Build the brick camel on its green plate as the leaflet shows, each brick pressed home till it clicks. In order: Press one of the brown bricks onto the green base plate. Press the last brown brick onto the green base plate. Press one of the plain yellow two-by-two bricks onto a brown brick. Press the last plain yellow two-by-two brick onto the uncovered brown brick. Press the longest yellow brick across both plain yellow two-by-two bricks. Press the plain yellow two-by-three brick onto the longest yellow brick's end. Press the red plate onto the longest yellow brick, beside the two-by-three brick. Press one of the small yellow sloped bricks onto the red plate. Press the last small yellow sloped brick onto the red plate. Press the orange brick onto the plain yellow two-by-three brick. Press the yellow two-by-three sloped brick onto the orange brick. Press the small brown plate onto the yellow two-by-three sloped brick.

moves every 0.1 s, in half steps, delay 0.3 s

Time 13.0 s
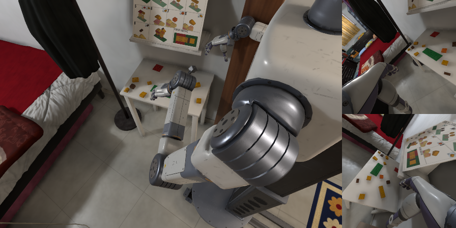C557 R556676457500600500417500556096t515488623i521606624m504606625r487607622l472604602e646632401 L489678385500600500583500444096t515512623i521394624m504394625r487393622l472396602e493645290

hold
B495500500
B482500500
B466500500
B454500500
B451500500
B457500500
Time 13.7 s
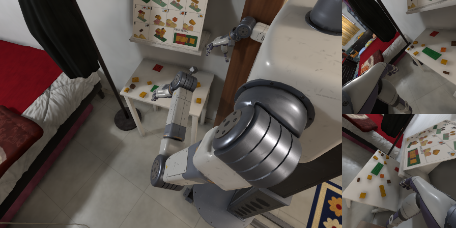C557 R559677455501600500417501556096t515488623i521606624m504606625r487607622l472604602e649632399 L491678383500600500583499444096t515512623i521394624m504394625r487393622l472396602e496645288

B470500500
B488500500
hold
hold
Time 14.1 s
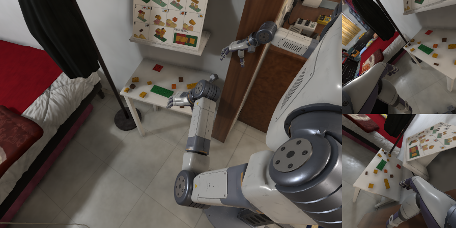C557 R578675443499600500417499556096t515488623i521606624m504606625r487607622l472604602e665632388 L510677370499600500583501444096t515512623i521394624m504394625r487393622l472396602e512645278

hold
hold
hold
hold
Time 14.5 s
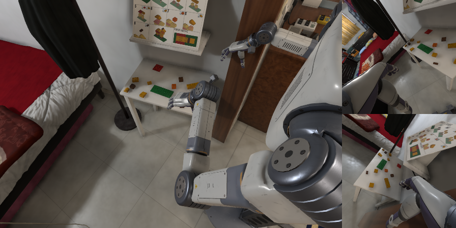C557 R576676444500600500417500556096t515488623i521606624m504606625r487607622l472604602e667632387 L509678371500600500583500444096t515512623i521394624m504394625r487393622l472396602e514645276

hold
hold
hold
L501498496
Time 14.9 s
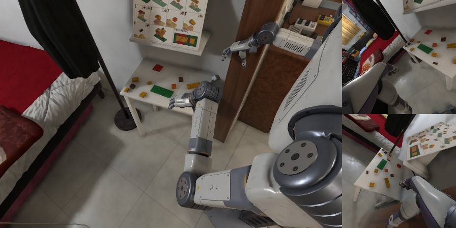C557 R577676443500600500417500556096t515488623i521606624m504606625r487607622l472604602e667632387 L510677370500600500583500444096t515512623i521394624m504394625r487393622l472396602e514645276

R503500491 L495492485500498500500
R504500482 L485486471500496500500
R504502476 L469476449500494500500
R505502474 L457468430500492500500
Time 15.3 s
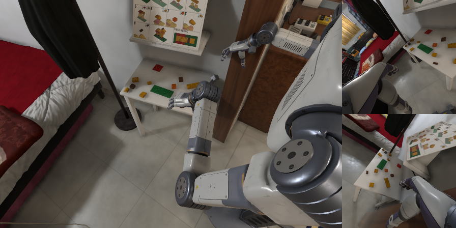C557 R577676443500600500417500556096t515488623i521606624m504606625r487607622l472604602e667632387 L509677370500600500583500444096t515512623i521394624m504394625r487393622l472396602e514645276

R507502462 L450460419500490500500e470486434
R508502452 L449458416500488500500e469482432
R510504446 L449458416500488500500e473478431
R508504448 L451458417498488499500e478476431
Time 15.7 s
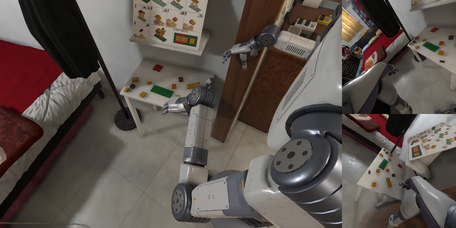C557 R578676438500600500417500556096t515488623i521606624m504606625r487607622l472604602e669632383 L503672359500600500586500449096t515512623i521394624m504394625r487393622l472396602e511645268

R509506446 L451458417498488499500e478472431
R509506446 L450458419498488499500
R509506444 L450460419500490500500
R509504444 L449458416500490500500
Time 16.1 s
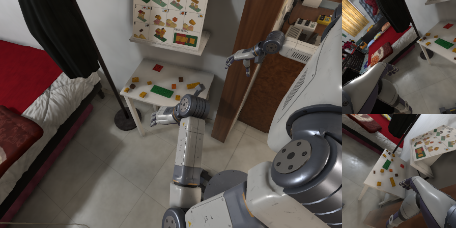C557 R580677427500600500417500556096t515488623i521606624m504606625r487607622l472604602e672632375 L492663341500600500590500456096t515512623i521394624m504394625r487393622l472396602e506640252

R509504446 L451458417500488500500
R509504444 L449458416497488501500
R510504446 L451458417497488501500e487440421
R510504448 L450458419500488500500
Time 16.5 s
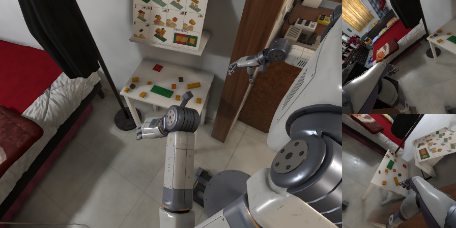C557 R582678415500600500417500556096t515488623i521606624m504606625r487607622l472604602e675631364 L482654324500600501593500463096t515512623i521394624m504394625r487393622l472396602e502633237

R508504448 L448458418500488500500
R508504448 L451460417500490500500
R506504458 L451460417500490500500
R506504470 L453460422500490500500
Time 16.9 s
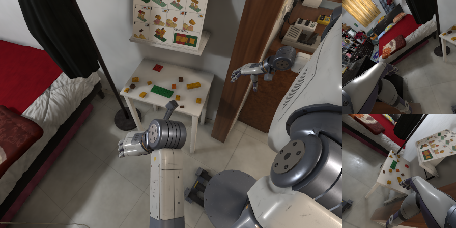C557 R584679406500600500417500556096t515488623i521606624m504606625r487607622l472604602e677629353 L472646308500600500596500471096t515512623i521394624m504394625r487393622l472396602e500621220

R504502478 L465468443500492500500
R502502482 L477480464498494499500
R501502490 L487492483
hold
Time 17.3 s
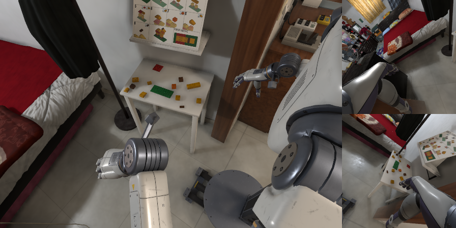C557 R585679396500600500417500556096t515488623i521606624m504606625r487607622l472604602e678626345 L461637289500600500598500479096t515512623i521394624m504394625r487393622l472396602e502603204

L500500500
hold
hold
Le507526505
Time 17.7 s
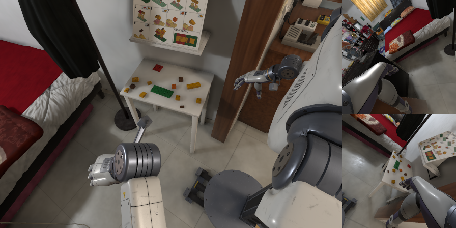C557 R586680394500600500417500556096t515488623i521606624m504606625r487607622l472604602e678625342 L459635286500600500598500481096t515512623i521394624m504394625r487393622l472396602e503596200

Le518564515
R500500500 Le526586524
Le527586533
Le528586540
Le527582544
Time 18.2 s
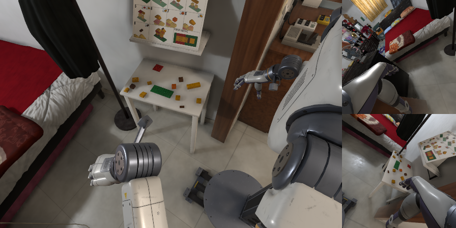C557 R586680394500600500417500556096t515488623i521606624m504606625r487607622l472604602e678626342 L459635286500600500598500481096t515512623i521394624m504394625r487393622l472396602e504602202

Le527578550
Le527574554
Le528568559
Le528566565
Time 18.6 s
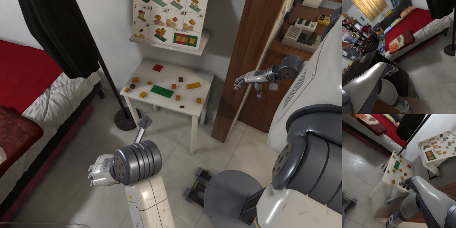C557 R586680394500600500417500556096t515488623i521606624m504606625r487607622l472604602e678625342 L459635286500600500598500481096t515512623i521394624m504394625r487393622l472396602e510620209

Le526558564
Le516536544
hold
hold
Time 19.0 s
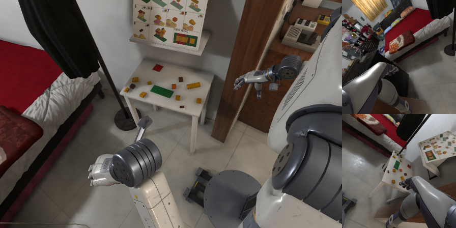C557 R586680394500600500417500556096t515488623i521606624m504606625r487607622l472604602e678625342 L459635286500600500598500481096t515512623i521394624m504394625r487393622l472396602e516635222

hold
R500504500 L500502500
R500510500e501510498 L500508500e502510501
R500516500e501518498 L500516500e502520501
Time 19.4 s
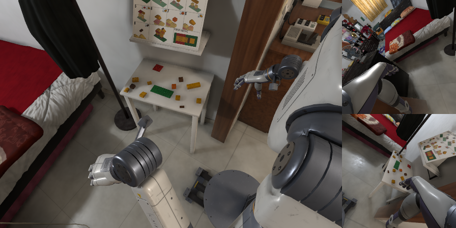C557 R586680394500600500417500556096t515488623i521606624m504606625r487607622l472604602e678625342 L459635286500600500598500481096t515512623i521394624m504394625r487393622l472396602e518639228

R500522500e500526500 L500524500e500526500
R500528500e500530500 L500528500e500530500
R500536500e500536500 L500536500e500536500
R500542500e500540500 L500542500e503540499
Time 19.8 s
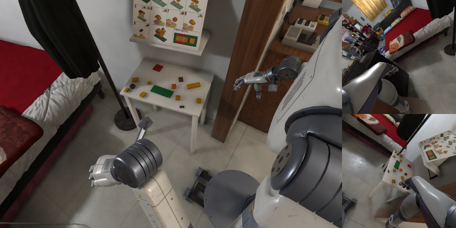C557 R586681394500600500417500556096t515488623i521606624m504606625r487607622l472604602e678627342 L459636286500600500598500481096t515512623i521394624m504394625r487393622l472396602e518641228

R500548500e500542500 L500548500e505542498
R500550500e498544499 L500550500e508544496
R500546500e498542499 L500548500e505544498
R500540500e500542500 L500542500e502542501
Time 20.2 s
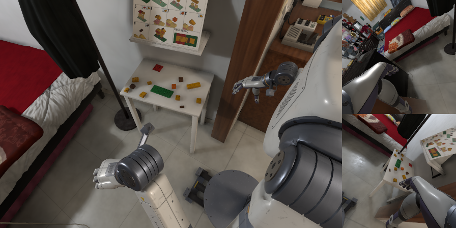C557 R586689394500600500417500556096t515488623i521606624m504606625r487607622l472604602e678634342 L459644286500600500598500481096t515512623i521394624m504394625r487393622l472396602e518648228

R500538500e500542500 L500538500e500542500
R500540500e500542500 L499538502e498540499
R500542500e500542500 L499542502e500542500
R500542500e500542500 L500542500e503542499
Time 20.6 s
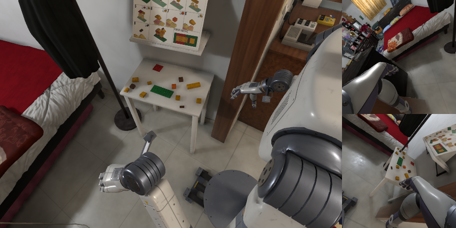C557 R586699394500600500417500556096t515488623i521606624m504606625r487607622l472604602e678643341 L459654286500600500598500481096t515512623i521394624m504394625r487393622l472396602e520658227

R500540500e500540500 L500540500e501542498
R500542500e500542500 L500542500e501542498
R500540500e500542500 L500540500e500542500
R500540500e500542500 L500540500e500542500
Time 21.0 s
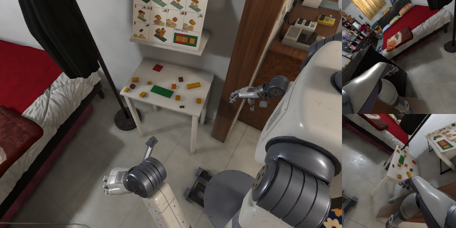C557 R586708394500600500417500556096t515488623i521606624m504606625r487607622l472604602e678652341 L459663286500600500598500481096t515512623i521394624m504394625r487393622l472396602e519666227

R500540500e500540500 L500538500e500542500
R500540500e500540500 L500540500e500540500
R500540500e500540500 L500540500e501540498
R500540500e500540500 L500540500e501540498
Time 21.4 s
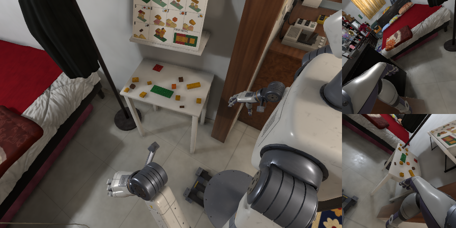C557 R586716394500600500417500556096t515488623i521606624m504606625r487607622l472604602e678661341 L459671286500600500598500481096t515512623i521394624m504394625r487393622l472396602e519675227

R500540500e500540500 L500540500e501540498
R500540500e500540500 L500540500e500542500
R500540500e500542500 L500540500e500542500
R500540500e500540500 L500540500e500542500
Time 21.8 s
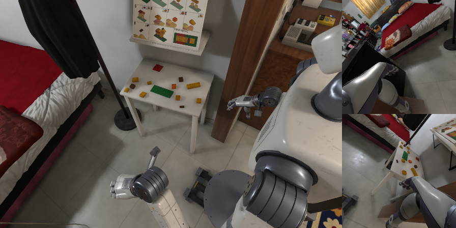C557 R586725394500600500417500556096t515488623i521606624m504606625r487607622l472604602e678669341 L459680286500600500598500481096t515512623i521394624m504394625r487393622l472396602e519683227

R500540500e500540500 L500540500e500542500
R500540500e500540500 L500540500e500542500
R500540500e502540501 L500540500e500540500
R500540500e502540501 L500540500e500540500
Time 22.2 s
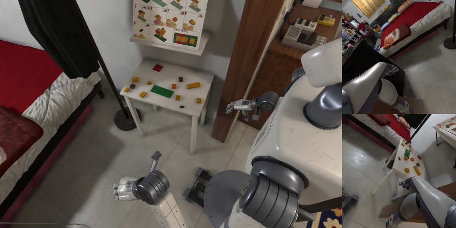C557 R586733394500600500417500556096t515488623i521606624m504606625r487607622l472604602e678678341 L459688286500600500598500481096t515512623i521394624m504394625r487393622l472396602e519692227

R500542500e500540500 L500542500e501540498
R500540500e500542500 L500540500e501542498
R500540500e500542500 L500540500e500542500
R500542500e500542500 L500542500e502544501
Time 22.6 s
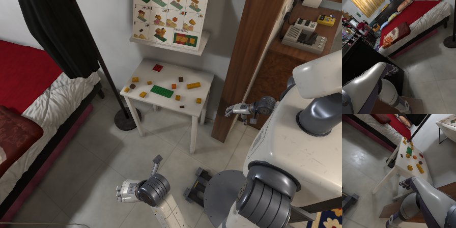C557 R586741394500600500417500556096t515488623i521606624m504606625r487607622l472604602e678686342 L459696286500600500598500481096t515512623i521394624m504394625r487393622l472396602e519700228

R500542500e500542500 L500540500e500542500
R500540500e500542500 L500540500e498540499
R500540500e500542500 L500542500e501542498
R500542500e500542500 L500544500e503544499
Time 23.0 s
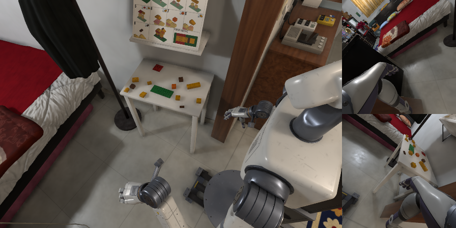C557 R586751394500600500417500556096t515488623i521606624m504606625r487607622l472604602e678695342 L459706286500600500598500481096t515512623i521394624m504394625r487393622l472396602e519709228

R500544500e500542500 L500542500e502542501
R500540500e500540500 L500540500e500540500
R500540500e500540500 L499540502e500540500
R500538500e500540500 L500538500e498540499
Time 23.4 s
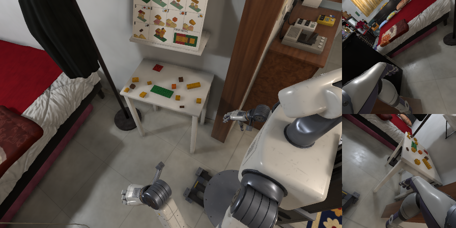C557 R586760394500600500417500556096t515488623i521606624m504606625r487607622l472604602e678704341 L459715286500600500598500481096t515512623i521394624m504394625r487393622l472396602e519718227

R500538500e500540500 L500538500e498540499
R500536500e502540501 L500536500e498540499
R500532500e502540501 L500532500e495540502
R500526500e502534501 L500524500e493534502
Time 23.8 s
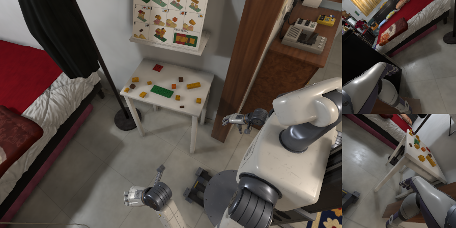C557 R586768394500600500417500556096t515488623i521606624m504606625r487607622l472604602e678712341 L459723286500600500598500481096t515512623i521394624m504394625r487393622l472396602e519726228

R500520500e502524501 L500518500e496524501
R500512500e500512500 L500512500e500512500
Re500504500 Le503504499
hold
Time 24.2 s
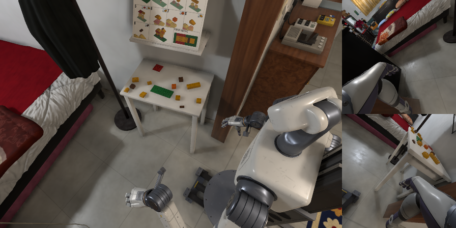C557 R586775394500600500417500556096t515488623i521606624m504606625r487607622l472604602e678720342 L459730286500600500598500481096t515512623i521394624m504394625r487393622l472396602e518734228

hold
B500500499
B501500496
B502500489
B502500482
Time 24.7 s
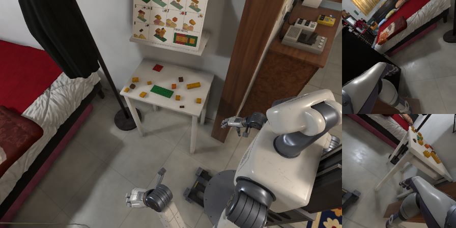C557 R586776394500600500417500556096t515488623i521606624m504606625r487607622l472604602e678722342 L459731286500600500598500481096t515512623i521394624m504394625r487393622l472396602e518736228

B503500474
B504500468
B505500461
B506500454
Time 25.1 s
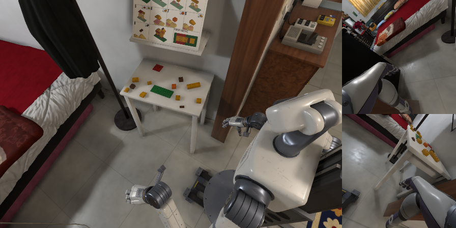C557 R588776395500600500419500558096t515488623i521606624m504606625r487607622l472604602e679722340 L458731290500600500598500478096t515512623i521394624m504394625r487393622l472396602e515736231

B508501448
B509502443
B509502438
B510502433
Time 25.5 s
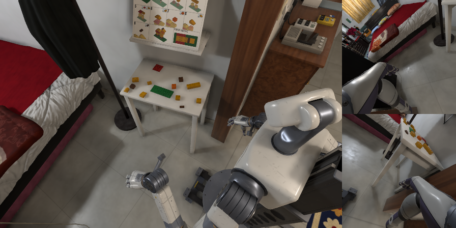C557 R597776396500600500426500567096t515488623i521606624m504606625r487607622l472604602e681722332 L456731307500600500594500467096t515512623i521394624m504394625r487393622l472396602e507736241

L502498501502500501500 B511503428
B512504425
B512504422
B512505418
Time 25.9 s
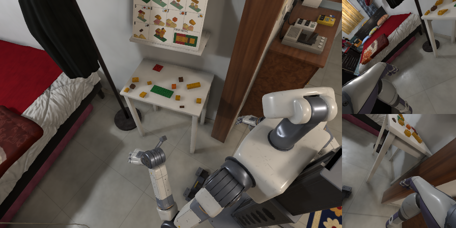C557 R610776397500600500439500579096t515488623i521606624m504606625r487607622l472604602e682722318 L456731334500600499587500451096t515512623i521394624m504394625r487393622l472396602e494736261

B512507417
B512508415
L498502499 B513509414
B512510413
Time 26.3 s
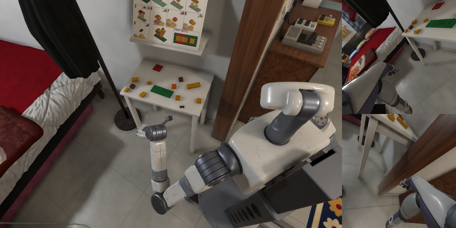C557 R627776394500600500459500591096t515488623i521606624m504606625r487607622l472604602e678722301 L462731368500600500573500432096t515512623i521394624m504394625r487393622l472396602e482736288

B511510413
B510510414
B509511416
B508511418
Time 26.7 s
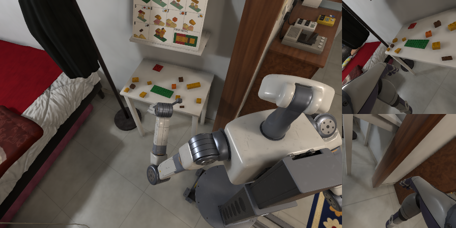C557 R640776386500600500480500598096t515488623i521606624m504606625r487607622l472604602e668722282 L474731397500600500557500418096t515512623i521394624m504394625r487393622l472396602e475736319

B507511420
B506511423
B505511426
B504510431
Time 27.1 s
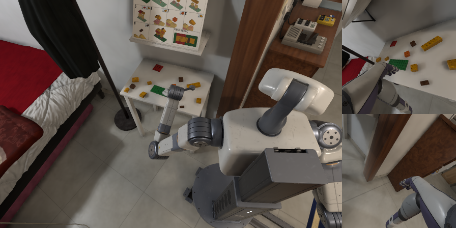C557 R653776371500600500508500600096t515488623i521606624m504606625r487607622l472604602e653722265 L497731428500600500531500405096t515512623i521394624m504394625r487393622l472396602e475736349

B504509436
B503508441
B502508446
B501507452
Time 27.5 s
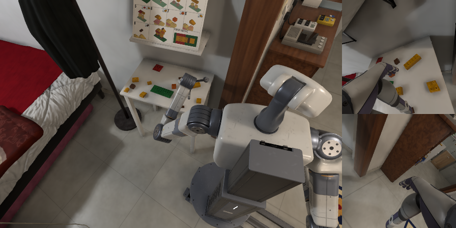C557 R659776356500600500530500596096t515488623i521606624m504606625r487607622l472604602e636722253 L519731446500600500510500400096t515512623i521394624m504394625r487393622l472396602e481736373

B501506458
B501504464
B500503471
B500502478
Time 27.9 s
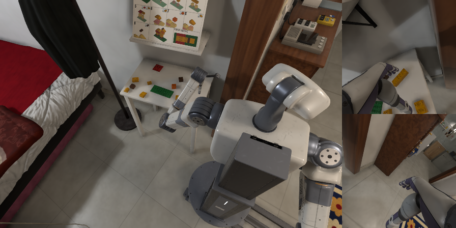C557 R662776344500600500545500590096t515488623i521606624m504606625r487607622l472604602e622722245 L538731455500600500494500400096t515512623i521394624m504394625r487393622l472396602e488736389

B500502486
B500501493
hold
hold
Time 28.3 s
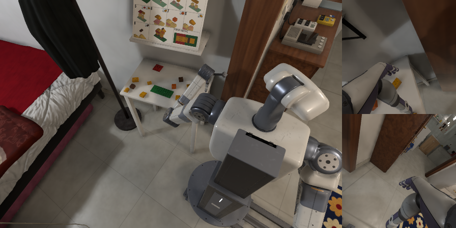C557 R662776337500600500552500585096t515488623i521606624m504606625r487607622l472604602e614722242 L549731459500600500485500401096t515512623i521394624m504394625r487393622l472396602e494736397

hold
hold
Li501500500r500511501l500502501
Li502500500m501500500r500542494l502524507
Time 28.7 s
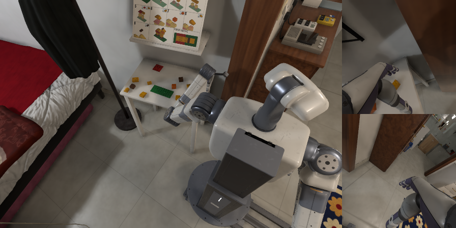C557 R662776336500600500553500584096t515488623i521606624m504606625r487607622l472604602e613722242 L551731459500600500483500401096t515512623i521394624m504394625r487393622l472396602e494736398

Li502500500m502500500r502563467l506554496
Lr503549448l507560468
Lr502521458l505536455
Ll501510466
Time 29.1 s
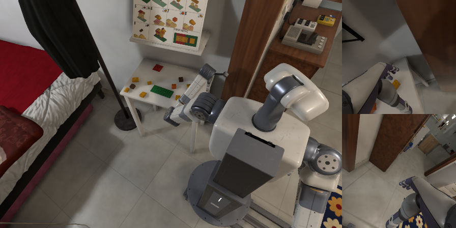C557 R662776336500600500553500585096t515488623i521606624m504606625r487607622l472604602e613722242 L551731459500600500484500401096t515512623i522395624m504394625r487412622l472404606e494736398

Ll500499485
Lt500499500i500501500m500501500r500499495
L489500502500498500500t500488501i500515501m500512500r500499496l501499497
L473502503500492500500
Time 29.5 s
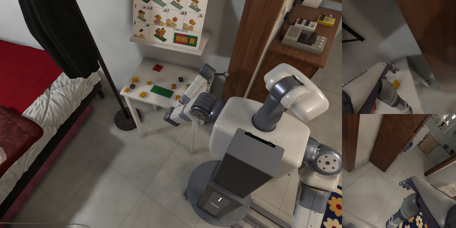C557 R662776336500600500553500585096t515488623i521606624m504606625r487607622l472604602e613722242 L551731459500600500484500401096t515512623i523394624m506394625r490461571l479462566e494736398

L446506509500486500500t500486501i501512500m500512500l500500499
L417508513500478500500t500488500i501511500m500512500
L399508515500472500500t500487500i500512500m500512500
L393508515500472500500t500488500i500512500m500512500
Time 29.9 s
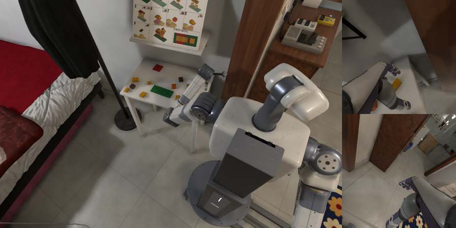C557 R662776336500600500553500584096t515488623i521606624m504606625r487607622l472604602e613722242 L548732459500600500486500401082t515502624i523407625m506404625r490460566l479461560e493736397

L393510515499472502500t500490500i500505500m500510500
L390510516499470502500t500497500i500504500m500505500
L392510517502470501500t500498500m500504500
L390510516502470501500t500498500i500503500
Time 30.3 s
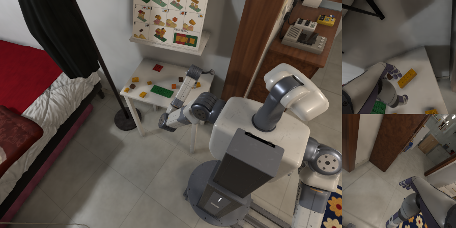C557 R662776336500600500553500585096t515488623i521606624m504606625r487607622l472604602e613722242 L526733463501600500506500400049t515486625i524423625m506420625r490460566l478461560e487736388

L393510515499472502500t501488498i499506499m500506498r500500498l501499498
L393510515499472502500t500496499i500502499m500502499r500500499l501500500
L392510517499470502500t500502500i500498500m501499500r500500501
L392510517500470500500r500500501
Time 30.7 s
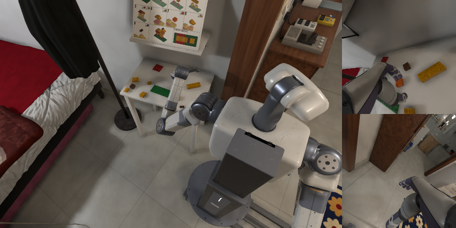C557 R662776336500600500553500585096t515488623i521606624m504606625r487607622l472604602e613722242 L503735466501600500527500404041t515481624i524426625m506425625r490460566l478461559e483735381

L392508517502470501500m500498501
L390510516501470503500e484488503
L392510517499470502500e482484509
L392508517499472502500e484484516
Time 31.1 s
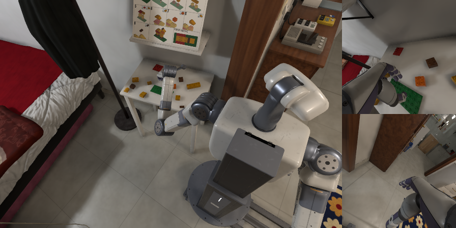C557 R662776336500600500553500585096t515488623i521606624m504606625r487607622l472604602e613722242 L483737469501600500545499410039t515480624i524426625m507426625r490460566l479461559e482734379

L395508516501472503500e487484519
L395510516501470503500e486482523
L392510517502470501500e484478526
L392508517500472500500
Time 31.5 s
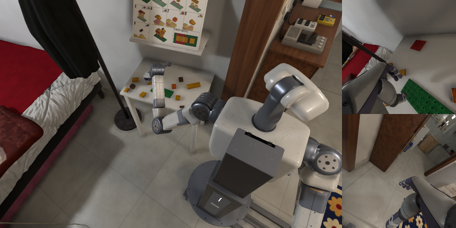C557 R662776336500600500553500585096t515488623i521606624m504606625r487607622l472604602e613722242 L457740473501600500564499423040t515481624i524426625m506425625r490460566l479461559e478731381

L392508517499472502500
L394508518501470503500
L414510514501476503500
L439510510501484503500
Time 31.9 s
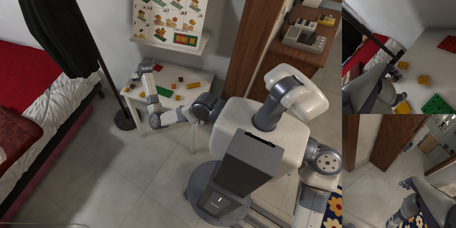C557 R662776336500600500553500585096t515488623i521606624m504606625r487607622l472604602e613722242 L434742476501600499579499439040t515481624i524426625m506425625r490460566l479461559e475727386

L468508506501490503500
hold
hold
L500500500500500500500
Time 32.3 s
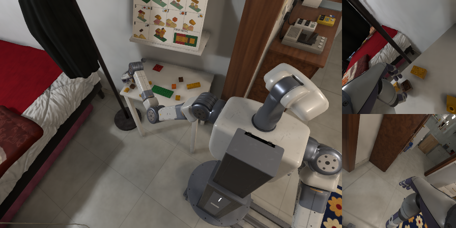C557 R662776336500600500553500585096t515488623i521606624m504606625r487607622l472604602e613722242 L419744478500600500587500451040t515481624i524426625m506425625r490460566l479461559e472721393

hold
L499502502
L503510503500504500500
L506518502500506500500
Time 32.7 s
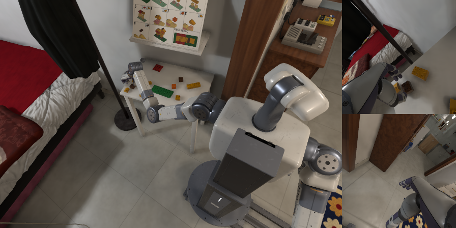C557 R662776336500600500553500585096t515488623i521606624m504606625r487607622l472604602e613722242 L417744478500600500588500453040t515481624i524426625m506425625r490460566l479461559e472721394

L504524499
L502526501t500499500m500501500
L500524500t500493499i500503500m500504499r500500499l500500499
L500520500t500499500i500499500m500501500r500499500l499500500
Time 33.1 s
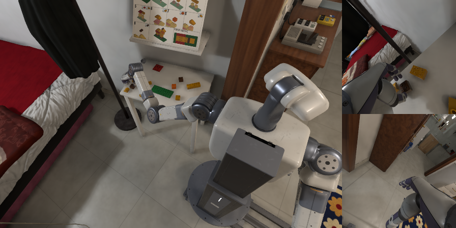C557 R662776336500600500553500584096t515488623i521606624m504606625r487607622l472604602e613722242 L418747478500600500587500450040t515481624i524426625m506425625r490460566l479461559e472721394

L500512500t500492499i500504500m500504499r500500499l500500499
Lt500501500i500500501m501500500r500500501l500500501
Lt500494499i500504499m500503499r500500499l501500499
Lt500497501i500507500m500506501r500500501l500500501
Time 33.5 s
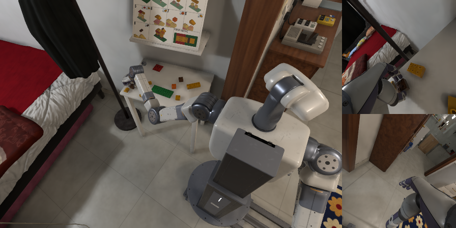C557 R662776336500600500553500584096t515488623i521606624m504606625r487607622l472604602e613722242 L418751479500600500587500450036t515477624i524426625m506427625r490460566l478461559e474723393

Lt500502501i500502500m500500501
Lt501485496i499508498m500506498r500500499l500500499
Lt503467487i498515495m499513494r500500497l501500497
Lt505459480i498520493m499519491
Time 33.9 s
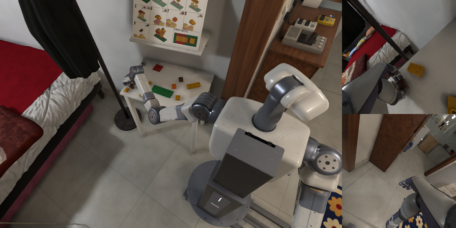C557 R662776336500600500553500584096t515488623i521606624m504606625r487607622l472604602e613722242 L418751479500600500587500450029t515474624i524430625m506430625r490460566l479461559e474723393

Lt505461481r500500497l501499497
Lt505460481i497523492m499521491r500500497
Lr500500497l501499498
Lr500500497l500500498
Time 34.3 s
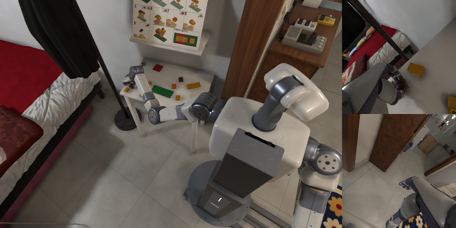C557 R662776336500600500553500584096t515488623i521606624m504606625r487607622l472604602e613722242 L418751479500600500587500450025t515472623i524432625m506431625r490460564l479461557e474723393

L500496500
L500486500t505459480r500499497l500500498
L507474498
L525472494e497502490
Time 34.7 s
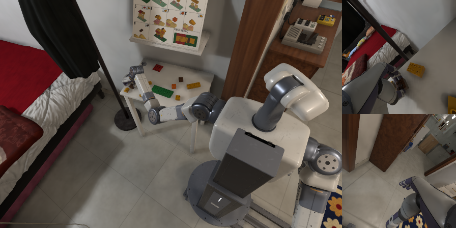C557 R662776336500600500553500585096t515488623i521606624m504606625r487607622l472604602e613722242 L418751479500600500587500450025t515472624i523432625m506432625r490460560l479460554e474723393

L548476489500498500500r499499498l500499499
L571486485500496500500
L589494483
L597496483501496498500r500498499l500499499
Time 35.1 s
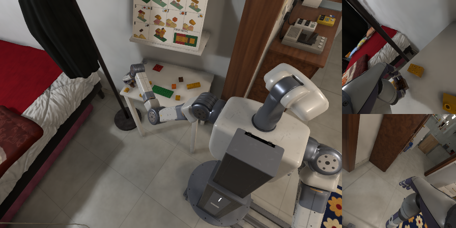C557 R662776336500600500553500585096t515488623i521606624m504606625r487607622l472604602e613722242 L420747478500600500587500450025t515472624i523432625m506432625r490459558l479460552e473723392

L600496482501496498500
L598496482501496498500e527526484
L593498482e524522485
L584498483500498500500e522520491
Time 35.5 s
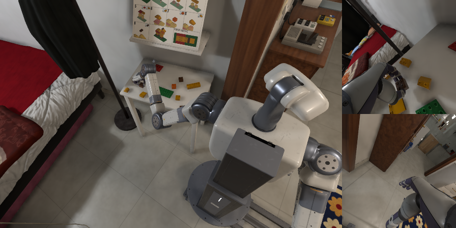C557 R662776336500600500553500584096t515488623i521606624m504606625r487607622l472604602e613722242 L440745474500600501588501453025t515472624i523432625m506432625r490457556l478458551e478729388

L568502488500498500500e521518495
L541512493e515512495
L518520498499498497500
hold
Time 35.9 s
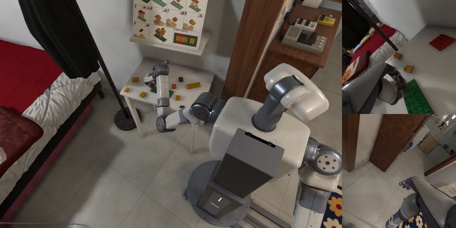C557 R662776336500600500553500585096t515488623i521606624m504606625r487607622l472604602e613722242 L459744471499600502589501455025t515472624i523432625m506432625r490457556l478458551e484735385

L500506500
hold
hold
Lm500520492
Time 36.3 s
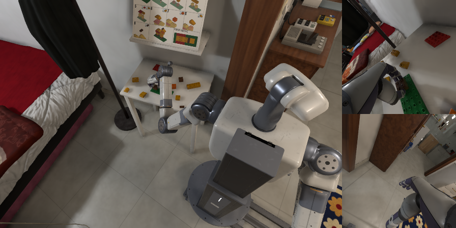C557 R662776336500600500553500584096t515488623i521606624m504606625r487607622l472604602e613722242 L462747470500600502590500456025t515472624i523432625m506432625r490457556l478458551e486737384

hold
hold
L499502502499504502500
L499504504499506502500
L499506502499504502500
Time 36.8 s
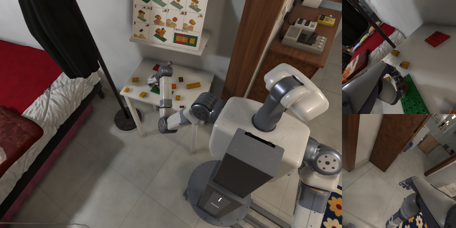C557 R662776336500600500553500585096t515488623i521606624m504606625r487607622l472604602e613722242 L462747470501600501590500456025t515472624i523432625m507432625r490457556l478458551e486737384

L500508500
L500510500
L500510500
L500510500
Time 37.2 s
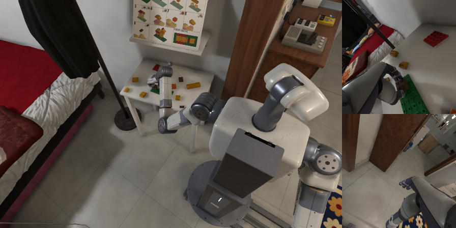C557 R662776336500600500553500585096t515488623i521606624m504606625r487607622l472604602e613722242 L462748470499600501589501454025t515472624i523432625m507432625r490457556l478458551e486736383

L500512500
L501518498
L499522497
L498526499497500497500
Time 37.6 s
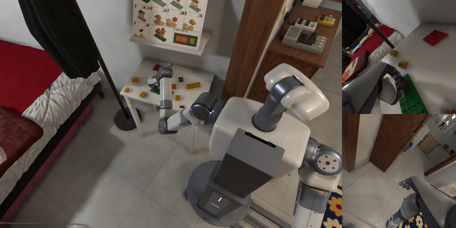C557 R662776336500600500553500585096t515488623i521606624m504606625r487607622l472604602e613722242 L462749471499600501589501453025t515472624i523432625m507432625r490457556l478458551e486737383

L499524497
L499526497
hold
hold
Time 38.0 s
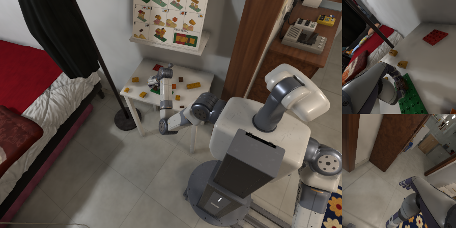C557 R662776336500600500553500584096t515488623i521606624m504606625r487607622l472604602e613722242 L462750471499600502588501453025t515472623i523432625m507432625r490457556l478458551e487737382

L501514498498500499500t502478493i499512497m499511496
L500504500t500501500i500501500m500501500
L500502500t500502500i500498500m500498500
L500498500t500500499i500499500m500499500
L503486499t500501500i500498500m500498500
L503470499t500504500i500496500m500496500
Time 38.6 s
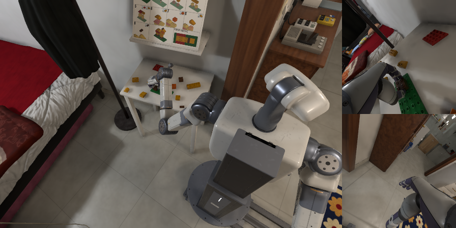C557 R662776336500600500553500585096t515488623i521606624m504606625r487607622l472604602e613722242 L462750471499600502588501453027t515473624i523431625m506431625r490457556l478458551e487737383

L510460495499504502500t500508500i500493500m500494500r500501502l500501501
L524460487499508502500t500506500i500496500m500497500r500502506l501502505
L550474473500518500500t500503501i501500500r500502504l500502504e495502477
L572488458501528498500i500502500r500502506l501501506
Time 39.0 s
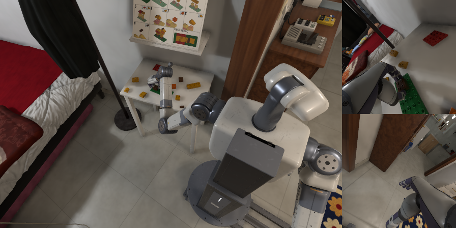C557 R662776336500600500553500584096t515488623i521606624m504606625r487607622l472604602e613722242 L462747470500600501588501453033t515476624i523428625m507428625r490457556l478458551e486737384

L588496450498534499500i500501500r500501505
L590496449498536499500l501500504
L591496452498536499500r500500502
L589496459499536497500e503506461
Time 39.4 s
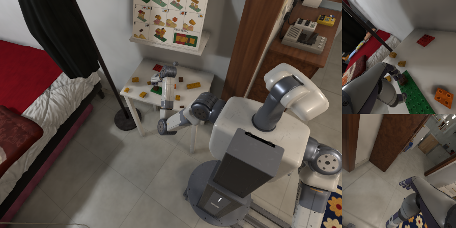C557 R662776336500600500553500585096t515488623i521606624m504606625r487607622l472604602e613722242 L472741465499600501582501443042t515482624i524425625m507425625r490459561l478461556e486737380

L576498484499536497500r500500501e497500484
L560502515498534499500
L545506554500534500500
L532506583500536500500
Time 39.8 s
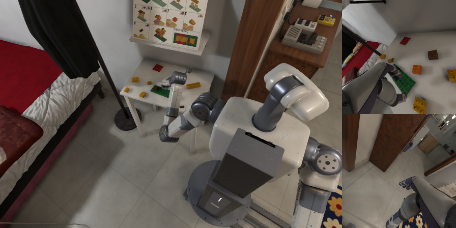C557 R662776336500600500553500584096t515488623i521606624m504606625r487607622l472604602e613722242 L491740455499600501565501424041t515481625i524425625m507425625r490460566l479461560e488740370

L524506600501536498500
L523506604501536498500
L522506601501534498500
L520506594500532500500
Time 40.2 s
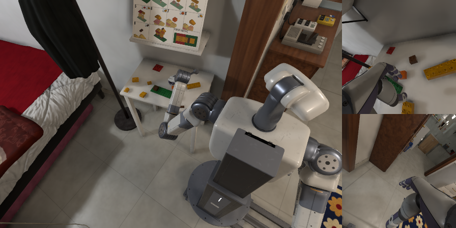C557 R662776336500600500553500584096t515488623i521606624m504606625r487607622l472604602e613722242 L501741464499600500543501410041t515481625i524425625m507425625r490460566l479461560e486738377

L515508571500524500500
L508510543503514499500
L504506518
L501502504
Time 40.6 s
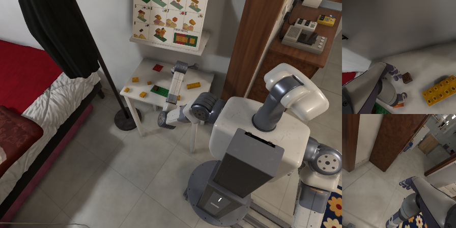C557 R662776336500600500553500585096t515488623i521606624m504606625r487607622l472604602e613722242 L506743485500600499519499402041t515481625i524425625m507425625r490460566l479461560e485733393

L499500502500500500500
hold
hold
L500510500
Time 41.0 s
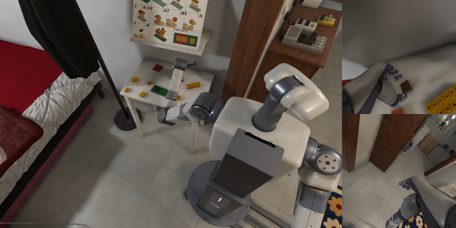C557 R662776336500600500553500585096t515488623i521606624m504606625r487607622l472604602e613722242 L507744491500600500513500401041t515481625i524425625m507425625r490460566l479461560e486732396

L500520500
L500528500
L499530502t500499500
L500526500t501492499i500503500m500503500r500500499l500500499
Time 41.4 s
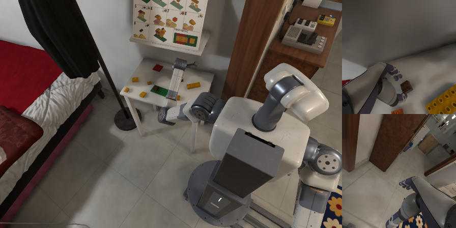C557 R662776336500600500553500585096t515488623i521606624m504606625r487607622l472604602e613722242 L507744491500600500513500401041t515481625i524425625m507425625r490460566l479461560e486732396

L500520500t500497500r499500500l500501500
Lt501491498i500505499m500504499r500500499l500500499
Lt500502500i500501500m500501500r500500501l500500501
Li500499500
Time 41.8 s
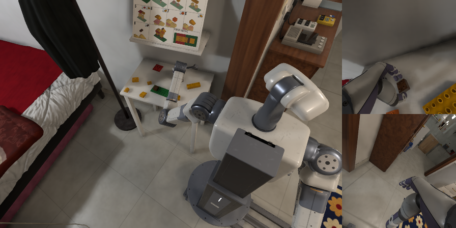C557 R662776336500600500553500585096t515488623i521606624m504606625r487607622l472604602e613722242 L507750491500600500513500401038t515479624i524426625m507426625r490460566l479461560e487733394

Lm500510501
L500500500m500509500
Lt501483497i499508499m499505498r500500498l501500498
Lt503465488i498518496m499509494r500500497
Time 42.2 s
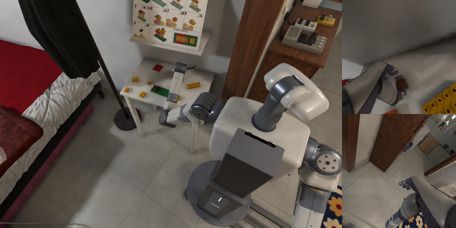C557 R662776336500600500553500585096t515488623i521606624m504606625r487607622l472604602e613722242 L507751491500600500513500401034t515477624i524429625m507428625r490460566l478461560e487734393

Lt504456480i498522493m499516491r500500497l501500497
Lt504461482i498521493m499520491r500500497l501500497
Lt504460481i498523492m499522490r500500497
Lr500500497l500500498
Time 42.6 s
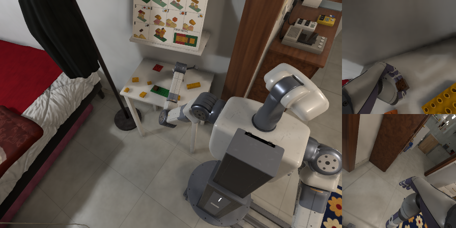C557 R662776336500600500553500585096t515488623i521606624m504606625r487607622l472604602e613722242 L507751491500600500513500401026t516473624i523431625m506432625r490460565l479461559e487734393

Li497523492r500500497l500500498
hold
Lr500499497l500499498
L498492499500502500500
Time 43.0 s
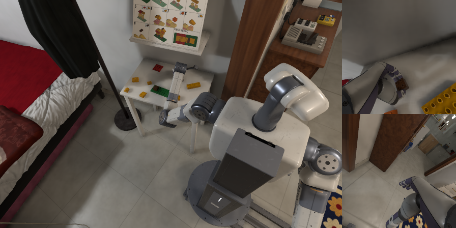C557 R662776336500600500553500585096t515488623i521606624m504606625r487607622l472604602e613722242 L507751491500600500513500401025t515472624i524432625m505433625r490460561l479461556e487734393

L498476499
L489464490500506500500t506459480r500499499l500499498
L473462475500516500500
L455468461500526500500
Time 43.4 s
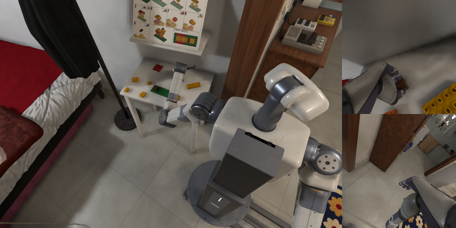C557 R662776336500600500553500584096t515488623i521606624m504606625r487607622l472604602e613722242 L507751491500600500512500401025t515473624i523432625m505433625r490460558l478460553e487734393

L441472450501534498500r499499499l500499499
L436478446499538497500
L435486443498538499500
L435496445500538500500
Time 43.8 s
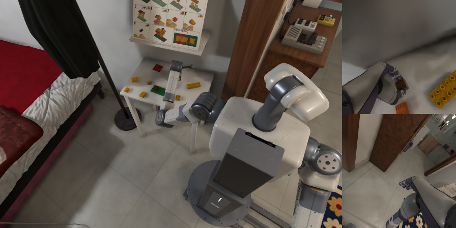C557 R662776336500600500553500585096t515488623i521606624m504606625r487607622l472604602e613722242 L503744488500600500505500400025t515472624i523432625m505433625r490459557l478459551e481731390

L435508445501538498500
L438516446499536497500
L443518450498532499500
L460520464498524499500
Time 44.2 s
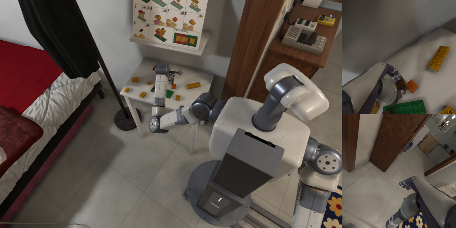C557 R662776336500600500553500584096t515488623i521606624m504606625r487607622l472604602e613722242 L488740474501600500474500403025t515473624i523432625m505433625r490458556l478458551e474728379

L477526481498514499500
L490522492499506502500t505459480m500520491r500499499
L499512497499502502500
hold
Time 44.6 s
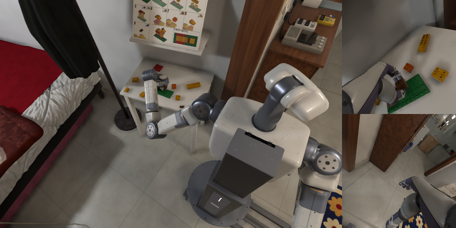C557 R662776336500600500553500585096t515488623i521606624m504606625r487607622l472604602e613722242 L477744464502600499453500412025t515473624i523432625m505433625r490458556l478458551e471726370

hold
hold
hold
hold
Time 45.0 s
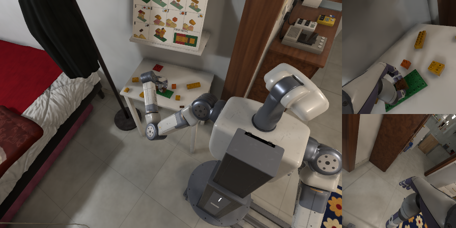C557 R662776336500600500553500585096t515488623i521606624m504606625r487607622l472604602e613722242 L476747463501600499451499413025t515472624i523432625m506433625r490457555l478458550e471727369

hold
L499500502
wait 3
L501506498501502498500
L501510498
L500512500499502497500
L500510500
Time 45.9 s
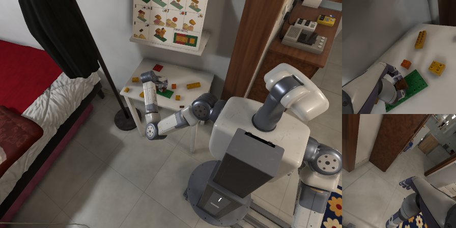C557 R662776336500600500553500584096t515488623i521606624m504606625r487607622l472604602e613722242 L476747464501600499451499413025t515472624i523432625m506433625r490457555l478458550e471727369

L500510500500500500500
L500512500
L500516500
L498522499497500501500
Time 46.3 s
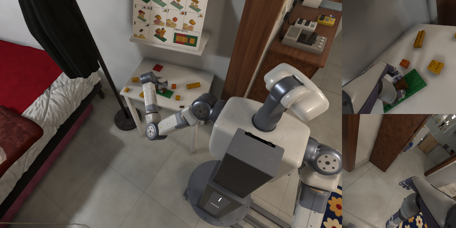C557 R662776336500600500553500584096t515488623i521606624m504606625r487607622l472604602e613722242 L476749463503600498449500414025t515473624i523432625m506433625r490457555l478458550e472727369

L498522499
L498524499
hold
hold
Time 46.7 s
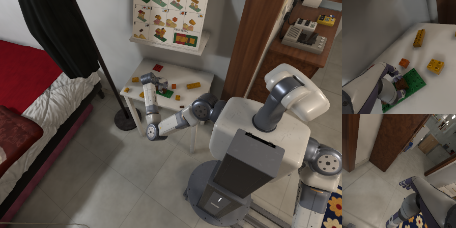C557 R662776336500600500553500585096t515488623i521606624m504606625r487607622l472604602e613722242 L476750463502600499450500414025t515473624i523432625m506433624r490457555l478458550e472728369

hold
L498512499t502477492i499511497m500510496
L500504500498500499500t500499500i500501500m500501500
L500502500t500502500i500498500m500498500
L501498498t500503500i500496500m500496500
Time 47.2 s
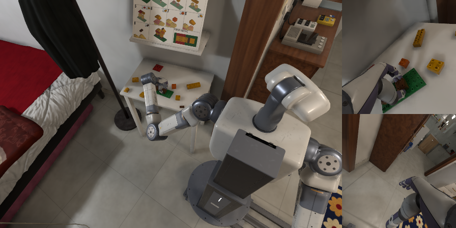C557 R662776335500600500553500585096t515488623i521606624m504606625r487607622l472604602e613722242 L476750464502600499450500414025t515473624i523432625m506433624r490457555l478458550e472728369

L501488498t500506500i500494500m500494500r500501502l500501501
L503476499t500504500i500496500m500496500
L510468495500494500500t500505500i500497500m500497500r500502506l501502505
L522468485500488500500t500502500i500500501r500501504l501501503
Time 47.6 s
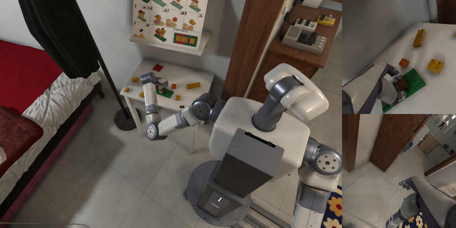C557 R662776336500600500554500584096t515488623i521606624m504606625r487607622l472604602e613722242 L476750463502600498450500414031t515476624i523429625m506430625r490457555l478458550e472727369

L542472472502480501500l501501506
L558476463501472503500r500500502
L568488458499468502500m500500501l501501504
L570500459499468502500r500500502l500500502
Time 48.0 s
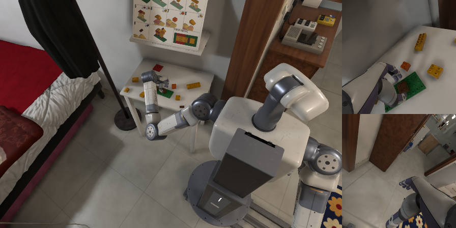C557 R662776336500600500553500585096t515488623i521606624m504606625r487607622l472604602e613722242 L478744462502600498453500412041t515481624i523425625m506426625r490459561l478460554e471727368

L565508461502470501500r500500502l500500501
L557510465502474501500r500500502
L543510475500480500500r500500502
L526510486498488499500
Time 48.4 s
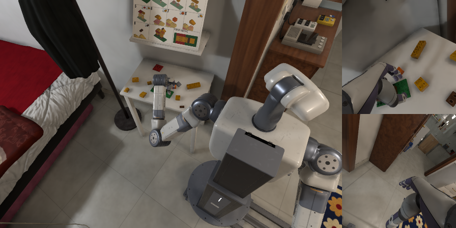C557 R662776336500600500553500585096t515488623i521606624m504606625r487607622l472604602e613722242 L491741454501600499473500404041t515481624i523426626m506425625r490459563l479461559e477732360

L510508495
L503504499500500500500
hold
hold
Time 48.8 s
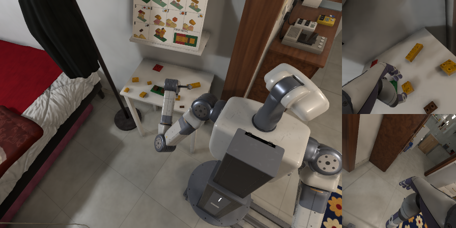C557 R662776336500600500553500584096t515488623i521606624m504606625r487607622l472604602e613722242 L501743449500600500488500401041t515481624i523426626m506425626r490459565l478461559e483736355

L500510500
L498520499
L498528499
L500530500i500502500m500501500
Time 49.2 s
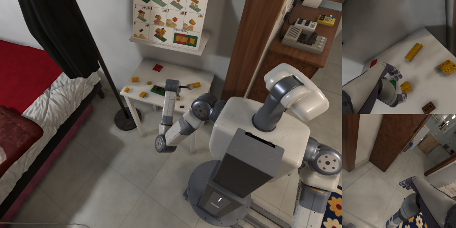C557 R662776336500600500553500584096t515488623i521606624m504606625r487607622l472604602e613722242 L501744448500600500488500401041t515481624i523426626m506425626r490459566l478461559e483736355

L500526500t501494500i500505499m500504499
L500518500t500497501i500501500m500502500
L500510500t501493499i500503499m500504499
Lt500501500i500499500m500499500
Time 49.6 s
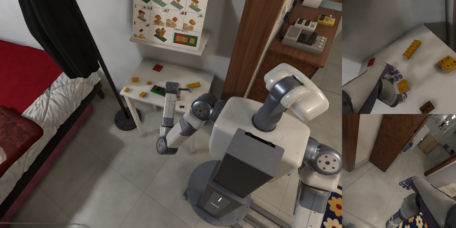C557 R662776336500600500553500584096t515488623i521606624m504606625r487607622l472604602e613722242 L501750448500600500488500401040t515481624i523427626m506426626r490459566l478461559e485737352

Lm500499500
Lt499496500i500505500m500505500
Lt500494499i500504499m500504499
Lt502476493i499512497m499511496r500500498l501500498
Lt504462484i498518494m499517493r500500497
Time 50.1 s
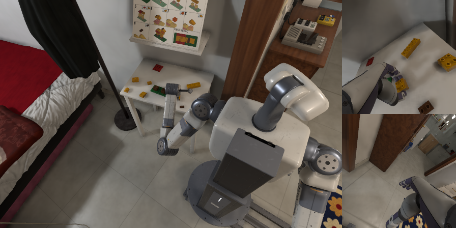C557 R662776336500600500553500585096t515488623i521606624m504606625r487607622l472604602e613722242 L501751448500600500488500401033t515477624i523429625m506428625r490459566l478461559e486737351

Lt505459481i498521493m499519492r500500497l501500497
Lt505460481i498522492m499520491r500500497
Lt505460481m499521491r500500497l501500498
Lr500500497l500500498
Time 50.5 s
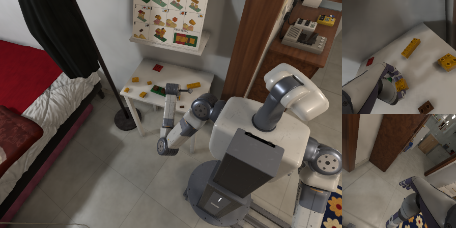C557 R662776336500600500553500585096t515488623i521606624m504606625r487607622l472604602e613722242 L501751448500600500488500401026t515473623i523432625m506432624r490459564l479461558e486737351

Ll500500498
L500498500r500499497l500500498
L500486500
L495474502500502500500t505459480r500499498l500499498
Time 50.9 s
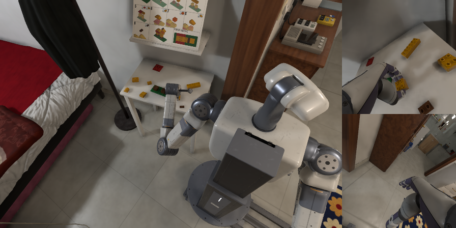C557 R662776336500600500553500585096t515488623i521606624m504606625r487607622l472604602e613722242 L501751448500600500488500401025t515472624i524432625m505432624r490460560l479461555e486737351

L478466514500506500500
L460464524500512500500
L438466537500516500500r500499499l500499499
L423470543500520500500
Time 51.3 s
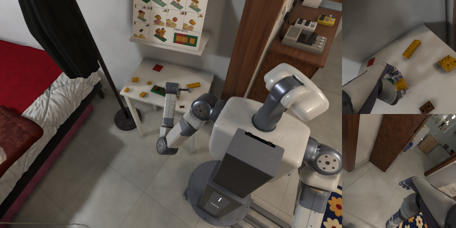C557 R662776336500600500553500585096t515488623i521606624m504606625r487607622l472604602e613722242 L500749448500600500488500401025t515472624i524433625m505432624r490459558l479460553e485737352

L417476549500520500500e459468551
L415482548500522500500e465470551
L414490550500522500500
L417494549500520500500
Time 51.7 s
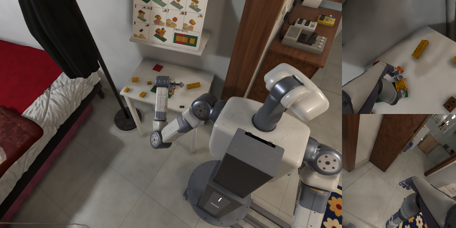C557 R662776336500600500553500584096t515488623i521606624m504606625r487607622l472604602e613722242 L491742454500600500479500402025t515472624i524432625m505432624r490458557l478459551e476731360

L425500544500518500500
L441504534502516501500
L464512519502510501500
L484518509
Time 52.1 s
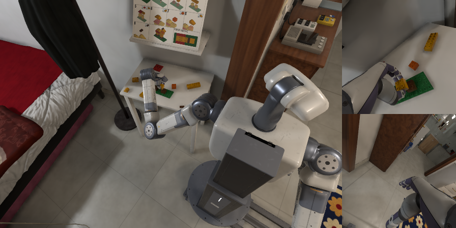C557 R662776336500600500553500585096t515488623i521606624m504606625r487607622l472604602e613722242 L471739466501600500462500408025t515472624i524432625m505432624r490458556l478459551e469724371

L497516503
hold
L500502500500500500500
hold
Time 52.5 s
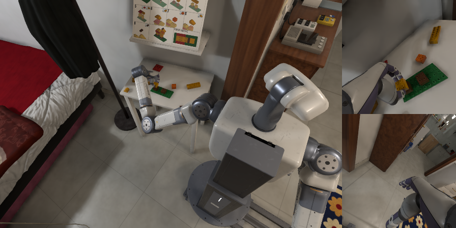C557 R662776336500600500553500585096t515488623i521606624m504606625r487607622l472604602e613722242 L462741471501600500455501411025t515472624i524432625m505432624r490458556l478459551e466721377

hold
Li496523492m500520492r499499499l500499500
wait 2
L501504498
L501508498497498501500
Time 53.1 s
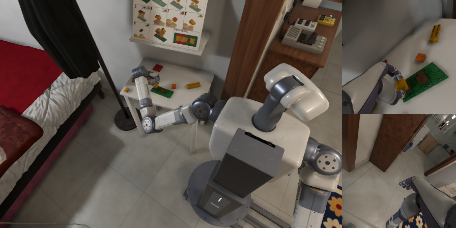C557 R662776336500600500553500585096t515488623i521606624m504606625r487607622l472604602e613722242 L462742471501600500455500411025t515472624i524432625m506432624r490457556l478459551e467721377

L501512498
L500512500
L500512500
L500512500
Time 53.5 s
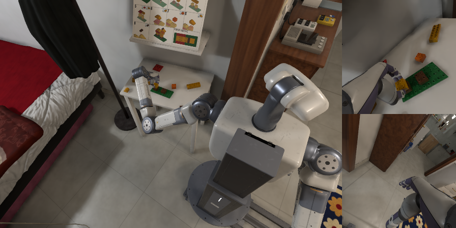C557 R662776336500600500553500584096t515488623i521606624m504606625r487607622l472604602e613722242 L462743470501600499455500411025t515472624i523432625m506432625r490457556l478458551e467721376

L498518499
L498524499497500501500
L498528499
L496532499496500501500i498521493
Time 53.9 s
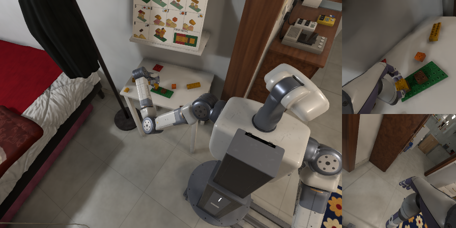C557 R662776336500600500553500585096t515488623i521606624m504606625r487607622l472604602e613722242 L462744470500600500455500410025t515473624i523433625m506433624r490457556l478458551e467721376

hold
hold
hold
L498516499
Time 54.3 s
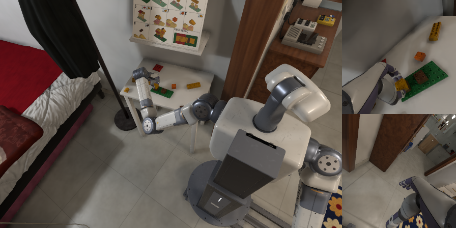C557 R663776335500600500553500585096t515488623i521606624m504606625r487607622l472604602e613722242 L462744470500600500455500411025t515473624i523433625m506433624r490457556l478458551e467722376

L500504500498500499500
L500502500
hold
hold
hold
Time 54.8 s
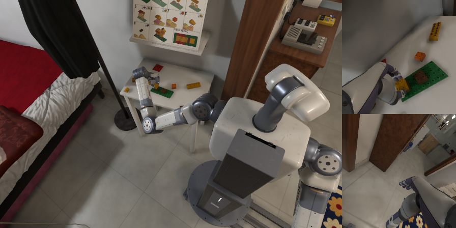C557 R662776336500600500553500584096t515488623i521606624m504606625r487607622l472604602e613722242 L462744471500600499455500411025t515473624i523433625m506433624r490457556l478458551e467721376

hold
L500498500497502501500
L500492500
L499492502497502501500
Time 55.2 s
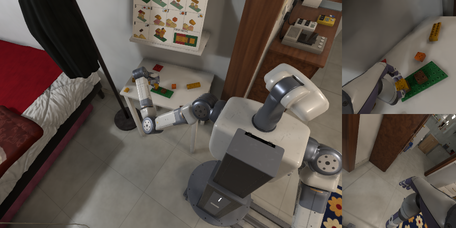C557 R662776336500600500553500584096t515488623i521606624m504606625r487607622l472604602e613722242 L462744471500600500455500411025t515473624i523432625m506432625r490457556l478458551e467722376

hold
hold
L500504500
L500508500
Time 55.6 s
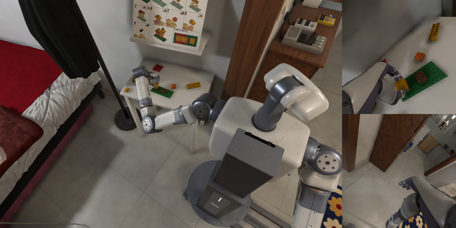C557 R662776336500600500553500585096t515488623i521606624m504606625r487607622l472604602e613722242 L462743471499600498454498411025t515472624i523432625m506432625r490457556l478458551e466720377

L500512500
L500512500
L500514500
L500520500
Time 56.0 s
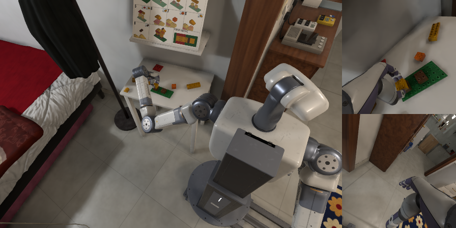C557 R662776336500600500553500585096t515488623i521606624m504606625r487607622l472604602e613722242 L462744471499600498454498411025t515472624i523432625m506432625r490457556l478458551e466720377

L498524499497500501500
L498528499
L498532499
L498532499496500501500
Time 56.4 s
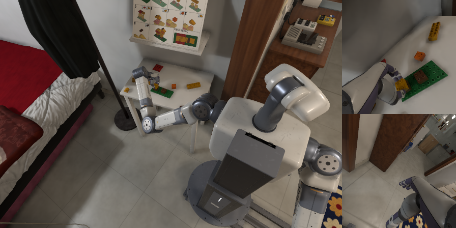C557 R662776335500600500553500585096t515488623i521606624m504606625r487607622l472604602e613722242 L462744471499600499454499411025t515473624i523433625m506433624r490457556l478458551e467721377

hold
hold
L498516499
L500504500496500499500
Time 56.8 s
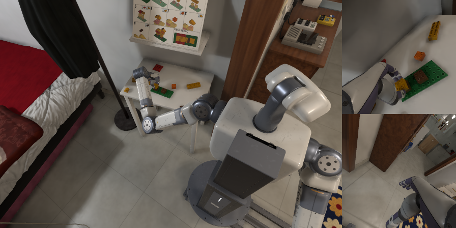C557 R663776335500600500553500585096t515488623i521606624m504606625r487607622l472604602e613722242 L462745471499600499454499411025t515473624i522433625m506433624r490457556l478458551e467721377

L500502500498500499500
hold
hold
L502498501495500502500
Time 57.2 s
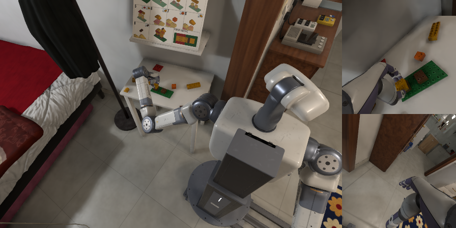C557 R662776336500600500553500584096t515488623i521606624m504606625r487607622l472604602e613722242 L462744471499600498454498411025t515473624i523433625m506433624r490457556l478458551e467721377

L501494503492498504500
L499494502
L500496500
hold
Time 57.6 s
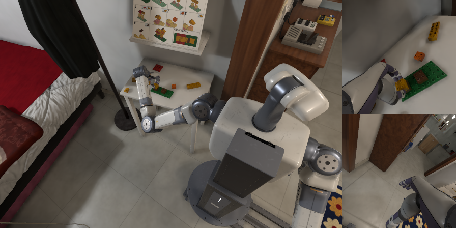C557 R662776336500600500553500584096t515488623i521606624m504606625r487607622l472604602e613722242 L462744471499600497454497411025t515473624i523433625m506433624r490457556l478458551e466720377

L502502501
L499508502
L499512502
L500512500
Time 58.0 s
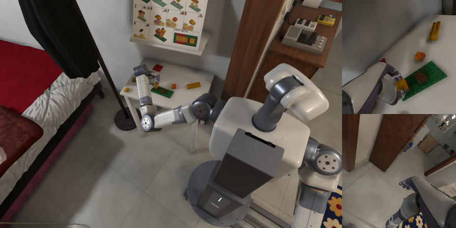C557 R662776336500600500553500585096t515488623i521606624m504606625r487607622l472604602e613722242 L462743471498600495455494411025t515473624i523433625m506433625r490457556l478458551e466719378

L501514498
L499518497
L498522499498500499500
L498524499
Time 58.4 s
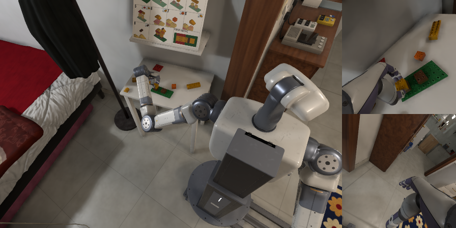C557 R662776336500600500553500585096t515488623i521606624m504606625r487607622l472604602e613722242 L462744471498600495455495411025t515473624i523433625m506433624r490457556l478458551e466720378

L499526497496500501500
hold
hold
hold
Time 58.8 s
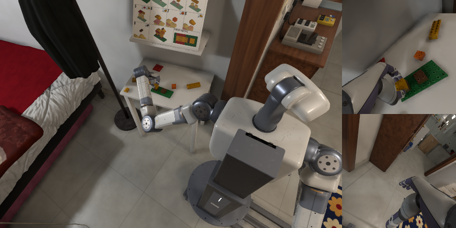C557 R662776335500600500553500585096t515488623i521606624m504606625r487607622l472604602e613722242 L462745471498600496455495411025t514473624i523433625m506433624r490457556l478458551e466720378

L497530497
L497532497
L497532497
hold
hold
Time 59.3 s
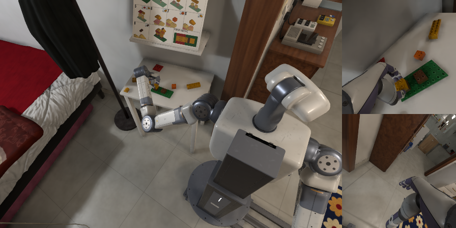C557 R663776335500600500553500584096t515488623i521606624m504606625r487607622l472604602e613722242 L462745471497600496455495411025t514473624i522433625m506433624r490457556l478458551e466720378

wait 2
L499516497496500499500t503477493i499511497m499510497
L500504500t500499500i500501500m500501500
L500502500t500502500i500498500m500498500
L501498498t500500499i500499500m500499500
L501484496500502500500t500501499i500498500m500498500
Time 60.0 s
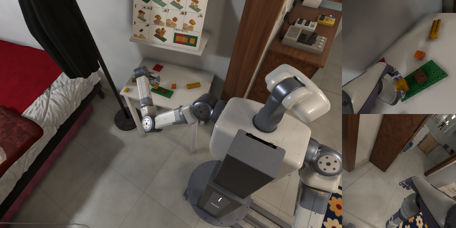C557 R662776335500600500553500584096t515488623i521606624m504606625r487607622l472604602e613722242 L462745471498600496455495411025t514473624i522433625m506433624r490457556l478458551e466720378

L506470496502504501500t500504500i500496500m500496500r500500501
L525458490502512501500t500507500i500492500m500492500r500501502l500500503
L547454481500522500500t501505501i501495501m500495501r500502506l501502505
L564456474500532500500t501502501m500499501r500501504l501503506
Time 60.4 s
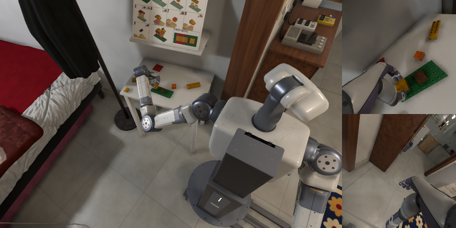C557 R662776336500600500553500584096t515488623i521606624m504606625r487607622l472604602e613722242 L462745471498600494455494411030t514476624i523431625m506431624r490457556l478458551e466720378

L573464468501536498500i501501500r501503504l501502504
L575480467501538498500t500499500m500501500r500502504l500500502
L578494466501538498500r500501503l500500502
L577506468501538498500r500500502
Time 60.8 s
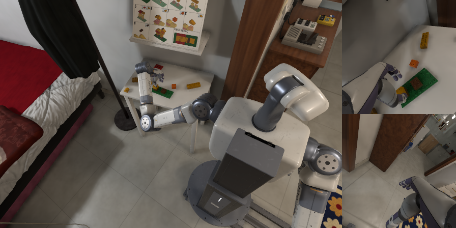C557 R662776336500600500553500585096t515488623i521606624m504606625r487607622l472604602e613722242 L471735467497600496442495419043t515482624i523424626m506425625r490459561l478460556e465718378

L578512466499538497500r500499502
L577516468499536497500l501500501
L577516468501536498500
L577518468501538496500
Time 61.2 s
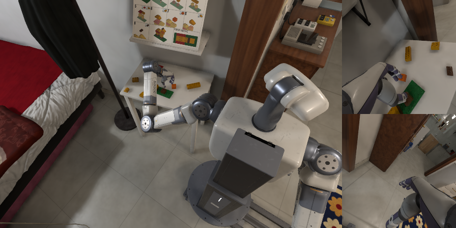C557 R662776336500600500553500585096t515488623i521606624m504606625r487607622l472604602e613722242 L487733461497600498422496437041t515481624i524426625m506426625r490461564l478461559e465719377

L577516468501538496500
L575516469499536497500
L577516468499538497500
L577516468501538498500
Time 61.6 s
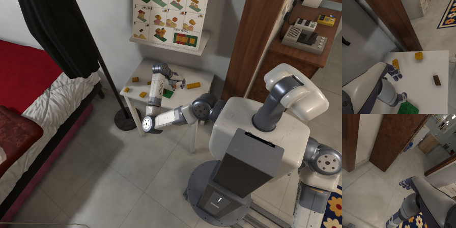C557 R662776336500600500553500584096t515488623i521606624m504606625r487607622l472604602e613722242 L504736454497600499408497461041t515481624i524426625m506426625r490460566l479461560e467721376

L575516467501536498500
L573516468501536498500
L570516470499534496500
L555516477499526497500
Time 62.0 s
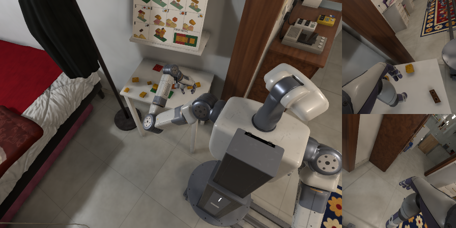C557 R662776336500600500553500584096t515488623i521606624m504606625r487607622l472604602e613722242 L520739447498600500401498487041t515481624i524426625m506426625r490460566l479461560e468722379

L534514487499516497500
L515508495501508498500
L503504497
hold
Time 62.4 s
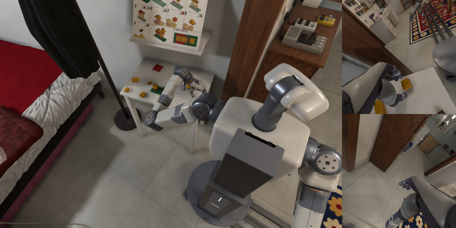C557 R662776336500600500553500584096t515488623i521606624m504606625r487607622l472604602e613722242 L534743441499600500401499511041t515481624i524426625m506426625r490460566l479461560e469722384

L500500500
hold
L500510500
L500520500
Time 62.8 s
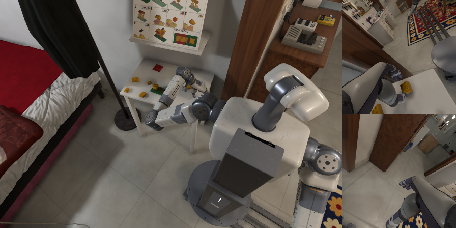C557 R662776336500600500553500584096t515488623i521606624m504606625r487607622l472604602e613722242 L536744440500600500401500514041t515481624i524426625m506426625r490460566l479461560e470722384

L500528500
L498528499
L498526499t500493499i500503499m500503499r500500499l500500499
L500518500t500497500i500502500m500502500r500500501l500501500
L500510500t501491499i499504500m500504500r500500499l500500499
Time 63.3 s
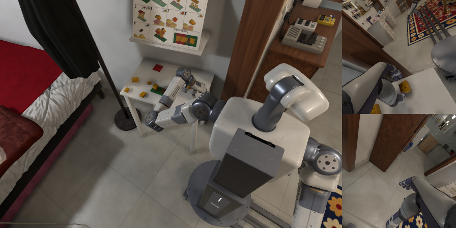C557 R662776336500600500553500584096t515488623i521606624m504606625r487607622l472604602e613722242 L536747440500600500401500514041t515481624i524426625m506426625r490460566l479461560e470723383

L500504500t500501501i500499501m500499501r500500501l500500501
Li500499500m500499500l501500500
Lt499497500i500505500m500505500
Lt500493498i500505499m500504499r500500499
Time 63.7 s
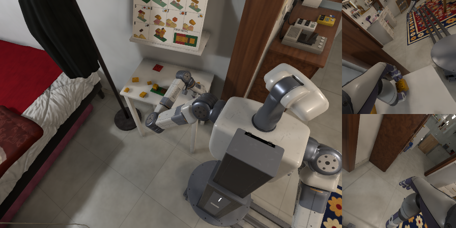C557 R662776336500600500553500585096t515488623i521606624m504606625r487607622l472604602e613722242 L536751440500600500401500514034t515477624i524428625m506428625r490460566l479461560e471724381

Lt502475492i499512497m500511496r500500497l500500498
Lt505461483i498519494m499518492l500500497
Lt505458480i497522493m499520491r500500497
Lr500500497l501500497
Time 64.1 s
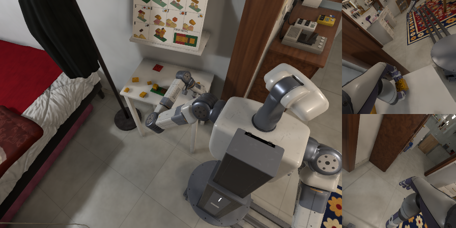C557 R662776336500600500553500585096t515488623i521606624m504606625r487607622l472604602e613722242 L536751440500600500401500514028t515474624i524431625m506431625r490460566l479461559e471724381

Li498522492m500521491r500500497
Li498523492r500500497l501499498
Lr500500497l500500498
L500498500
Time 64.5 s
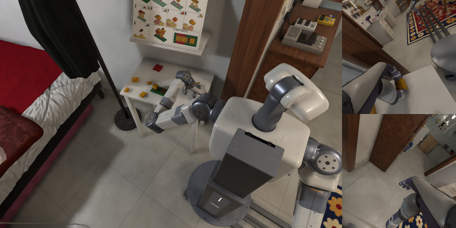C557 R662776336500600500553500585096t515488623i521606624m504606625r487607622l472604602e613722242 L536751440500600500401500514025t515471623i523431625m506431624r490460562l479461556e471724381

L499484502i497522492r500499498l500500498
L495470502500498500500
L480470508500488500500
L464478513498478499500r499499499l500499499
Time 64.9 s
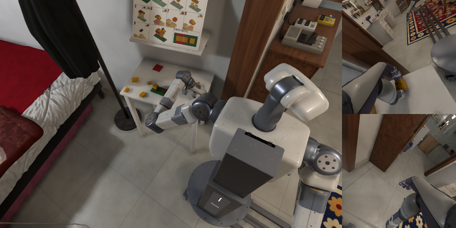C557 R662776336500600500553500584096t515488623i521606624m504606625r487607622l472604602e613722242 L536751440500600500401500514025t515472624i523432625m507431624r490460559l479461553e471724381

L448486520498470499500
L438490525500464500500
L434492525500462500500r500499499l500499499
L434492525500462500500
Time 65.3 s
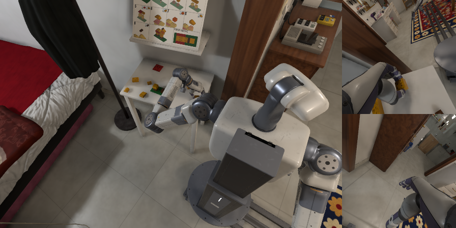C557 R662776336500600500553500584096t515488623i521606624m504606625r487607622l472604602e613722242 L531745442501600500400501504025t515472624i523432625m507432624r490459557l479460552e469723381

L434494525498462499500
L434494525497462501500
L434494525499462502500
L436492526500460500500
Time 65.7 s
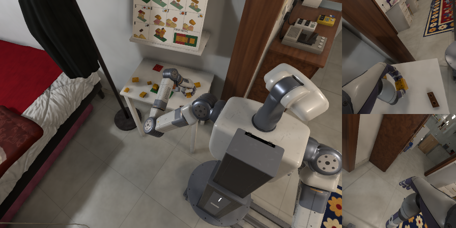C557 R662776336500600500553500584096t515488623i521606624m504606625r487607622l472604602e613722242 L517744447501600500403501476025t515472624i523432625m507432624r490458556l478459551e469724374

L434492525500462500500
L434492525500462500500
L434494525500462500500
L436494524500462500500
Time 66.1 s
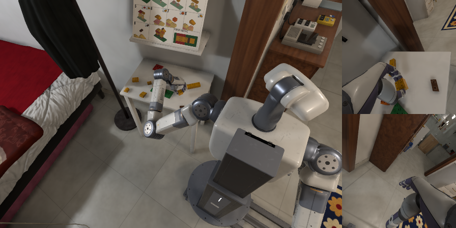C557 R662776336500600500553500585096t515488623i521606624m504606625r487607622l472604602e613722242 L503742453502600499414501449025t515472624i523432625m507432624r490458556l478459551e469724370

L436492526500462500500
L436492526500462500500
L441492524500464500500
L449498518500470500500
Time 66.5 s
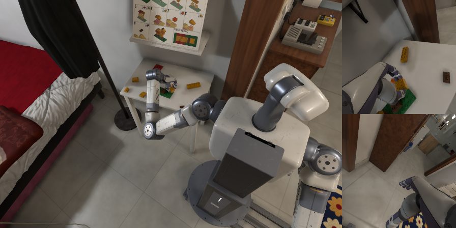C557 R662776336500600500553500585096t515488623i521606624m504606625r487607622l472604602e613722242 L489741458503600499431501428025t515472624i523432625m507432624r490458556l478459551e469724368

L468508512501482503500
L485518505501492503500
L495514502
hold
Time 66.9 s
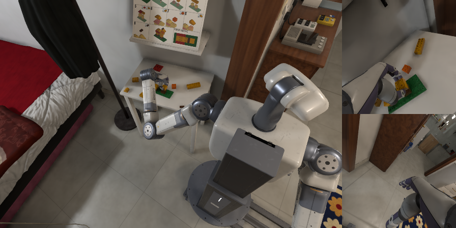C557 R662776336500600500553500585096t515488623i521606624m504606625r487607622l472604602e613722242 L477740462503600500450501413025t515472624i523432625m507432624r490458556l478459551e468724369

L500502500500500500500
hold
hold
hold
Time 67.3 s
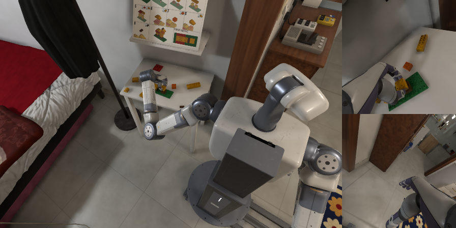C557 R662776336500600500553500585096t515488623i521606624m504606625r487607622l472604602e613722242 L476742463503600500452501412025t515472624i523432625m507432624r490458556l478459551e469725368

L503502499497496501500
L503504497494494504500
L501506498
L500506500
L500508500
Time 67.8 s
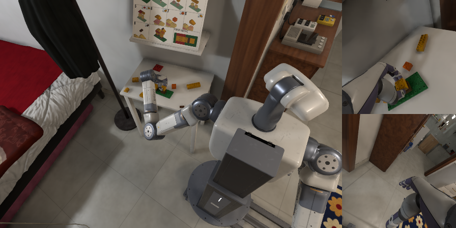C557 R662776336500600500553500584096t515488623i521606624m504606625r487607622l472604602e613722242 L476743463502600499454500411025t515472624i523432625m507432624r490458556l478459551e469725368

L500510500
L500512500
L500514500
L498520499t507459480r500499499
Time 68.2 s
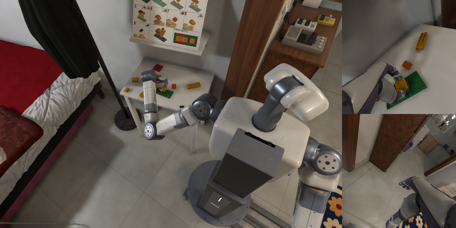C557 R662776336500600500553500584096t515488623i521606624m504606625r487607622l472604602e613722242 L476744462501600498454498411025t515472624i523432625m507432624r490458556l478459551e469724368

L498524499
L498530499496500501500
L496534499t505458479i498520493m498519492
L496534499
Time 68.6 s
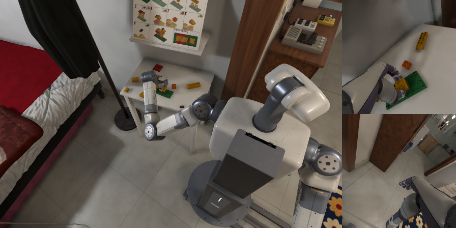C557 R662776335500600500553500585096t515488623i521606624m504606625r487607622l472604602e613722242 L476745462501600499454499411025t515472624i523432625m507432624r490458556l478459551e469725368

hold
hold
L498518499
L500504500496498499500
L499502502
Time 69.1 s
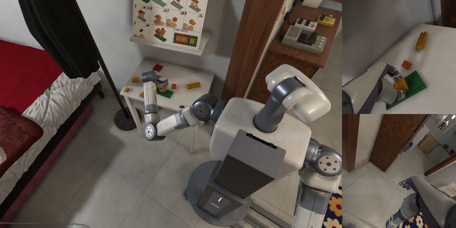C557 R663777335500600500553500584096t515488623i521606624m504606625r487607622l472604602e613722242 L476745462500600499454499411025t514473624i523433624m505433623r490457556l478459551e469725368

hold
L500504500500500500500
hold
hold
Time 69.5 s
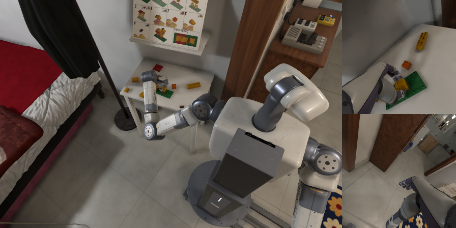C557 R662776336500600500553500584096t515488623i521606624m504606625r487607622l472604602e613722242 L476744462501600498455498411025t514472624i523433624m505432624r490457556l478459551e469725368

L500498500497502501500
L499492502496504501500
hold
L499496502
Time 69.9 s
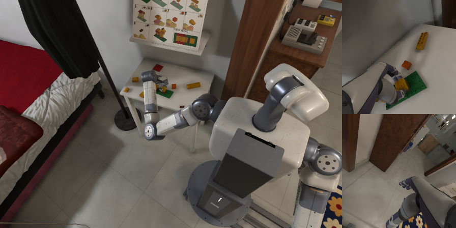C557 R662776336500600500553500585096t515488623i521606624m504606625r487607622l472604602e613722242 L476744463501600498455499411025t514472624i523432624m505432624r490457556l478459551e469725368

L500502500
L502504501
L500508500
L500510500
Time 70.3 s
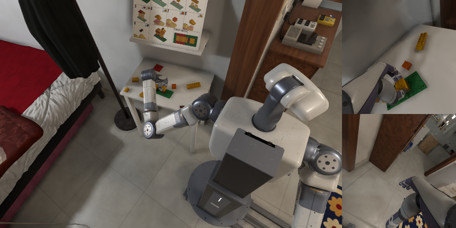C557 R662776336500600500553500585096t515488623i521606624m504606625r487607622l472604602e613722242 L476743463501600496453497412025t514472624i523432625m505432624r490457556l478459551e468724369

L498512499
L500514500
L498518499
L498524499497500501500
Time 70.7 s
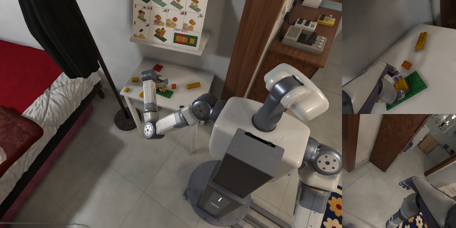C557 R662776336500600500553500585096t515488623i521606624m504606625r487607622l472604602e613722242 L476745463501600496453497412025t514472624i523432625m505432624r490457556l478459551e468724369

L498526499
L496528499
L496528499
hold
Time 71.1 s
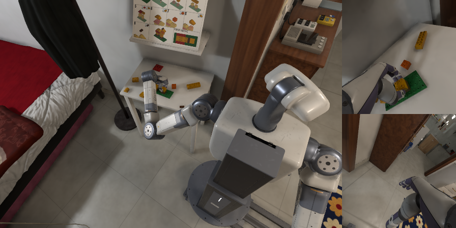C557 R662776335500600500553500585096t515488623i521606624m504606625r487607622l472604602e613722242 L476746463500600496453497412025t514472624i523433624m505432623r490457556l478459551e469724369

hold
L498514499t503477492i499510497m500510497
L500504500t499500500i500501500m500501500
L499502502498500499500t500502500i500498500m500498500
L498498499t500503500i500496500m500496500
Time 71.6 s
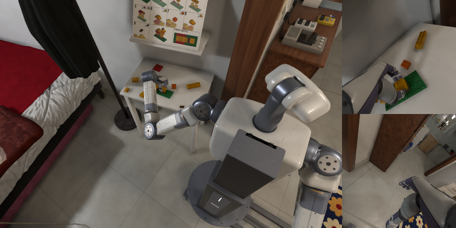C557 R663777335500600500553500585096t515488623i521606624m504606625r487607622l472604602e613722242 L476746463500600497453497412025t514473624i523433624m505433623r490457556l478459551e469724369

L498486499t500503499i500496500m500496500
L502472501t500501500i500499500m500499500
L514466503500496500500t501505501i500498501m500497501r500501502l500501501
L528468506500490500500i501498501m501498501r500502506l500502505
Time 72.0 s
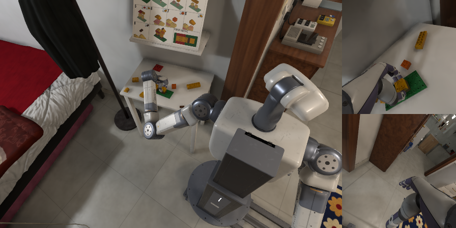C557 R662776336500600500553500584096t515488623i521606624m504606625r487607622l472604602e613722242 L476746463501600496453497412031t514476624i523430624m505430624r490457556l478459551e469724369

L553474512502480501500m501498501r500501504l500501504
L577482517502470501500i501499500r500501507l500500504
L589490519502466501500l501501504
L593496520502464501500i500499500r500501504l501501504
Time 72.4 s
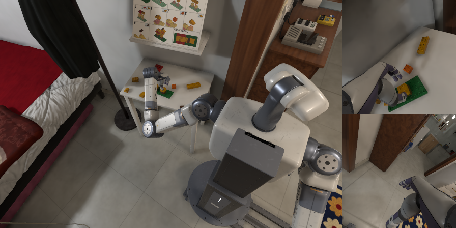C557 R662776336500600500553500585096t515488623i521606624m504606625r487607622l472604602e613722242 L480739464501600496458497410039t515481625i523427625m505426625r490459560l478460554e468723371

L593506520502464501500m500499500r500500502
L593514520502464501500
L595518519502464501500e539524546
L595518519503464499500e545526552
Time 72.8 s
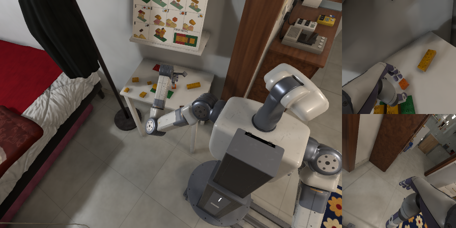C557 R662776336500600500553500585096t515488623i521606624m504606625r487607622l472604602e613722242 L499737468500600498481498402041t515482625i524426625m506426625r490460565l479461559e471726375

L591520519502466501500e548524555
L581520518502470501500
L557516512502478501500
L534514506500486500500
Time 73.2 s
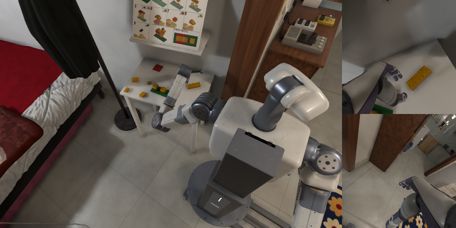C557 R662776336500600500553500585096t515488623i521606624m504606625r487607622l472604602e613722242 L516740472501600499504499400041t515482625i524425625m506425625r490460566l479461559e478730385

L514508503500494500500
hold
hold
L500500500
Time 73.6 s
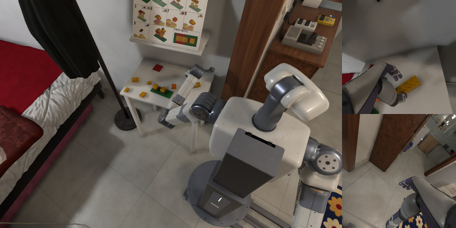C557 R662776336500600500553500585096t515488623i521606624m504606625r487607622l472604602e613722242 L529744474500600500521500402041t515482625i524425625m506425625r490460566l479461559e486733393

L500502500
L500510500
L500520500
L500526500
L500530500t500498500
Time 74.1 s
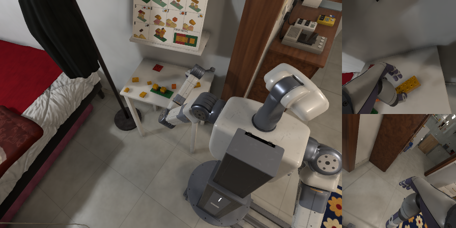C557 R662776336500600500553500584096t515488623i521606624m504606625r487607622l472604602e613722242 L529744475500600500522500402041t515482625i524425625m506425625r490460566l479461559e487734393

L500526500t501492499i500503500m500502500r500500499
L500520500t500497500i500502500r499500500
Lt501492499i500504500m500504500r500500499
Lt500502500i500501500m500501500r500500501
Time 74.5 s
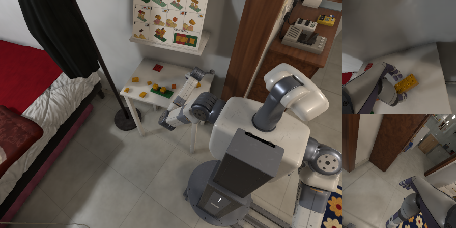C557 R662776336500600500553500585096t515488623i521606624m504606625r487607622l472604602e613722242 L529750475500600500521500402040t515480625i524426625m506425625r490460566l479461559e487735391

L500500500
Lt499492500i500511500m501510500
Lm501511500
Lt500498500i500502500m500502500
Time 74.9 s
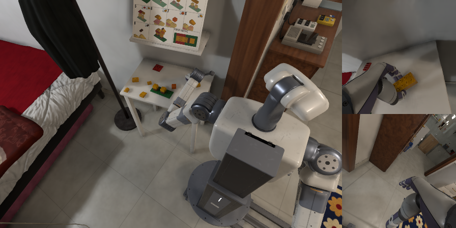C557 R662776336500600500553500585096t515488623i521606624m504606625r487607622l472604602e613722242 L529751475500600500521500402031t516475624i524429625m506428625r490460566l479461559e487735390

Lt502483495i498505497m499504497r500500498l500500499
Lt504466486i498513494m499512493r500500497l501500497
Lt506457479i497521492m499519491r500500497
Lt505460480r500500497l501499497
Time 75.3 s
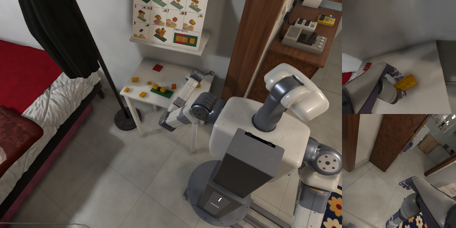C557 R662776336500600500553500585096t515488623i521606624m504606625r487607622l472604602e613722242 L529751475500600500521500402028t515476625i524433626m507432626r490460566l479461559e487735390

Lt505459480i497525491m499522490r500500497
Lr500500497l500500498
Lr500500497l500500498
hold
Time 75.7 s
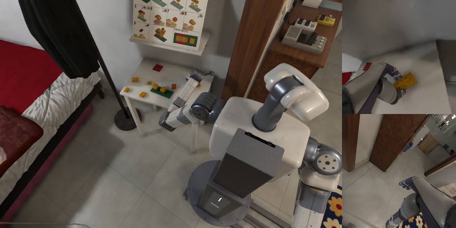C557 R662776336500600500553500584096t515488623i521606624m504606625r487607622l472604602e613722242 L529751475500600500521500402025t515471624i523431625m506431625r490460562l479460556e487735390

L500492500r500499497l500499498
L498476499
L482464498500506500500
L455462495500516500500r500499499l500499499
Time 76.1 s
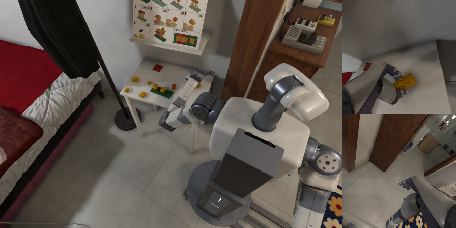C557 R662776336500600500553500584096t515488623i521606624m504606625r487607622l472604602e613722242 L529751475500600500521500402025t515472624i524432625m507432625r490460559l479460553e487735390

L429464492500524500500
L411466488501530498500
L401468486501534498500t506459479r499499499
L396472487501534498500
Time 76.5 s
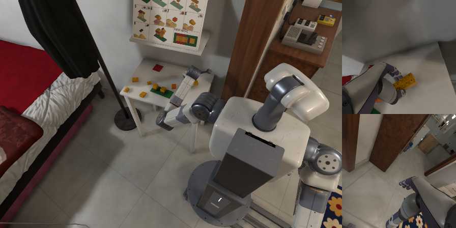C557 R662776336500600500553500585096t515488623i521606624m504606625r487607622l472604602e613722242 L523744474500600500514500401025t515472624i524432625m507432625r490459557l478459552e484733390

L396476489500534500500
L394482488500534500500
L396486487500534500500
L396490487500536500500
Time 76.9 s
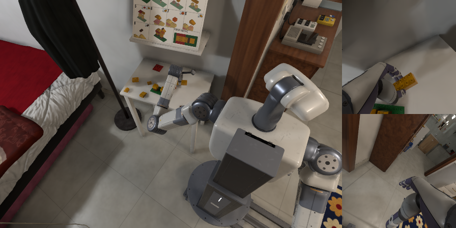C557 R662776336500600500553500585096t515488623i521606624m504606625r487607622l472604602e613722242 L505739471501600500493500400025t515472624i524432625m507432625r490458556l478458551e473727379

L402492489500534500500
L410494490500530500500
L435502492500522500500
L466514494500512500500
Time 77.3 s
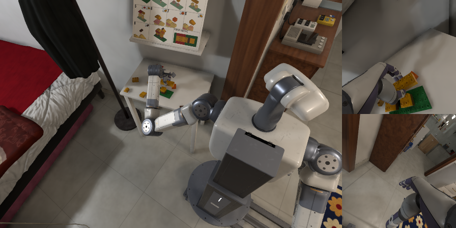C557 R662776336500600500553500585096t515488623i521606624m504606625r487607622l472604602e613722242 L481735468502600500465501406025t515472624i524432625m507432625r490458556l478458551e467721373

L488518498
L496512499
hold
hold
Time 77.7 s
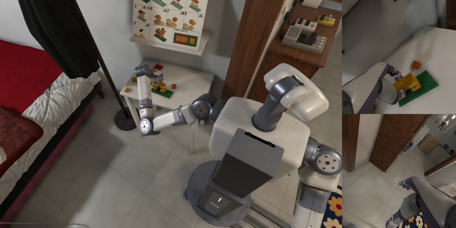C557 R662776336500600500553500584096t515488623i521606624m504606625r487607622l472604602e613722242 L469736467502600500453501412025t515472624i524432625m507432625r490458556l478458551e464718372

L502500501
L502500501500502500500t507459479r500499499
hold
hold
L500506500500498500500
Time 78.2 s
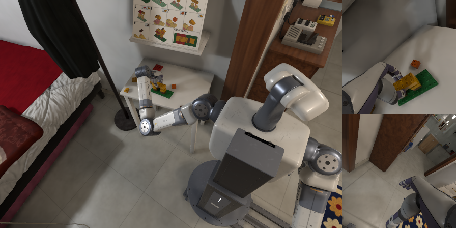C557 R662776336500600500553500585096t515488623i521606624m504606625r487607622l472604602e613722242 L469737467502600500453501412025t515472624i524432625m507432625r490458556l478458551e464719372

L499510502500496500500
L499514502
L499512502
L498512499
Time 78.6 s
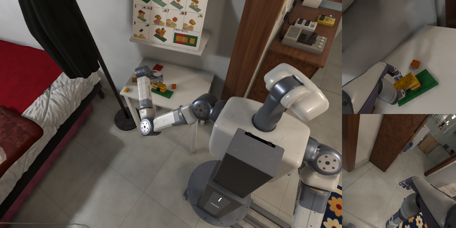C557 R662776336500600500553500584096t515488623i521606624m504606625r487607622l472604602e613722242 L469738467502600500453501412025t516472624i524432625m507432625r490457556l478458551e464719372

L498514499
L498522499497498501500
L496530499
L496536499t504458479i496523492m498521491
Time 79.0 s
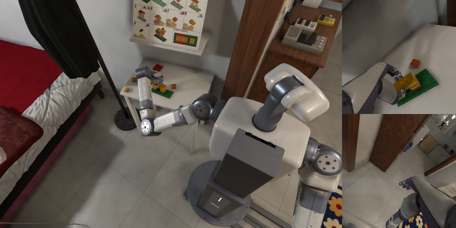C557 R662776336500600500553500584096t515488623i521606624m504606625r487607622l472604602e613722242 L469739467502600500454501411025t517472624i524432625m507432625r490457556l478458551e465720372

L494540498
L494540498496500501500
hold
hold
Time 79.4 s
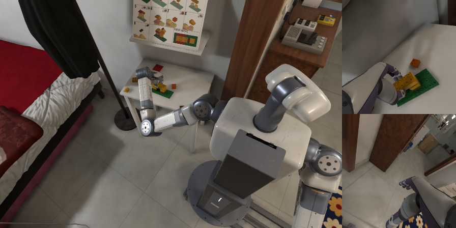C557 R663777335500600500553500585096t515488623i521606624m504606625r487607622l472604602e613722242 L469740467501600501454501411025t516472624i524432625m507432624r490457556l478458551e465720371

L496520499
L500504500496500499500
L499502502
hold
hold
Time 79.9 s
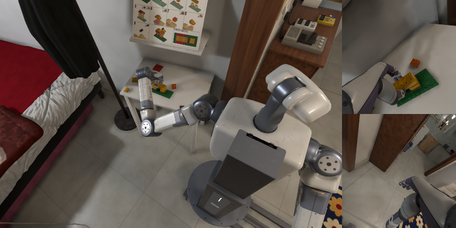C557 R663777335500600500553500584096t515488623i521606624m504606625r487607622l472604602e613722242 L469740467501600501454501411025t515472624i523432625m506432624r490457556l478458551e465720371

L498498499501502498500
L498492499499506497500
L498492499499504497500
L498496499
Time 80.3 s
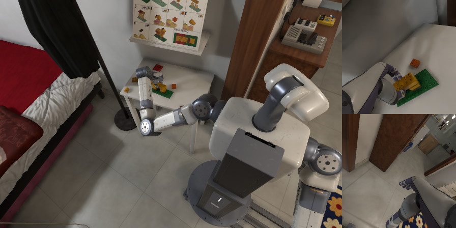C557 R662776336500600500553500584096t515488623i521606624m504606625r487607622l472604602e613722242 L469740467501600500454500411025t515472624i523432625m506432624r490457556l478458551e465720372

hold
L500504500
L500508500
L499510502
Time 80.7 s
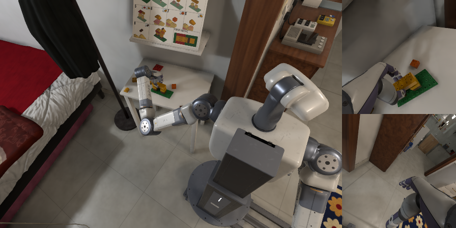C557 R662776336500600500553500585096t515488623i521606624m504606625r487607622l472604602e613722242 L469738467503600499452501412025t515472624i523432625m506432624r490457556l478458551e465719372

L500512500
L500514500
L499520497
L499528497
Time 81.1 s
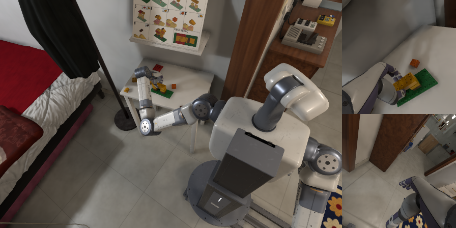C557 R662776336500600500553500585096t515488623i521606624m504606625r487607622l472604602e613722242 L469739467503600499452501412025t515472624i523432625m506432624r490457556l478458551e465719372

L496534499496500501500
L496536499
L497532497
hold
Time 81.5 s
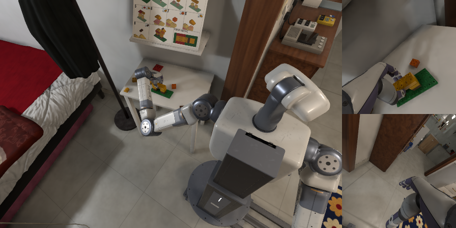C557 R662776335500600500553500585096t515488623i521606624m504606625r487607622l472604602e613722242 L469740467503600501452502412025t515472624i523432625m506432624r490457556l478458551e465720372

hold
L498518499496500499500t502477493i499512497m500511497
L500504500498500499500t499500500i500501500m500501500
L500502500t500502500i500498500m500498500
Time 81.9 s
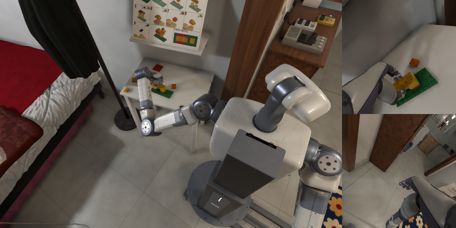C557 R663777335500600500553500585096t515488623i521606624m504606625r487607622l472604602e613722242 L469741467502600500452502412025t515472624i523432625m506432624r490457556l478458551e465720372

L501500498t500503500i500496500m500496500
L501486498t500506500i500494500m500494500r500501502l500501502
L497472501t500504500i500496500m500496500l500501504
L489466507500496500500t500505500i501498500r500502506l500501503
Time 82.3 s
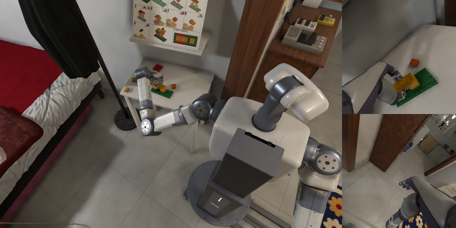C557 R662776336500600500553500584096t515488623i521606624m504606625r487607622l472604602e613722242 L469741467503600500452501412030t515475624i523430625m506430624r490457556l478458551e465720372

L476470515500492500500m500499501r500501504l501502503
L450476529500484500500t500502500l501502503
L430484541499478502500r500500502l501501503
L417494549499472502500r500500502
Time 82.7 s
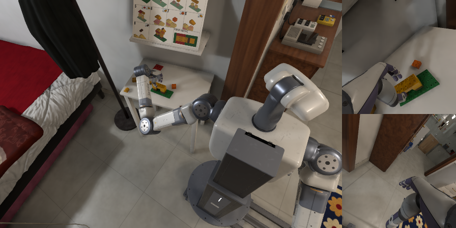C557 R662776336500600500553500584096t515488623i521606624m504606625r487607622l472604602e613722242 L468736467503600500453501412039t515480624i523426625m506426624r490459559l478460554e464718373

L414504550501472503500r500500502l501500502
L414514550501472503500r500500502l500500502
L416524551501472503500r500500502
L417530549499472502500
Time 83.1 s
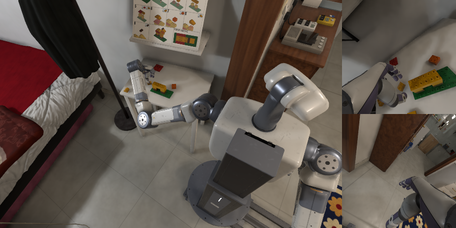C557 R662776336500600500553500585096t515488623i521606624m504606625r487607622l472604602e613722242 L452733476502600500469500405041t515482624i524426625m506425625r490459563l479461558e462713380

L417532549501472503500r500501501
L422530547501474504500
L427530544501476504500
L448524534501482503500
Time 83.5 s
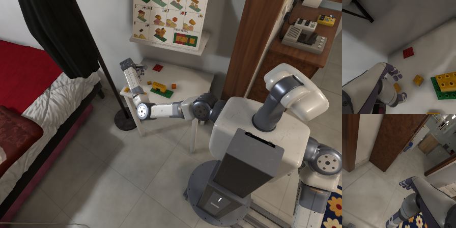C557 R662776336500600500553500585096t515488623i521606624m504606625r487607622l472604602e613722242 L437737485502600500486500401041t515482624i524426625m506425625r490459565l478461560e461708390

L467518520501488503500
L485510507
hold
hold
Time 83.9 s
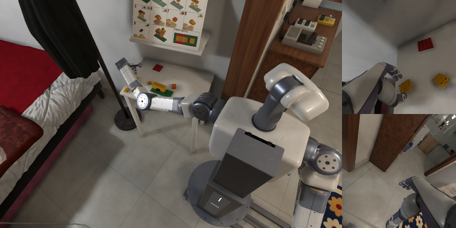C557 R662776336500600500553500585096t515488623i521606624m504606625r487607622l472604602e613722242 L422743494501600500502500400041t515482624i524426625m506425625r490460566l478461560e462701400

hold
L500510500
L500520500
L500528500
L500530500
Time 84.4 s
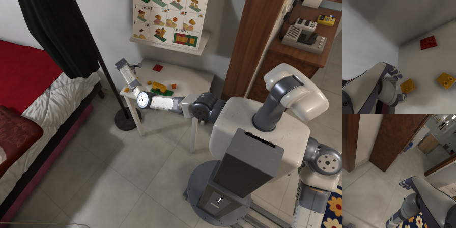C557 R662776336500600500553500585096t515488623i521606624m504606625r487607622l472604602e613722242 L420744495500600500505500400041t515482624i524426625m506425625r490460566l478461560e462700402

L500528500t501493500i500503500m500504499r500500499l501499499
L500520500t500497500i500502500m500503500r500499500l501500500
Lt501490499i500505499m500505499r500500499l500500499
Lt500501500i500500501m501500500r500500501l500500501
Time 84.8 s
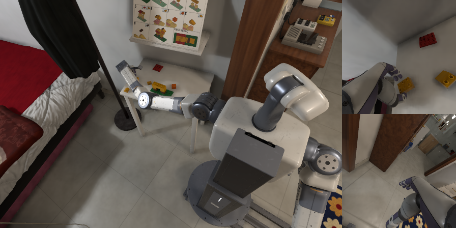C557 R662776336500600500553500585096t515488623i521606624m504606625r487607622l472604602e613722242 L420749495500600500505500400041t515482624i524426625m506425625r490460566l478461560e463702402

L500500500t500497500i500505500m500505500
Lt500502500i500503500m500503500
Lt501484496i499508498m500508498r500500498l500500499
Lt503467488i498514495m500514494r500500497l501500497
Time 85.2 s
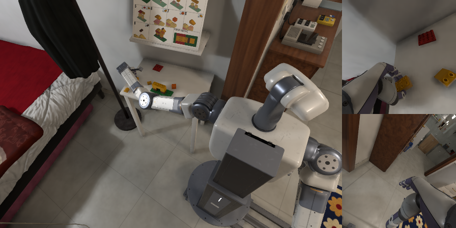C557 R662776336500600500553500585096t515488623i521606624m504606625r487607622l472604602e613722242 L420751495500600500505500400031t516475624i524429625m506429625r490460565l479461559e464702403

Lt505457480i498520493m499519491r500500497
Lt505459481i498520493r500500497l501499497
Lt505459481i497522493m499521491r500500497
Lr500500497l500500498
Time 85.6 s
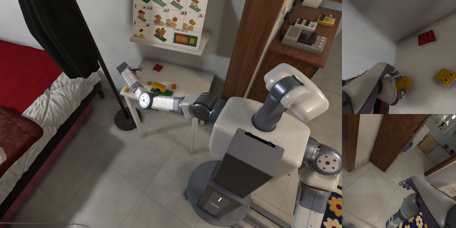C557 R662776336500600500553500584096t515488623i521606624m504606625r487607622l472604602e613722242 L420751495500600500505500400026t515473623i523432625m507432625r490460564l479461559e464702403

Lt505459480r500500497l500500498
L500498500
L502486501r500499497l500499498
L505472498e488490487
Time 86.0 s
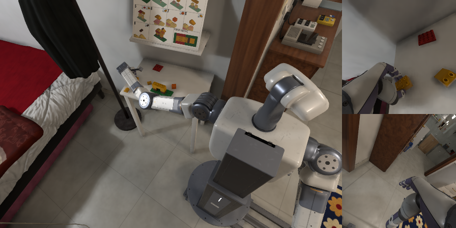C557 R662776336500600500553500585096t515488623i521606624m504606625r487607622l472604602e613722242 L420751495500600500505500400025t516472624i523432625m507432625r490460561l479460555e464702403

L522458486500506500500e485502471
L543452475500512500500i498522492r500499499l500499498e484514456
L559452464500518500500
L572452458500520500500
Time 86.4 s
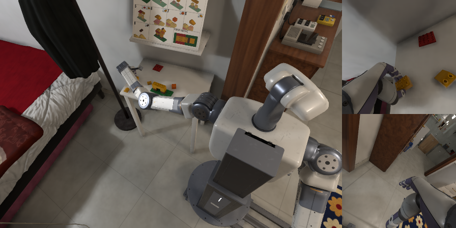C557 R662776336500600500553500584096t515488623i521606624m504606625r487607622l472604602e613722242 L421749495500600500505500400025t516472624i523432625m507432625r490459558l478459553e463701402

L575456455499522497500r499499499
L577460455499522497500
L580466454501524498500
L585472452501524498500
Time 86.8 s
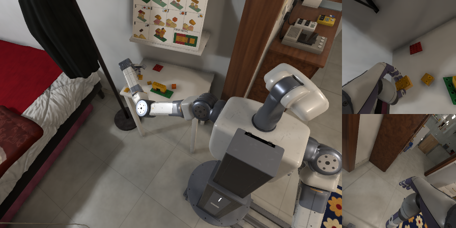C557 R662776336500600500553500584096t515488623i521606624m504606625r487607622l472604602e613722242 L432738488499600501493501400025t516472624i524432625m507432625r490458557l478458551e460706391

L586480450499524497500
L585488452499526497500
L587494452499526497500e506518464
L585500452499526497500
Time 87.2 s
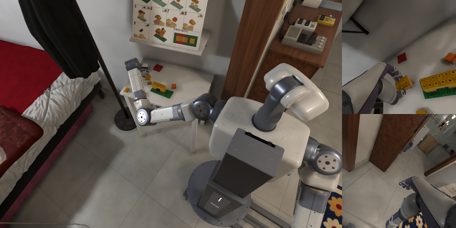C557 R662776336500600500553500584096t515488623i521606624m504606625r487607622l472604602e613722242 L449731478499600501477501403025t516472624i524432625m507432625r490458556l478458551e461711381

L575504455498522499500
L563508465501518498500
L539514480501512498500
L518520491
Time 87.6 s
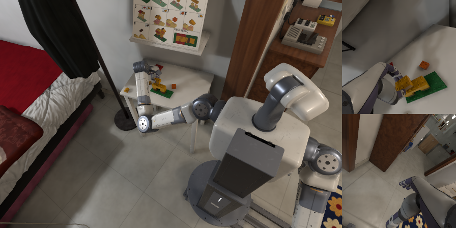C557 R662776336500600500553500584096t515488623i521606624m504606625r487607622l472604602e613722242 L467729468500600501460501408025t516472624i524432625m507432625r490458556l478458551e462716374

L505516498
hold
L500500500
hold
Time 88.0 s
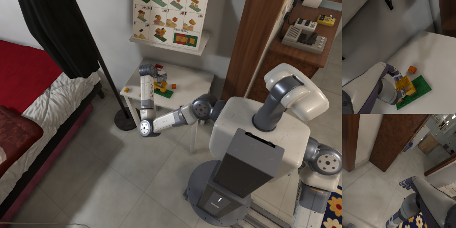C557 R662776336500600500553500584096t515488623i521606624m504606625r487607622l472604602e613722242 L476731463500600501452501412025t516472624i524432625m507432625r490458556l478458551e464719369

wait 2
L497502501498498499500
L497504503
L499506502498498499500
L500508500
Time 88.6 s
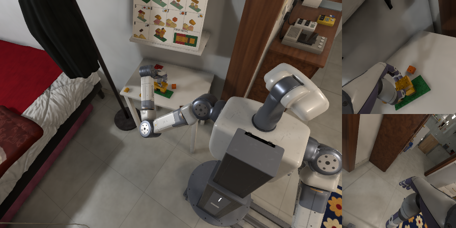C557 R662776336500600500553500584096t515488623i521606624m504606625r487607622l472604602e613722242 L476733463501600501452501412025t516472624i524432625m507432625r490458556l478458551e465719369

L500508500
L498510499
L500512500
L500512500
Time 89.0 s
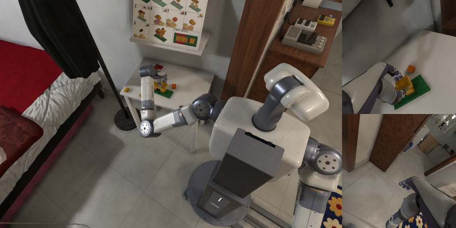C557 R662776336500600500553500585096t515488623i521606624m504606625r487607622l472604602e613722242 L476734463501600500453500412025t516472624i524432625m507432625r490458556l478458551e465719369

L498518499
L498524499
L498526499
L498528499497500501500
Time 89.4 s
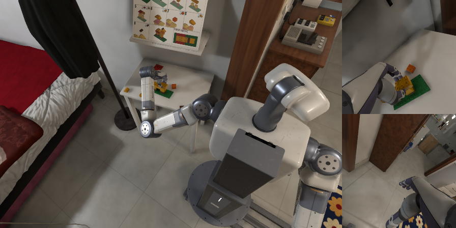C557 R662776336500600500553500585096t515488623i521606624m504606625r487607622l472604602e613722242 L476735463501600500453501412025t516472624i524432625m507432625r490458556l478458551e465720369

L496528499496500501500
L496528499
hold
hold
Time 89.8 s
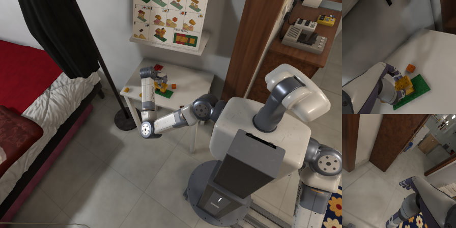C557 R662776335500600500553500585096t515488623i521606624m504606625r487607622l472604602e613722242 L476736463500600501453501412025t516472624i524432625m507432624r490458556l478458551e465720369

L498514499498500499500t502478492i498511497m499511496
L500504500t500501500i500501500m500501500
L500502500t500502500i500498500m500498500
L500498500i500499500m500499500
L500492500t500501500i500498500m500498500
L500486500501500498500t500502500i500498500m500498500
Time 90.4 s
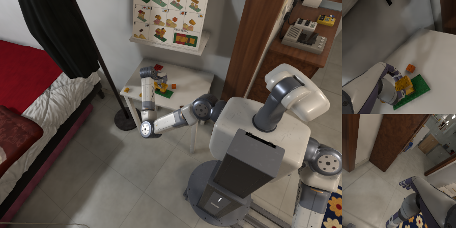C557 R662776336500600500553500584096t515488623i521606624m504606625r487607622l472604602e613722242 L476736463501600500453500412027t516474624i524432625m507432625r490458556l478458551e465720369

L500476500t500508500i500494500m500493500r500502503l500501501
L500468500t500506500i500496500m499496500r500502506l501502505
L500476500r500500505l500501504
Lr500500503l500501503
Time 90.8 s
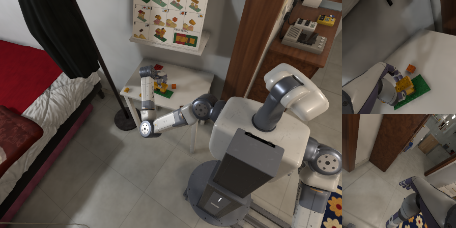C557 R662776336500600500553500584096t515488623i521606624m504606625r487607622l472604602e613722242 L476735463501600500453500412031t515476624i524430625m507429625r490458556l478458551e465719369

Lr500500502l500500502
Lt500500501r500500502
Lm500500501r500500502l501500502
Lr500500502
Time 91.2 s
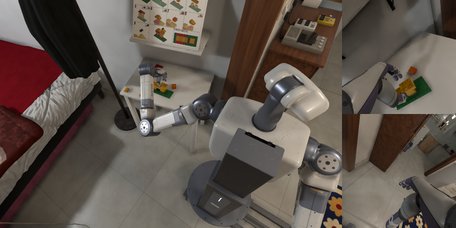C557 R662776336500600500553500585096t515488623i521606624m504606625r487607622l472604602e613722242 L476730463501600500453501412042t515482624i524425625m507425625r490459562l478460556e464718371

Li500498500m500501500
Lt500507501i498491502m499510495
Lt499518501i495480501m498523480r500500501l500500501
Lt500525499i495475499m499528461
Lt500522497i494480497m501519458l500500501
Li495490497m501506474
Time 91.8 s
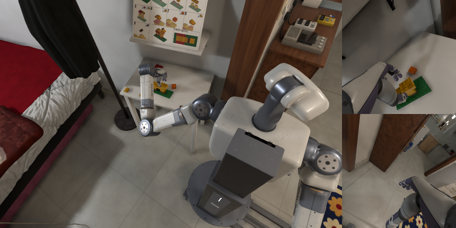C557 R662776336500600500553500585096t515488623i521606624m504606625r487607622l472604602e613722242 L476730463501600500453501412044t515483625i524422626m506428624r490459565l479461558e464718371

Lm501501490
Lm500500496
Lt500501500
L497500501t500490502i500505502
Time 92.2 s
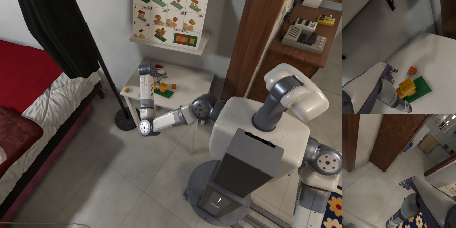C557 R662776336500600500553500585096t515488623i521606624m504606625r487607622l472604602e613722242 L476730463501600500453501412069t515510623i516395624m506456578r490459566l478461559e464718371

L487504508t500484500i500511501
L472506520501500503500t500486499i500514501
L448512534i500508499
L428516549502500505500t501488501i501514501m500500499r500500499l501500499
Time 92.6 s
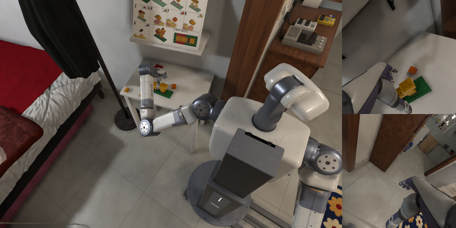C557 R662776336500600500553500584096t515488623i521606624m504606625r487607622l472604602e613722242 L475730463501600500453501412064t515506624i515398625m506456574r490459566l478461559e464718371

L416520557502500505500t500500501i500503497m501500500r500500501l501500501
L414522557502500505500t500498499i500502500r500500501
L415522561504500506500t500490500i500510500m500500498r500500499l500500499
L423522568504500508500t500503499i500498499m500500501r500501500l500501500
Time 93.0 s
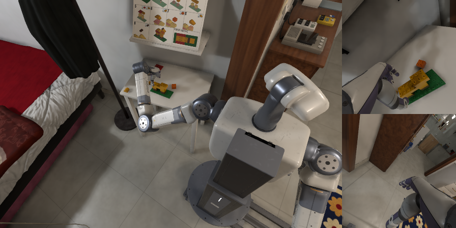C557 R662776336500600500553500585096t515488623i521606624m504606625r487607622l472604602e613722242 L463733471499600501453501412041t515491624i515415626m506456574r490459565l479461559e462715376

L448522581504500508500t500501500i500499499m500500501
L474522593504500508500t500495500i500504499m500500498r500500498l500500499
L508520598504500508500t501486500i501514499r500500497l501500497
L534518597504500508500t501490499i501510499m500500497r500500497
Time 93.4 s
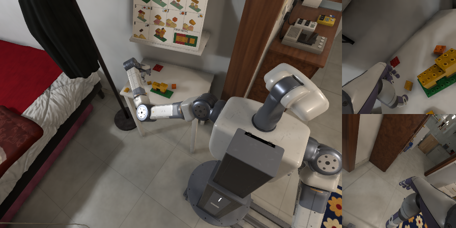C557 R662776336500600500553500585096t515488623i521606624m504606625r487607622l472604602e613722242 L448737483496600502453500412035t515487624i515420625m506456573r490460565l479461559e461709388

L553518595504500508500t500497500i500503500m500500497r500500497l501499497e527470567
L559516591504498506500t499516499i499484499m500500503r500500502l500500503
L556512581504500506500t501516498r500499503l500500503
L554512576505500504500
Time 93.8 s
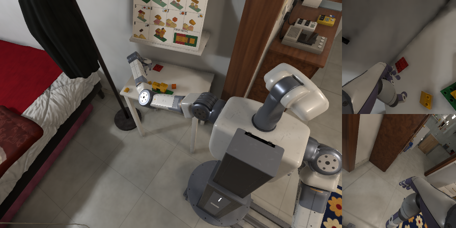C557 R662776336500600500553500584096t515488623i521606624m504606625r487607622l472604602e613722242 L449742505491600504453499412023t516479623i516427623m506456571r490460563l479461557e464700404

L544512562503500503500i500497500r500500502l500500501
L534514548503500503500t502501500
L518508528t498500500
L509504512t498500500
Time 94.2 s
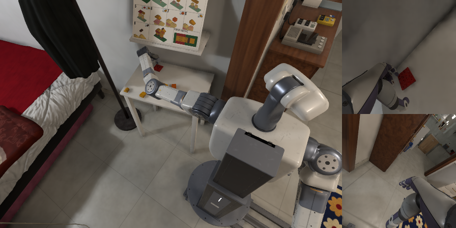C557 R662776336500600500553500585096t515488623i521606624m504606625r487607622l472604602e613722242 L458744519488599506453500412045t516494622i515412622m506456574r490459565l479461559e472697419

hold
Lt499500500
hold
L500508500
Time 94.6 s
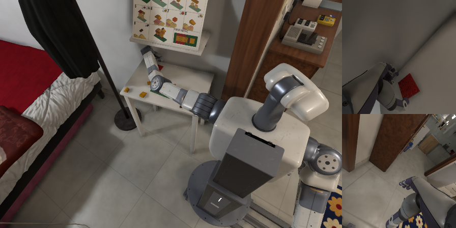C557 R662776336500600500553500585096t515488623i521606624m504606625r487607622l472604602e613722242 L463746526487599507453500412046t516495621i515412623m506456574r490460566l479461559e479696425

L500522500
L500532500
L500534500
L500530500
L500522500
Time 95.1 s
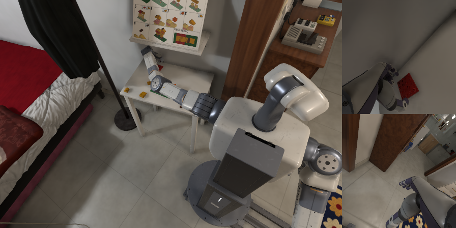C557 R662776336500600500553500584096t515488623i521606624m504606625r487607622l472604602e613722242 L463748526487599507453500412046t515495621i515412623m506456574r490460566l479461559e479697426

L500512500
Lt501500500
Lt501500500
Lt501497498i500505493
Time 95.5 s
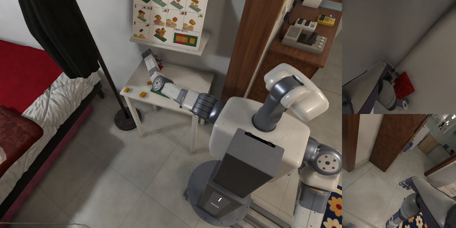C557 R662776336500600500553500585096t515488623i521606624m504606625r487607622l472604602e613722242 L463754526487599507453500412046t515495621i515412622m506456574r490460566l479461559e482698427

Lt501490490i501512485
Lt501487490i500508494
Lt500494498i500501503m500500498r500500498l500499499
Lt500498502m500500497r500500497l500499498
Lt500497499i501506499m500500497r500500497l501500497
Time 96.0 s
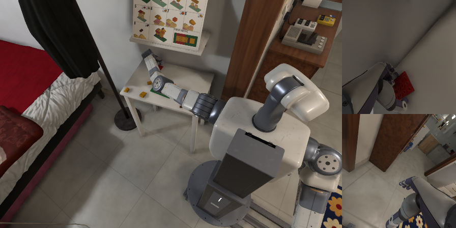C557 R662776336500600500553500585096t515488623i521606624m504606625r487607622l472604602e613722242 L463754526487599507453500412038t515491618i515419615m506456574r490460566l479461559e482699427

Lt500497497i501506497m500500497r500500497l500500498
Lt500496497i501507497m500500497l500500498
Lt500494498i501507498m500500497r500499498l500499498
L501500498t500493499i501507498m500500497r500499498l501499498
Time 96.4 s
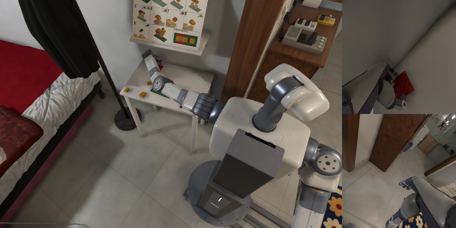C557 R662776336500600500553500584096t515488623i521606624m504606625r487607622l472604602e613722242 L463754526487599508453501412034t515486615i515419616m506456571r490460564l479461557e482699427

L501486498t500492499i501508498r500499498l500499498
L499472491t500491499i501509498m500500498r500499498l500499498
L499464474t501491498r500499498
L501462456t500495498i500503499m500499498r500499498l500500498e447512441
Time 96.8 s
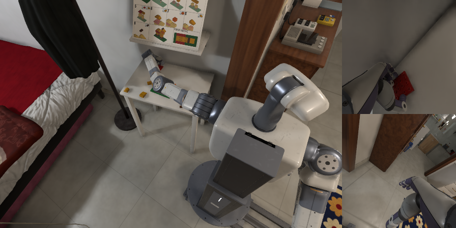C557 R662776336500600500553500584096t515488623i521606624m504606625r487607622l472604602e613722242 L463755526487599507453500412035t515488613i515420614m506456567r490459561l479460555e482699426

L503466444499502497500t501504495i500495495m500501509r500501507l500502507e454522437
L501478460m500501509e474518459
Lm500500506r500501503l500501503
Lm500499502r500500502l501500501
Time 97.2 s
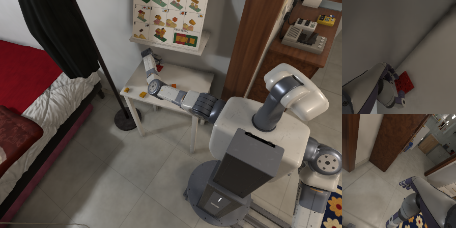C557 R662776336500600500553500585096t515488623i521606624m504606625r487607622l472604602e613722242 L463748521486599507453500412020t516477611i516429612m506456565r490458558l478459553e474700419

L499500502500500500500t499503501i499496502
L500500506t499507510i499488515
L499500515t499511514
L500500530500498500500
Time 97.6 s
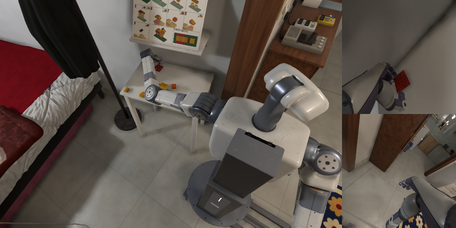C557 R662776336500600500553500584096t515488623i521606624m504606625r487607622l472604602e613722242 L463745516488599507452500412028t516483607i516423607m506456573r490460564l478461558e471702413

L498500542499496502500
L497502537t499501501
L500506525
L500506511t500501500
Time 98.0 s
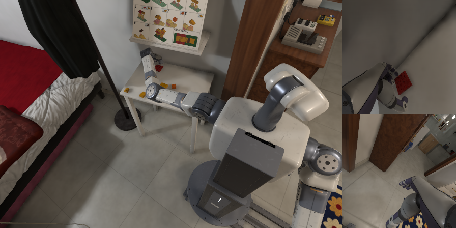C557 R662776336500600500553500585096t515488623i521606624m504606625r487607622l472604602e613722242 L463745518488599507453500412043t515492619i515411622m506456574r490460566l479461559e473701417

L501504504
hold
Lt499500500
hold
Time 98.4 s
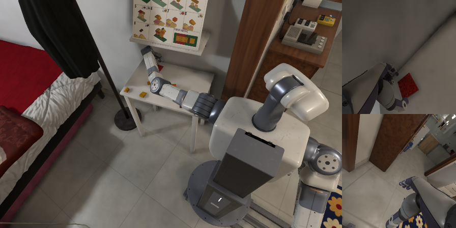C557 R662776336500600500553500584096t515488623i521606624m504606625r487607622l472604602e613722242 L463746525487599506454500411046t514494621i515411622m506456574r490460566l479461559e478698424

L500510500
L500524500
L500534500
L500534500
L500528500
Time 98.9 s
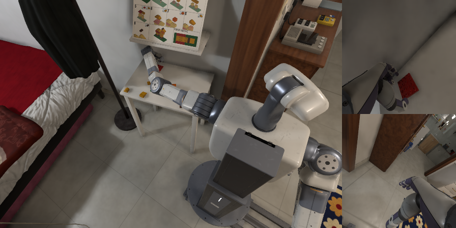C557 R662776336500600500553500584096t515488623i521606624m504606625r487607622l472604602e613722242 L463747525487599507454500411046t514495621i515411622m506456574r490460566l479461559e479698424

L500522500
L500512500
hold
hold
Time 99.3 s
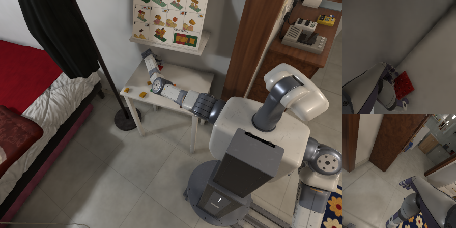C557 R662776336500600500553500585096t515488623i521606624m504606625r487607622l472604602e613722242 L463754525487599507454500411046t514495621i515411622m506456574r490460566l479461559e481700425

Lt501499499i500502497
Lt502492493i501512485
L500510500t502488488i501511490
Lt501493498i500503502m500500499r500500499l500500499
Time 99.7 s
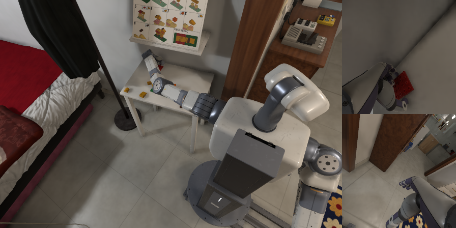C557 R662776336500600500553500585096t515488623i521606624m504606625r487607622l472604602e613722242 L463754525487599507454501411046t514495621i515412622m506456574r490460566l479461559e481700425

Lt500498502m500500497r500500497l500500498
Lt500496501i501505499
Lt500494495m500500497r500500497l500500498
Li501505496m500500497l500499498
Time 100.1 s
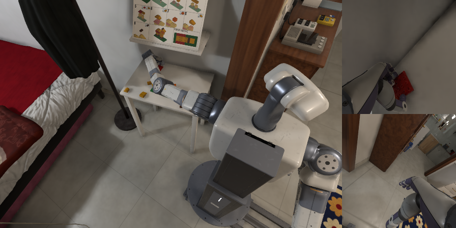C557 R662776336500600500553500584096t515488623i521606624m504606625r487607622l472604602e613722242 L463754525487599507454500411035t515487614i515420616m506456574r490460565l479461559e481701425

Lt500495497i500504499r499499498
Li500504499
L500498500
L500492500
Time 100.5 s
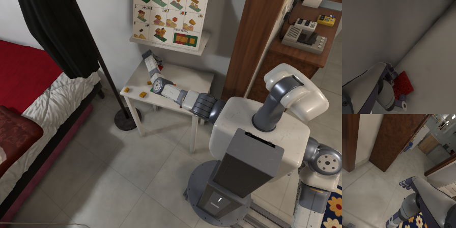C557 R662776336500600500553500585096t515488623i521606624m504606625r487607622l472604602e613722242 L463755525487599507454500411034t515487612i515419613m506456569r490460562l479460556e481701425

L500484500
L500482500
L500486500t500498499i500502499
Lt500504498i500497497m500500505r500501505l500501504
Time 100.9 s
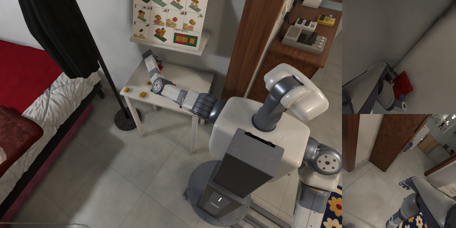C557 R662776336500600500553500584096t515488623i521606624m504606625r487607622l472604602e613722242 L463754525487599507454500411034t515487612i515419613m507456569r490459561l479460556e481701425

Lt501501496i501500496
Lt500501500i500500499r500500503
Lt501498498i501502498r500500501
L500498500t500498499i500502499r500500499l501500499
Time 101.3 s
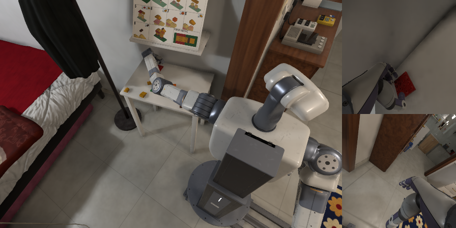C557 R662776336500600500553500585096t515488623i521606624m504606625r487607622l472604602e613722242 L463752525487599507454500411030t515484609i516422610m507456572r490460564l478461558e480700425

L500492500t501494498i501506498m500500497r500500497l501500497
L500486500t500500499i500501499m500501500r500500501l501500500
L500482500i500498500m500500501r500500502
L500482500r500500502l500500502
L500488500
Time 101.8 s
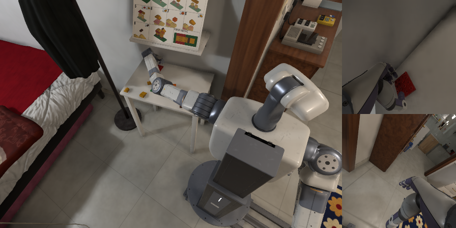C557 R662776336500600500553500585096t515488623i521606624m504606625r487607622l472604602e613722242 L463751525487599507454500411027t516482607i516424608m506456574r490460565l479461559e480700425

hold
hold
hold
hold
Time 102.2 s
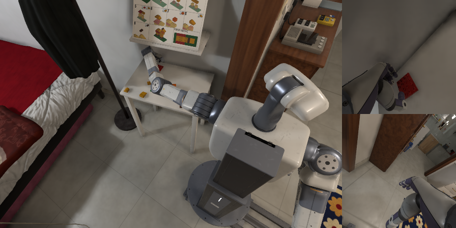C557 R662776336500600500553500585096t515488623i521606624m504606625r487607622l472604602e613722242 L463748525487599507454500411027t516482607i516424608m506456574r490460566l479461560e479699424

Lt500501501i499499502
Lt501505508i498493510
Lt504515515i498482516
Lt501523515i500478513
Lt496523507i501484505
Lt499515501
Lt499506499i501496499
Lt499502500
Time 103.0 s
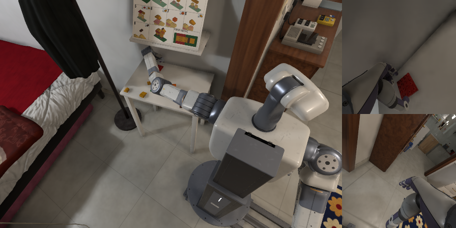C557 R662776336500600500553500584096t515488623i521606624m504606625r487607622l472604602e613722242 L463748525487599507454500411053t519498622i514404624m506456574r490460566l479461560e479699424

hold
Lt499498500i499501500
L500496500t500488501i500512501
L504492501500496500500t500484501i500512501
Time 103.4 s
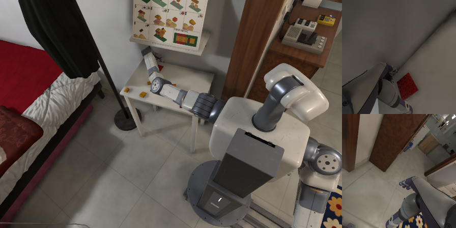C557 R662776336500600500553500584096t515488623i521606624m504606625r487607622l472604602e613722242 L463748525487599507454500411071t516512623i515396624m506456574r490460566l479461560e479699424

L503492503t500487501i500511500
L501496503t500494501i500503501
Lt500489500i500510500m500500498r500500498l500500498
Lt500496500i500504500m500501500r500500499l500500499
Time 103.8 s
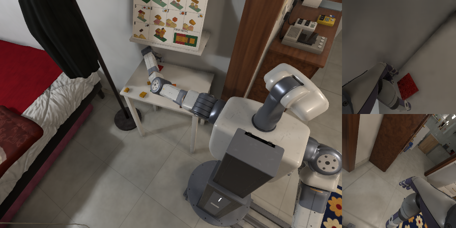C557 R662776336500600500553500585096t515488623i521606624m504606625r487607622l472604602e613722242 L463747525487599507454500411059t515504624i515404626m506456574r490460566l479461560e479699424

Lt500491500i500508500m500500498r500500498l500500498
Lt500505500i500496500m500500501r500500501l501500501
hold
hold
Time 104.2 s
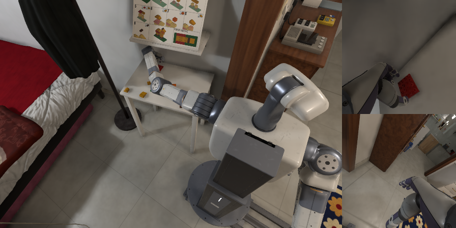C557 R662776336500600500553500585096t515488623i521606624m504606625r487607622l472604602e613722242 L464746526487599506456500410039t515490625i515415626m507456573r490460565l478461559e479699424

hold
hold
hold
hold
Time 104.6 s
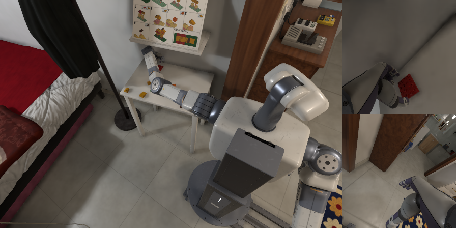C557 R662776336500600500553500585096t515488623i521606624m504606625r487607622l472604602e613722242 L463746526487599506456500410045t515494625i515412626m506456574r490460566l479461559e479699424

hold
L500510500t500502500i500498500
L500522500
L500530500503500499500
L500532500t500501500i500498500
L501528498t500496500i500504500
L501522498t500498500i500502500
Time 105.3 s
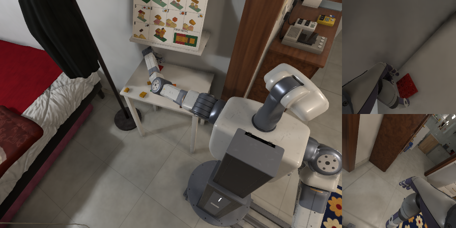C557 R662776336500600500553500584096t515488623i521606624m504606625r487607622l472604602e613722242 L464749526487599507456500410048t515496625i515410626m506456574r490460566l479461559e480699424

L500514500t500495500i500504500
Lt501487500i501510500m500500497r500500497l500500498
Lt502485500i501512500
Lt502480499i501516499m500500497r500500497l501500497
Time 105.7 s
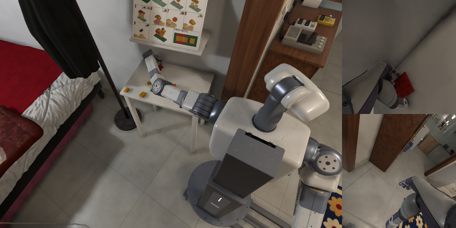C557 R662776336500600500553500585096t515488623i521606624m504606625r487607622l472604602e613722242 L464753525487599508456501410047t515496625i515412626m506456574r490460566l479461559e481701424

Lt502482499i501514499m500500497r500500497
Lt502488499i501509499m500500497l501499498
Lt501492500i500505500m500500497r500500497l500500498
Lr500499498l500499499
Lr500499499
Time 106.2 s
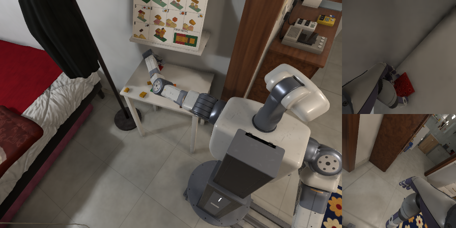C557 R662776335500600500553500585096t515488623i521606624m504606625r487607622l472604602e613722242 L464753526487599508456501410038t514490625i515418626m507456570r490460562l479461556e481701425

L498510499
L498506499t502492500m500500501r500499501
L500502500
L500498500
L500490500
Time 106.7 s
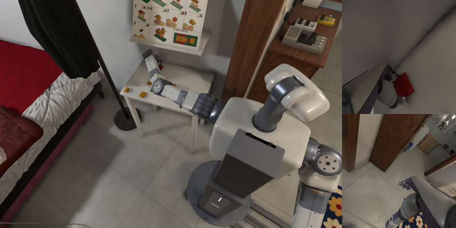C557 R662776336500600500553500584096t515488623i521606624m504606625r487607622l472604602e613722242 L464753526487599508456501410038t514490624i515417626m507456567r490459560l479460555e481701425

L500482500i501507499m500500501l500500501
L500482500t501491499i501507499
Lt500491499i500508499
Lt500490499i500508499m500500499r500500499l500500499
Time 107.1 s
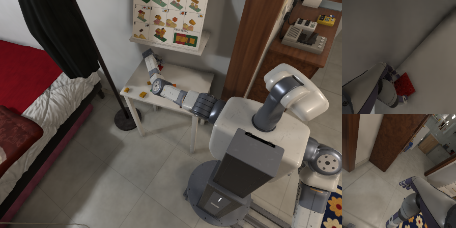C557 R662776336500600500553500584096t515488623i521606624m504606625r487607622l472604602e613722242 L464752526487599508456501410034t515487625i515420626m507456568r490459561l479460555e480701424

Lt499504501i499496501m500500506r500500502l500500502
Lt500507501m500500506
hold
Li500499500r500500502l500500502
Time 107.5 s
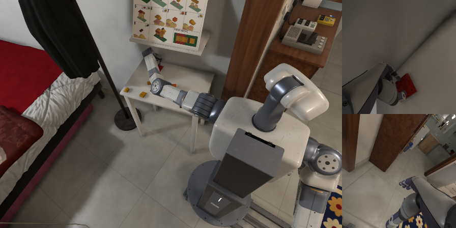C557 R662776336500600500553500585096t515488623i521606624m504606625r487607622l472604602e613722242 L464750526487599508456501410016t515475624i516431624m507456568r490458561l478460555e479700424

L500496500
L500488500r500500502
L500486500r500501501l500501501
Lr500501501
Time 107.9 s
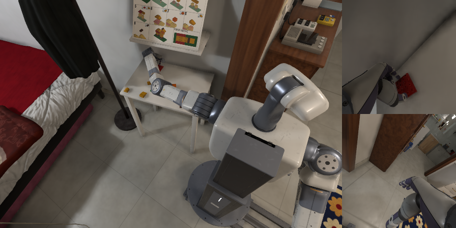C557 R662776336500600500553500585096t515488623i521606624m504606625r487607622l472604602e613722242 L464750526487599508456501410028t515483625i515424626m507456574r490459564l478460558e479700424

hold
Ll501500500
Lr500500501
hold
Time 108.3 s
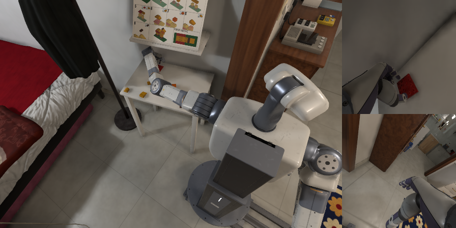C557 R662776336500600500553500585096t515488623i521606624m504606625r487607622l472604602e613722242 L464748526487599508455501410028t515483625i515424626m507456574r490459565l478461559e479700423

Li500499500
Lt500504501i500495501
Lt500513501i500485501
Lt500520500i500478499
Lt500521499i500480498
Lt500515498i500488498
Lt500510498i501493498
hold
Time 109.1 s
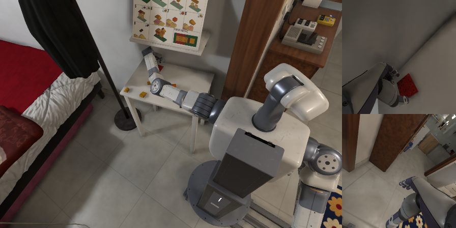C557 R662776336500600500553500585096t515488623i521606624m504606625r487607622l472604602e613722242 L464748526487599508456501410042t515491626i515413627m507456574r490459566l479461559e479700423

hold
hold
L500494500t500485501i499512500
L500488500497500501500t500484501i499512501
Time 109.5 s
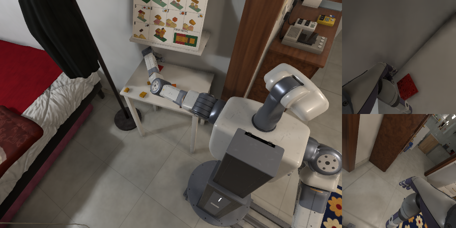C557 R662776336500600500553500585096t515488623i521606624m504606625r487607622l472604602e613722242 L464748526487599508456501410070t515511623i515397625m507456574r490459566l479461559e479700423

Lt500487498i500511498
Lt500496500i500502500r500500499
Lt500491501i501509501m500500498r500500498l500500498
Lt500500499i500501498m499500500r499500500l500501500
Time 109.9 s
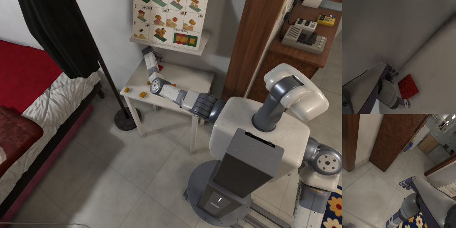C557 R662776336500600500553500584096t515488623i521606624m504606625r487607622l472604602e613722242 L464746526487599507455500410050t515498624i515409626m507456574r490459566l479461559e479699424

Lt500497500i500503500
Lt500493500i500506500m500500498r500500499l500500499
Lt500503499i500498498m501500500r500500501l500500501
Lt500502499i500498499r500500501l500500501
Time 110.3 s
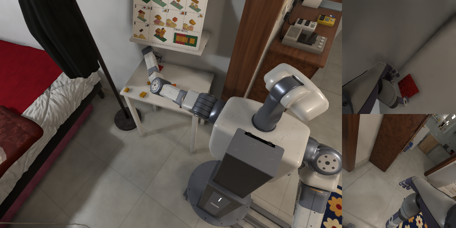C557 R662776336500600500553500585096t515488623i521606624m504606625r487607622l472604602e613722242 L464746525486599506456500410042t516493624i515415624m506456574r490460565l479461559e479699424

Lt500497500i500502500m500500499r500500499l500500499
Lt500503499i500497499m500500501r501500500l501500500
Lt503504498r500500501
Lt500505498r500500501l500500501
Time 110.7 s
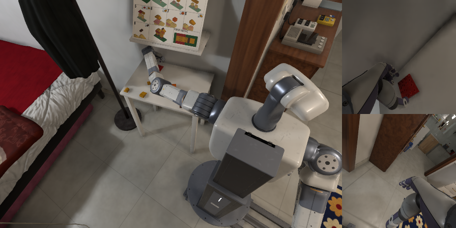C557 R662776336500600500553500584096t515488623i521606624m504606625r487607622l472604602e613722242 L464746525487599507456500410042t515492623i515414624m507456574r490460566l478461560e479699424

Lt500502499
hold
Lt501500500
Lt499500500
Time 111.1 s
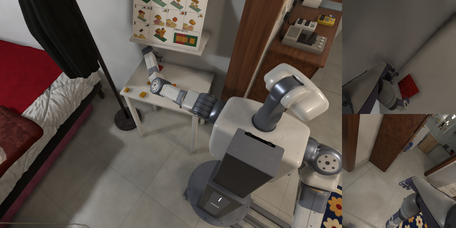C557 R662776336500600500553500584096t515488623i521606624m504606625r487607622l472604602e613722242 L464746525487599507456500410046t516495622i515412623m507456574r490460566l479461560e479699424

L500502500t498500500
L500514500503500499500
L500526500
L501534498503502499500t499500500
L500532500
L500526500
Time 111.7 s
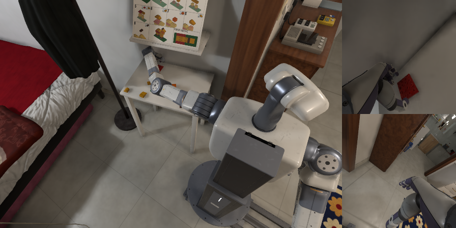C557 R662776336500600500553500585096t515488623i521606624m504606625r487607622l472604602e613722242 L464748526487599508456501410046t515495622i515412623m507456574r490460566l478461560e479699424

L502516501
L500510500t502500500
Lt502499500
Lt504499500
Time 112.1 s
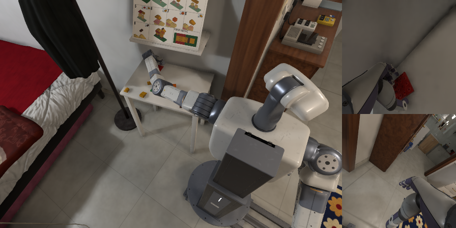C557 R662776336500600500553500585096t515488623i521606624m504606625r487607622l472604602e613722242 L464753526488599509455502411046t514495621i515412623m507456574r490460566l478461560e480702424

Lt502497498i500504494
Lt502491491i501512485
L502508501t501489490i500507494
Lt500494497i500502502m500500498r500500498l501500499
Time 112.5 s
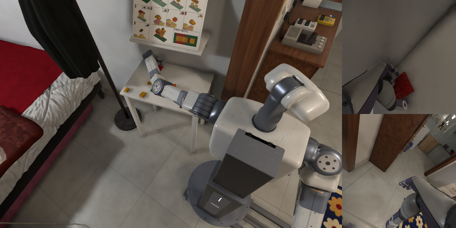C557 R662776336500600500553500585096t515488623i521606624m504606625r487607622l472604602e613722242 L464754525487599508455502411045t514494621i515412623m507456574r490460566l478461560e481701424

Li500500506m500500497r500500497l501499498
Lt500497498i500503499m500500497r500500497l501500497
Lt500496497i500503497m500500497r500500497
Lt500498497i500502497m500500497l500500498
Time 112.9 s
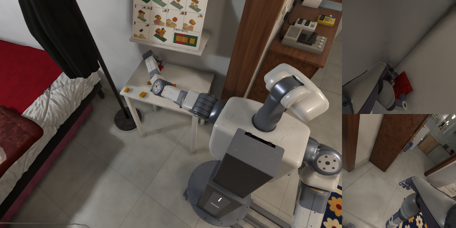C557 R662776336500600500553500584096t515488623i521606624m504606625r487607622l472604602e613722242 L464754526487599509455502411032t515486613i515421614m507456574r490460566l479461559e481702424

Lr500499498
Ll500499499
hold
Lt500499499
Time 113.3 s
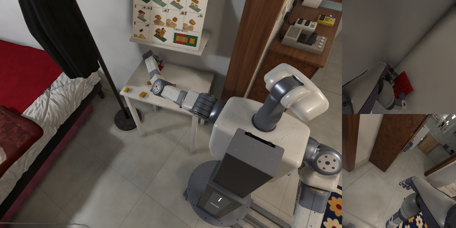C557 R662776336500600500553500584096t515488623i521606624m504606625r487607622l472604602e613722242 L464754526488599509455502411029t515483611i515422613m507456569r490460562l479461556e481702424

Li500501499
hold
Lt500498499i500502499
Lt501497499i501503499m500500499r500500499l500500499
Lt501496499i501504499m500500498
Lt500495499i501505499r499499498l500499498
L500498500t500494499i501506499m500500498
L500496500i501506498m500499498r500499498
L500492500t500493498i501507498m500499498r500499498l500500499
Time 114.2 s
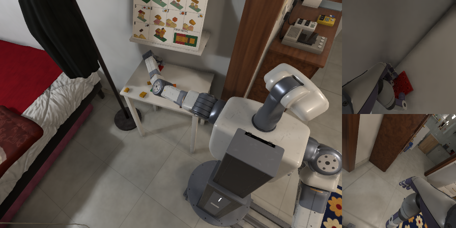C557 R662776336500600500553500585096t515488623i521606624m504606625r487607622l472604602e613722242 L464755525487599509455502411029t516483610i516422612m507456567r490459560l479460554e481702424

L500488500t500492498i501508498m500499498l500500499
L498488499m500500498r500499498l500499498
Li501508498
hold
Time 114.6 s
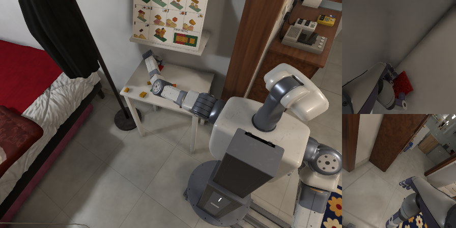C557 R662776336500600500553500585096t515488623i521606624m504606625r487607622l472604602e613722242 L464754525487599509455502411029t516483610i516423612m507455565r490458558l478459553e480702424

hold
L499488496
L495476485
L478468460e464512458
L464466434501502498500e451520434
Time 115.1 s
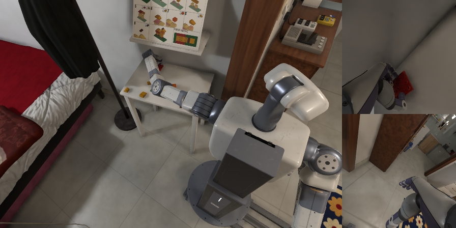C557 R662776336500600500553500585096t515488623i521606624m504606625r487607622l472604602e613722242 L464752525487599509455502411029t515483610i515423612m507455563r490457556l478458551e480701423

L457464417e446520419
L458460409e449518416
L468460404498504499500
L484462401
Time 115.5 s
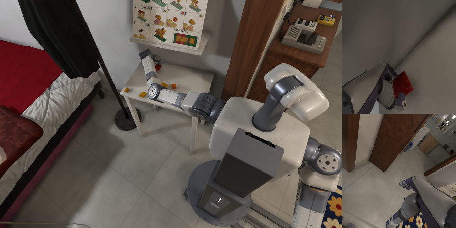C557 R662776336500600500553500585096t515488623i521606624m504606625r487607622l472604602e613722242 L461748520487599509455502411029t515483610i515423612m507455563r490457556l478458551e473704415

L504466399
L519468398498502499500
L535470402499504497500
L543476407
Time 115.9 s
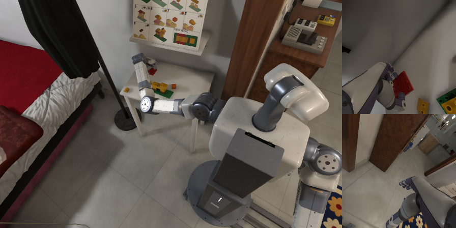C557 R662776336500600500553500584096t515488623i521606624m504606625r487607622l472604602e613722242 L454738498488599510453503412029t515483610i515423612m507455563r490457556l478458551e465709397

L542488424
L534502440498502499500
L520520467
L509532486
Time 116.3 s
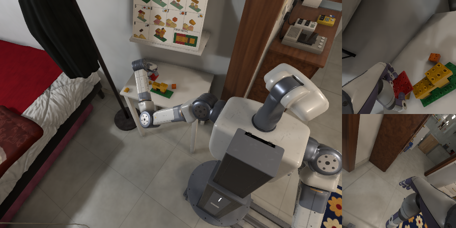C557 R662776336500600500553500584096t515488623i521606624m504606625r487607622l472604602e613722242 L460731478489599510451503413029t515483610i515423612m507455563r490457556l478458551e464717380

L503524499
hold
L502500501
hold
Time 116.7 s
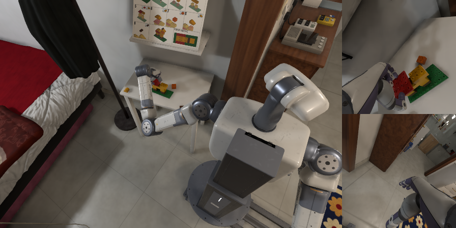C557 R662776336500600500553500584096t515488623i521606624m504606625r487607622l472604602e613722242 L464734469489599510451503413029t515483610i515423612m507455563r490457556l478458551e467721373

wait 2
L503504497
L506508496
L504508495498500499500
L503508497
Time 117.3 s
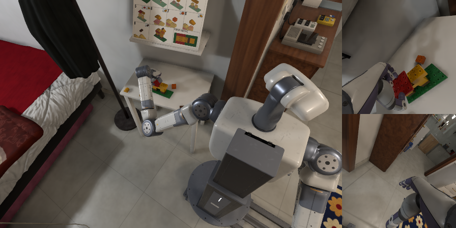C557 R662776336500600500553500584096t515488623i521606624m504606625r487607622l472604602e613722242 L464735469489599510450503413029t515483610i515423612m507455563r490457556l478458551e467722373

L500508500
L500510500
L497510501
L498512499
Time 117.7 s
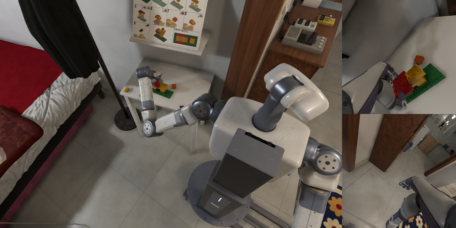C557 R662776336500600500553500585096t515488623i521606624m504606625r487607622l472604602e613722242 L465737468489599509450502413029t515483610i515423612m507455563r490457556l478458551e467722372

L498520499
L498528499497500501500
L496532499495500502500
L496534499
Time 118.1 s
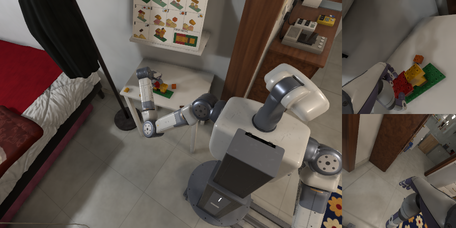C557 R662776336500600500553500585096t515488623i521606624m504606625r487607622l472604602e613722242 L465738468489599509450503413029t515483609i515423612m507455563r490457556l478458551e468723371

L496532499
hold
L496530499
hold
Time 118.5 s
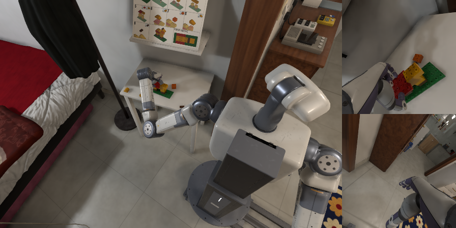C557 R662776335500600500553500585096t515488623i521606624m504606625r487607622l472604602e613722242 L465739468488599509451502413029t515483608i515422610m507455563r490457556l478458551e468723371

hold
L496534499
L496538499
L496540499
L496538499494502500500
hold
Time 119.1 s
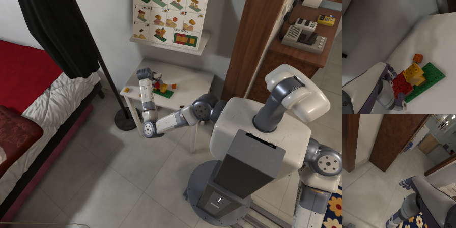C557 R663777335500600500553500584096t515488623i521606624m504606625r487607622l472604602e613722242 L465739469488599509451502413029t515483608i516422610m507455563r490457556l478458551e468723371

hold
hold
L498520499496500501500t500496500i500504500
L498502499498500499500t501500500i500501500
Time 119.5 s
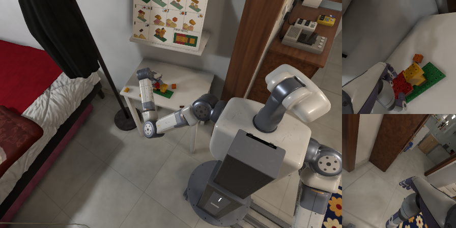C557 R663777335500600500553500585096t515488623i521606624m504606625r487607622l472604602e613722242 L465740469489599510450503413030t516484608i516423609m507455563r490457556l478458551e468723371

L500498500t500502503i500498504
L500496500t500501501i500499502
L501492498t499502503i499497505
L500492500i500498502
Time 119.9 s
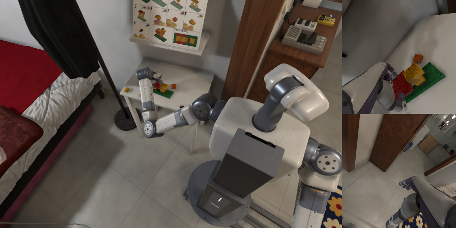C557 R662776336500600500553500584096t515488623i521606624m504606625r487607622l472604602e613722242 L465739469489599509450503413030t516484608i516423609m507455563r490457556l478458551e468723371

L499488502t500505508i500491511m500501504r500502503l501502502
L500480500t500506509i500494507m500500506r500503504l500501503
L500466500t500508510i500493508m500500506r500502506l500502505
L500456500t502505507i500496504m500500506l500501504
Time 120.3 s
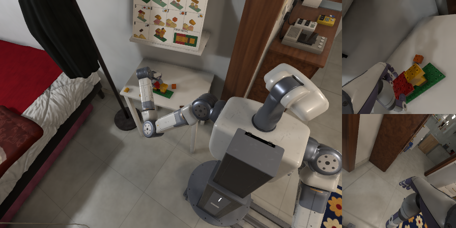C557 R662776336500600500553500584096t515488623i521606624m504606625r487607622l472604602e613722242 L465738468489599509450502413033t515486611i515420614m507455563r490457556l478458551e468723371

L500468500t502503504m500501505
Lt500502501r500500502l501500502
Lt499502500r500500502
Lr500500502l500500502
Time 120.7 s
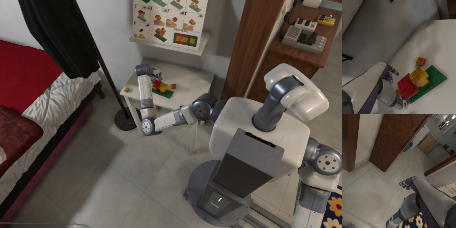C557 R662776336500600500553500585096t515488623i521606624m504606625r487607622l472604602e613722242 L465730469489599509450502413048t516495624i515409625m507456572r490460562l478460556e466721373

Lt499501500r500500502
Ll500500501
hold
hold
hold
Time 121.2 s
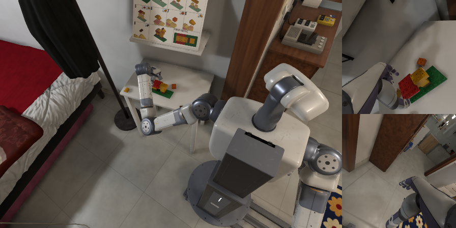C557 R662776336500600500553500585096t515488623i521606624m504606625r487607622l472604602e613722242 L465730469489599509450502413049t515497624i515409626m507457574r490460566l478461559e466720374

Li500499500
Lt500503500i500495500
Lt500509500i500490499
Lt500512499i500488498
Lt500511499i500491498
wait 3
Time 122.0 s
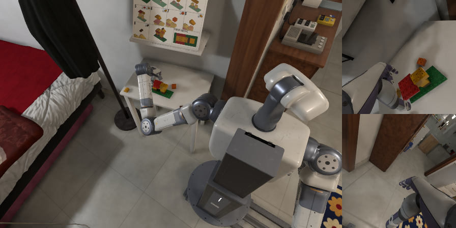C557 R662776336500600500553500584096t515488623i521606624m504606625r487607622l472604602e613722242 L465730469489599509450502413063t515506624i515399625m507457574r490460566l478461559e466720374

hold
L500484500t500490501i500510502
L500464500t500484502i500518502
L501446503500496500500t500485501i500516501
L503440510501490498500t500488500i500512500
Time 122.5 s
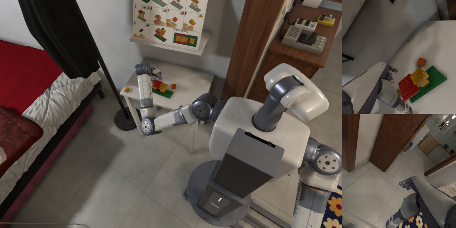C557 R662776336500600500553500584096t515488623i521606624m504606625r487607622l472604602e613722242 L465730468489599509450502413071t515512623i515395624m507457574r490460566l478461559e466720374

L510462519501482498500t500489500i500512500
L513492528499472497500t500488500i500511500
L516518533498466499500t500490500i500505500
L517528536498462499500t500498500i500504500
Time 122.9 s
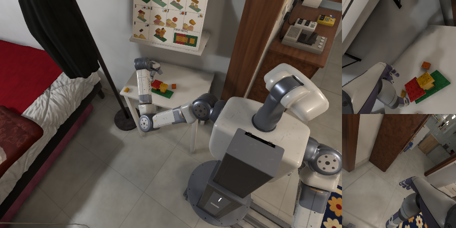C557 R662776336500600500553500585096t515488623i521606624m504606625r487607622l472604602e613722242 L466719470489599509455503411042t515493625i515416625m507457574r490460566l478461559e463717377

L519534536499460497500t501485497i502518496m500500498r500500498l501500499
L519534536501460498500t500498499i500505499m499500500r499500500l501500500
L519534536501462498500t500501500i500496501r500500501
L519532536501462498500
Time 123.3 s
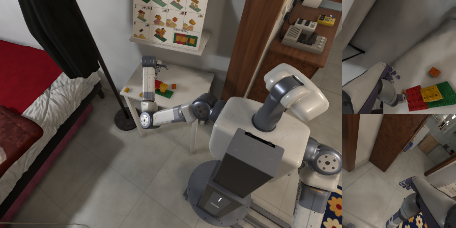C557 R662776336500600500553500585096t515488623i521606624m504606625r487607622l472604602e613722242 L469723477489599504478502402027t515483625i515426625m507457574r490460566l478461559e464716381

L517532536501460498500
L517532536501460498500
L519534536501462498500e511498534
L519534536501462498500
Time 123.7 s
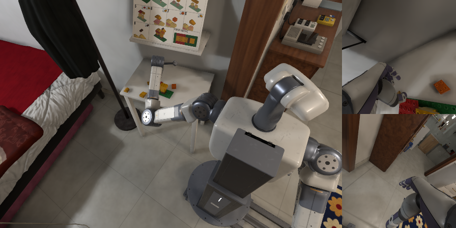C557 R662776336500600500553500585096t515488623i521606624m504606625r487607622l472604602e613722242 L473730484490599501507502400024t515481624i516426626m506457574r490460566l479461559e466718386

L517532536501462498500
L516532533501462498500
L509530529501462498500
L503524522501462498500
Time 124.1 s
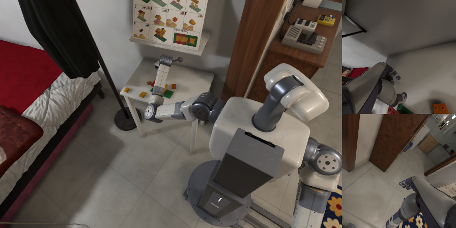C557 R662776336500600500553500585096t515488623i521606624m504606625r487607622l472604602e613722242 L477737492491600499534502406025t515481624i516426626m506457574r490460566l479461559e469718393

L495518513501460496500
L488512504501460498500
L476508496501462498500
L469504491501462498500
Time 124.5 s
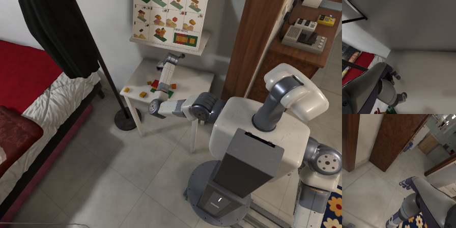C557 R662776336500600500553500584096t515488623i521606624m504606625r487607622l472604602e613722242 L478742497493600497559501419025t515481624i516426626m506457574r490460566l479461559e474719401

L465500485503462499500
L463498485503462499500
L463498485501462498500e502496507
L463498485501460498500
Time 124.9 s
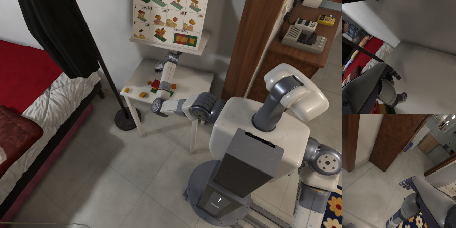C557 R662776336500600500553500584096t515488623i521606624m504606625r487607622l472604602e613722242 L473744496496600496580501440025t515481624i516426626m506457574r490460566l479461559e478720404

L463498485502460501500
L463500485502462501500
L464500483502462501500
L464498483501462498500
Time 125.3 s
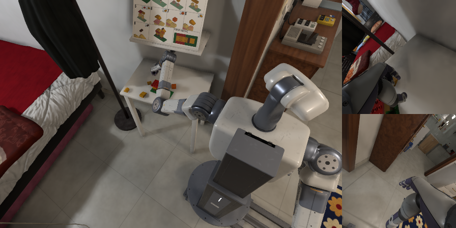C557 R662776336500600500553500585096t515488623i521606624m504606625r487607622l472604602e613722242 L466743493498600497592500461025t515481624i516426626m506457574r490460566l479461559e479720406

L463498485501462498500
L463498485502462501500
L465500485502462501500
L467500484502464501500
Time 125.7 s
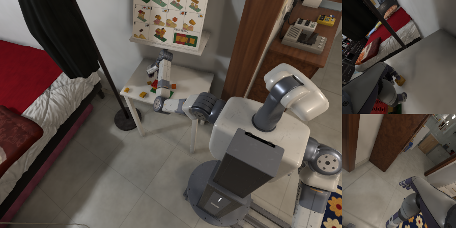C557 R662776336500600500553500585096t515488623i521606624m504606625r487607622l472604602e613722242 L458743489500600498600500492025t515481624i516426626m506457574r490460566l479461559e480720408

L474502489502472501500
L484506492500482500500
L492506497500492500500
hold
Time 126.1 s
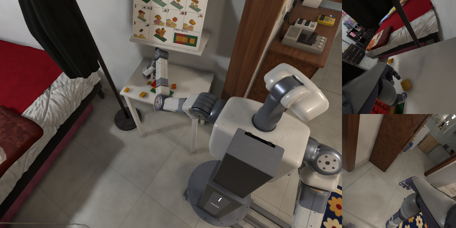C557 R662776336500600500553500585096t515488623i521606624m504606625r487607622l472604602e613722242 L450743486500600500598500519025t515481624i516426626m506457574r490460566l479461559e482719411

L500500500
hold
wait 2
L500510500
L500520500
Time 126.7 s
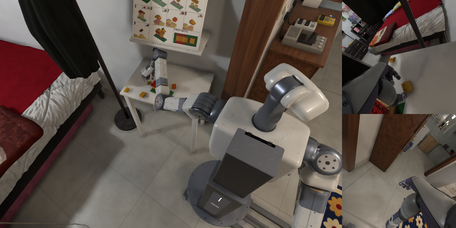C557 R662776336500600500553500584096t515488623i521606624m504606625r487607622l472604602e613722242 L449744486500600500597500524025t515481624i516426626m506457574r490460566l479461559e482718412

L500528500
L500528500t500499500i499502500e500506494
L500526500t500494500i500506499r500500499e498504495
L500518500t500499500i500501500r499500500
L500510500t500499500
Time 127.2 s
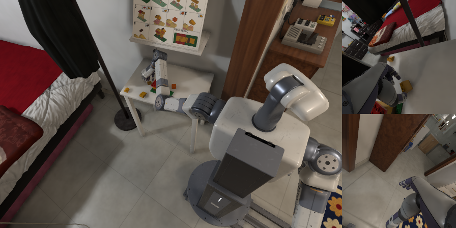C557 R662776336500600500553500584096t515488623i521606624m504606625r487607622l472604602e613722242 L449747486500600500597500524025t515481624i516426626m506457574r490460566l479461559e483720411

Li500499500
hold
Lt500495500i499507500r501500500
Lt500488500i500511500
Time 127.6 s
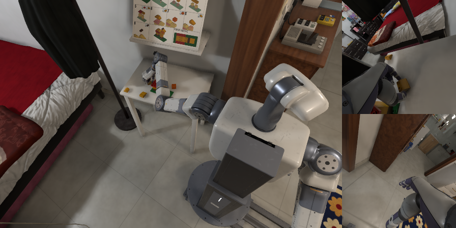C557 R662776336500600500553500584096t515488623i521606624m504606625r487607622l472604602e613722242 L449751486500600500597500524021t515479624i515428626m506457574r490460566l479461559e483720410

Lt500496499i500505499
Lt502483495i503517494m501500499r500500498l500500499
Lt504467486i506532485m501500497r500500497l500500497
Lt505457479i507540479
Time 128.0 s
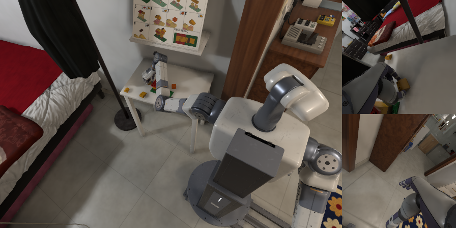C557 R662776336500600500553500585096t515488623i521606624m504606625r487607622l472604602e613722242 L449752486500600500597500524016t515475625i515432626m506457574r490460566l479461559e483720410

Lm500500497r500500497l501500498
Lt505458479i508540479m500500497r500500497l501499498
Lm500500497l500499498
Lt505460480m500500497r500500497l500500498
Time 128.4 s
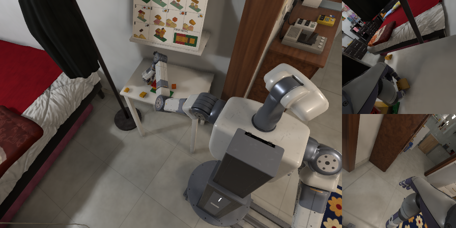C557 R662776336500600500553500585096t515488623i521606624m504606625r487607622l472604602e613722242 L449751486500600500597500524013t515473624i515434625m507457571r490460563l479460557e483720410

Li508543478m500500497l500500498
L500496500m500500497r500499497l500499498
L500484500
L499470497500502500500m500499498r499499498l500499498
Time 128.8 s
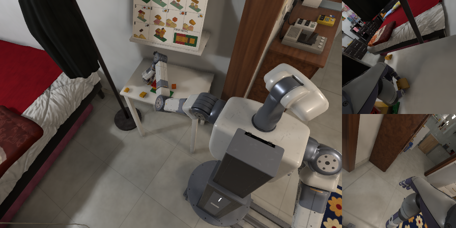C557 R662776336500600500553500585096t515488623i521606624m504606625r487607622l472604602e613722242 L449752486500600500597500524012t515471623i515432625m507457567r491460560l479460554e483720410

L495468490500510500500
L492472480500520500500
L487480470500528500500m500499499r500498499
L485484465500536500500
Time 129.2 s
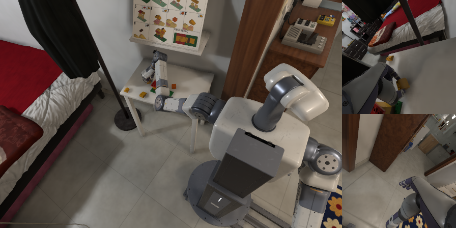C557 R662776336500600500553500584096t515488623i521606624m504606625r487607622l472604602e613722242 L449747485500600500597500523012t515471623i515432625m507456564r490459557l478459552e482720411

L483486464500538500500
L484486462500538500500
L484486462500538500500
L482488462500540500500
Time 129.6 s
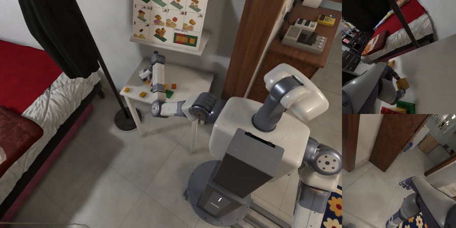C557 R662776336500600500553500585096t515488623i521606624m504606625r487607622l472604602e613722242 L446743479500600500600500501013t515471623i515432625m507455563r490457556l478458551e477721402

L481486464500540500500
L484488462500538500500e482502436
L484486462500538500500
L484486462500538500500
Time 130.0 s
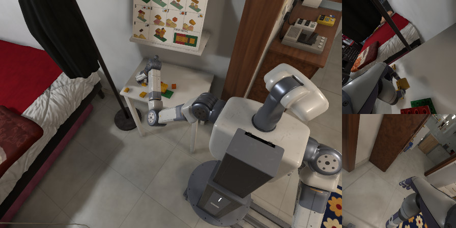C557 R662776336500600500553500584096t515488623i521606624m504606625r487607622l472604602e613722242 L442740471500600500596500472013t515471623i515432625m507455563r490457556l478458551e472723389

L484486462500538500500
L485488465500538500500
L487488466500538500500
L491488471501538498500
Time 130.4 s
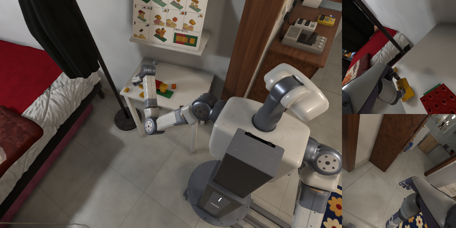C557 R662776336500600500553500585096t515488623i521606624m504606625r487607622l472604602e613722242 L439737463500600500585500447013t515471623i515432625m507455563r490457556l478458551e469724376

L501488479501538498500
L508488488500538500500
L518488496500540500500
L526490505500540500500e489488488
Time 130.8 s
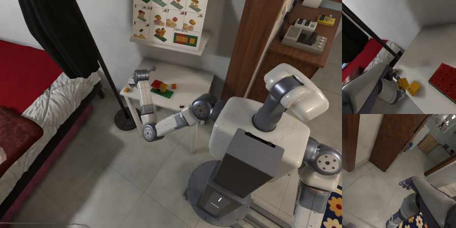C557 R662776336500600500553500585096t515488623i521606624m504606625r487607622l472604602e613722242 L437735457500600500569500428013t515471623i515432625m507455563r490457556l478458551e468724366

L532490511500538500500
L535490515501538498500
L537490515501538498500
L537490515500538500500
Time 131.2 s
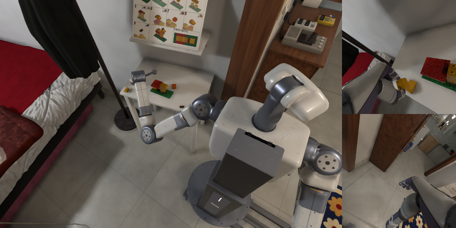C557 R662776336500600500553500585096t515488623i521606624m504606625r487607622l472604602e613722242 L441732456500600500542500409013t515471623i515432625m507455563r490457556l478458551e467722363

L537490515500538500500
L537490515501540498500
L537490515501538498500
L538488518501538498500
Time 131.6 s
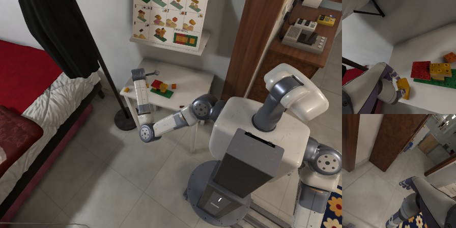C557 R662776336500600500553500584096t515488623i521606624m504606625r487607622l472604602e613722242 L449730460500600500516500401013t515471623i515432625m507455563r490457556l478458551e465720364

L538490518500540500500
L537490515500540500500
L537490515500538500500
L537490515501536498500
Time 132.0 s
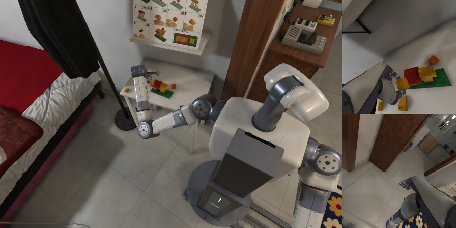C557 R662776336500600500553500585096t515488623i521606624m504606625r487607622l472604602e613722242 L457728463501600500488500401013t515471623i515432625m507455563r490457556l478458551e463717367

L531500513501530498500
L524510511500524500500
L513524507500514500500
L504530501
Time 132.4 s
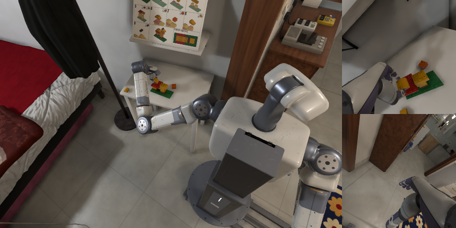C557 R662776336500600500553500585096t515488623i521606624m504606625r487607622l472604602e613722242 L464726466501600500461501408013t515471623i515432625m507455563r490457556l478458551e461715373

L501522498
L500508500500500500500
L500500500
hold
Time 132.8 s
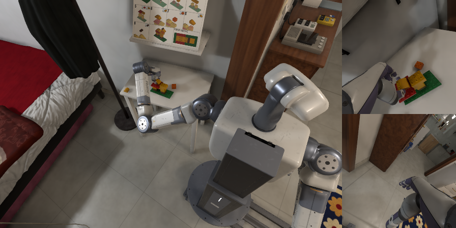C557 R662776336500600500553500585096t515488623i521606624m504606625r487607622l472604602e613722242 L467730467501600500453500412013t515471623i515432625m507455563r490457556l478458551e462715374

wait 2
L503502499497500501500
L506506496
L506506496497502501500
L503506497
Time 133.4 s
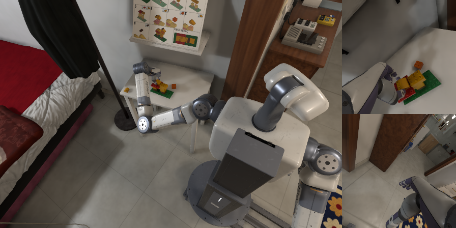C557 R662776336500600500553500585096t515488623i521606624m504606625r487607622l472604602e613722242 L467731467501600500453500412013t515471623i515432625m507455563r490457556l478458551e462715374

L500508500
L499510502
L497512501
L498514499
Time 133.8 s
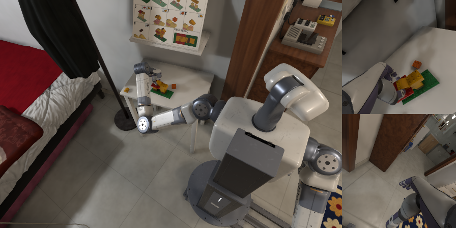C557 R662776336500600500553500585096t515488623i521606624m504606625r487607622l472604602e613722242 L468732466500600498452499412013t515471623i515432625m507455563r490457556l478458551e462715373

L498520499
L496526499497500501500
L496532499
L496536499t505460480i508542479
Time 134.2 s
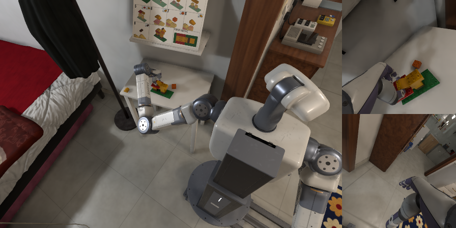C557 R662776336500600500553500585096t515488623i521606624m504606625r487607622l472604602e613722242 L468733467500600499452500412013t515471623i515432625m507455563r490457556l478458551e462716373

L496536501494498500500
L496536501
hold
hold
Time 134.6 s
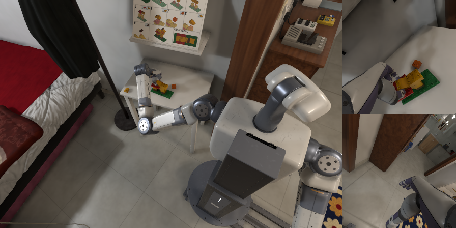C557 R663777335500600500553500585096t515488623i521606624m504606625r487607622l472604602e613722242 L468734466500600500452500412013t515471623i515432625m507455563r490457556l478458551e463716373

L498520499496500499500
L498506499
L499504502
L500504500
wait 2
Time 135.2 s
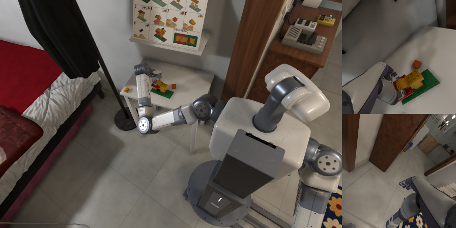C557 R662777335500600500553500584096t515488623i521606624m504606625r487607622l472604602e613722242 L468733467500600499453499412013t515471623i515432625m507455563r490457556l478458551e462716373

L500500500502498501500
L500494500502494501500
L502492501
hold
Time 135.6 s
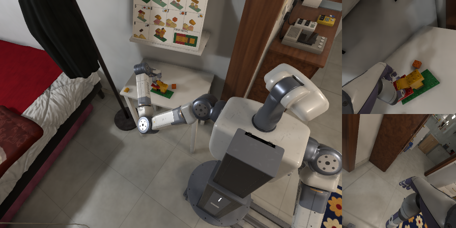C557 R662776336500600500553500584096t515488623i521606624m504606625r487607622l472604602e613722242 L468733467500600498453499412013t515471623i515432625m507455563r490457556l478458551e462716373

L502500501
L502506501
L500508500
L500510500
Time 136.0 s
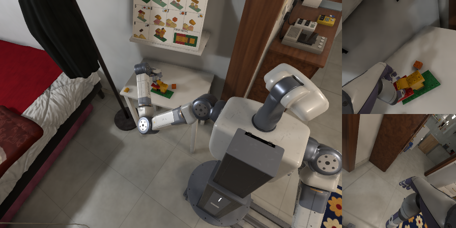C557 R662776336500600500553500584096t515488623i521606624m504606625r487607622l472604602e613722242 L468732467500600499455499411013t515471623i515431625m507455563r490457556l478458551e462716373

L500512500
L498514499499500502500
L498520499
L498526499
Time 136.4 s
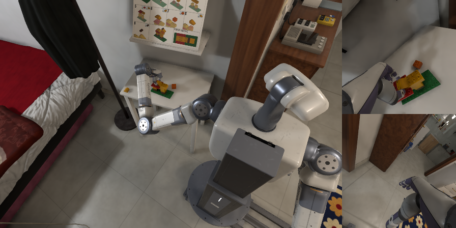C557 R662776336500600500553500585096t515488623i521606624m504606625r487607622l472604602e613722242 L468734467500600499455499411013t514471623i515432625m507455563r490457556l478458551e463716372

L496528499
L496530499
L496532499
hold
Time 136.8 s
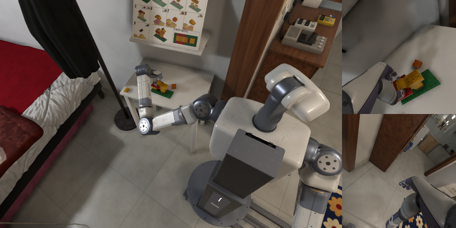C557 R662776335500600500553500585096t515488623i521606624m504606625r487607622l472604602e613722242 L468735467499600500455500411013t514471623i515432625m507455563r490457556l478458551e463717372

hold
L497516501t503478493i504523493
L497504501t500501500i500501500
L498502499498500499500t500502500i500498500e495494496
L501498498t499500500i499499500
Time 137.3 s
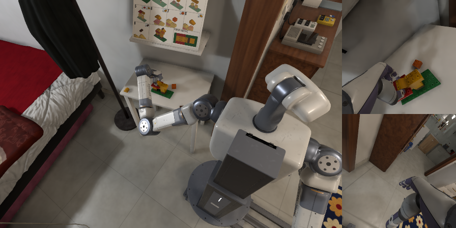C557 R663777335500600500553500585096t515488623i521606624m504606625r487607622l472604602e613722242 L468735467499600501455500411013t514471623i515431625m507455563r490457556l478458551e463717372

L500484500t500501500i500498500
L497470501t500504500i500497500m500500501
L487462502t500509500i499494500m500501505r500502503l501502503
L472464501501500503500t500507500i499497500m500502507r500502506l500502505
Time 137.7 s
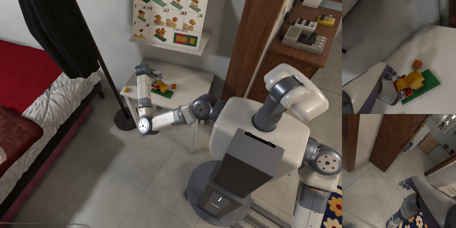C557 R662776336500600500553500584096t515488623i521606624m504606625r487607622l472604602e613722242 L468734467499600500455499411017t514474624i515429625m507455563r490457556l478458551e462716372

L442482503502498505500m500501507r500501504l500501504
L415500506502498505500t500500501i500501500m499500506r500500502l500500502
L400520507502498505500t501500501r500500502l500500502
L398530506504498508500
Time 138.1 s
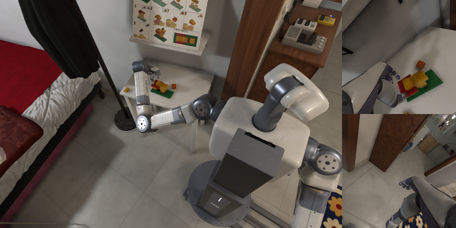C557 R662776336500600500553500584096t515488623i521606624m504606625r487607622l472604602e613722242 L465727467499600500455499411026t514481624i515424625m507456567r490459559l479460554e461714374

L398534506504496508500m500500501r500500502
L398534506504496508500r500500502l501500502
L400536507504498508500m500500501r500500502
L400536507504498508500r500500502
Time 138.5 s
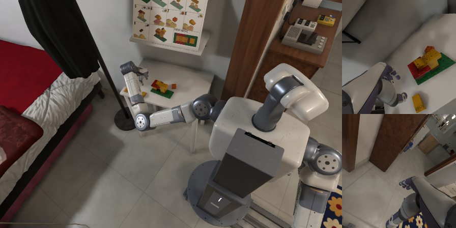C557 R662776336500600500553500585096t515488623i521606624m504606625r487607622l472604602e613722242 L443731468494600502457500410026t515482624i515425625m506456573r490459563l478460557e459711376

L404534507504498508500l500500501
L409532506504498508500r500501501
L433526504504498508500
L461520503
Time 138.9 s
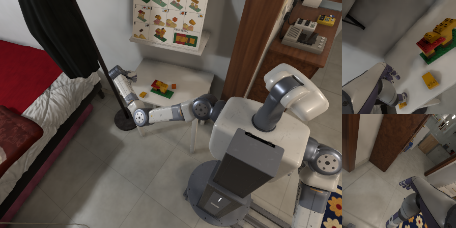C557 R662776336500600500553500585096t515488623i521606624m504606625r487607622l472604602e613722242 L422738470490599504459500409026t515482624i515425625m506457574r490459565l479460559e458707381

L482512502
hold
hold
hold
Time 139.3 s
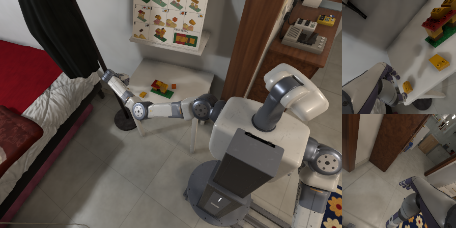C557 R662776336500600500553500585096t515488623i521606624m504606625r487607622l472604602e613722242 L409744470487599506459500409026t515482624i515425625m506457574r490460566l479461559e457702387

L500510500
L500520500
L500526500
L500528500t500499500
L500526500t500491499i501507499m500500499r500500499
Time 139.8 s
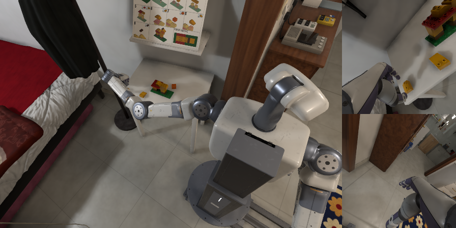C557 R662776336500600500553500585096t515488623i521606624m504606625r487607622l472604602e613722242 L409744470486599506459500409026t515482624i515425625m506457574r490460566l479461559e457702388

L500520500t500497500i500503500m500500501r500499500
L500510500t501489498i501510499m500500499r500500499l500500499
Lt500502500i500499501m500500501r500500501l500501500
hold
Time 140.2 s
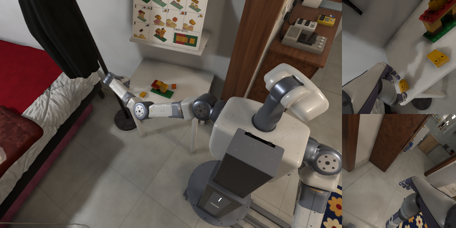C557 R662776336500600500553500584096t515488623i521606624m504606625r487607622l472604602e613722242 L409750470486599506460500409023t515479624i515427625m506457574r490460566l479461559e458704389

Lt501487497i502514497m500500499r500500499l501500500
Lt503468489i504531488m500500497r500500497l501499498
Lt505458480i506540479m500500497
Lt505459481i507539480m500500497r500500497l501500497
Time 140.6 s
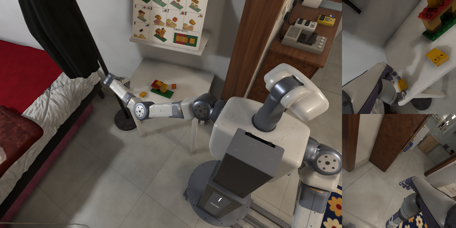C557 R662776336500600500553500584096t515488623i521606624m504606625r487607622l472604602e613722242 L409751470486599506460500409019t515477624i516429626m506457574r490460566l478461559e459704389

Lt505459480i508539480m500500497r500500497l500500498
Lm500500497r500500497l500500498
Lm500500497r500500497l500500498
hold
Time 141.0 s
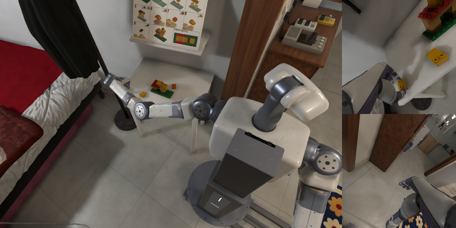C557 R662776336500600500553500584096t515488623i521606624m504606625r487607622l472604602e613722242 L409751470486599506460500409012t516472623i516433625m506457571r490460563l479460557e459704389

Li508540480m500500497r500499497l500499498
L502492501
L502478501
L517466500t504460480m500499498r499499499l500499498
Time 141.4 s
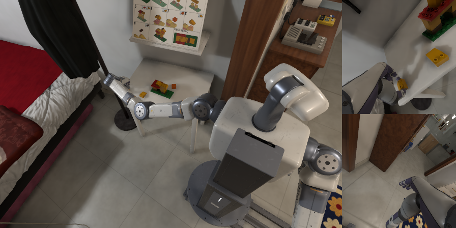C557 R662776336500600500553500585096t515488623i521606624m504606625r487607622l472604602e613722242 L409751470486599506460500409012t516472623i515433624m506457567r491460559l479460554e459704389

L542458500500502500500e496510464
L566458498
L584460498500504500500i508541479m500499499r500499499
L594462499
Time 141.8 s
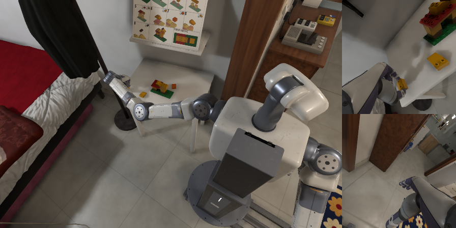C557 R662776336500600500553500585096t515488623i521606624m504606625r487607622l472604602e613722242 L411746470486599506459500409012t515472623i515432625m506456564r490459557l478459552e458704387

L596464498501504498500
L598464499
L596464498499504497500
L598462499498504499500
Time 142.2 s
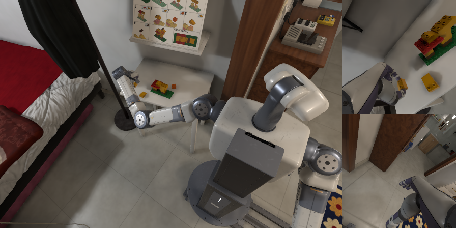C557 R662776336500600500553500584096t515488623i521606624m504606625r487607622l472604602e613722242 L429738470486599507457500409013t515472623i515432625m506455563r490458556l478459551e459709378

L596462500500504500500
L583472500501504498500
L566488500
L542506500499502497500
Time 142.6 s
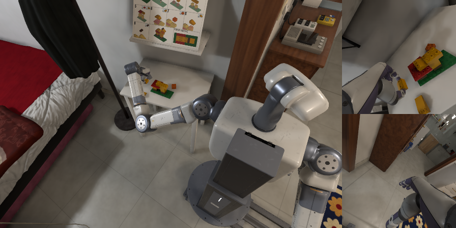C557 R662776336500600500553500584096t515488623i521606624m504606625r487607622l472604602e613722242 L450730470486599507455500411013t515472623i515432625m506455562r490458556l478459551e460712374

L521522501
L506524500e501504490
L500516500
hold
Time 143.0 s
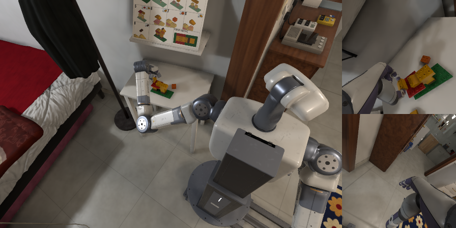C557 R662776336500600500553500584096t515488623i521606624m504606625r487607622l472604602e613722242 L462728470487599507454500411013t515472623i515432625m506455562r490458556l478459551e461714373

hold
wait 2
L503502497
L506506494
L506506496
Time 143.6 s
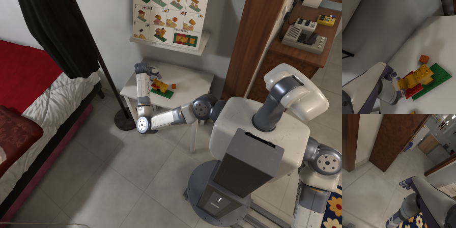C557 R662776336500600500553500584096t515488623i521606624m504606625r487607622l472604602e613722242 L462731470487599507453500411013t515472623i515432625m506455562r490458556l478459551e461715372

L503506499
L500508500
L500510500
L500512500
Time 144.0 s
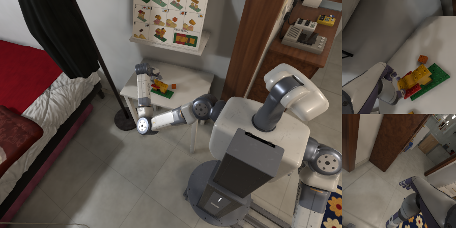C557 R662776336500600500553500585096t515488623i521606624m504606625r487607622l472604602e613722242 L463732469487599507454500411013t515472623i515432625m506455562r490458556l478459551e462715371

L500514500499502502500
L498520499
L496526499497500501500
L496528499
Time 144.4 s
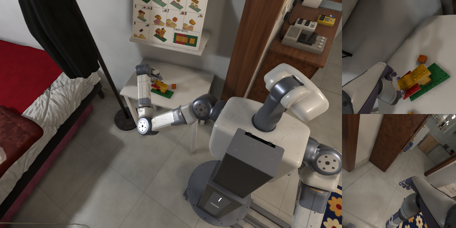C557 R662776336500600500553500585096t515488623i521606624m504606625r487607622l472604602e613722242 L463733469487599507454500411013t515472623i515432625m506455562r490458556l478459551e462716371

L496530499
L496532501
hold
hold
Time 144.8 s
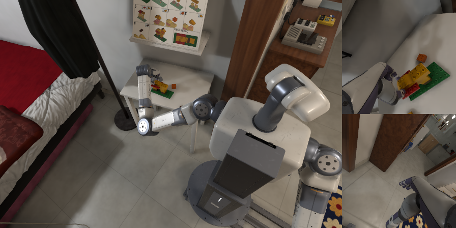C557 R662776335500600500553500585096t515488623i521606624m504606625r487607622l472604602e613722242 L463734469486599508453500412013t514471623i515432625m506455562r490458556l478459551e462716371

L497516501t503479493i504522493
L499504502496500499500t501500500i500501500
L499502502t500502500i500498500
L500498500t499499500i499499500
L500484500t500501500i500498500
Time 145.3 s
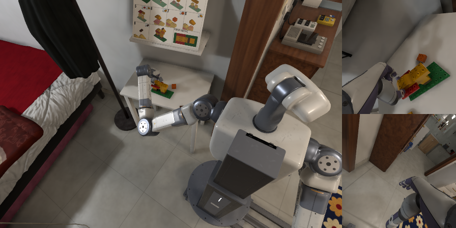C557 R663777335500600500553500584096t515488623i521606624m504606625r487607622l472604602e613722242 L463734469486599508453500412013t514471623i515432625m506455562r490458556l478459551e462716371

L500466500t500504500i500496500m500500501
L501440504501502498500t500509500i500493500m500501505r500502503l501502503
L502428511501504498500t500507501i500497501m500502507r500502506l500502505
L508448526499512497500t500503501m500502508r500501505
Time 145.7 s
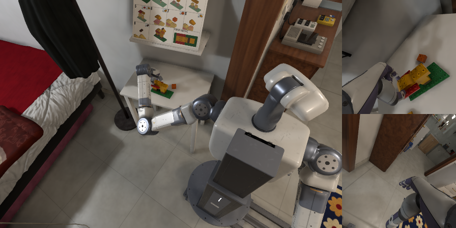C557 R662776336500600500554500584096t515488623i521606624m504606625r487607622l472604602e613722242 L463734469486599507453499412017t514474623i515429625m506455562r490458556l478459551e462716371

L512484544498520499500i500502500m500500506r500500503
L514526562497528497500m500499504r500500502l501500502
L516556574497532497500r500500502
L519570577497534497500r500500502l501500502
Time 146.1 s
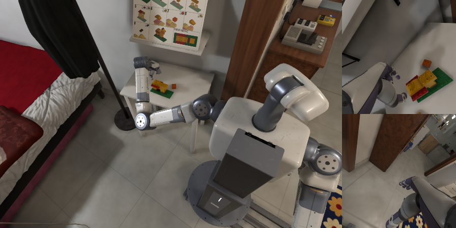C557 R662776336500600500553500585096t515488623i521606624m504606625r487607622l472604602e613722242 L464721471487599508451500413026t514482624i515424625m506457568r490460561l478461555e459710377

L522572576497534497500m500500501r500500502l500500502
L525568568498536495500r500500502
L527562556499536496500l500500501
L529548532499536497500r500500501
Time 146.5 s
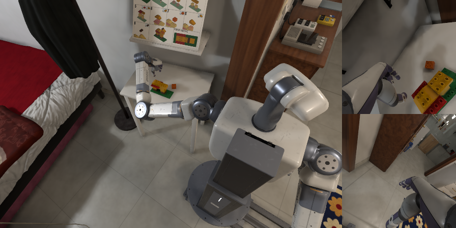C557 R662776336500600500553500585096t515488623i521606624m504606625r487607622l472604602e613722242 L467730486491599507432499427025t514481624i515425625m506456573r490460564l479461558e459705390

L536534506497536497500
L543518479497538497500e505494515
L546506459496538499500
L548498443496538499500
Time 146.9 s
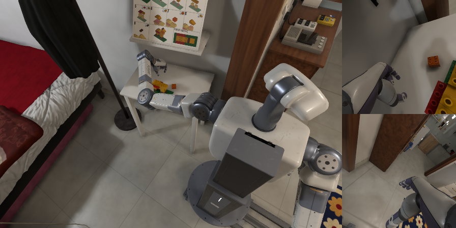C557 R662776336500600500553500585096t515488623i521606624m504606625r487607622l472604602e613722242 L473743498496600506415500447025t514481624i515425625m506457574r490460566l479461559e463699405

L551494433494538498500
L552494431494536498500
L550492437494534498500
L538498452494526498500
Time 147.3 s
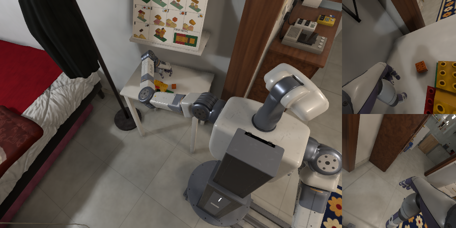C557 R662776336500600500553500585096t515488623i521606624m504606625r487607622l472604602e613722242 L483745491498600504404500472025t514481624i515425625m506457574r490460566l479461559e463699405

L523502470496518499500
L512504485
hold
hold
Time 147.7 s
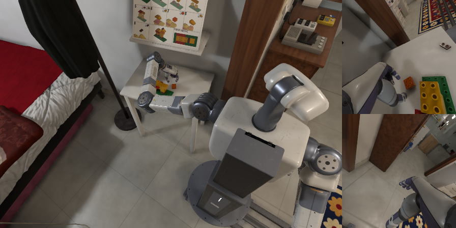C557 R662776336500600500553500585096t515488623i521606624m504606625r487607622l472604602e613722242 L493743478500600501400500496025t514481624i515425625m506457574r490460566l479461559e462702400

hold
L500510500
L500520500
L500528500
L499528502
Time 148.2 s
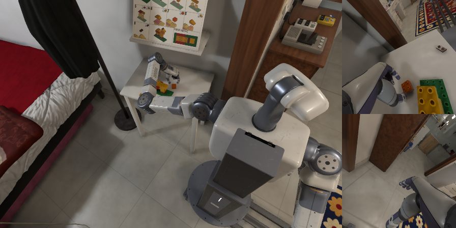C557 R662776336500600500553500585096t515488623i521606624m504606625r487607622l472604602e613722242 L494744476500600500400500500025t514481624i515425625m506457574r490460566l479461559e462703400

L499524502t501493499i501507499m500500499r500500499
L500520500t500497500i500502500m500500501r500500501
Lt501491499i501508499m500500499r500500499l500500499
Lt500501501i500499501m500500501r500500501l500500501
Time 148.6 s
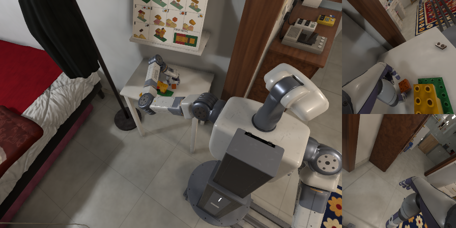C557 R662776336500600500553500584096t515488623i521606624m504606625r487607622l472604602e613722242 L494749476500600500400500500025t514481624i515425625m506457574r490460566l479461559e463704399

Lt500503500
Lt500493499i500506499m500499500r499500500l501500500
Lt502473492i503526492m500500497r500500497l501500498
Lt500497500i500504500m499500500r500500499l501500500
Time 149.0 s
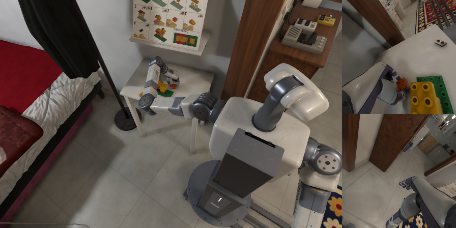C557 R662776336500600500553500585096t515488623i521606624m504606625r487607622l472604602e613722242 L494751476500600500400500500017t515475624i516430625m506457574r490460566l478461559e463705399

Lt501488497i502514497m500501500l500500499
Lt503471489i505529488m500500498r500499498l500500498
Lt505458479i507541478r500500497
Lt506459480m500500497r500500497l501500497
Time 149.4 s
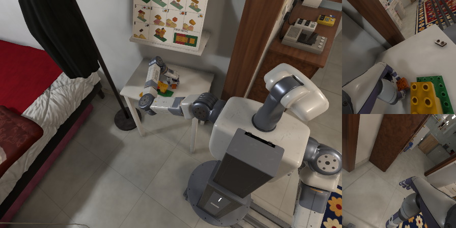C557 R662776336500600500553500584096t515488623i521606624m504606625r487607622l472604602e613722242 L494751476500600500400500500014t515473624i515432625m506457573r490460565l479461559e463705399

Li502540478m500500497r500500497
Lt511460480m500500497r500500497l501499498
Lm500500497r500500497l500500498
hold
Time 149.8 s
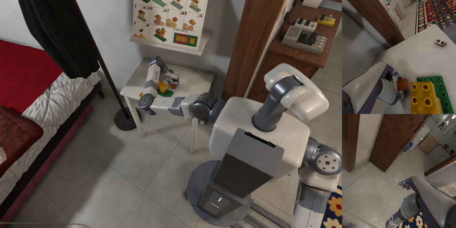C557 R662776336500600500553500585096t515488623i521606624m504606625r487607622l472604602e613722242 L494751476500600500400500500012t511472623i519433625m506457571r490460563l479461557e463705399

L500492500t507460480m500500497r500499497l500500498
L498474499
L495458496500494500500
L493446491500482500500t505460480m500499498r499499499l500499499
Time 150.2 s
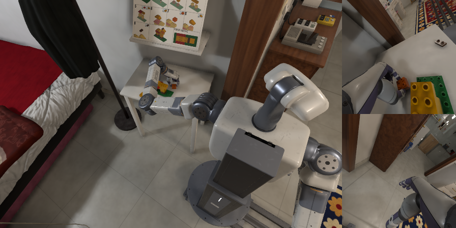C557 R662776336500600500553500585096t515488623i521606624m504606625r487607622l472604602e613722242 L494751476500600500400500500012t515472624i516432625m506457567r490460559l479460554e463705399

L488442487500472500500e483496469
L483438483500466500500
L481434483498462499500m500499499r500498499l500499499
L481434483498460499500
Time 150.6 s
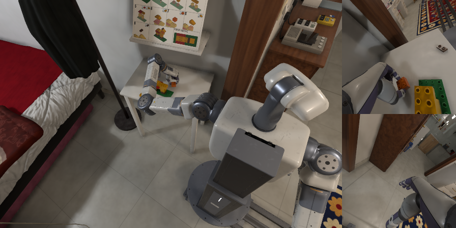C557 R662776336500600500553500584096t515488623i521606624m504606625r487607622l472604602e613722242 L493745475500600500400500496012t517472624i516432625m506457564r490459557l479460552e462704397

L481434483498460499500
L481436483500462500500
L481436483500462500500
L481434483500460500500
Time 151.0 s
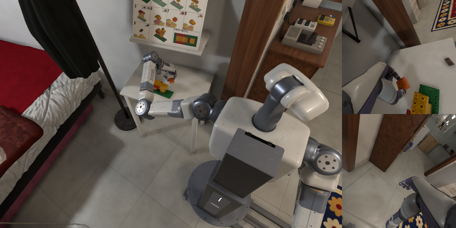C557 R662776336500600500553500584096t515488623i521606624m504606625r487607622l472604602e613722242 L489730471501600500405501467013t516472624i516432625m506455562r490457556l478459551e459705390

L481440483498460499500
L481452483498462499500
L481478483498462499500
L481508483500462500500
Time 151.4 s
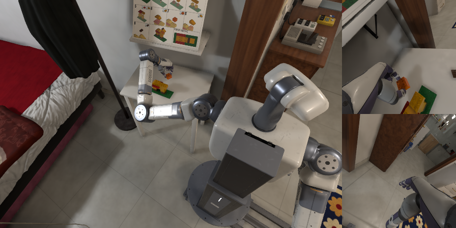C557 R662776336500600500553500584096t515488623i521606624m504606625r487607622l472604602e613722242 L485716468501600500419501442013t516472624i516432625m506455562r490457556l478458551e459706385

L483542483500466500500
L484576484500468500500e514538441
L487584489500474500500
L494564494500486500500
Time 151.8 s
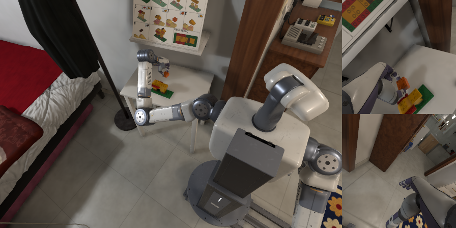C557 R662776336500600500553500584096t515488623i521606624m504606625r487607622l472604602e613722242 L481711464501600500438501421013t516472624i516432625m506455562r490457556l478458551e459709380

L499538497
hold
L500504500
Lt504460480i507542478
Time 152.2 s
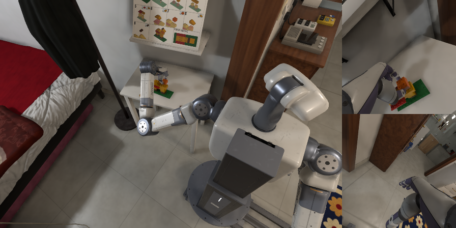C557 R662776336500600500553500584096t515488623i521606624m504606625r487607622l472604602e613722242 L479724461502600500453501412013t516472624i516432625m506455562r490457556l478458551e462716370

hold
hold
L498502499
L496506501502502501500
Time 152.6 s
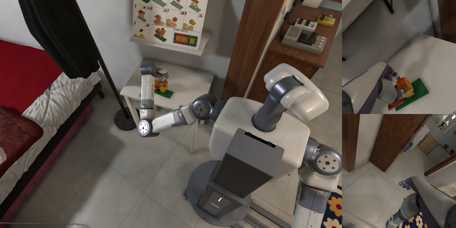C557 R662776336500600500553500585096t515488623i521606624m504606625r487607622l472604602e613722242 L479728461501600500453501412013t516471624i516432625m506455562r490457556l478458551e463717369

L496508499
L498508499
L500508500
L499510502
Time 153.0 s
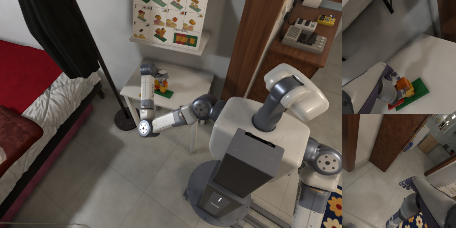C557 R662776336500600500553500585096t515488623i521606624m504606625r487607622l472604602e613722242 L478729461501600501453501412013t516471624i515432625m506455562r490457556l478458551e463717369

L500510500
L500512500
L498518499
L498524499497502501500
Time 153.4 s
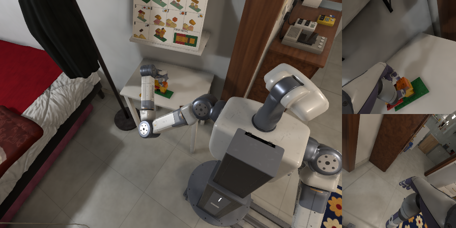C557 R662776336500600500553500585096t515488623i521606624m504606625r487607622l472604602e613722242 L478730461501600501453502412013t516471624i515432625m506455562r490457556l478458551e463718368

L498526499
L496528501
hold
hold
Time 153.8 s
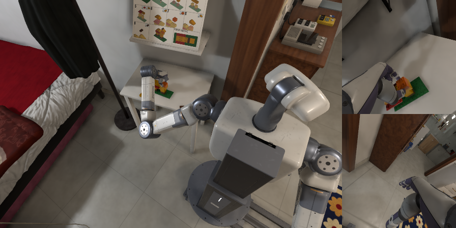C557 R662776335500600500553500585096t515488623i521606624m504606625r487607622l472604602e613722242 L478731461501600502452502412013t516471623i515432625m506455562r490457556l478458551e464718368

hold
L497514501t502479493i503523493
L499504502t499500500i500501500
L499502502498498499500t500502500i500498500
L498498499t500503500i500496500
L498486499t500503500i500496500
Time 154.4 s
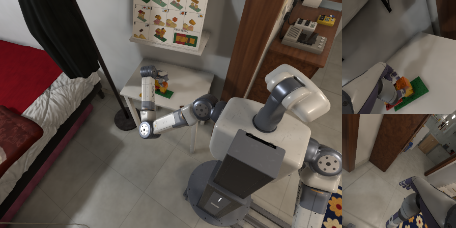C557 R662777335500600500553500584096t515488623i521606624m504606625r487607622l472604602e613722242 L478731461500600502452502412013t516471623i515431625m506455562r490457556l478458551e464718368

L498472499500498500500t500501500i500499500
L494468500500490500500t500506500i500497500m500501505r500500503l500501501
L485472499500482500500i500499500m500501506r500502506l501502505
L475476498500474500500t500505501m500500506r500504505l500501504
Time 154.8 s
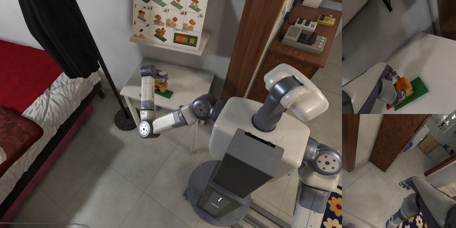C557 R662776336500600500553500584096t515488623i521606624m504606625r487607622l472604602e613722242 L478731461501600501453501412018t515474624i515428625m506455562r490457556l478458551e463718368

L470478496500466500500m500500506r500502505l501501506
L468480495500462500500m500501505r500499503
L468480495500464500500m500501504r500499503l501501504
L467482497500464500500m500500502r500500502l500500502
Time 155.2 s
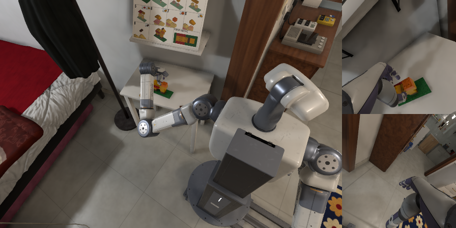C557 R662776336500600500553500585096t515488623i521606624m504606625r487607622l472604602e613722242 L476724461501600501460501408024t515480624i515425625m506456567r490458560l478460554e463717369

L469488498500464500500
L470494496499462502500r500501501
L470502496499464502500
L468512495500464500500
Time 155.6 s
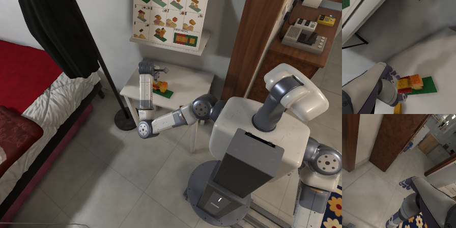C557 R662776336500600500553500585096t515488623i521606624m504606625r487607622l472604602e613722242 L468720460501600501489501401025t515481625i515425625m506457574r490459565l479461559e462717368

L467520497500464500500
L469526498498464499500
L469530498498464499500
L468532495499464502500e507508487
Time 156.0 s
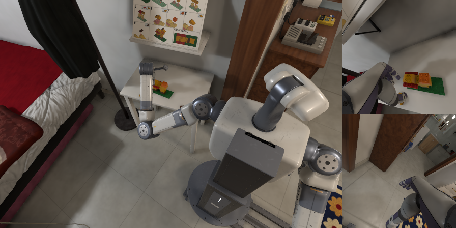C557 R662776336500600500553500585096t515488623i521606624m504606625r487607622l472604602e613722242 L462719459500600501513501401026t515481625i515425625m506456574r490460566l478461560e463718366

L468532495499462502500e506508489
L468534495500462500500
L469534498500464500500
L469534498499464502500
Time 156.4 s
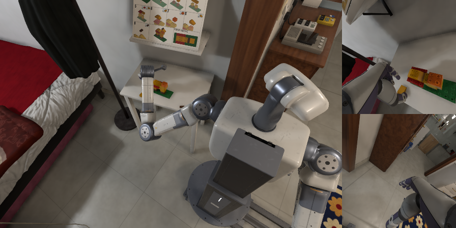C557 R662776336500600500553500585096t515488623i521606624m504606625r487607622l472604602e613722242 L455726458500600501542500409026t515481625i515425625m506456574r490460566l478461560e465720365

L468532495500464500500
L468532495500462500500
L470532496500464500500
L469532498499464502500
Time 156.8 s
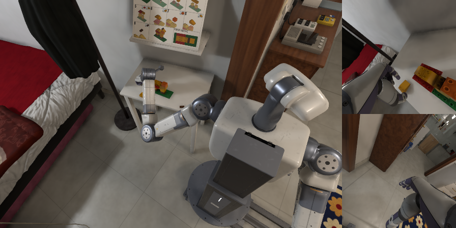C557 R662776336500600500553500584096t515488623i521606624m504606625r487607622l472604602e613722242 L448733457500600500565500424026t515481625i515425625m506456574r490460566l478461560e467722364

L470530496499466502500
L477526498500474500500
L486522497500484500500e501500503
hold
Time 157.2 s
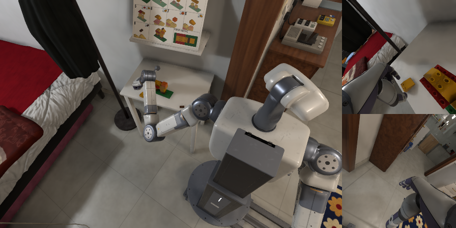C557 R662776336500600500553500585096t515488623i521606624m504606625r487607622l472604602e613722242 L441740456500600500582500443026t515481625i515425625m506456574r490460566l478461560e469725366

L498504499
L500500500500500500500
hold
hold
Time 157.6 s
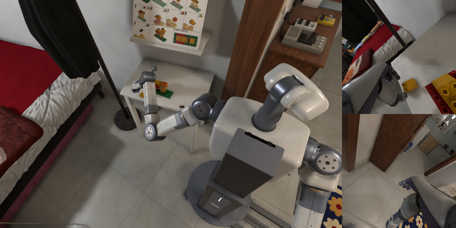C557 R662776336500600500553500585096t515488623i521606624m504606625r487607622l472604602e613722242 L438744456500600500589500455026t515481625i515425625m506456574r490460566l478461560e470725367

L500508500
L500518500
L500528500
L499530502t500499500i500499501
L500526500t500492499i501506500m500500499r500500499l500500499
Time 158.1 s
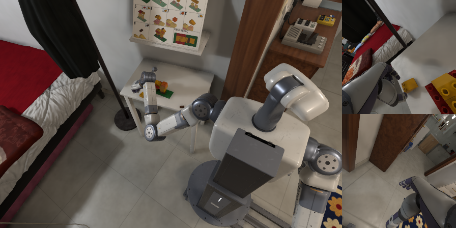C557 R662776336500600500553500585096t515488623i521606624m504606625r487607622l472604602e613722242 L438745456500600500589500455026t515481625i515425625m506456574r490460566l478461560e470726367

L500520500t500497500i500503500m500500501r500499500l501500500
Lt500490498i501510498m500500499r500500499l501500499
Lt500502500i500499500m500500501r500500501l500500501
hold
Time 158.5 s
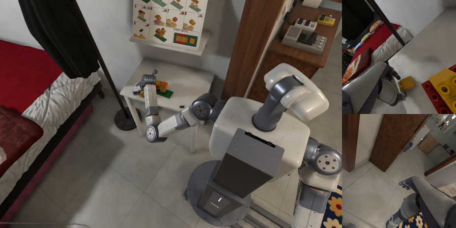C557 R662776336500600500553500584096t515488623i521606624m504606625r487607622l472604602e613722242 L438751456500600500589500455020t515477624i515428625m506456573r490460565l478461559e472727366

Lt501487497i501513497m500500499r500500499l500500499
L500500500t503468489i504531489m500500497r500500497l501500497
Lt505458481i507540480m500500497
Lm500500497r500500497l501500497
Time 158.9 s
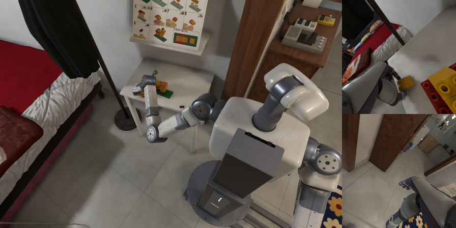C557 R662776336500600500553500584096t515488623i521606624m504606625r487607622l472604602e613722242 L438751456500600500589500455019t515477624i516429625m506457574r490460566l479461560e472728366

Lt505459481i507540480m500500497r500500497
Lm500500497r500500497l500500498
Lm500500497r500500497l500500498
Lm500500497l500499498
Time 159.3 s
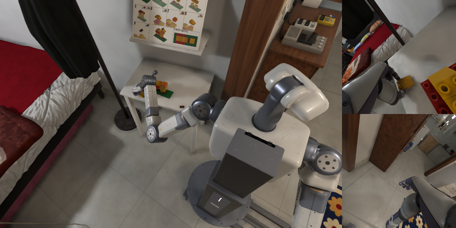C557 R662776336500600500553500584096t515488623i521606624m504606625r487607622l472604602e613722242 L438751456500600500589500455013t516472623i515433624m506456570r490460562l479461556e472728366

Li507541479m500500497r500499497l500499498
L500492500
L502476501t504460480m500499498l500499498
L506460502500508500500m500499498r499499499
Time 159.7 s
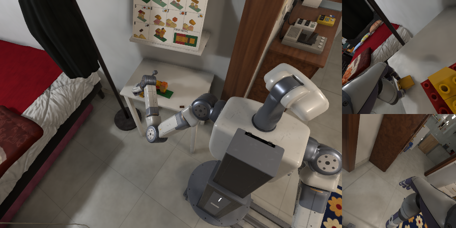C557 R662776336500600500553500585096t515488623i521606624m504606625r487607622l472604602e613722242 L438751456500600500589500455012t516472624i515432625m506456566r490460559l479460553e472728366

L515448501500516500500
L523442502500526500500
L528438504500532500500r500499499l500499500
L532436505500536500500e477476498
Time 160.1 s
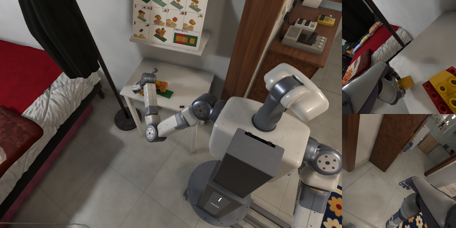C557 R662776336500600500553500585096t515488623i521606624m504606625r487607622l472604602e613722242 L439746456500600500588500452013t515472623i516432625m506455563r490459557l478459551e471727366

L533436503501538498500
L533442503501538498500
L532448505500538500500
L532456505500538500500
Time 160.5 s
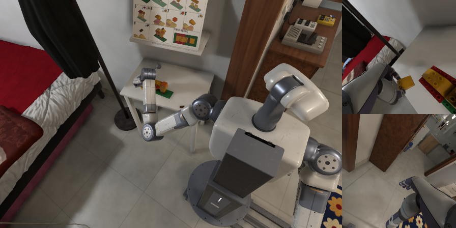C557 R662776336500600500553500585096t515488623i521606624m504606625r487607622l472604602e613722242 L444734457500600501576501435013t514471623i516432625m506455563r490458556l478458551e467723366

L533464503501538498500
L533476503501536498500
L532486505501538498500
L532494505500538500500t507461481r500499500
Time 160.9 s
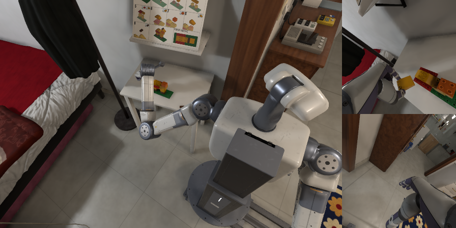C557 R662776336500600500553500584096t515488623i521606624m504606625r487607622l472604602e613722242 L452722458500600501552501415013t514471623i516432625m506455563r490458556l478458551e464719367

L532500505500538500500
L533502503501538498500
L533502503501538498500
L533500503501536498500e496492501
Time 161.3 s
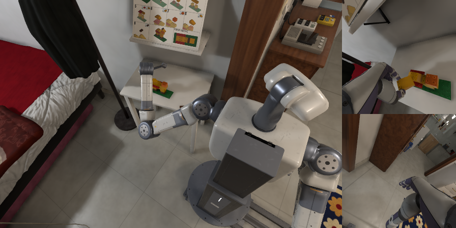C557 R662776336500600500553500585096t515488623i521606624m504606625r487607622l472604602e613722242 L458719459501600501530500405013t515472623i516432625m506455563r490458556l478458551e463718367

L532500505501536498500
L532502505500538500500
L532502505500538500500
L534502506501538498500
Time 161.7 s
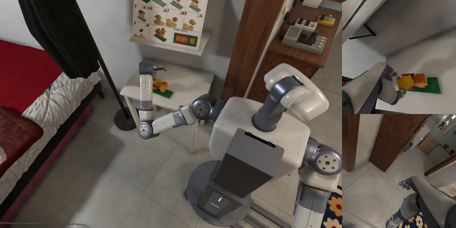C557 R662776336500600500553500585096t515488623i521606624m504606625r487607622l472604602e613722242 L466719460502600501500501400013t516472624i516432625m506455563r490457556l478458551e463718367

L533502503501538498500
L531502502500534500500
L527502503500530500500
L520508503499524497500
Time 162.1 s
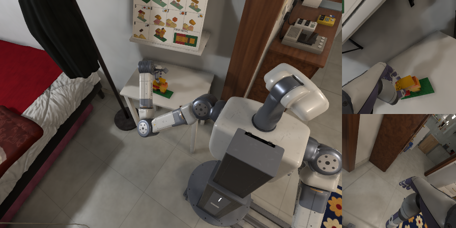C557 R662776336500600500553500585096t515488623i521606624m504606625r487607622l472604602e613722242 L473720461502600500473501404013t516472624i516432625m506455563r490457556l478458551e462716369

L512518502499514497500
L504518501
L500510500
hold
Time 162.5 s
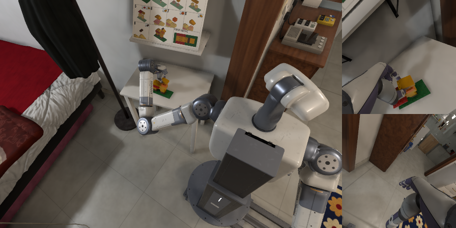C557 R662776336500600500553500585096t515488623i521606624m504606625r487607622l472604602e613722242 L478721461503600499454501411013t516472624i516432625m506455563r490457556l478458551e462715372

hold
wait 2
L497504501499498502500
L497506503499496502500
L499506504
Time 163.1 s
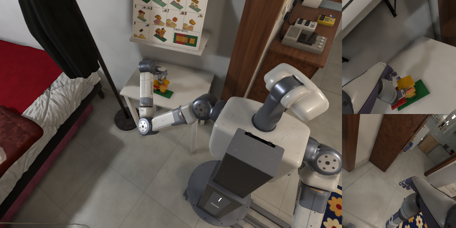C557 R662776336500600500553500584096t515488623i521606624m504606625r487607622l472604602e613722242 L478723461503600500453501412013t516472624i516432625m506455563r490457556l478458551e462716371

L499506502
L498508499
L498510499
L500512500
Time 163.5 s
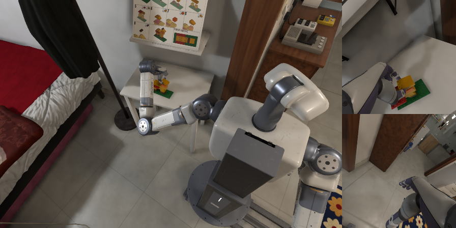C557 R662776336500600500553500584096t515488623i521606624m504606625r487607622l472604602e613722242 L478724462502600499455500411013t516472624i516432625m506455563r490457556l478458551e462716371

L500514500
L499518502
L497524501497500501500
L498526499
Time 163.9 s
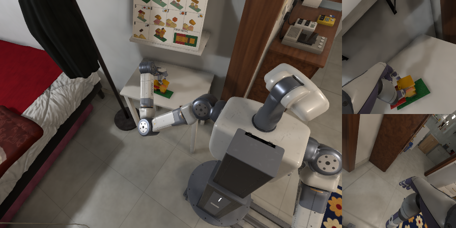C557 R662776336500600500553500585096t515488623i521606624m504606625r487607622l472604602e613722242 L477725462502600500455501411013t516472624i516432625m506455563r490457556l478458551e463717371

L497528501496500501500
L496528501t505460480
hold
hold
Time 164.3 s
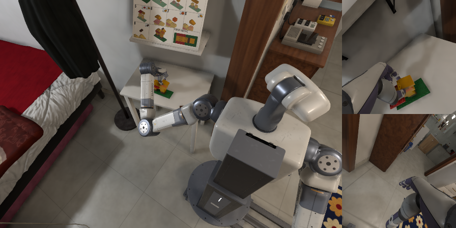C557 R663776335500600500553500585096t515488623i521606624m504606625r487607622l472604602e613722242 L478726462501600500455501411013t516471623i516432625m506455563r490457556l478458551e463717370

hold
L497514501498498499500t502479493i503523493
L499504502t500501500i500501500
L499502502498500499500t500502500i500498500
L499498502t500499500i500499500
L500492500t500501500i500498500
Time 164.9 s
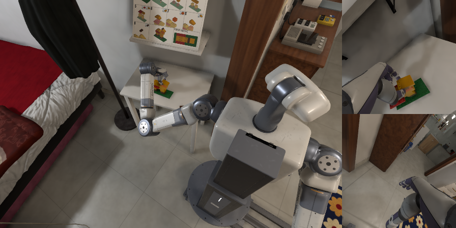C557 R662777335500600500553500584096t515488623i521606624m504606625r487607622l472604602e613722242 L477726462502600500455500411013t516471623i516432625m506455563r490457556l478458551e463717371

L500484500i500498500
L500476500t500508500i500494500m500501504r500500503l500500502
L500470500i499495500m500502507r500500504l501502505
L500478500t499505500i499499500m500501507r500501504l500501503
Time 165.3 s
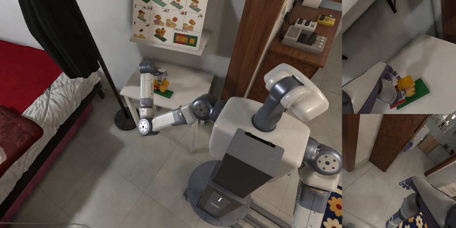C557 R662776336500600500553500584096t515488623i521606624m504606625r487607622l472604602e613722242 L477726462502600499455500411017t516474624i516429625m506455563r490457556l478458551e463717371

Lm500500506r500501503l501502505
Lt500500501m500499504r500503504l501502503
Ll501501503
Lr500500501l500500501
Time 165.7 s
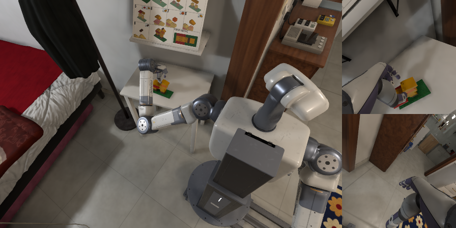C557 R662776336500600500553500585096t515488623i521606624m504606625r487607622l472604602e613722242 L477721462502600499455500411025t516481624i516424625m506457568r490457560l478459555e462715373

Lt500503500i500495501m500500501
Lt499512501i499485502r500499500
Lt500523500i500476500r500500501
Lt500526498i500476497r500500502l500500501
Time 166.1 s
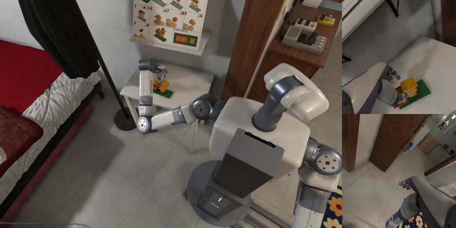C557 R662776336500600500553500585096t515488623i521606624m504606625r487607622l472604602e613722242 L477720462502600499455500411025t515481625i515425625m506456573r490460564l479461558e462715373

Li501485497
Lt500509498r500501501
hold
hold
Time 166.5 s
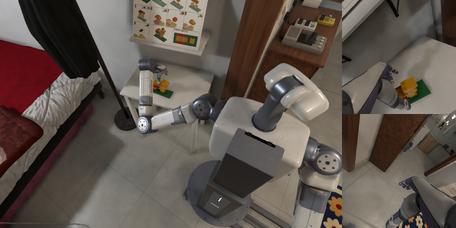C557 R662776336500600500553500585096t515488623i521606624m504606625r487607622l472604602e613722242 L477720462502600499455500411064t515507624i515398625m506456574r490459565l478461559e462715373

L506500496500504500500t500490502i500505502
L510502489500512500500t500484500i499511501
L519502477500522500500t500485497i500511501
L528502470502530501500t500490493i500512496
L534502465502534501500t501489486i500512488
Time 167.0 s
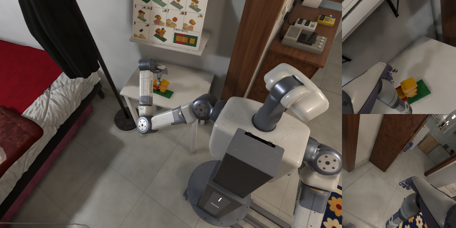C557 R662776336500600500553500585096t515488623i521606624m504606625r487607622l472604602e613722242 L478720462502600499454500411068t515509624i515396624m506456574r490460566l478461559e462715373

L534504465500534500500t501490486i501513483
L532510465500536500500t500495491i501511487
L532518465500536500500t500496495i500503494
L534526463500536500500t500496498i500502499
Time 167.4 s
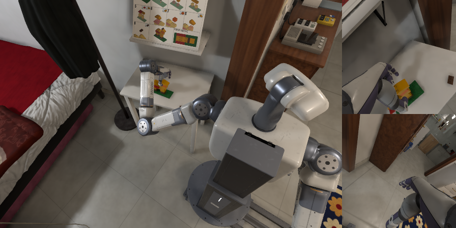C557 R662776336500600500553500585096t515488623i521606624m504606625r487607622l472604602e613722242 L483721456501600500438500422040t515490617i515415620m506456574r490460566l478461559e462716371

L534534463500536500500t500496499i500503499m500500499
L534540463500536500500t500499500i500502500m499500500
L534542465500536500500t500497499i500503499m500500499e504506478
L532542465500534500500t501500500i500499500m500500501
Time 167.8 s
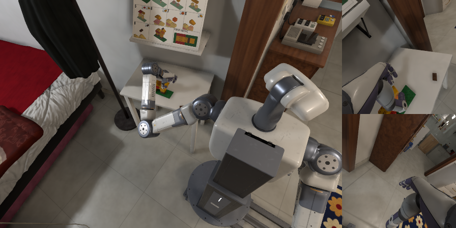C557 R662776336500600500553500584096t515488623i521606624m504606625r487607622l472604602e613722242 L490724448501600499420500440028t516482606i516423608m506456574r490460566l478461559e463718368

L532540465500534500500t500501500
L534540463500536500500
L534540465500536500500
L532540465500534500500
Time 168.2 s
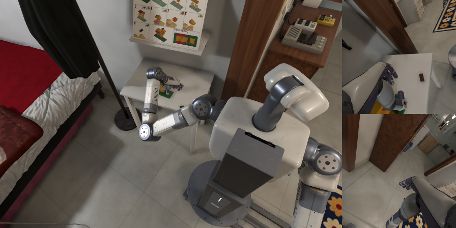C557 R662776336500600500553500584096t515488623i521606624m504606625r487607622l472604602e613722242 L497733441500600500407500463023t516480606i517426607m506456574r490460566l478461559e464719363

L528536470500530500500
L521530478500522500500
L513522488500514500500
L505512493
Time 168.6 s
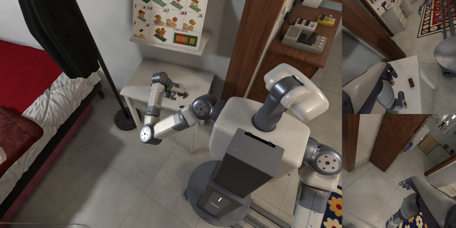C557 R662776336500600500553500584096t515488623i521606624m504606625r487607622l472604602e613722242 L504741433500600500401500488025t516481606i516425607m506456575r490460566l478461559e466721360

hold
hold
hold
L500510500
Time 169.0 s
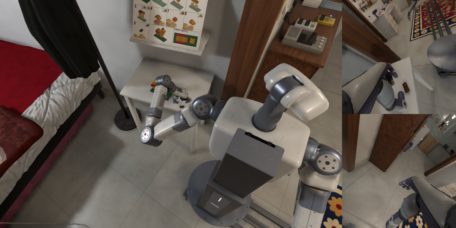C557 R662776336500600500553500585096t515488623i521606624m504606625r487607622l472604602e613722242 L507746430500600500400500500025t516481606i516425607m506456575r490460566l478461559e466721358

L500522500
L500534500
L499538502
L499534502
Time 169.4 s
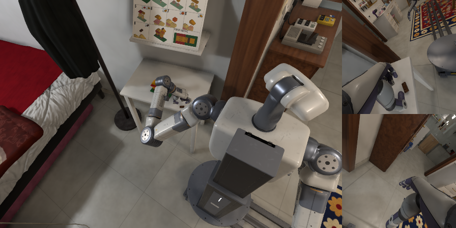C557 R662776336500600500553500585096t515488623i521606624m504606625r487607622l472604602e613722242 L507748430500600500400500500025t516481606i516425607m506456575r490460566l478461559e466721358

L500524500
L501518498
L500514500
hold
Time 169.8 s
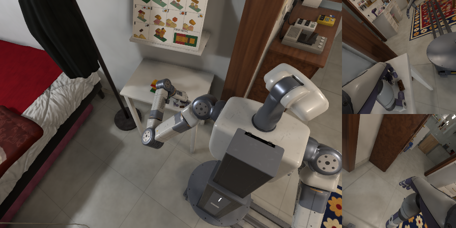C557 R662776336500600500553500585096t515488623i521606624m504606625r487607622l472604602e613722242 L507754430500600500400500500025t516481606i516425607m506456575r490460566l478461559e468723357

hold
hold
Lt501489500i501511500
hold
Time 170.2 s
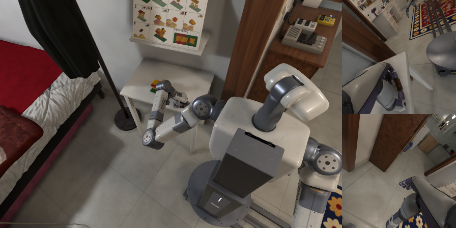C557 R662776336500600500553500585096t515488623i521606624m504606625r487607622l472604602e613722242 L507757430500600500400500500025t516481606i516425607m506456575r490460566l478461559e468723356

Lt501491500i501512500
Lt501500500i500501500
L500502500t500501498i501504497m500500498r500499499l501500499
Lt500496497i502508496m500500497r500500497l501500497
Lt500492496i502510495m500500497
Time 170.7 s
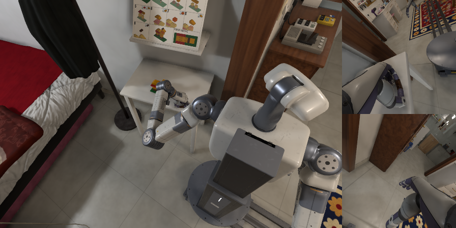C557 R662776336500600500553500585096t515488623i521606624m504606625r487607622l472604602e613722242 L507757430500600500400500500015t517475607i517432608m506456575r490460566l478461559e468723356

Li501509496m500500497r500500497l501500497
Lt501489496i502513495m500500497r500500497
Lm500500497r500500497l500500498
Lm500500497r500500497l500500498
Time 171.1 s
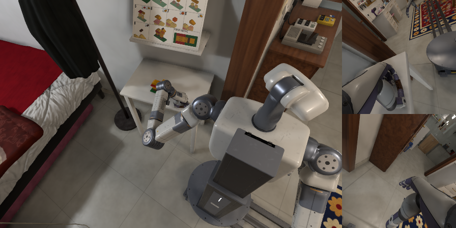C557 R662776336500600500553500585096t515488623i521606624m504606625r487607622l472604602e613722242 L507757430500600500400500500016t517476606i518433607m506456572r490460564l479461557e468723356

Lm500500497l500500498
Lm500500497r500499498l500499498
L500494500
L500480500m500500497r499499498l500499498
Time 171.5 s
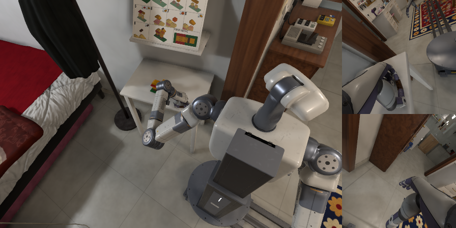C557 R662776336500600500553500584096t515488623i521606624m504606625r487607622l472604602e613722242 L507757430500600500400500500015t517475607i518433608m506456568r491460560l479461554e468723356

L496464505500496500500
L490454511500488500500
L480446521498478499500m500499499r500498499l500499499
L472440530498472499500
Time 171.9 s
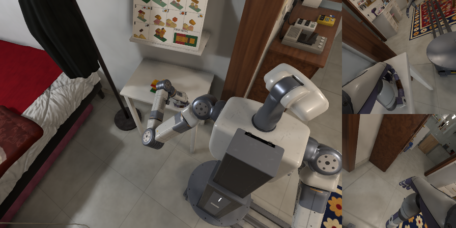C557 R662776336500600500553500585096t515488623i521606624m504606625r487607622l472604602e613722242 L507755430500600500400500500015t517475607i518434608m506456564r490459557l479460552e468723356

L468436537498466499500
L465434539500464500500
L465434539500462500500
L466436537500464500500
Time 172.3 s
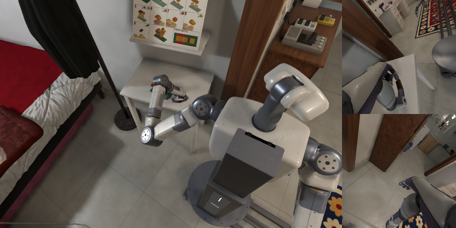C557 R662776336500600500553500585096t515488623i521606624m504606625r487607622l472604602e613722242 L503744434500600499401500486016t518475607i518434608m506455563r490458556l478459551e466721359

L466436537498464499500
L466436537498464499500
L466440537500462500500
L468452537500464500500
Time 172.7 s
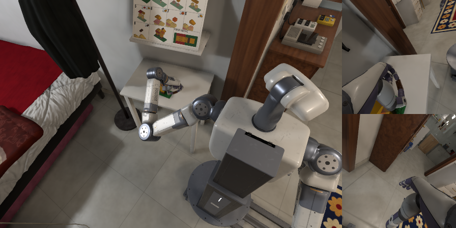C557 R662776336500600500553500585096t515488623i521606624m504606625r487607622l472604602e613722242 L496730442501600499408500460016t518475607i518434608m506455562r490457556l478458551e464718365

L468470537500464500500
L466492537500464500500
L466508537500464500500
L466516537501464498500
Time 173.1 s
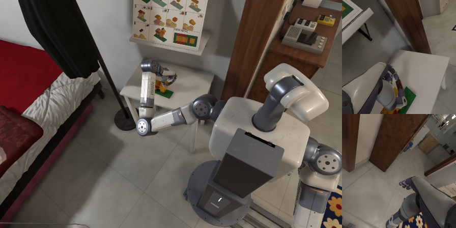C557 R662776336500600500553500585096t515488623i521606624m504606625r487607622l472604602e613722242 L490719449502600499420500440016t518475607i518434608m506455562r490457556l478458551e461714371

L469518534500466500500
L473516529500470500500
L482518521500480500500
L492524510500490500500
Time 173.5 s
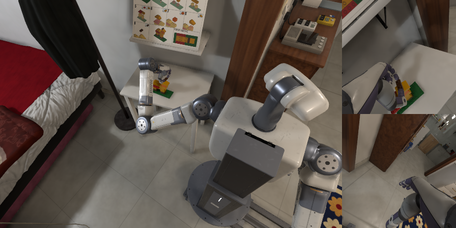C557 R662776336500600500553500585096t515488623i521606624m504606625r487607622l472604602e613722242 L482718458503600499441501419016t518475607i518434608m506455562r490457556l478458551e461714372

L497522503
hold
L500502500502500501500
hold
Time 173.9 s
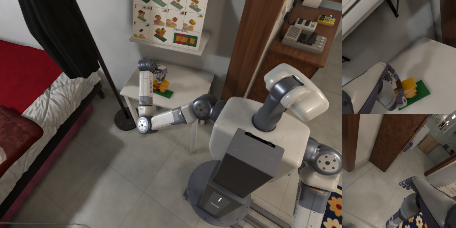C557 R662776336500600500553500585096t515488623i521606624m504606625r487607622l472604602e613722242 L478722462504600499455500411016t518475607i518434608m506455562r490457556l478458551e462715372

hold
hold
L501502503497500501500
L502504505496500501500
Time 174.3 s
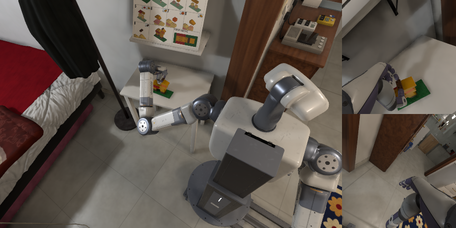C557 R662776336500600500553500585096t515488623i521606624m504606625r487607622l472604602e613722242 L478723462503600499455501411016t518475607i518434608m506455562r490457556l478458551e462716371

L501506504
L502508501
L500508500
L500510500
L500512500
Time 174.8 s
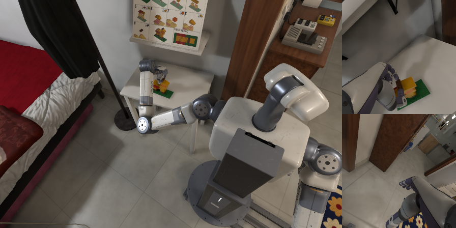C557 R662776336500600500553500584096t515488623i521606624m504606625r487607622l472604602e613722242 L478724463503600497455499411016t518475607i518434608m506455562r490457556l478458551e462715372

L500512500
L498514499
L498514499497500501500
L498518499
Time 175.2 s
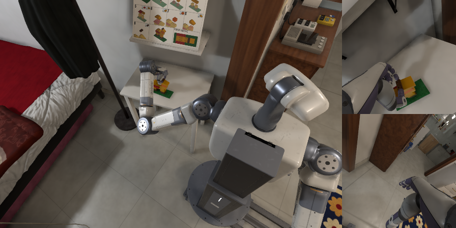C557 R662776336500600500553500585096t515488623i521606624m504606625r487607622l472604602e613722242 L478726463503600498455499411016t517475607i518434608m506455562r490457556l478458551e462716372

L498520499
hold
hold
L498512499
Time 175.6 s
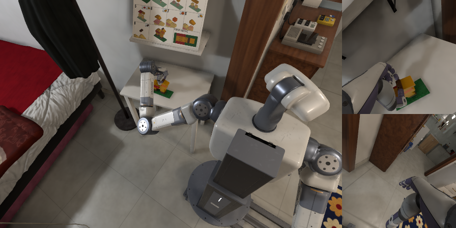C557 R662776336500600500553500585096t515488623i521606624m504606625r487607622l472604602e613722242 L478727463502600497455499411016t517475607i518433608m506455562r490457556l478458551e462716372

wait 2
L498506499t500495498i501507498
L500502500501500498500t499500500i500501500
L500500500t500502500i500498500
Lt500501500i500499500
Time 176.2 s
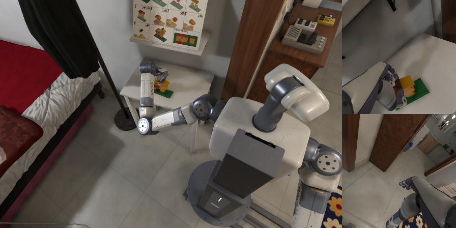C557 R662776336500600500553500584096t515488623i521606624m504606625r487607622l472604602e613722242 L478728463502600497455499411016t518475606i518433608m506455562r490457556l478458551e462716371

Lt500503500i500498500
L499498502t500501500i500499500
L500492500t499506500i499493500m500501504r500500503l500501503
L500482500t499504500m500501506r500501504
L499464497t499506501i498492500m500500507r500502507l501502506
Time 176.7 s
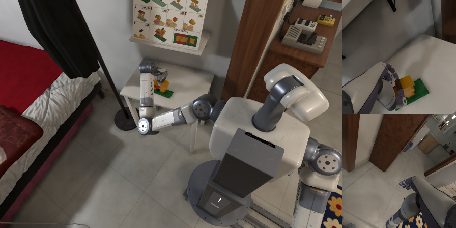C557 R662776336500600500553500584096t515488623i521606624m504606625r487607622l472604602e613722242 L478727463503600497455499411019t517477607i518431608m506455562r490457556l478458551e462716371

L499446496t499504502i498494502m500500506l501501503
L498430482t498507507i498493507m500500505r500500503
L494424464t499503504i499496505m500500504r500500502l500500502
L490426450t500504504i500497505m500500502r500500502e487482493
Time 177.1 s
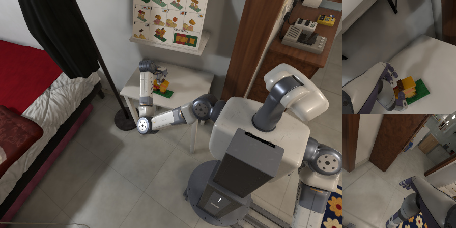C557 R662776336500600500553500585096t515488623i521606624m504606625r487607622l472604602e613722242 L478723462503600497455499411027t516483607i517424608m506456568r490459560l478460554e462715373

L490436444t500502503i500498503e484476479
L491454452t500502503r500500502l500500502e482472472
L494472468e488480481
L496490486
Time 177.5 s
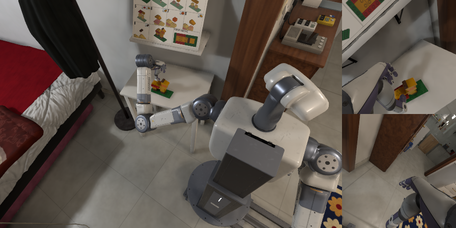C557 R662776336500600500553500585096t515488623i521606624m504606625r487607622l472604602e613722242 L477710457503600498455500411036t515488612i515417614m506456574r490459564l479461557e459711374

L499498497
hold
hold
hold
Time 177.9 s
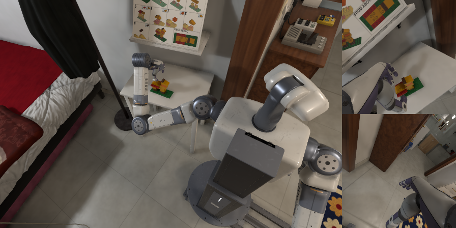C557 R662776336500600500553500585096t515488623i521606624m504606625r487607622l472604602e613722242 L475701449503600498455499411039t515490615i515415617m506456574r490459566l478461559e457708370

hold
hold
hold
hold
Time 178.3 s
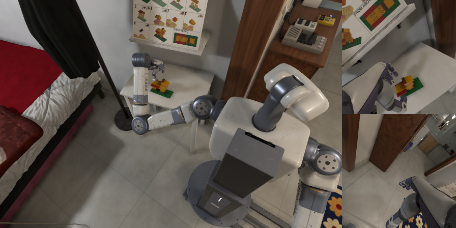C557 R662776336500600500553500585096t515488623i521606624m504606625r487607622l472604602e613722242 L475701449503600497455499411039t515490615i515415617m506456574r490459566l478461560e457708370

hold
hold
hold
hold
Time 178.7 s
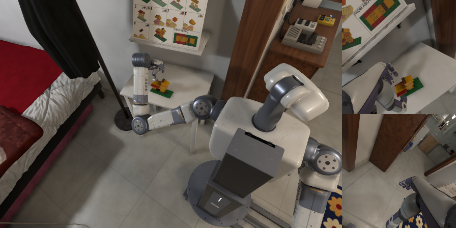C557 R662776336500600500553500584096t515488623i521606624m504606625r487607622l472604602e613722242 L475701449503600497455499411039t515490615i515415617m506456574r490459566l478461560e457708370

done
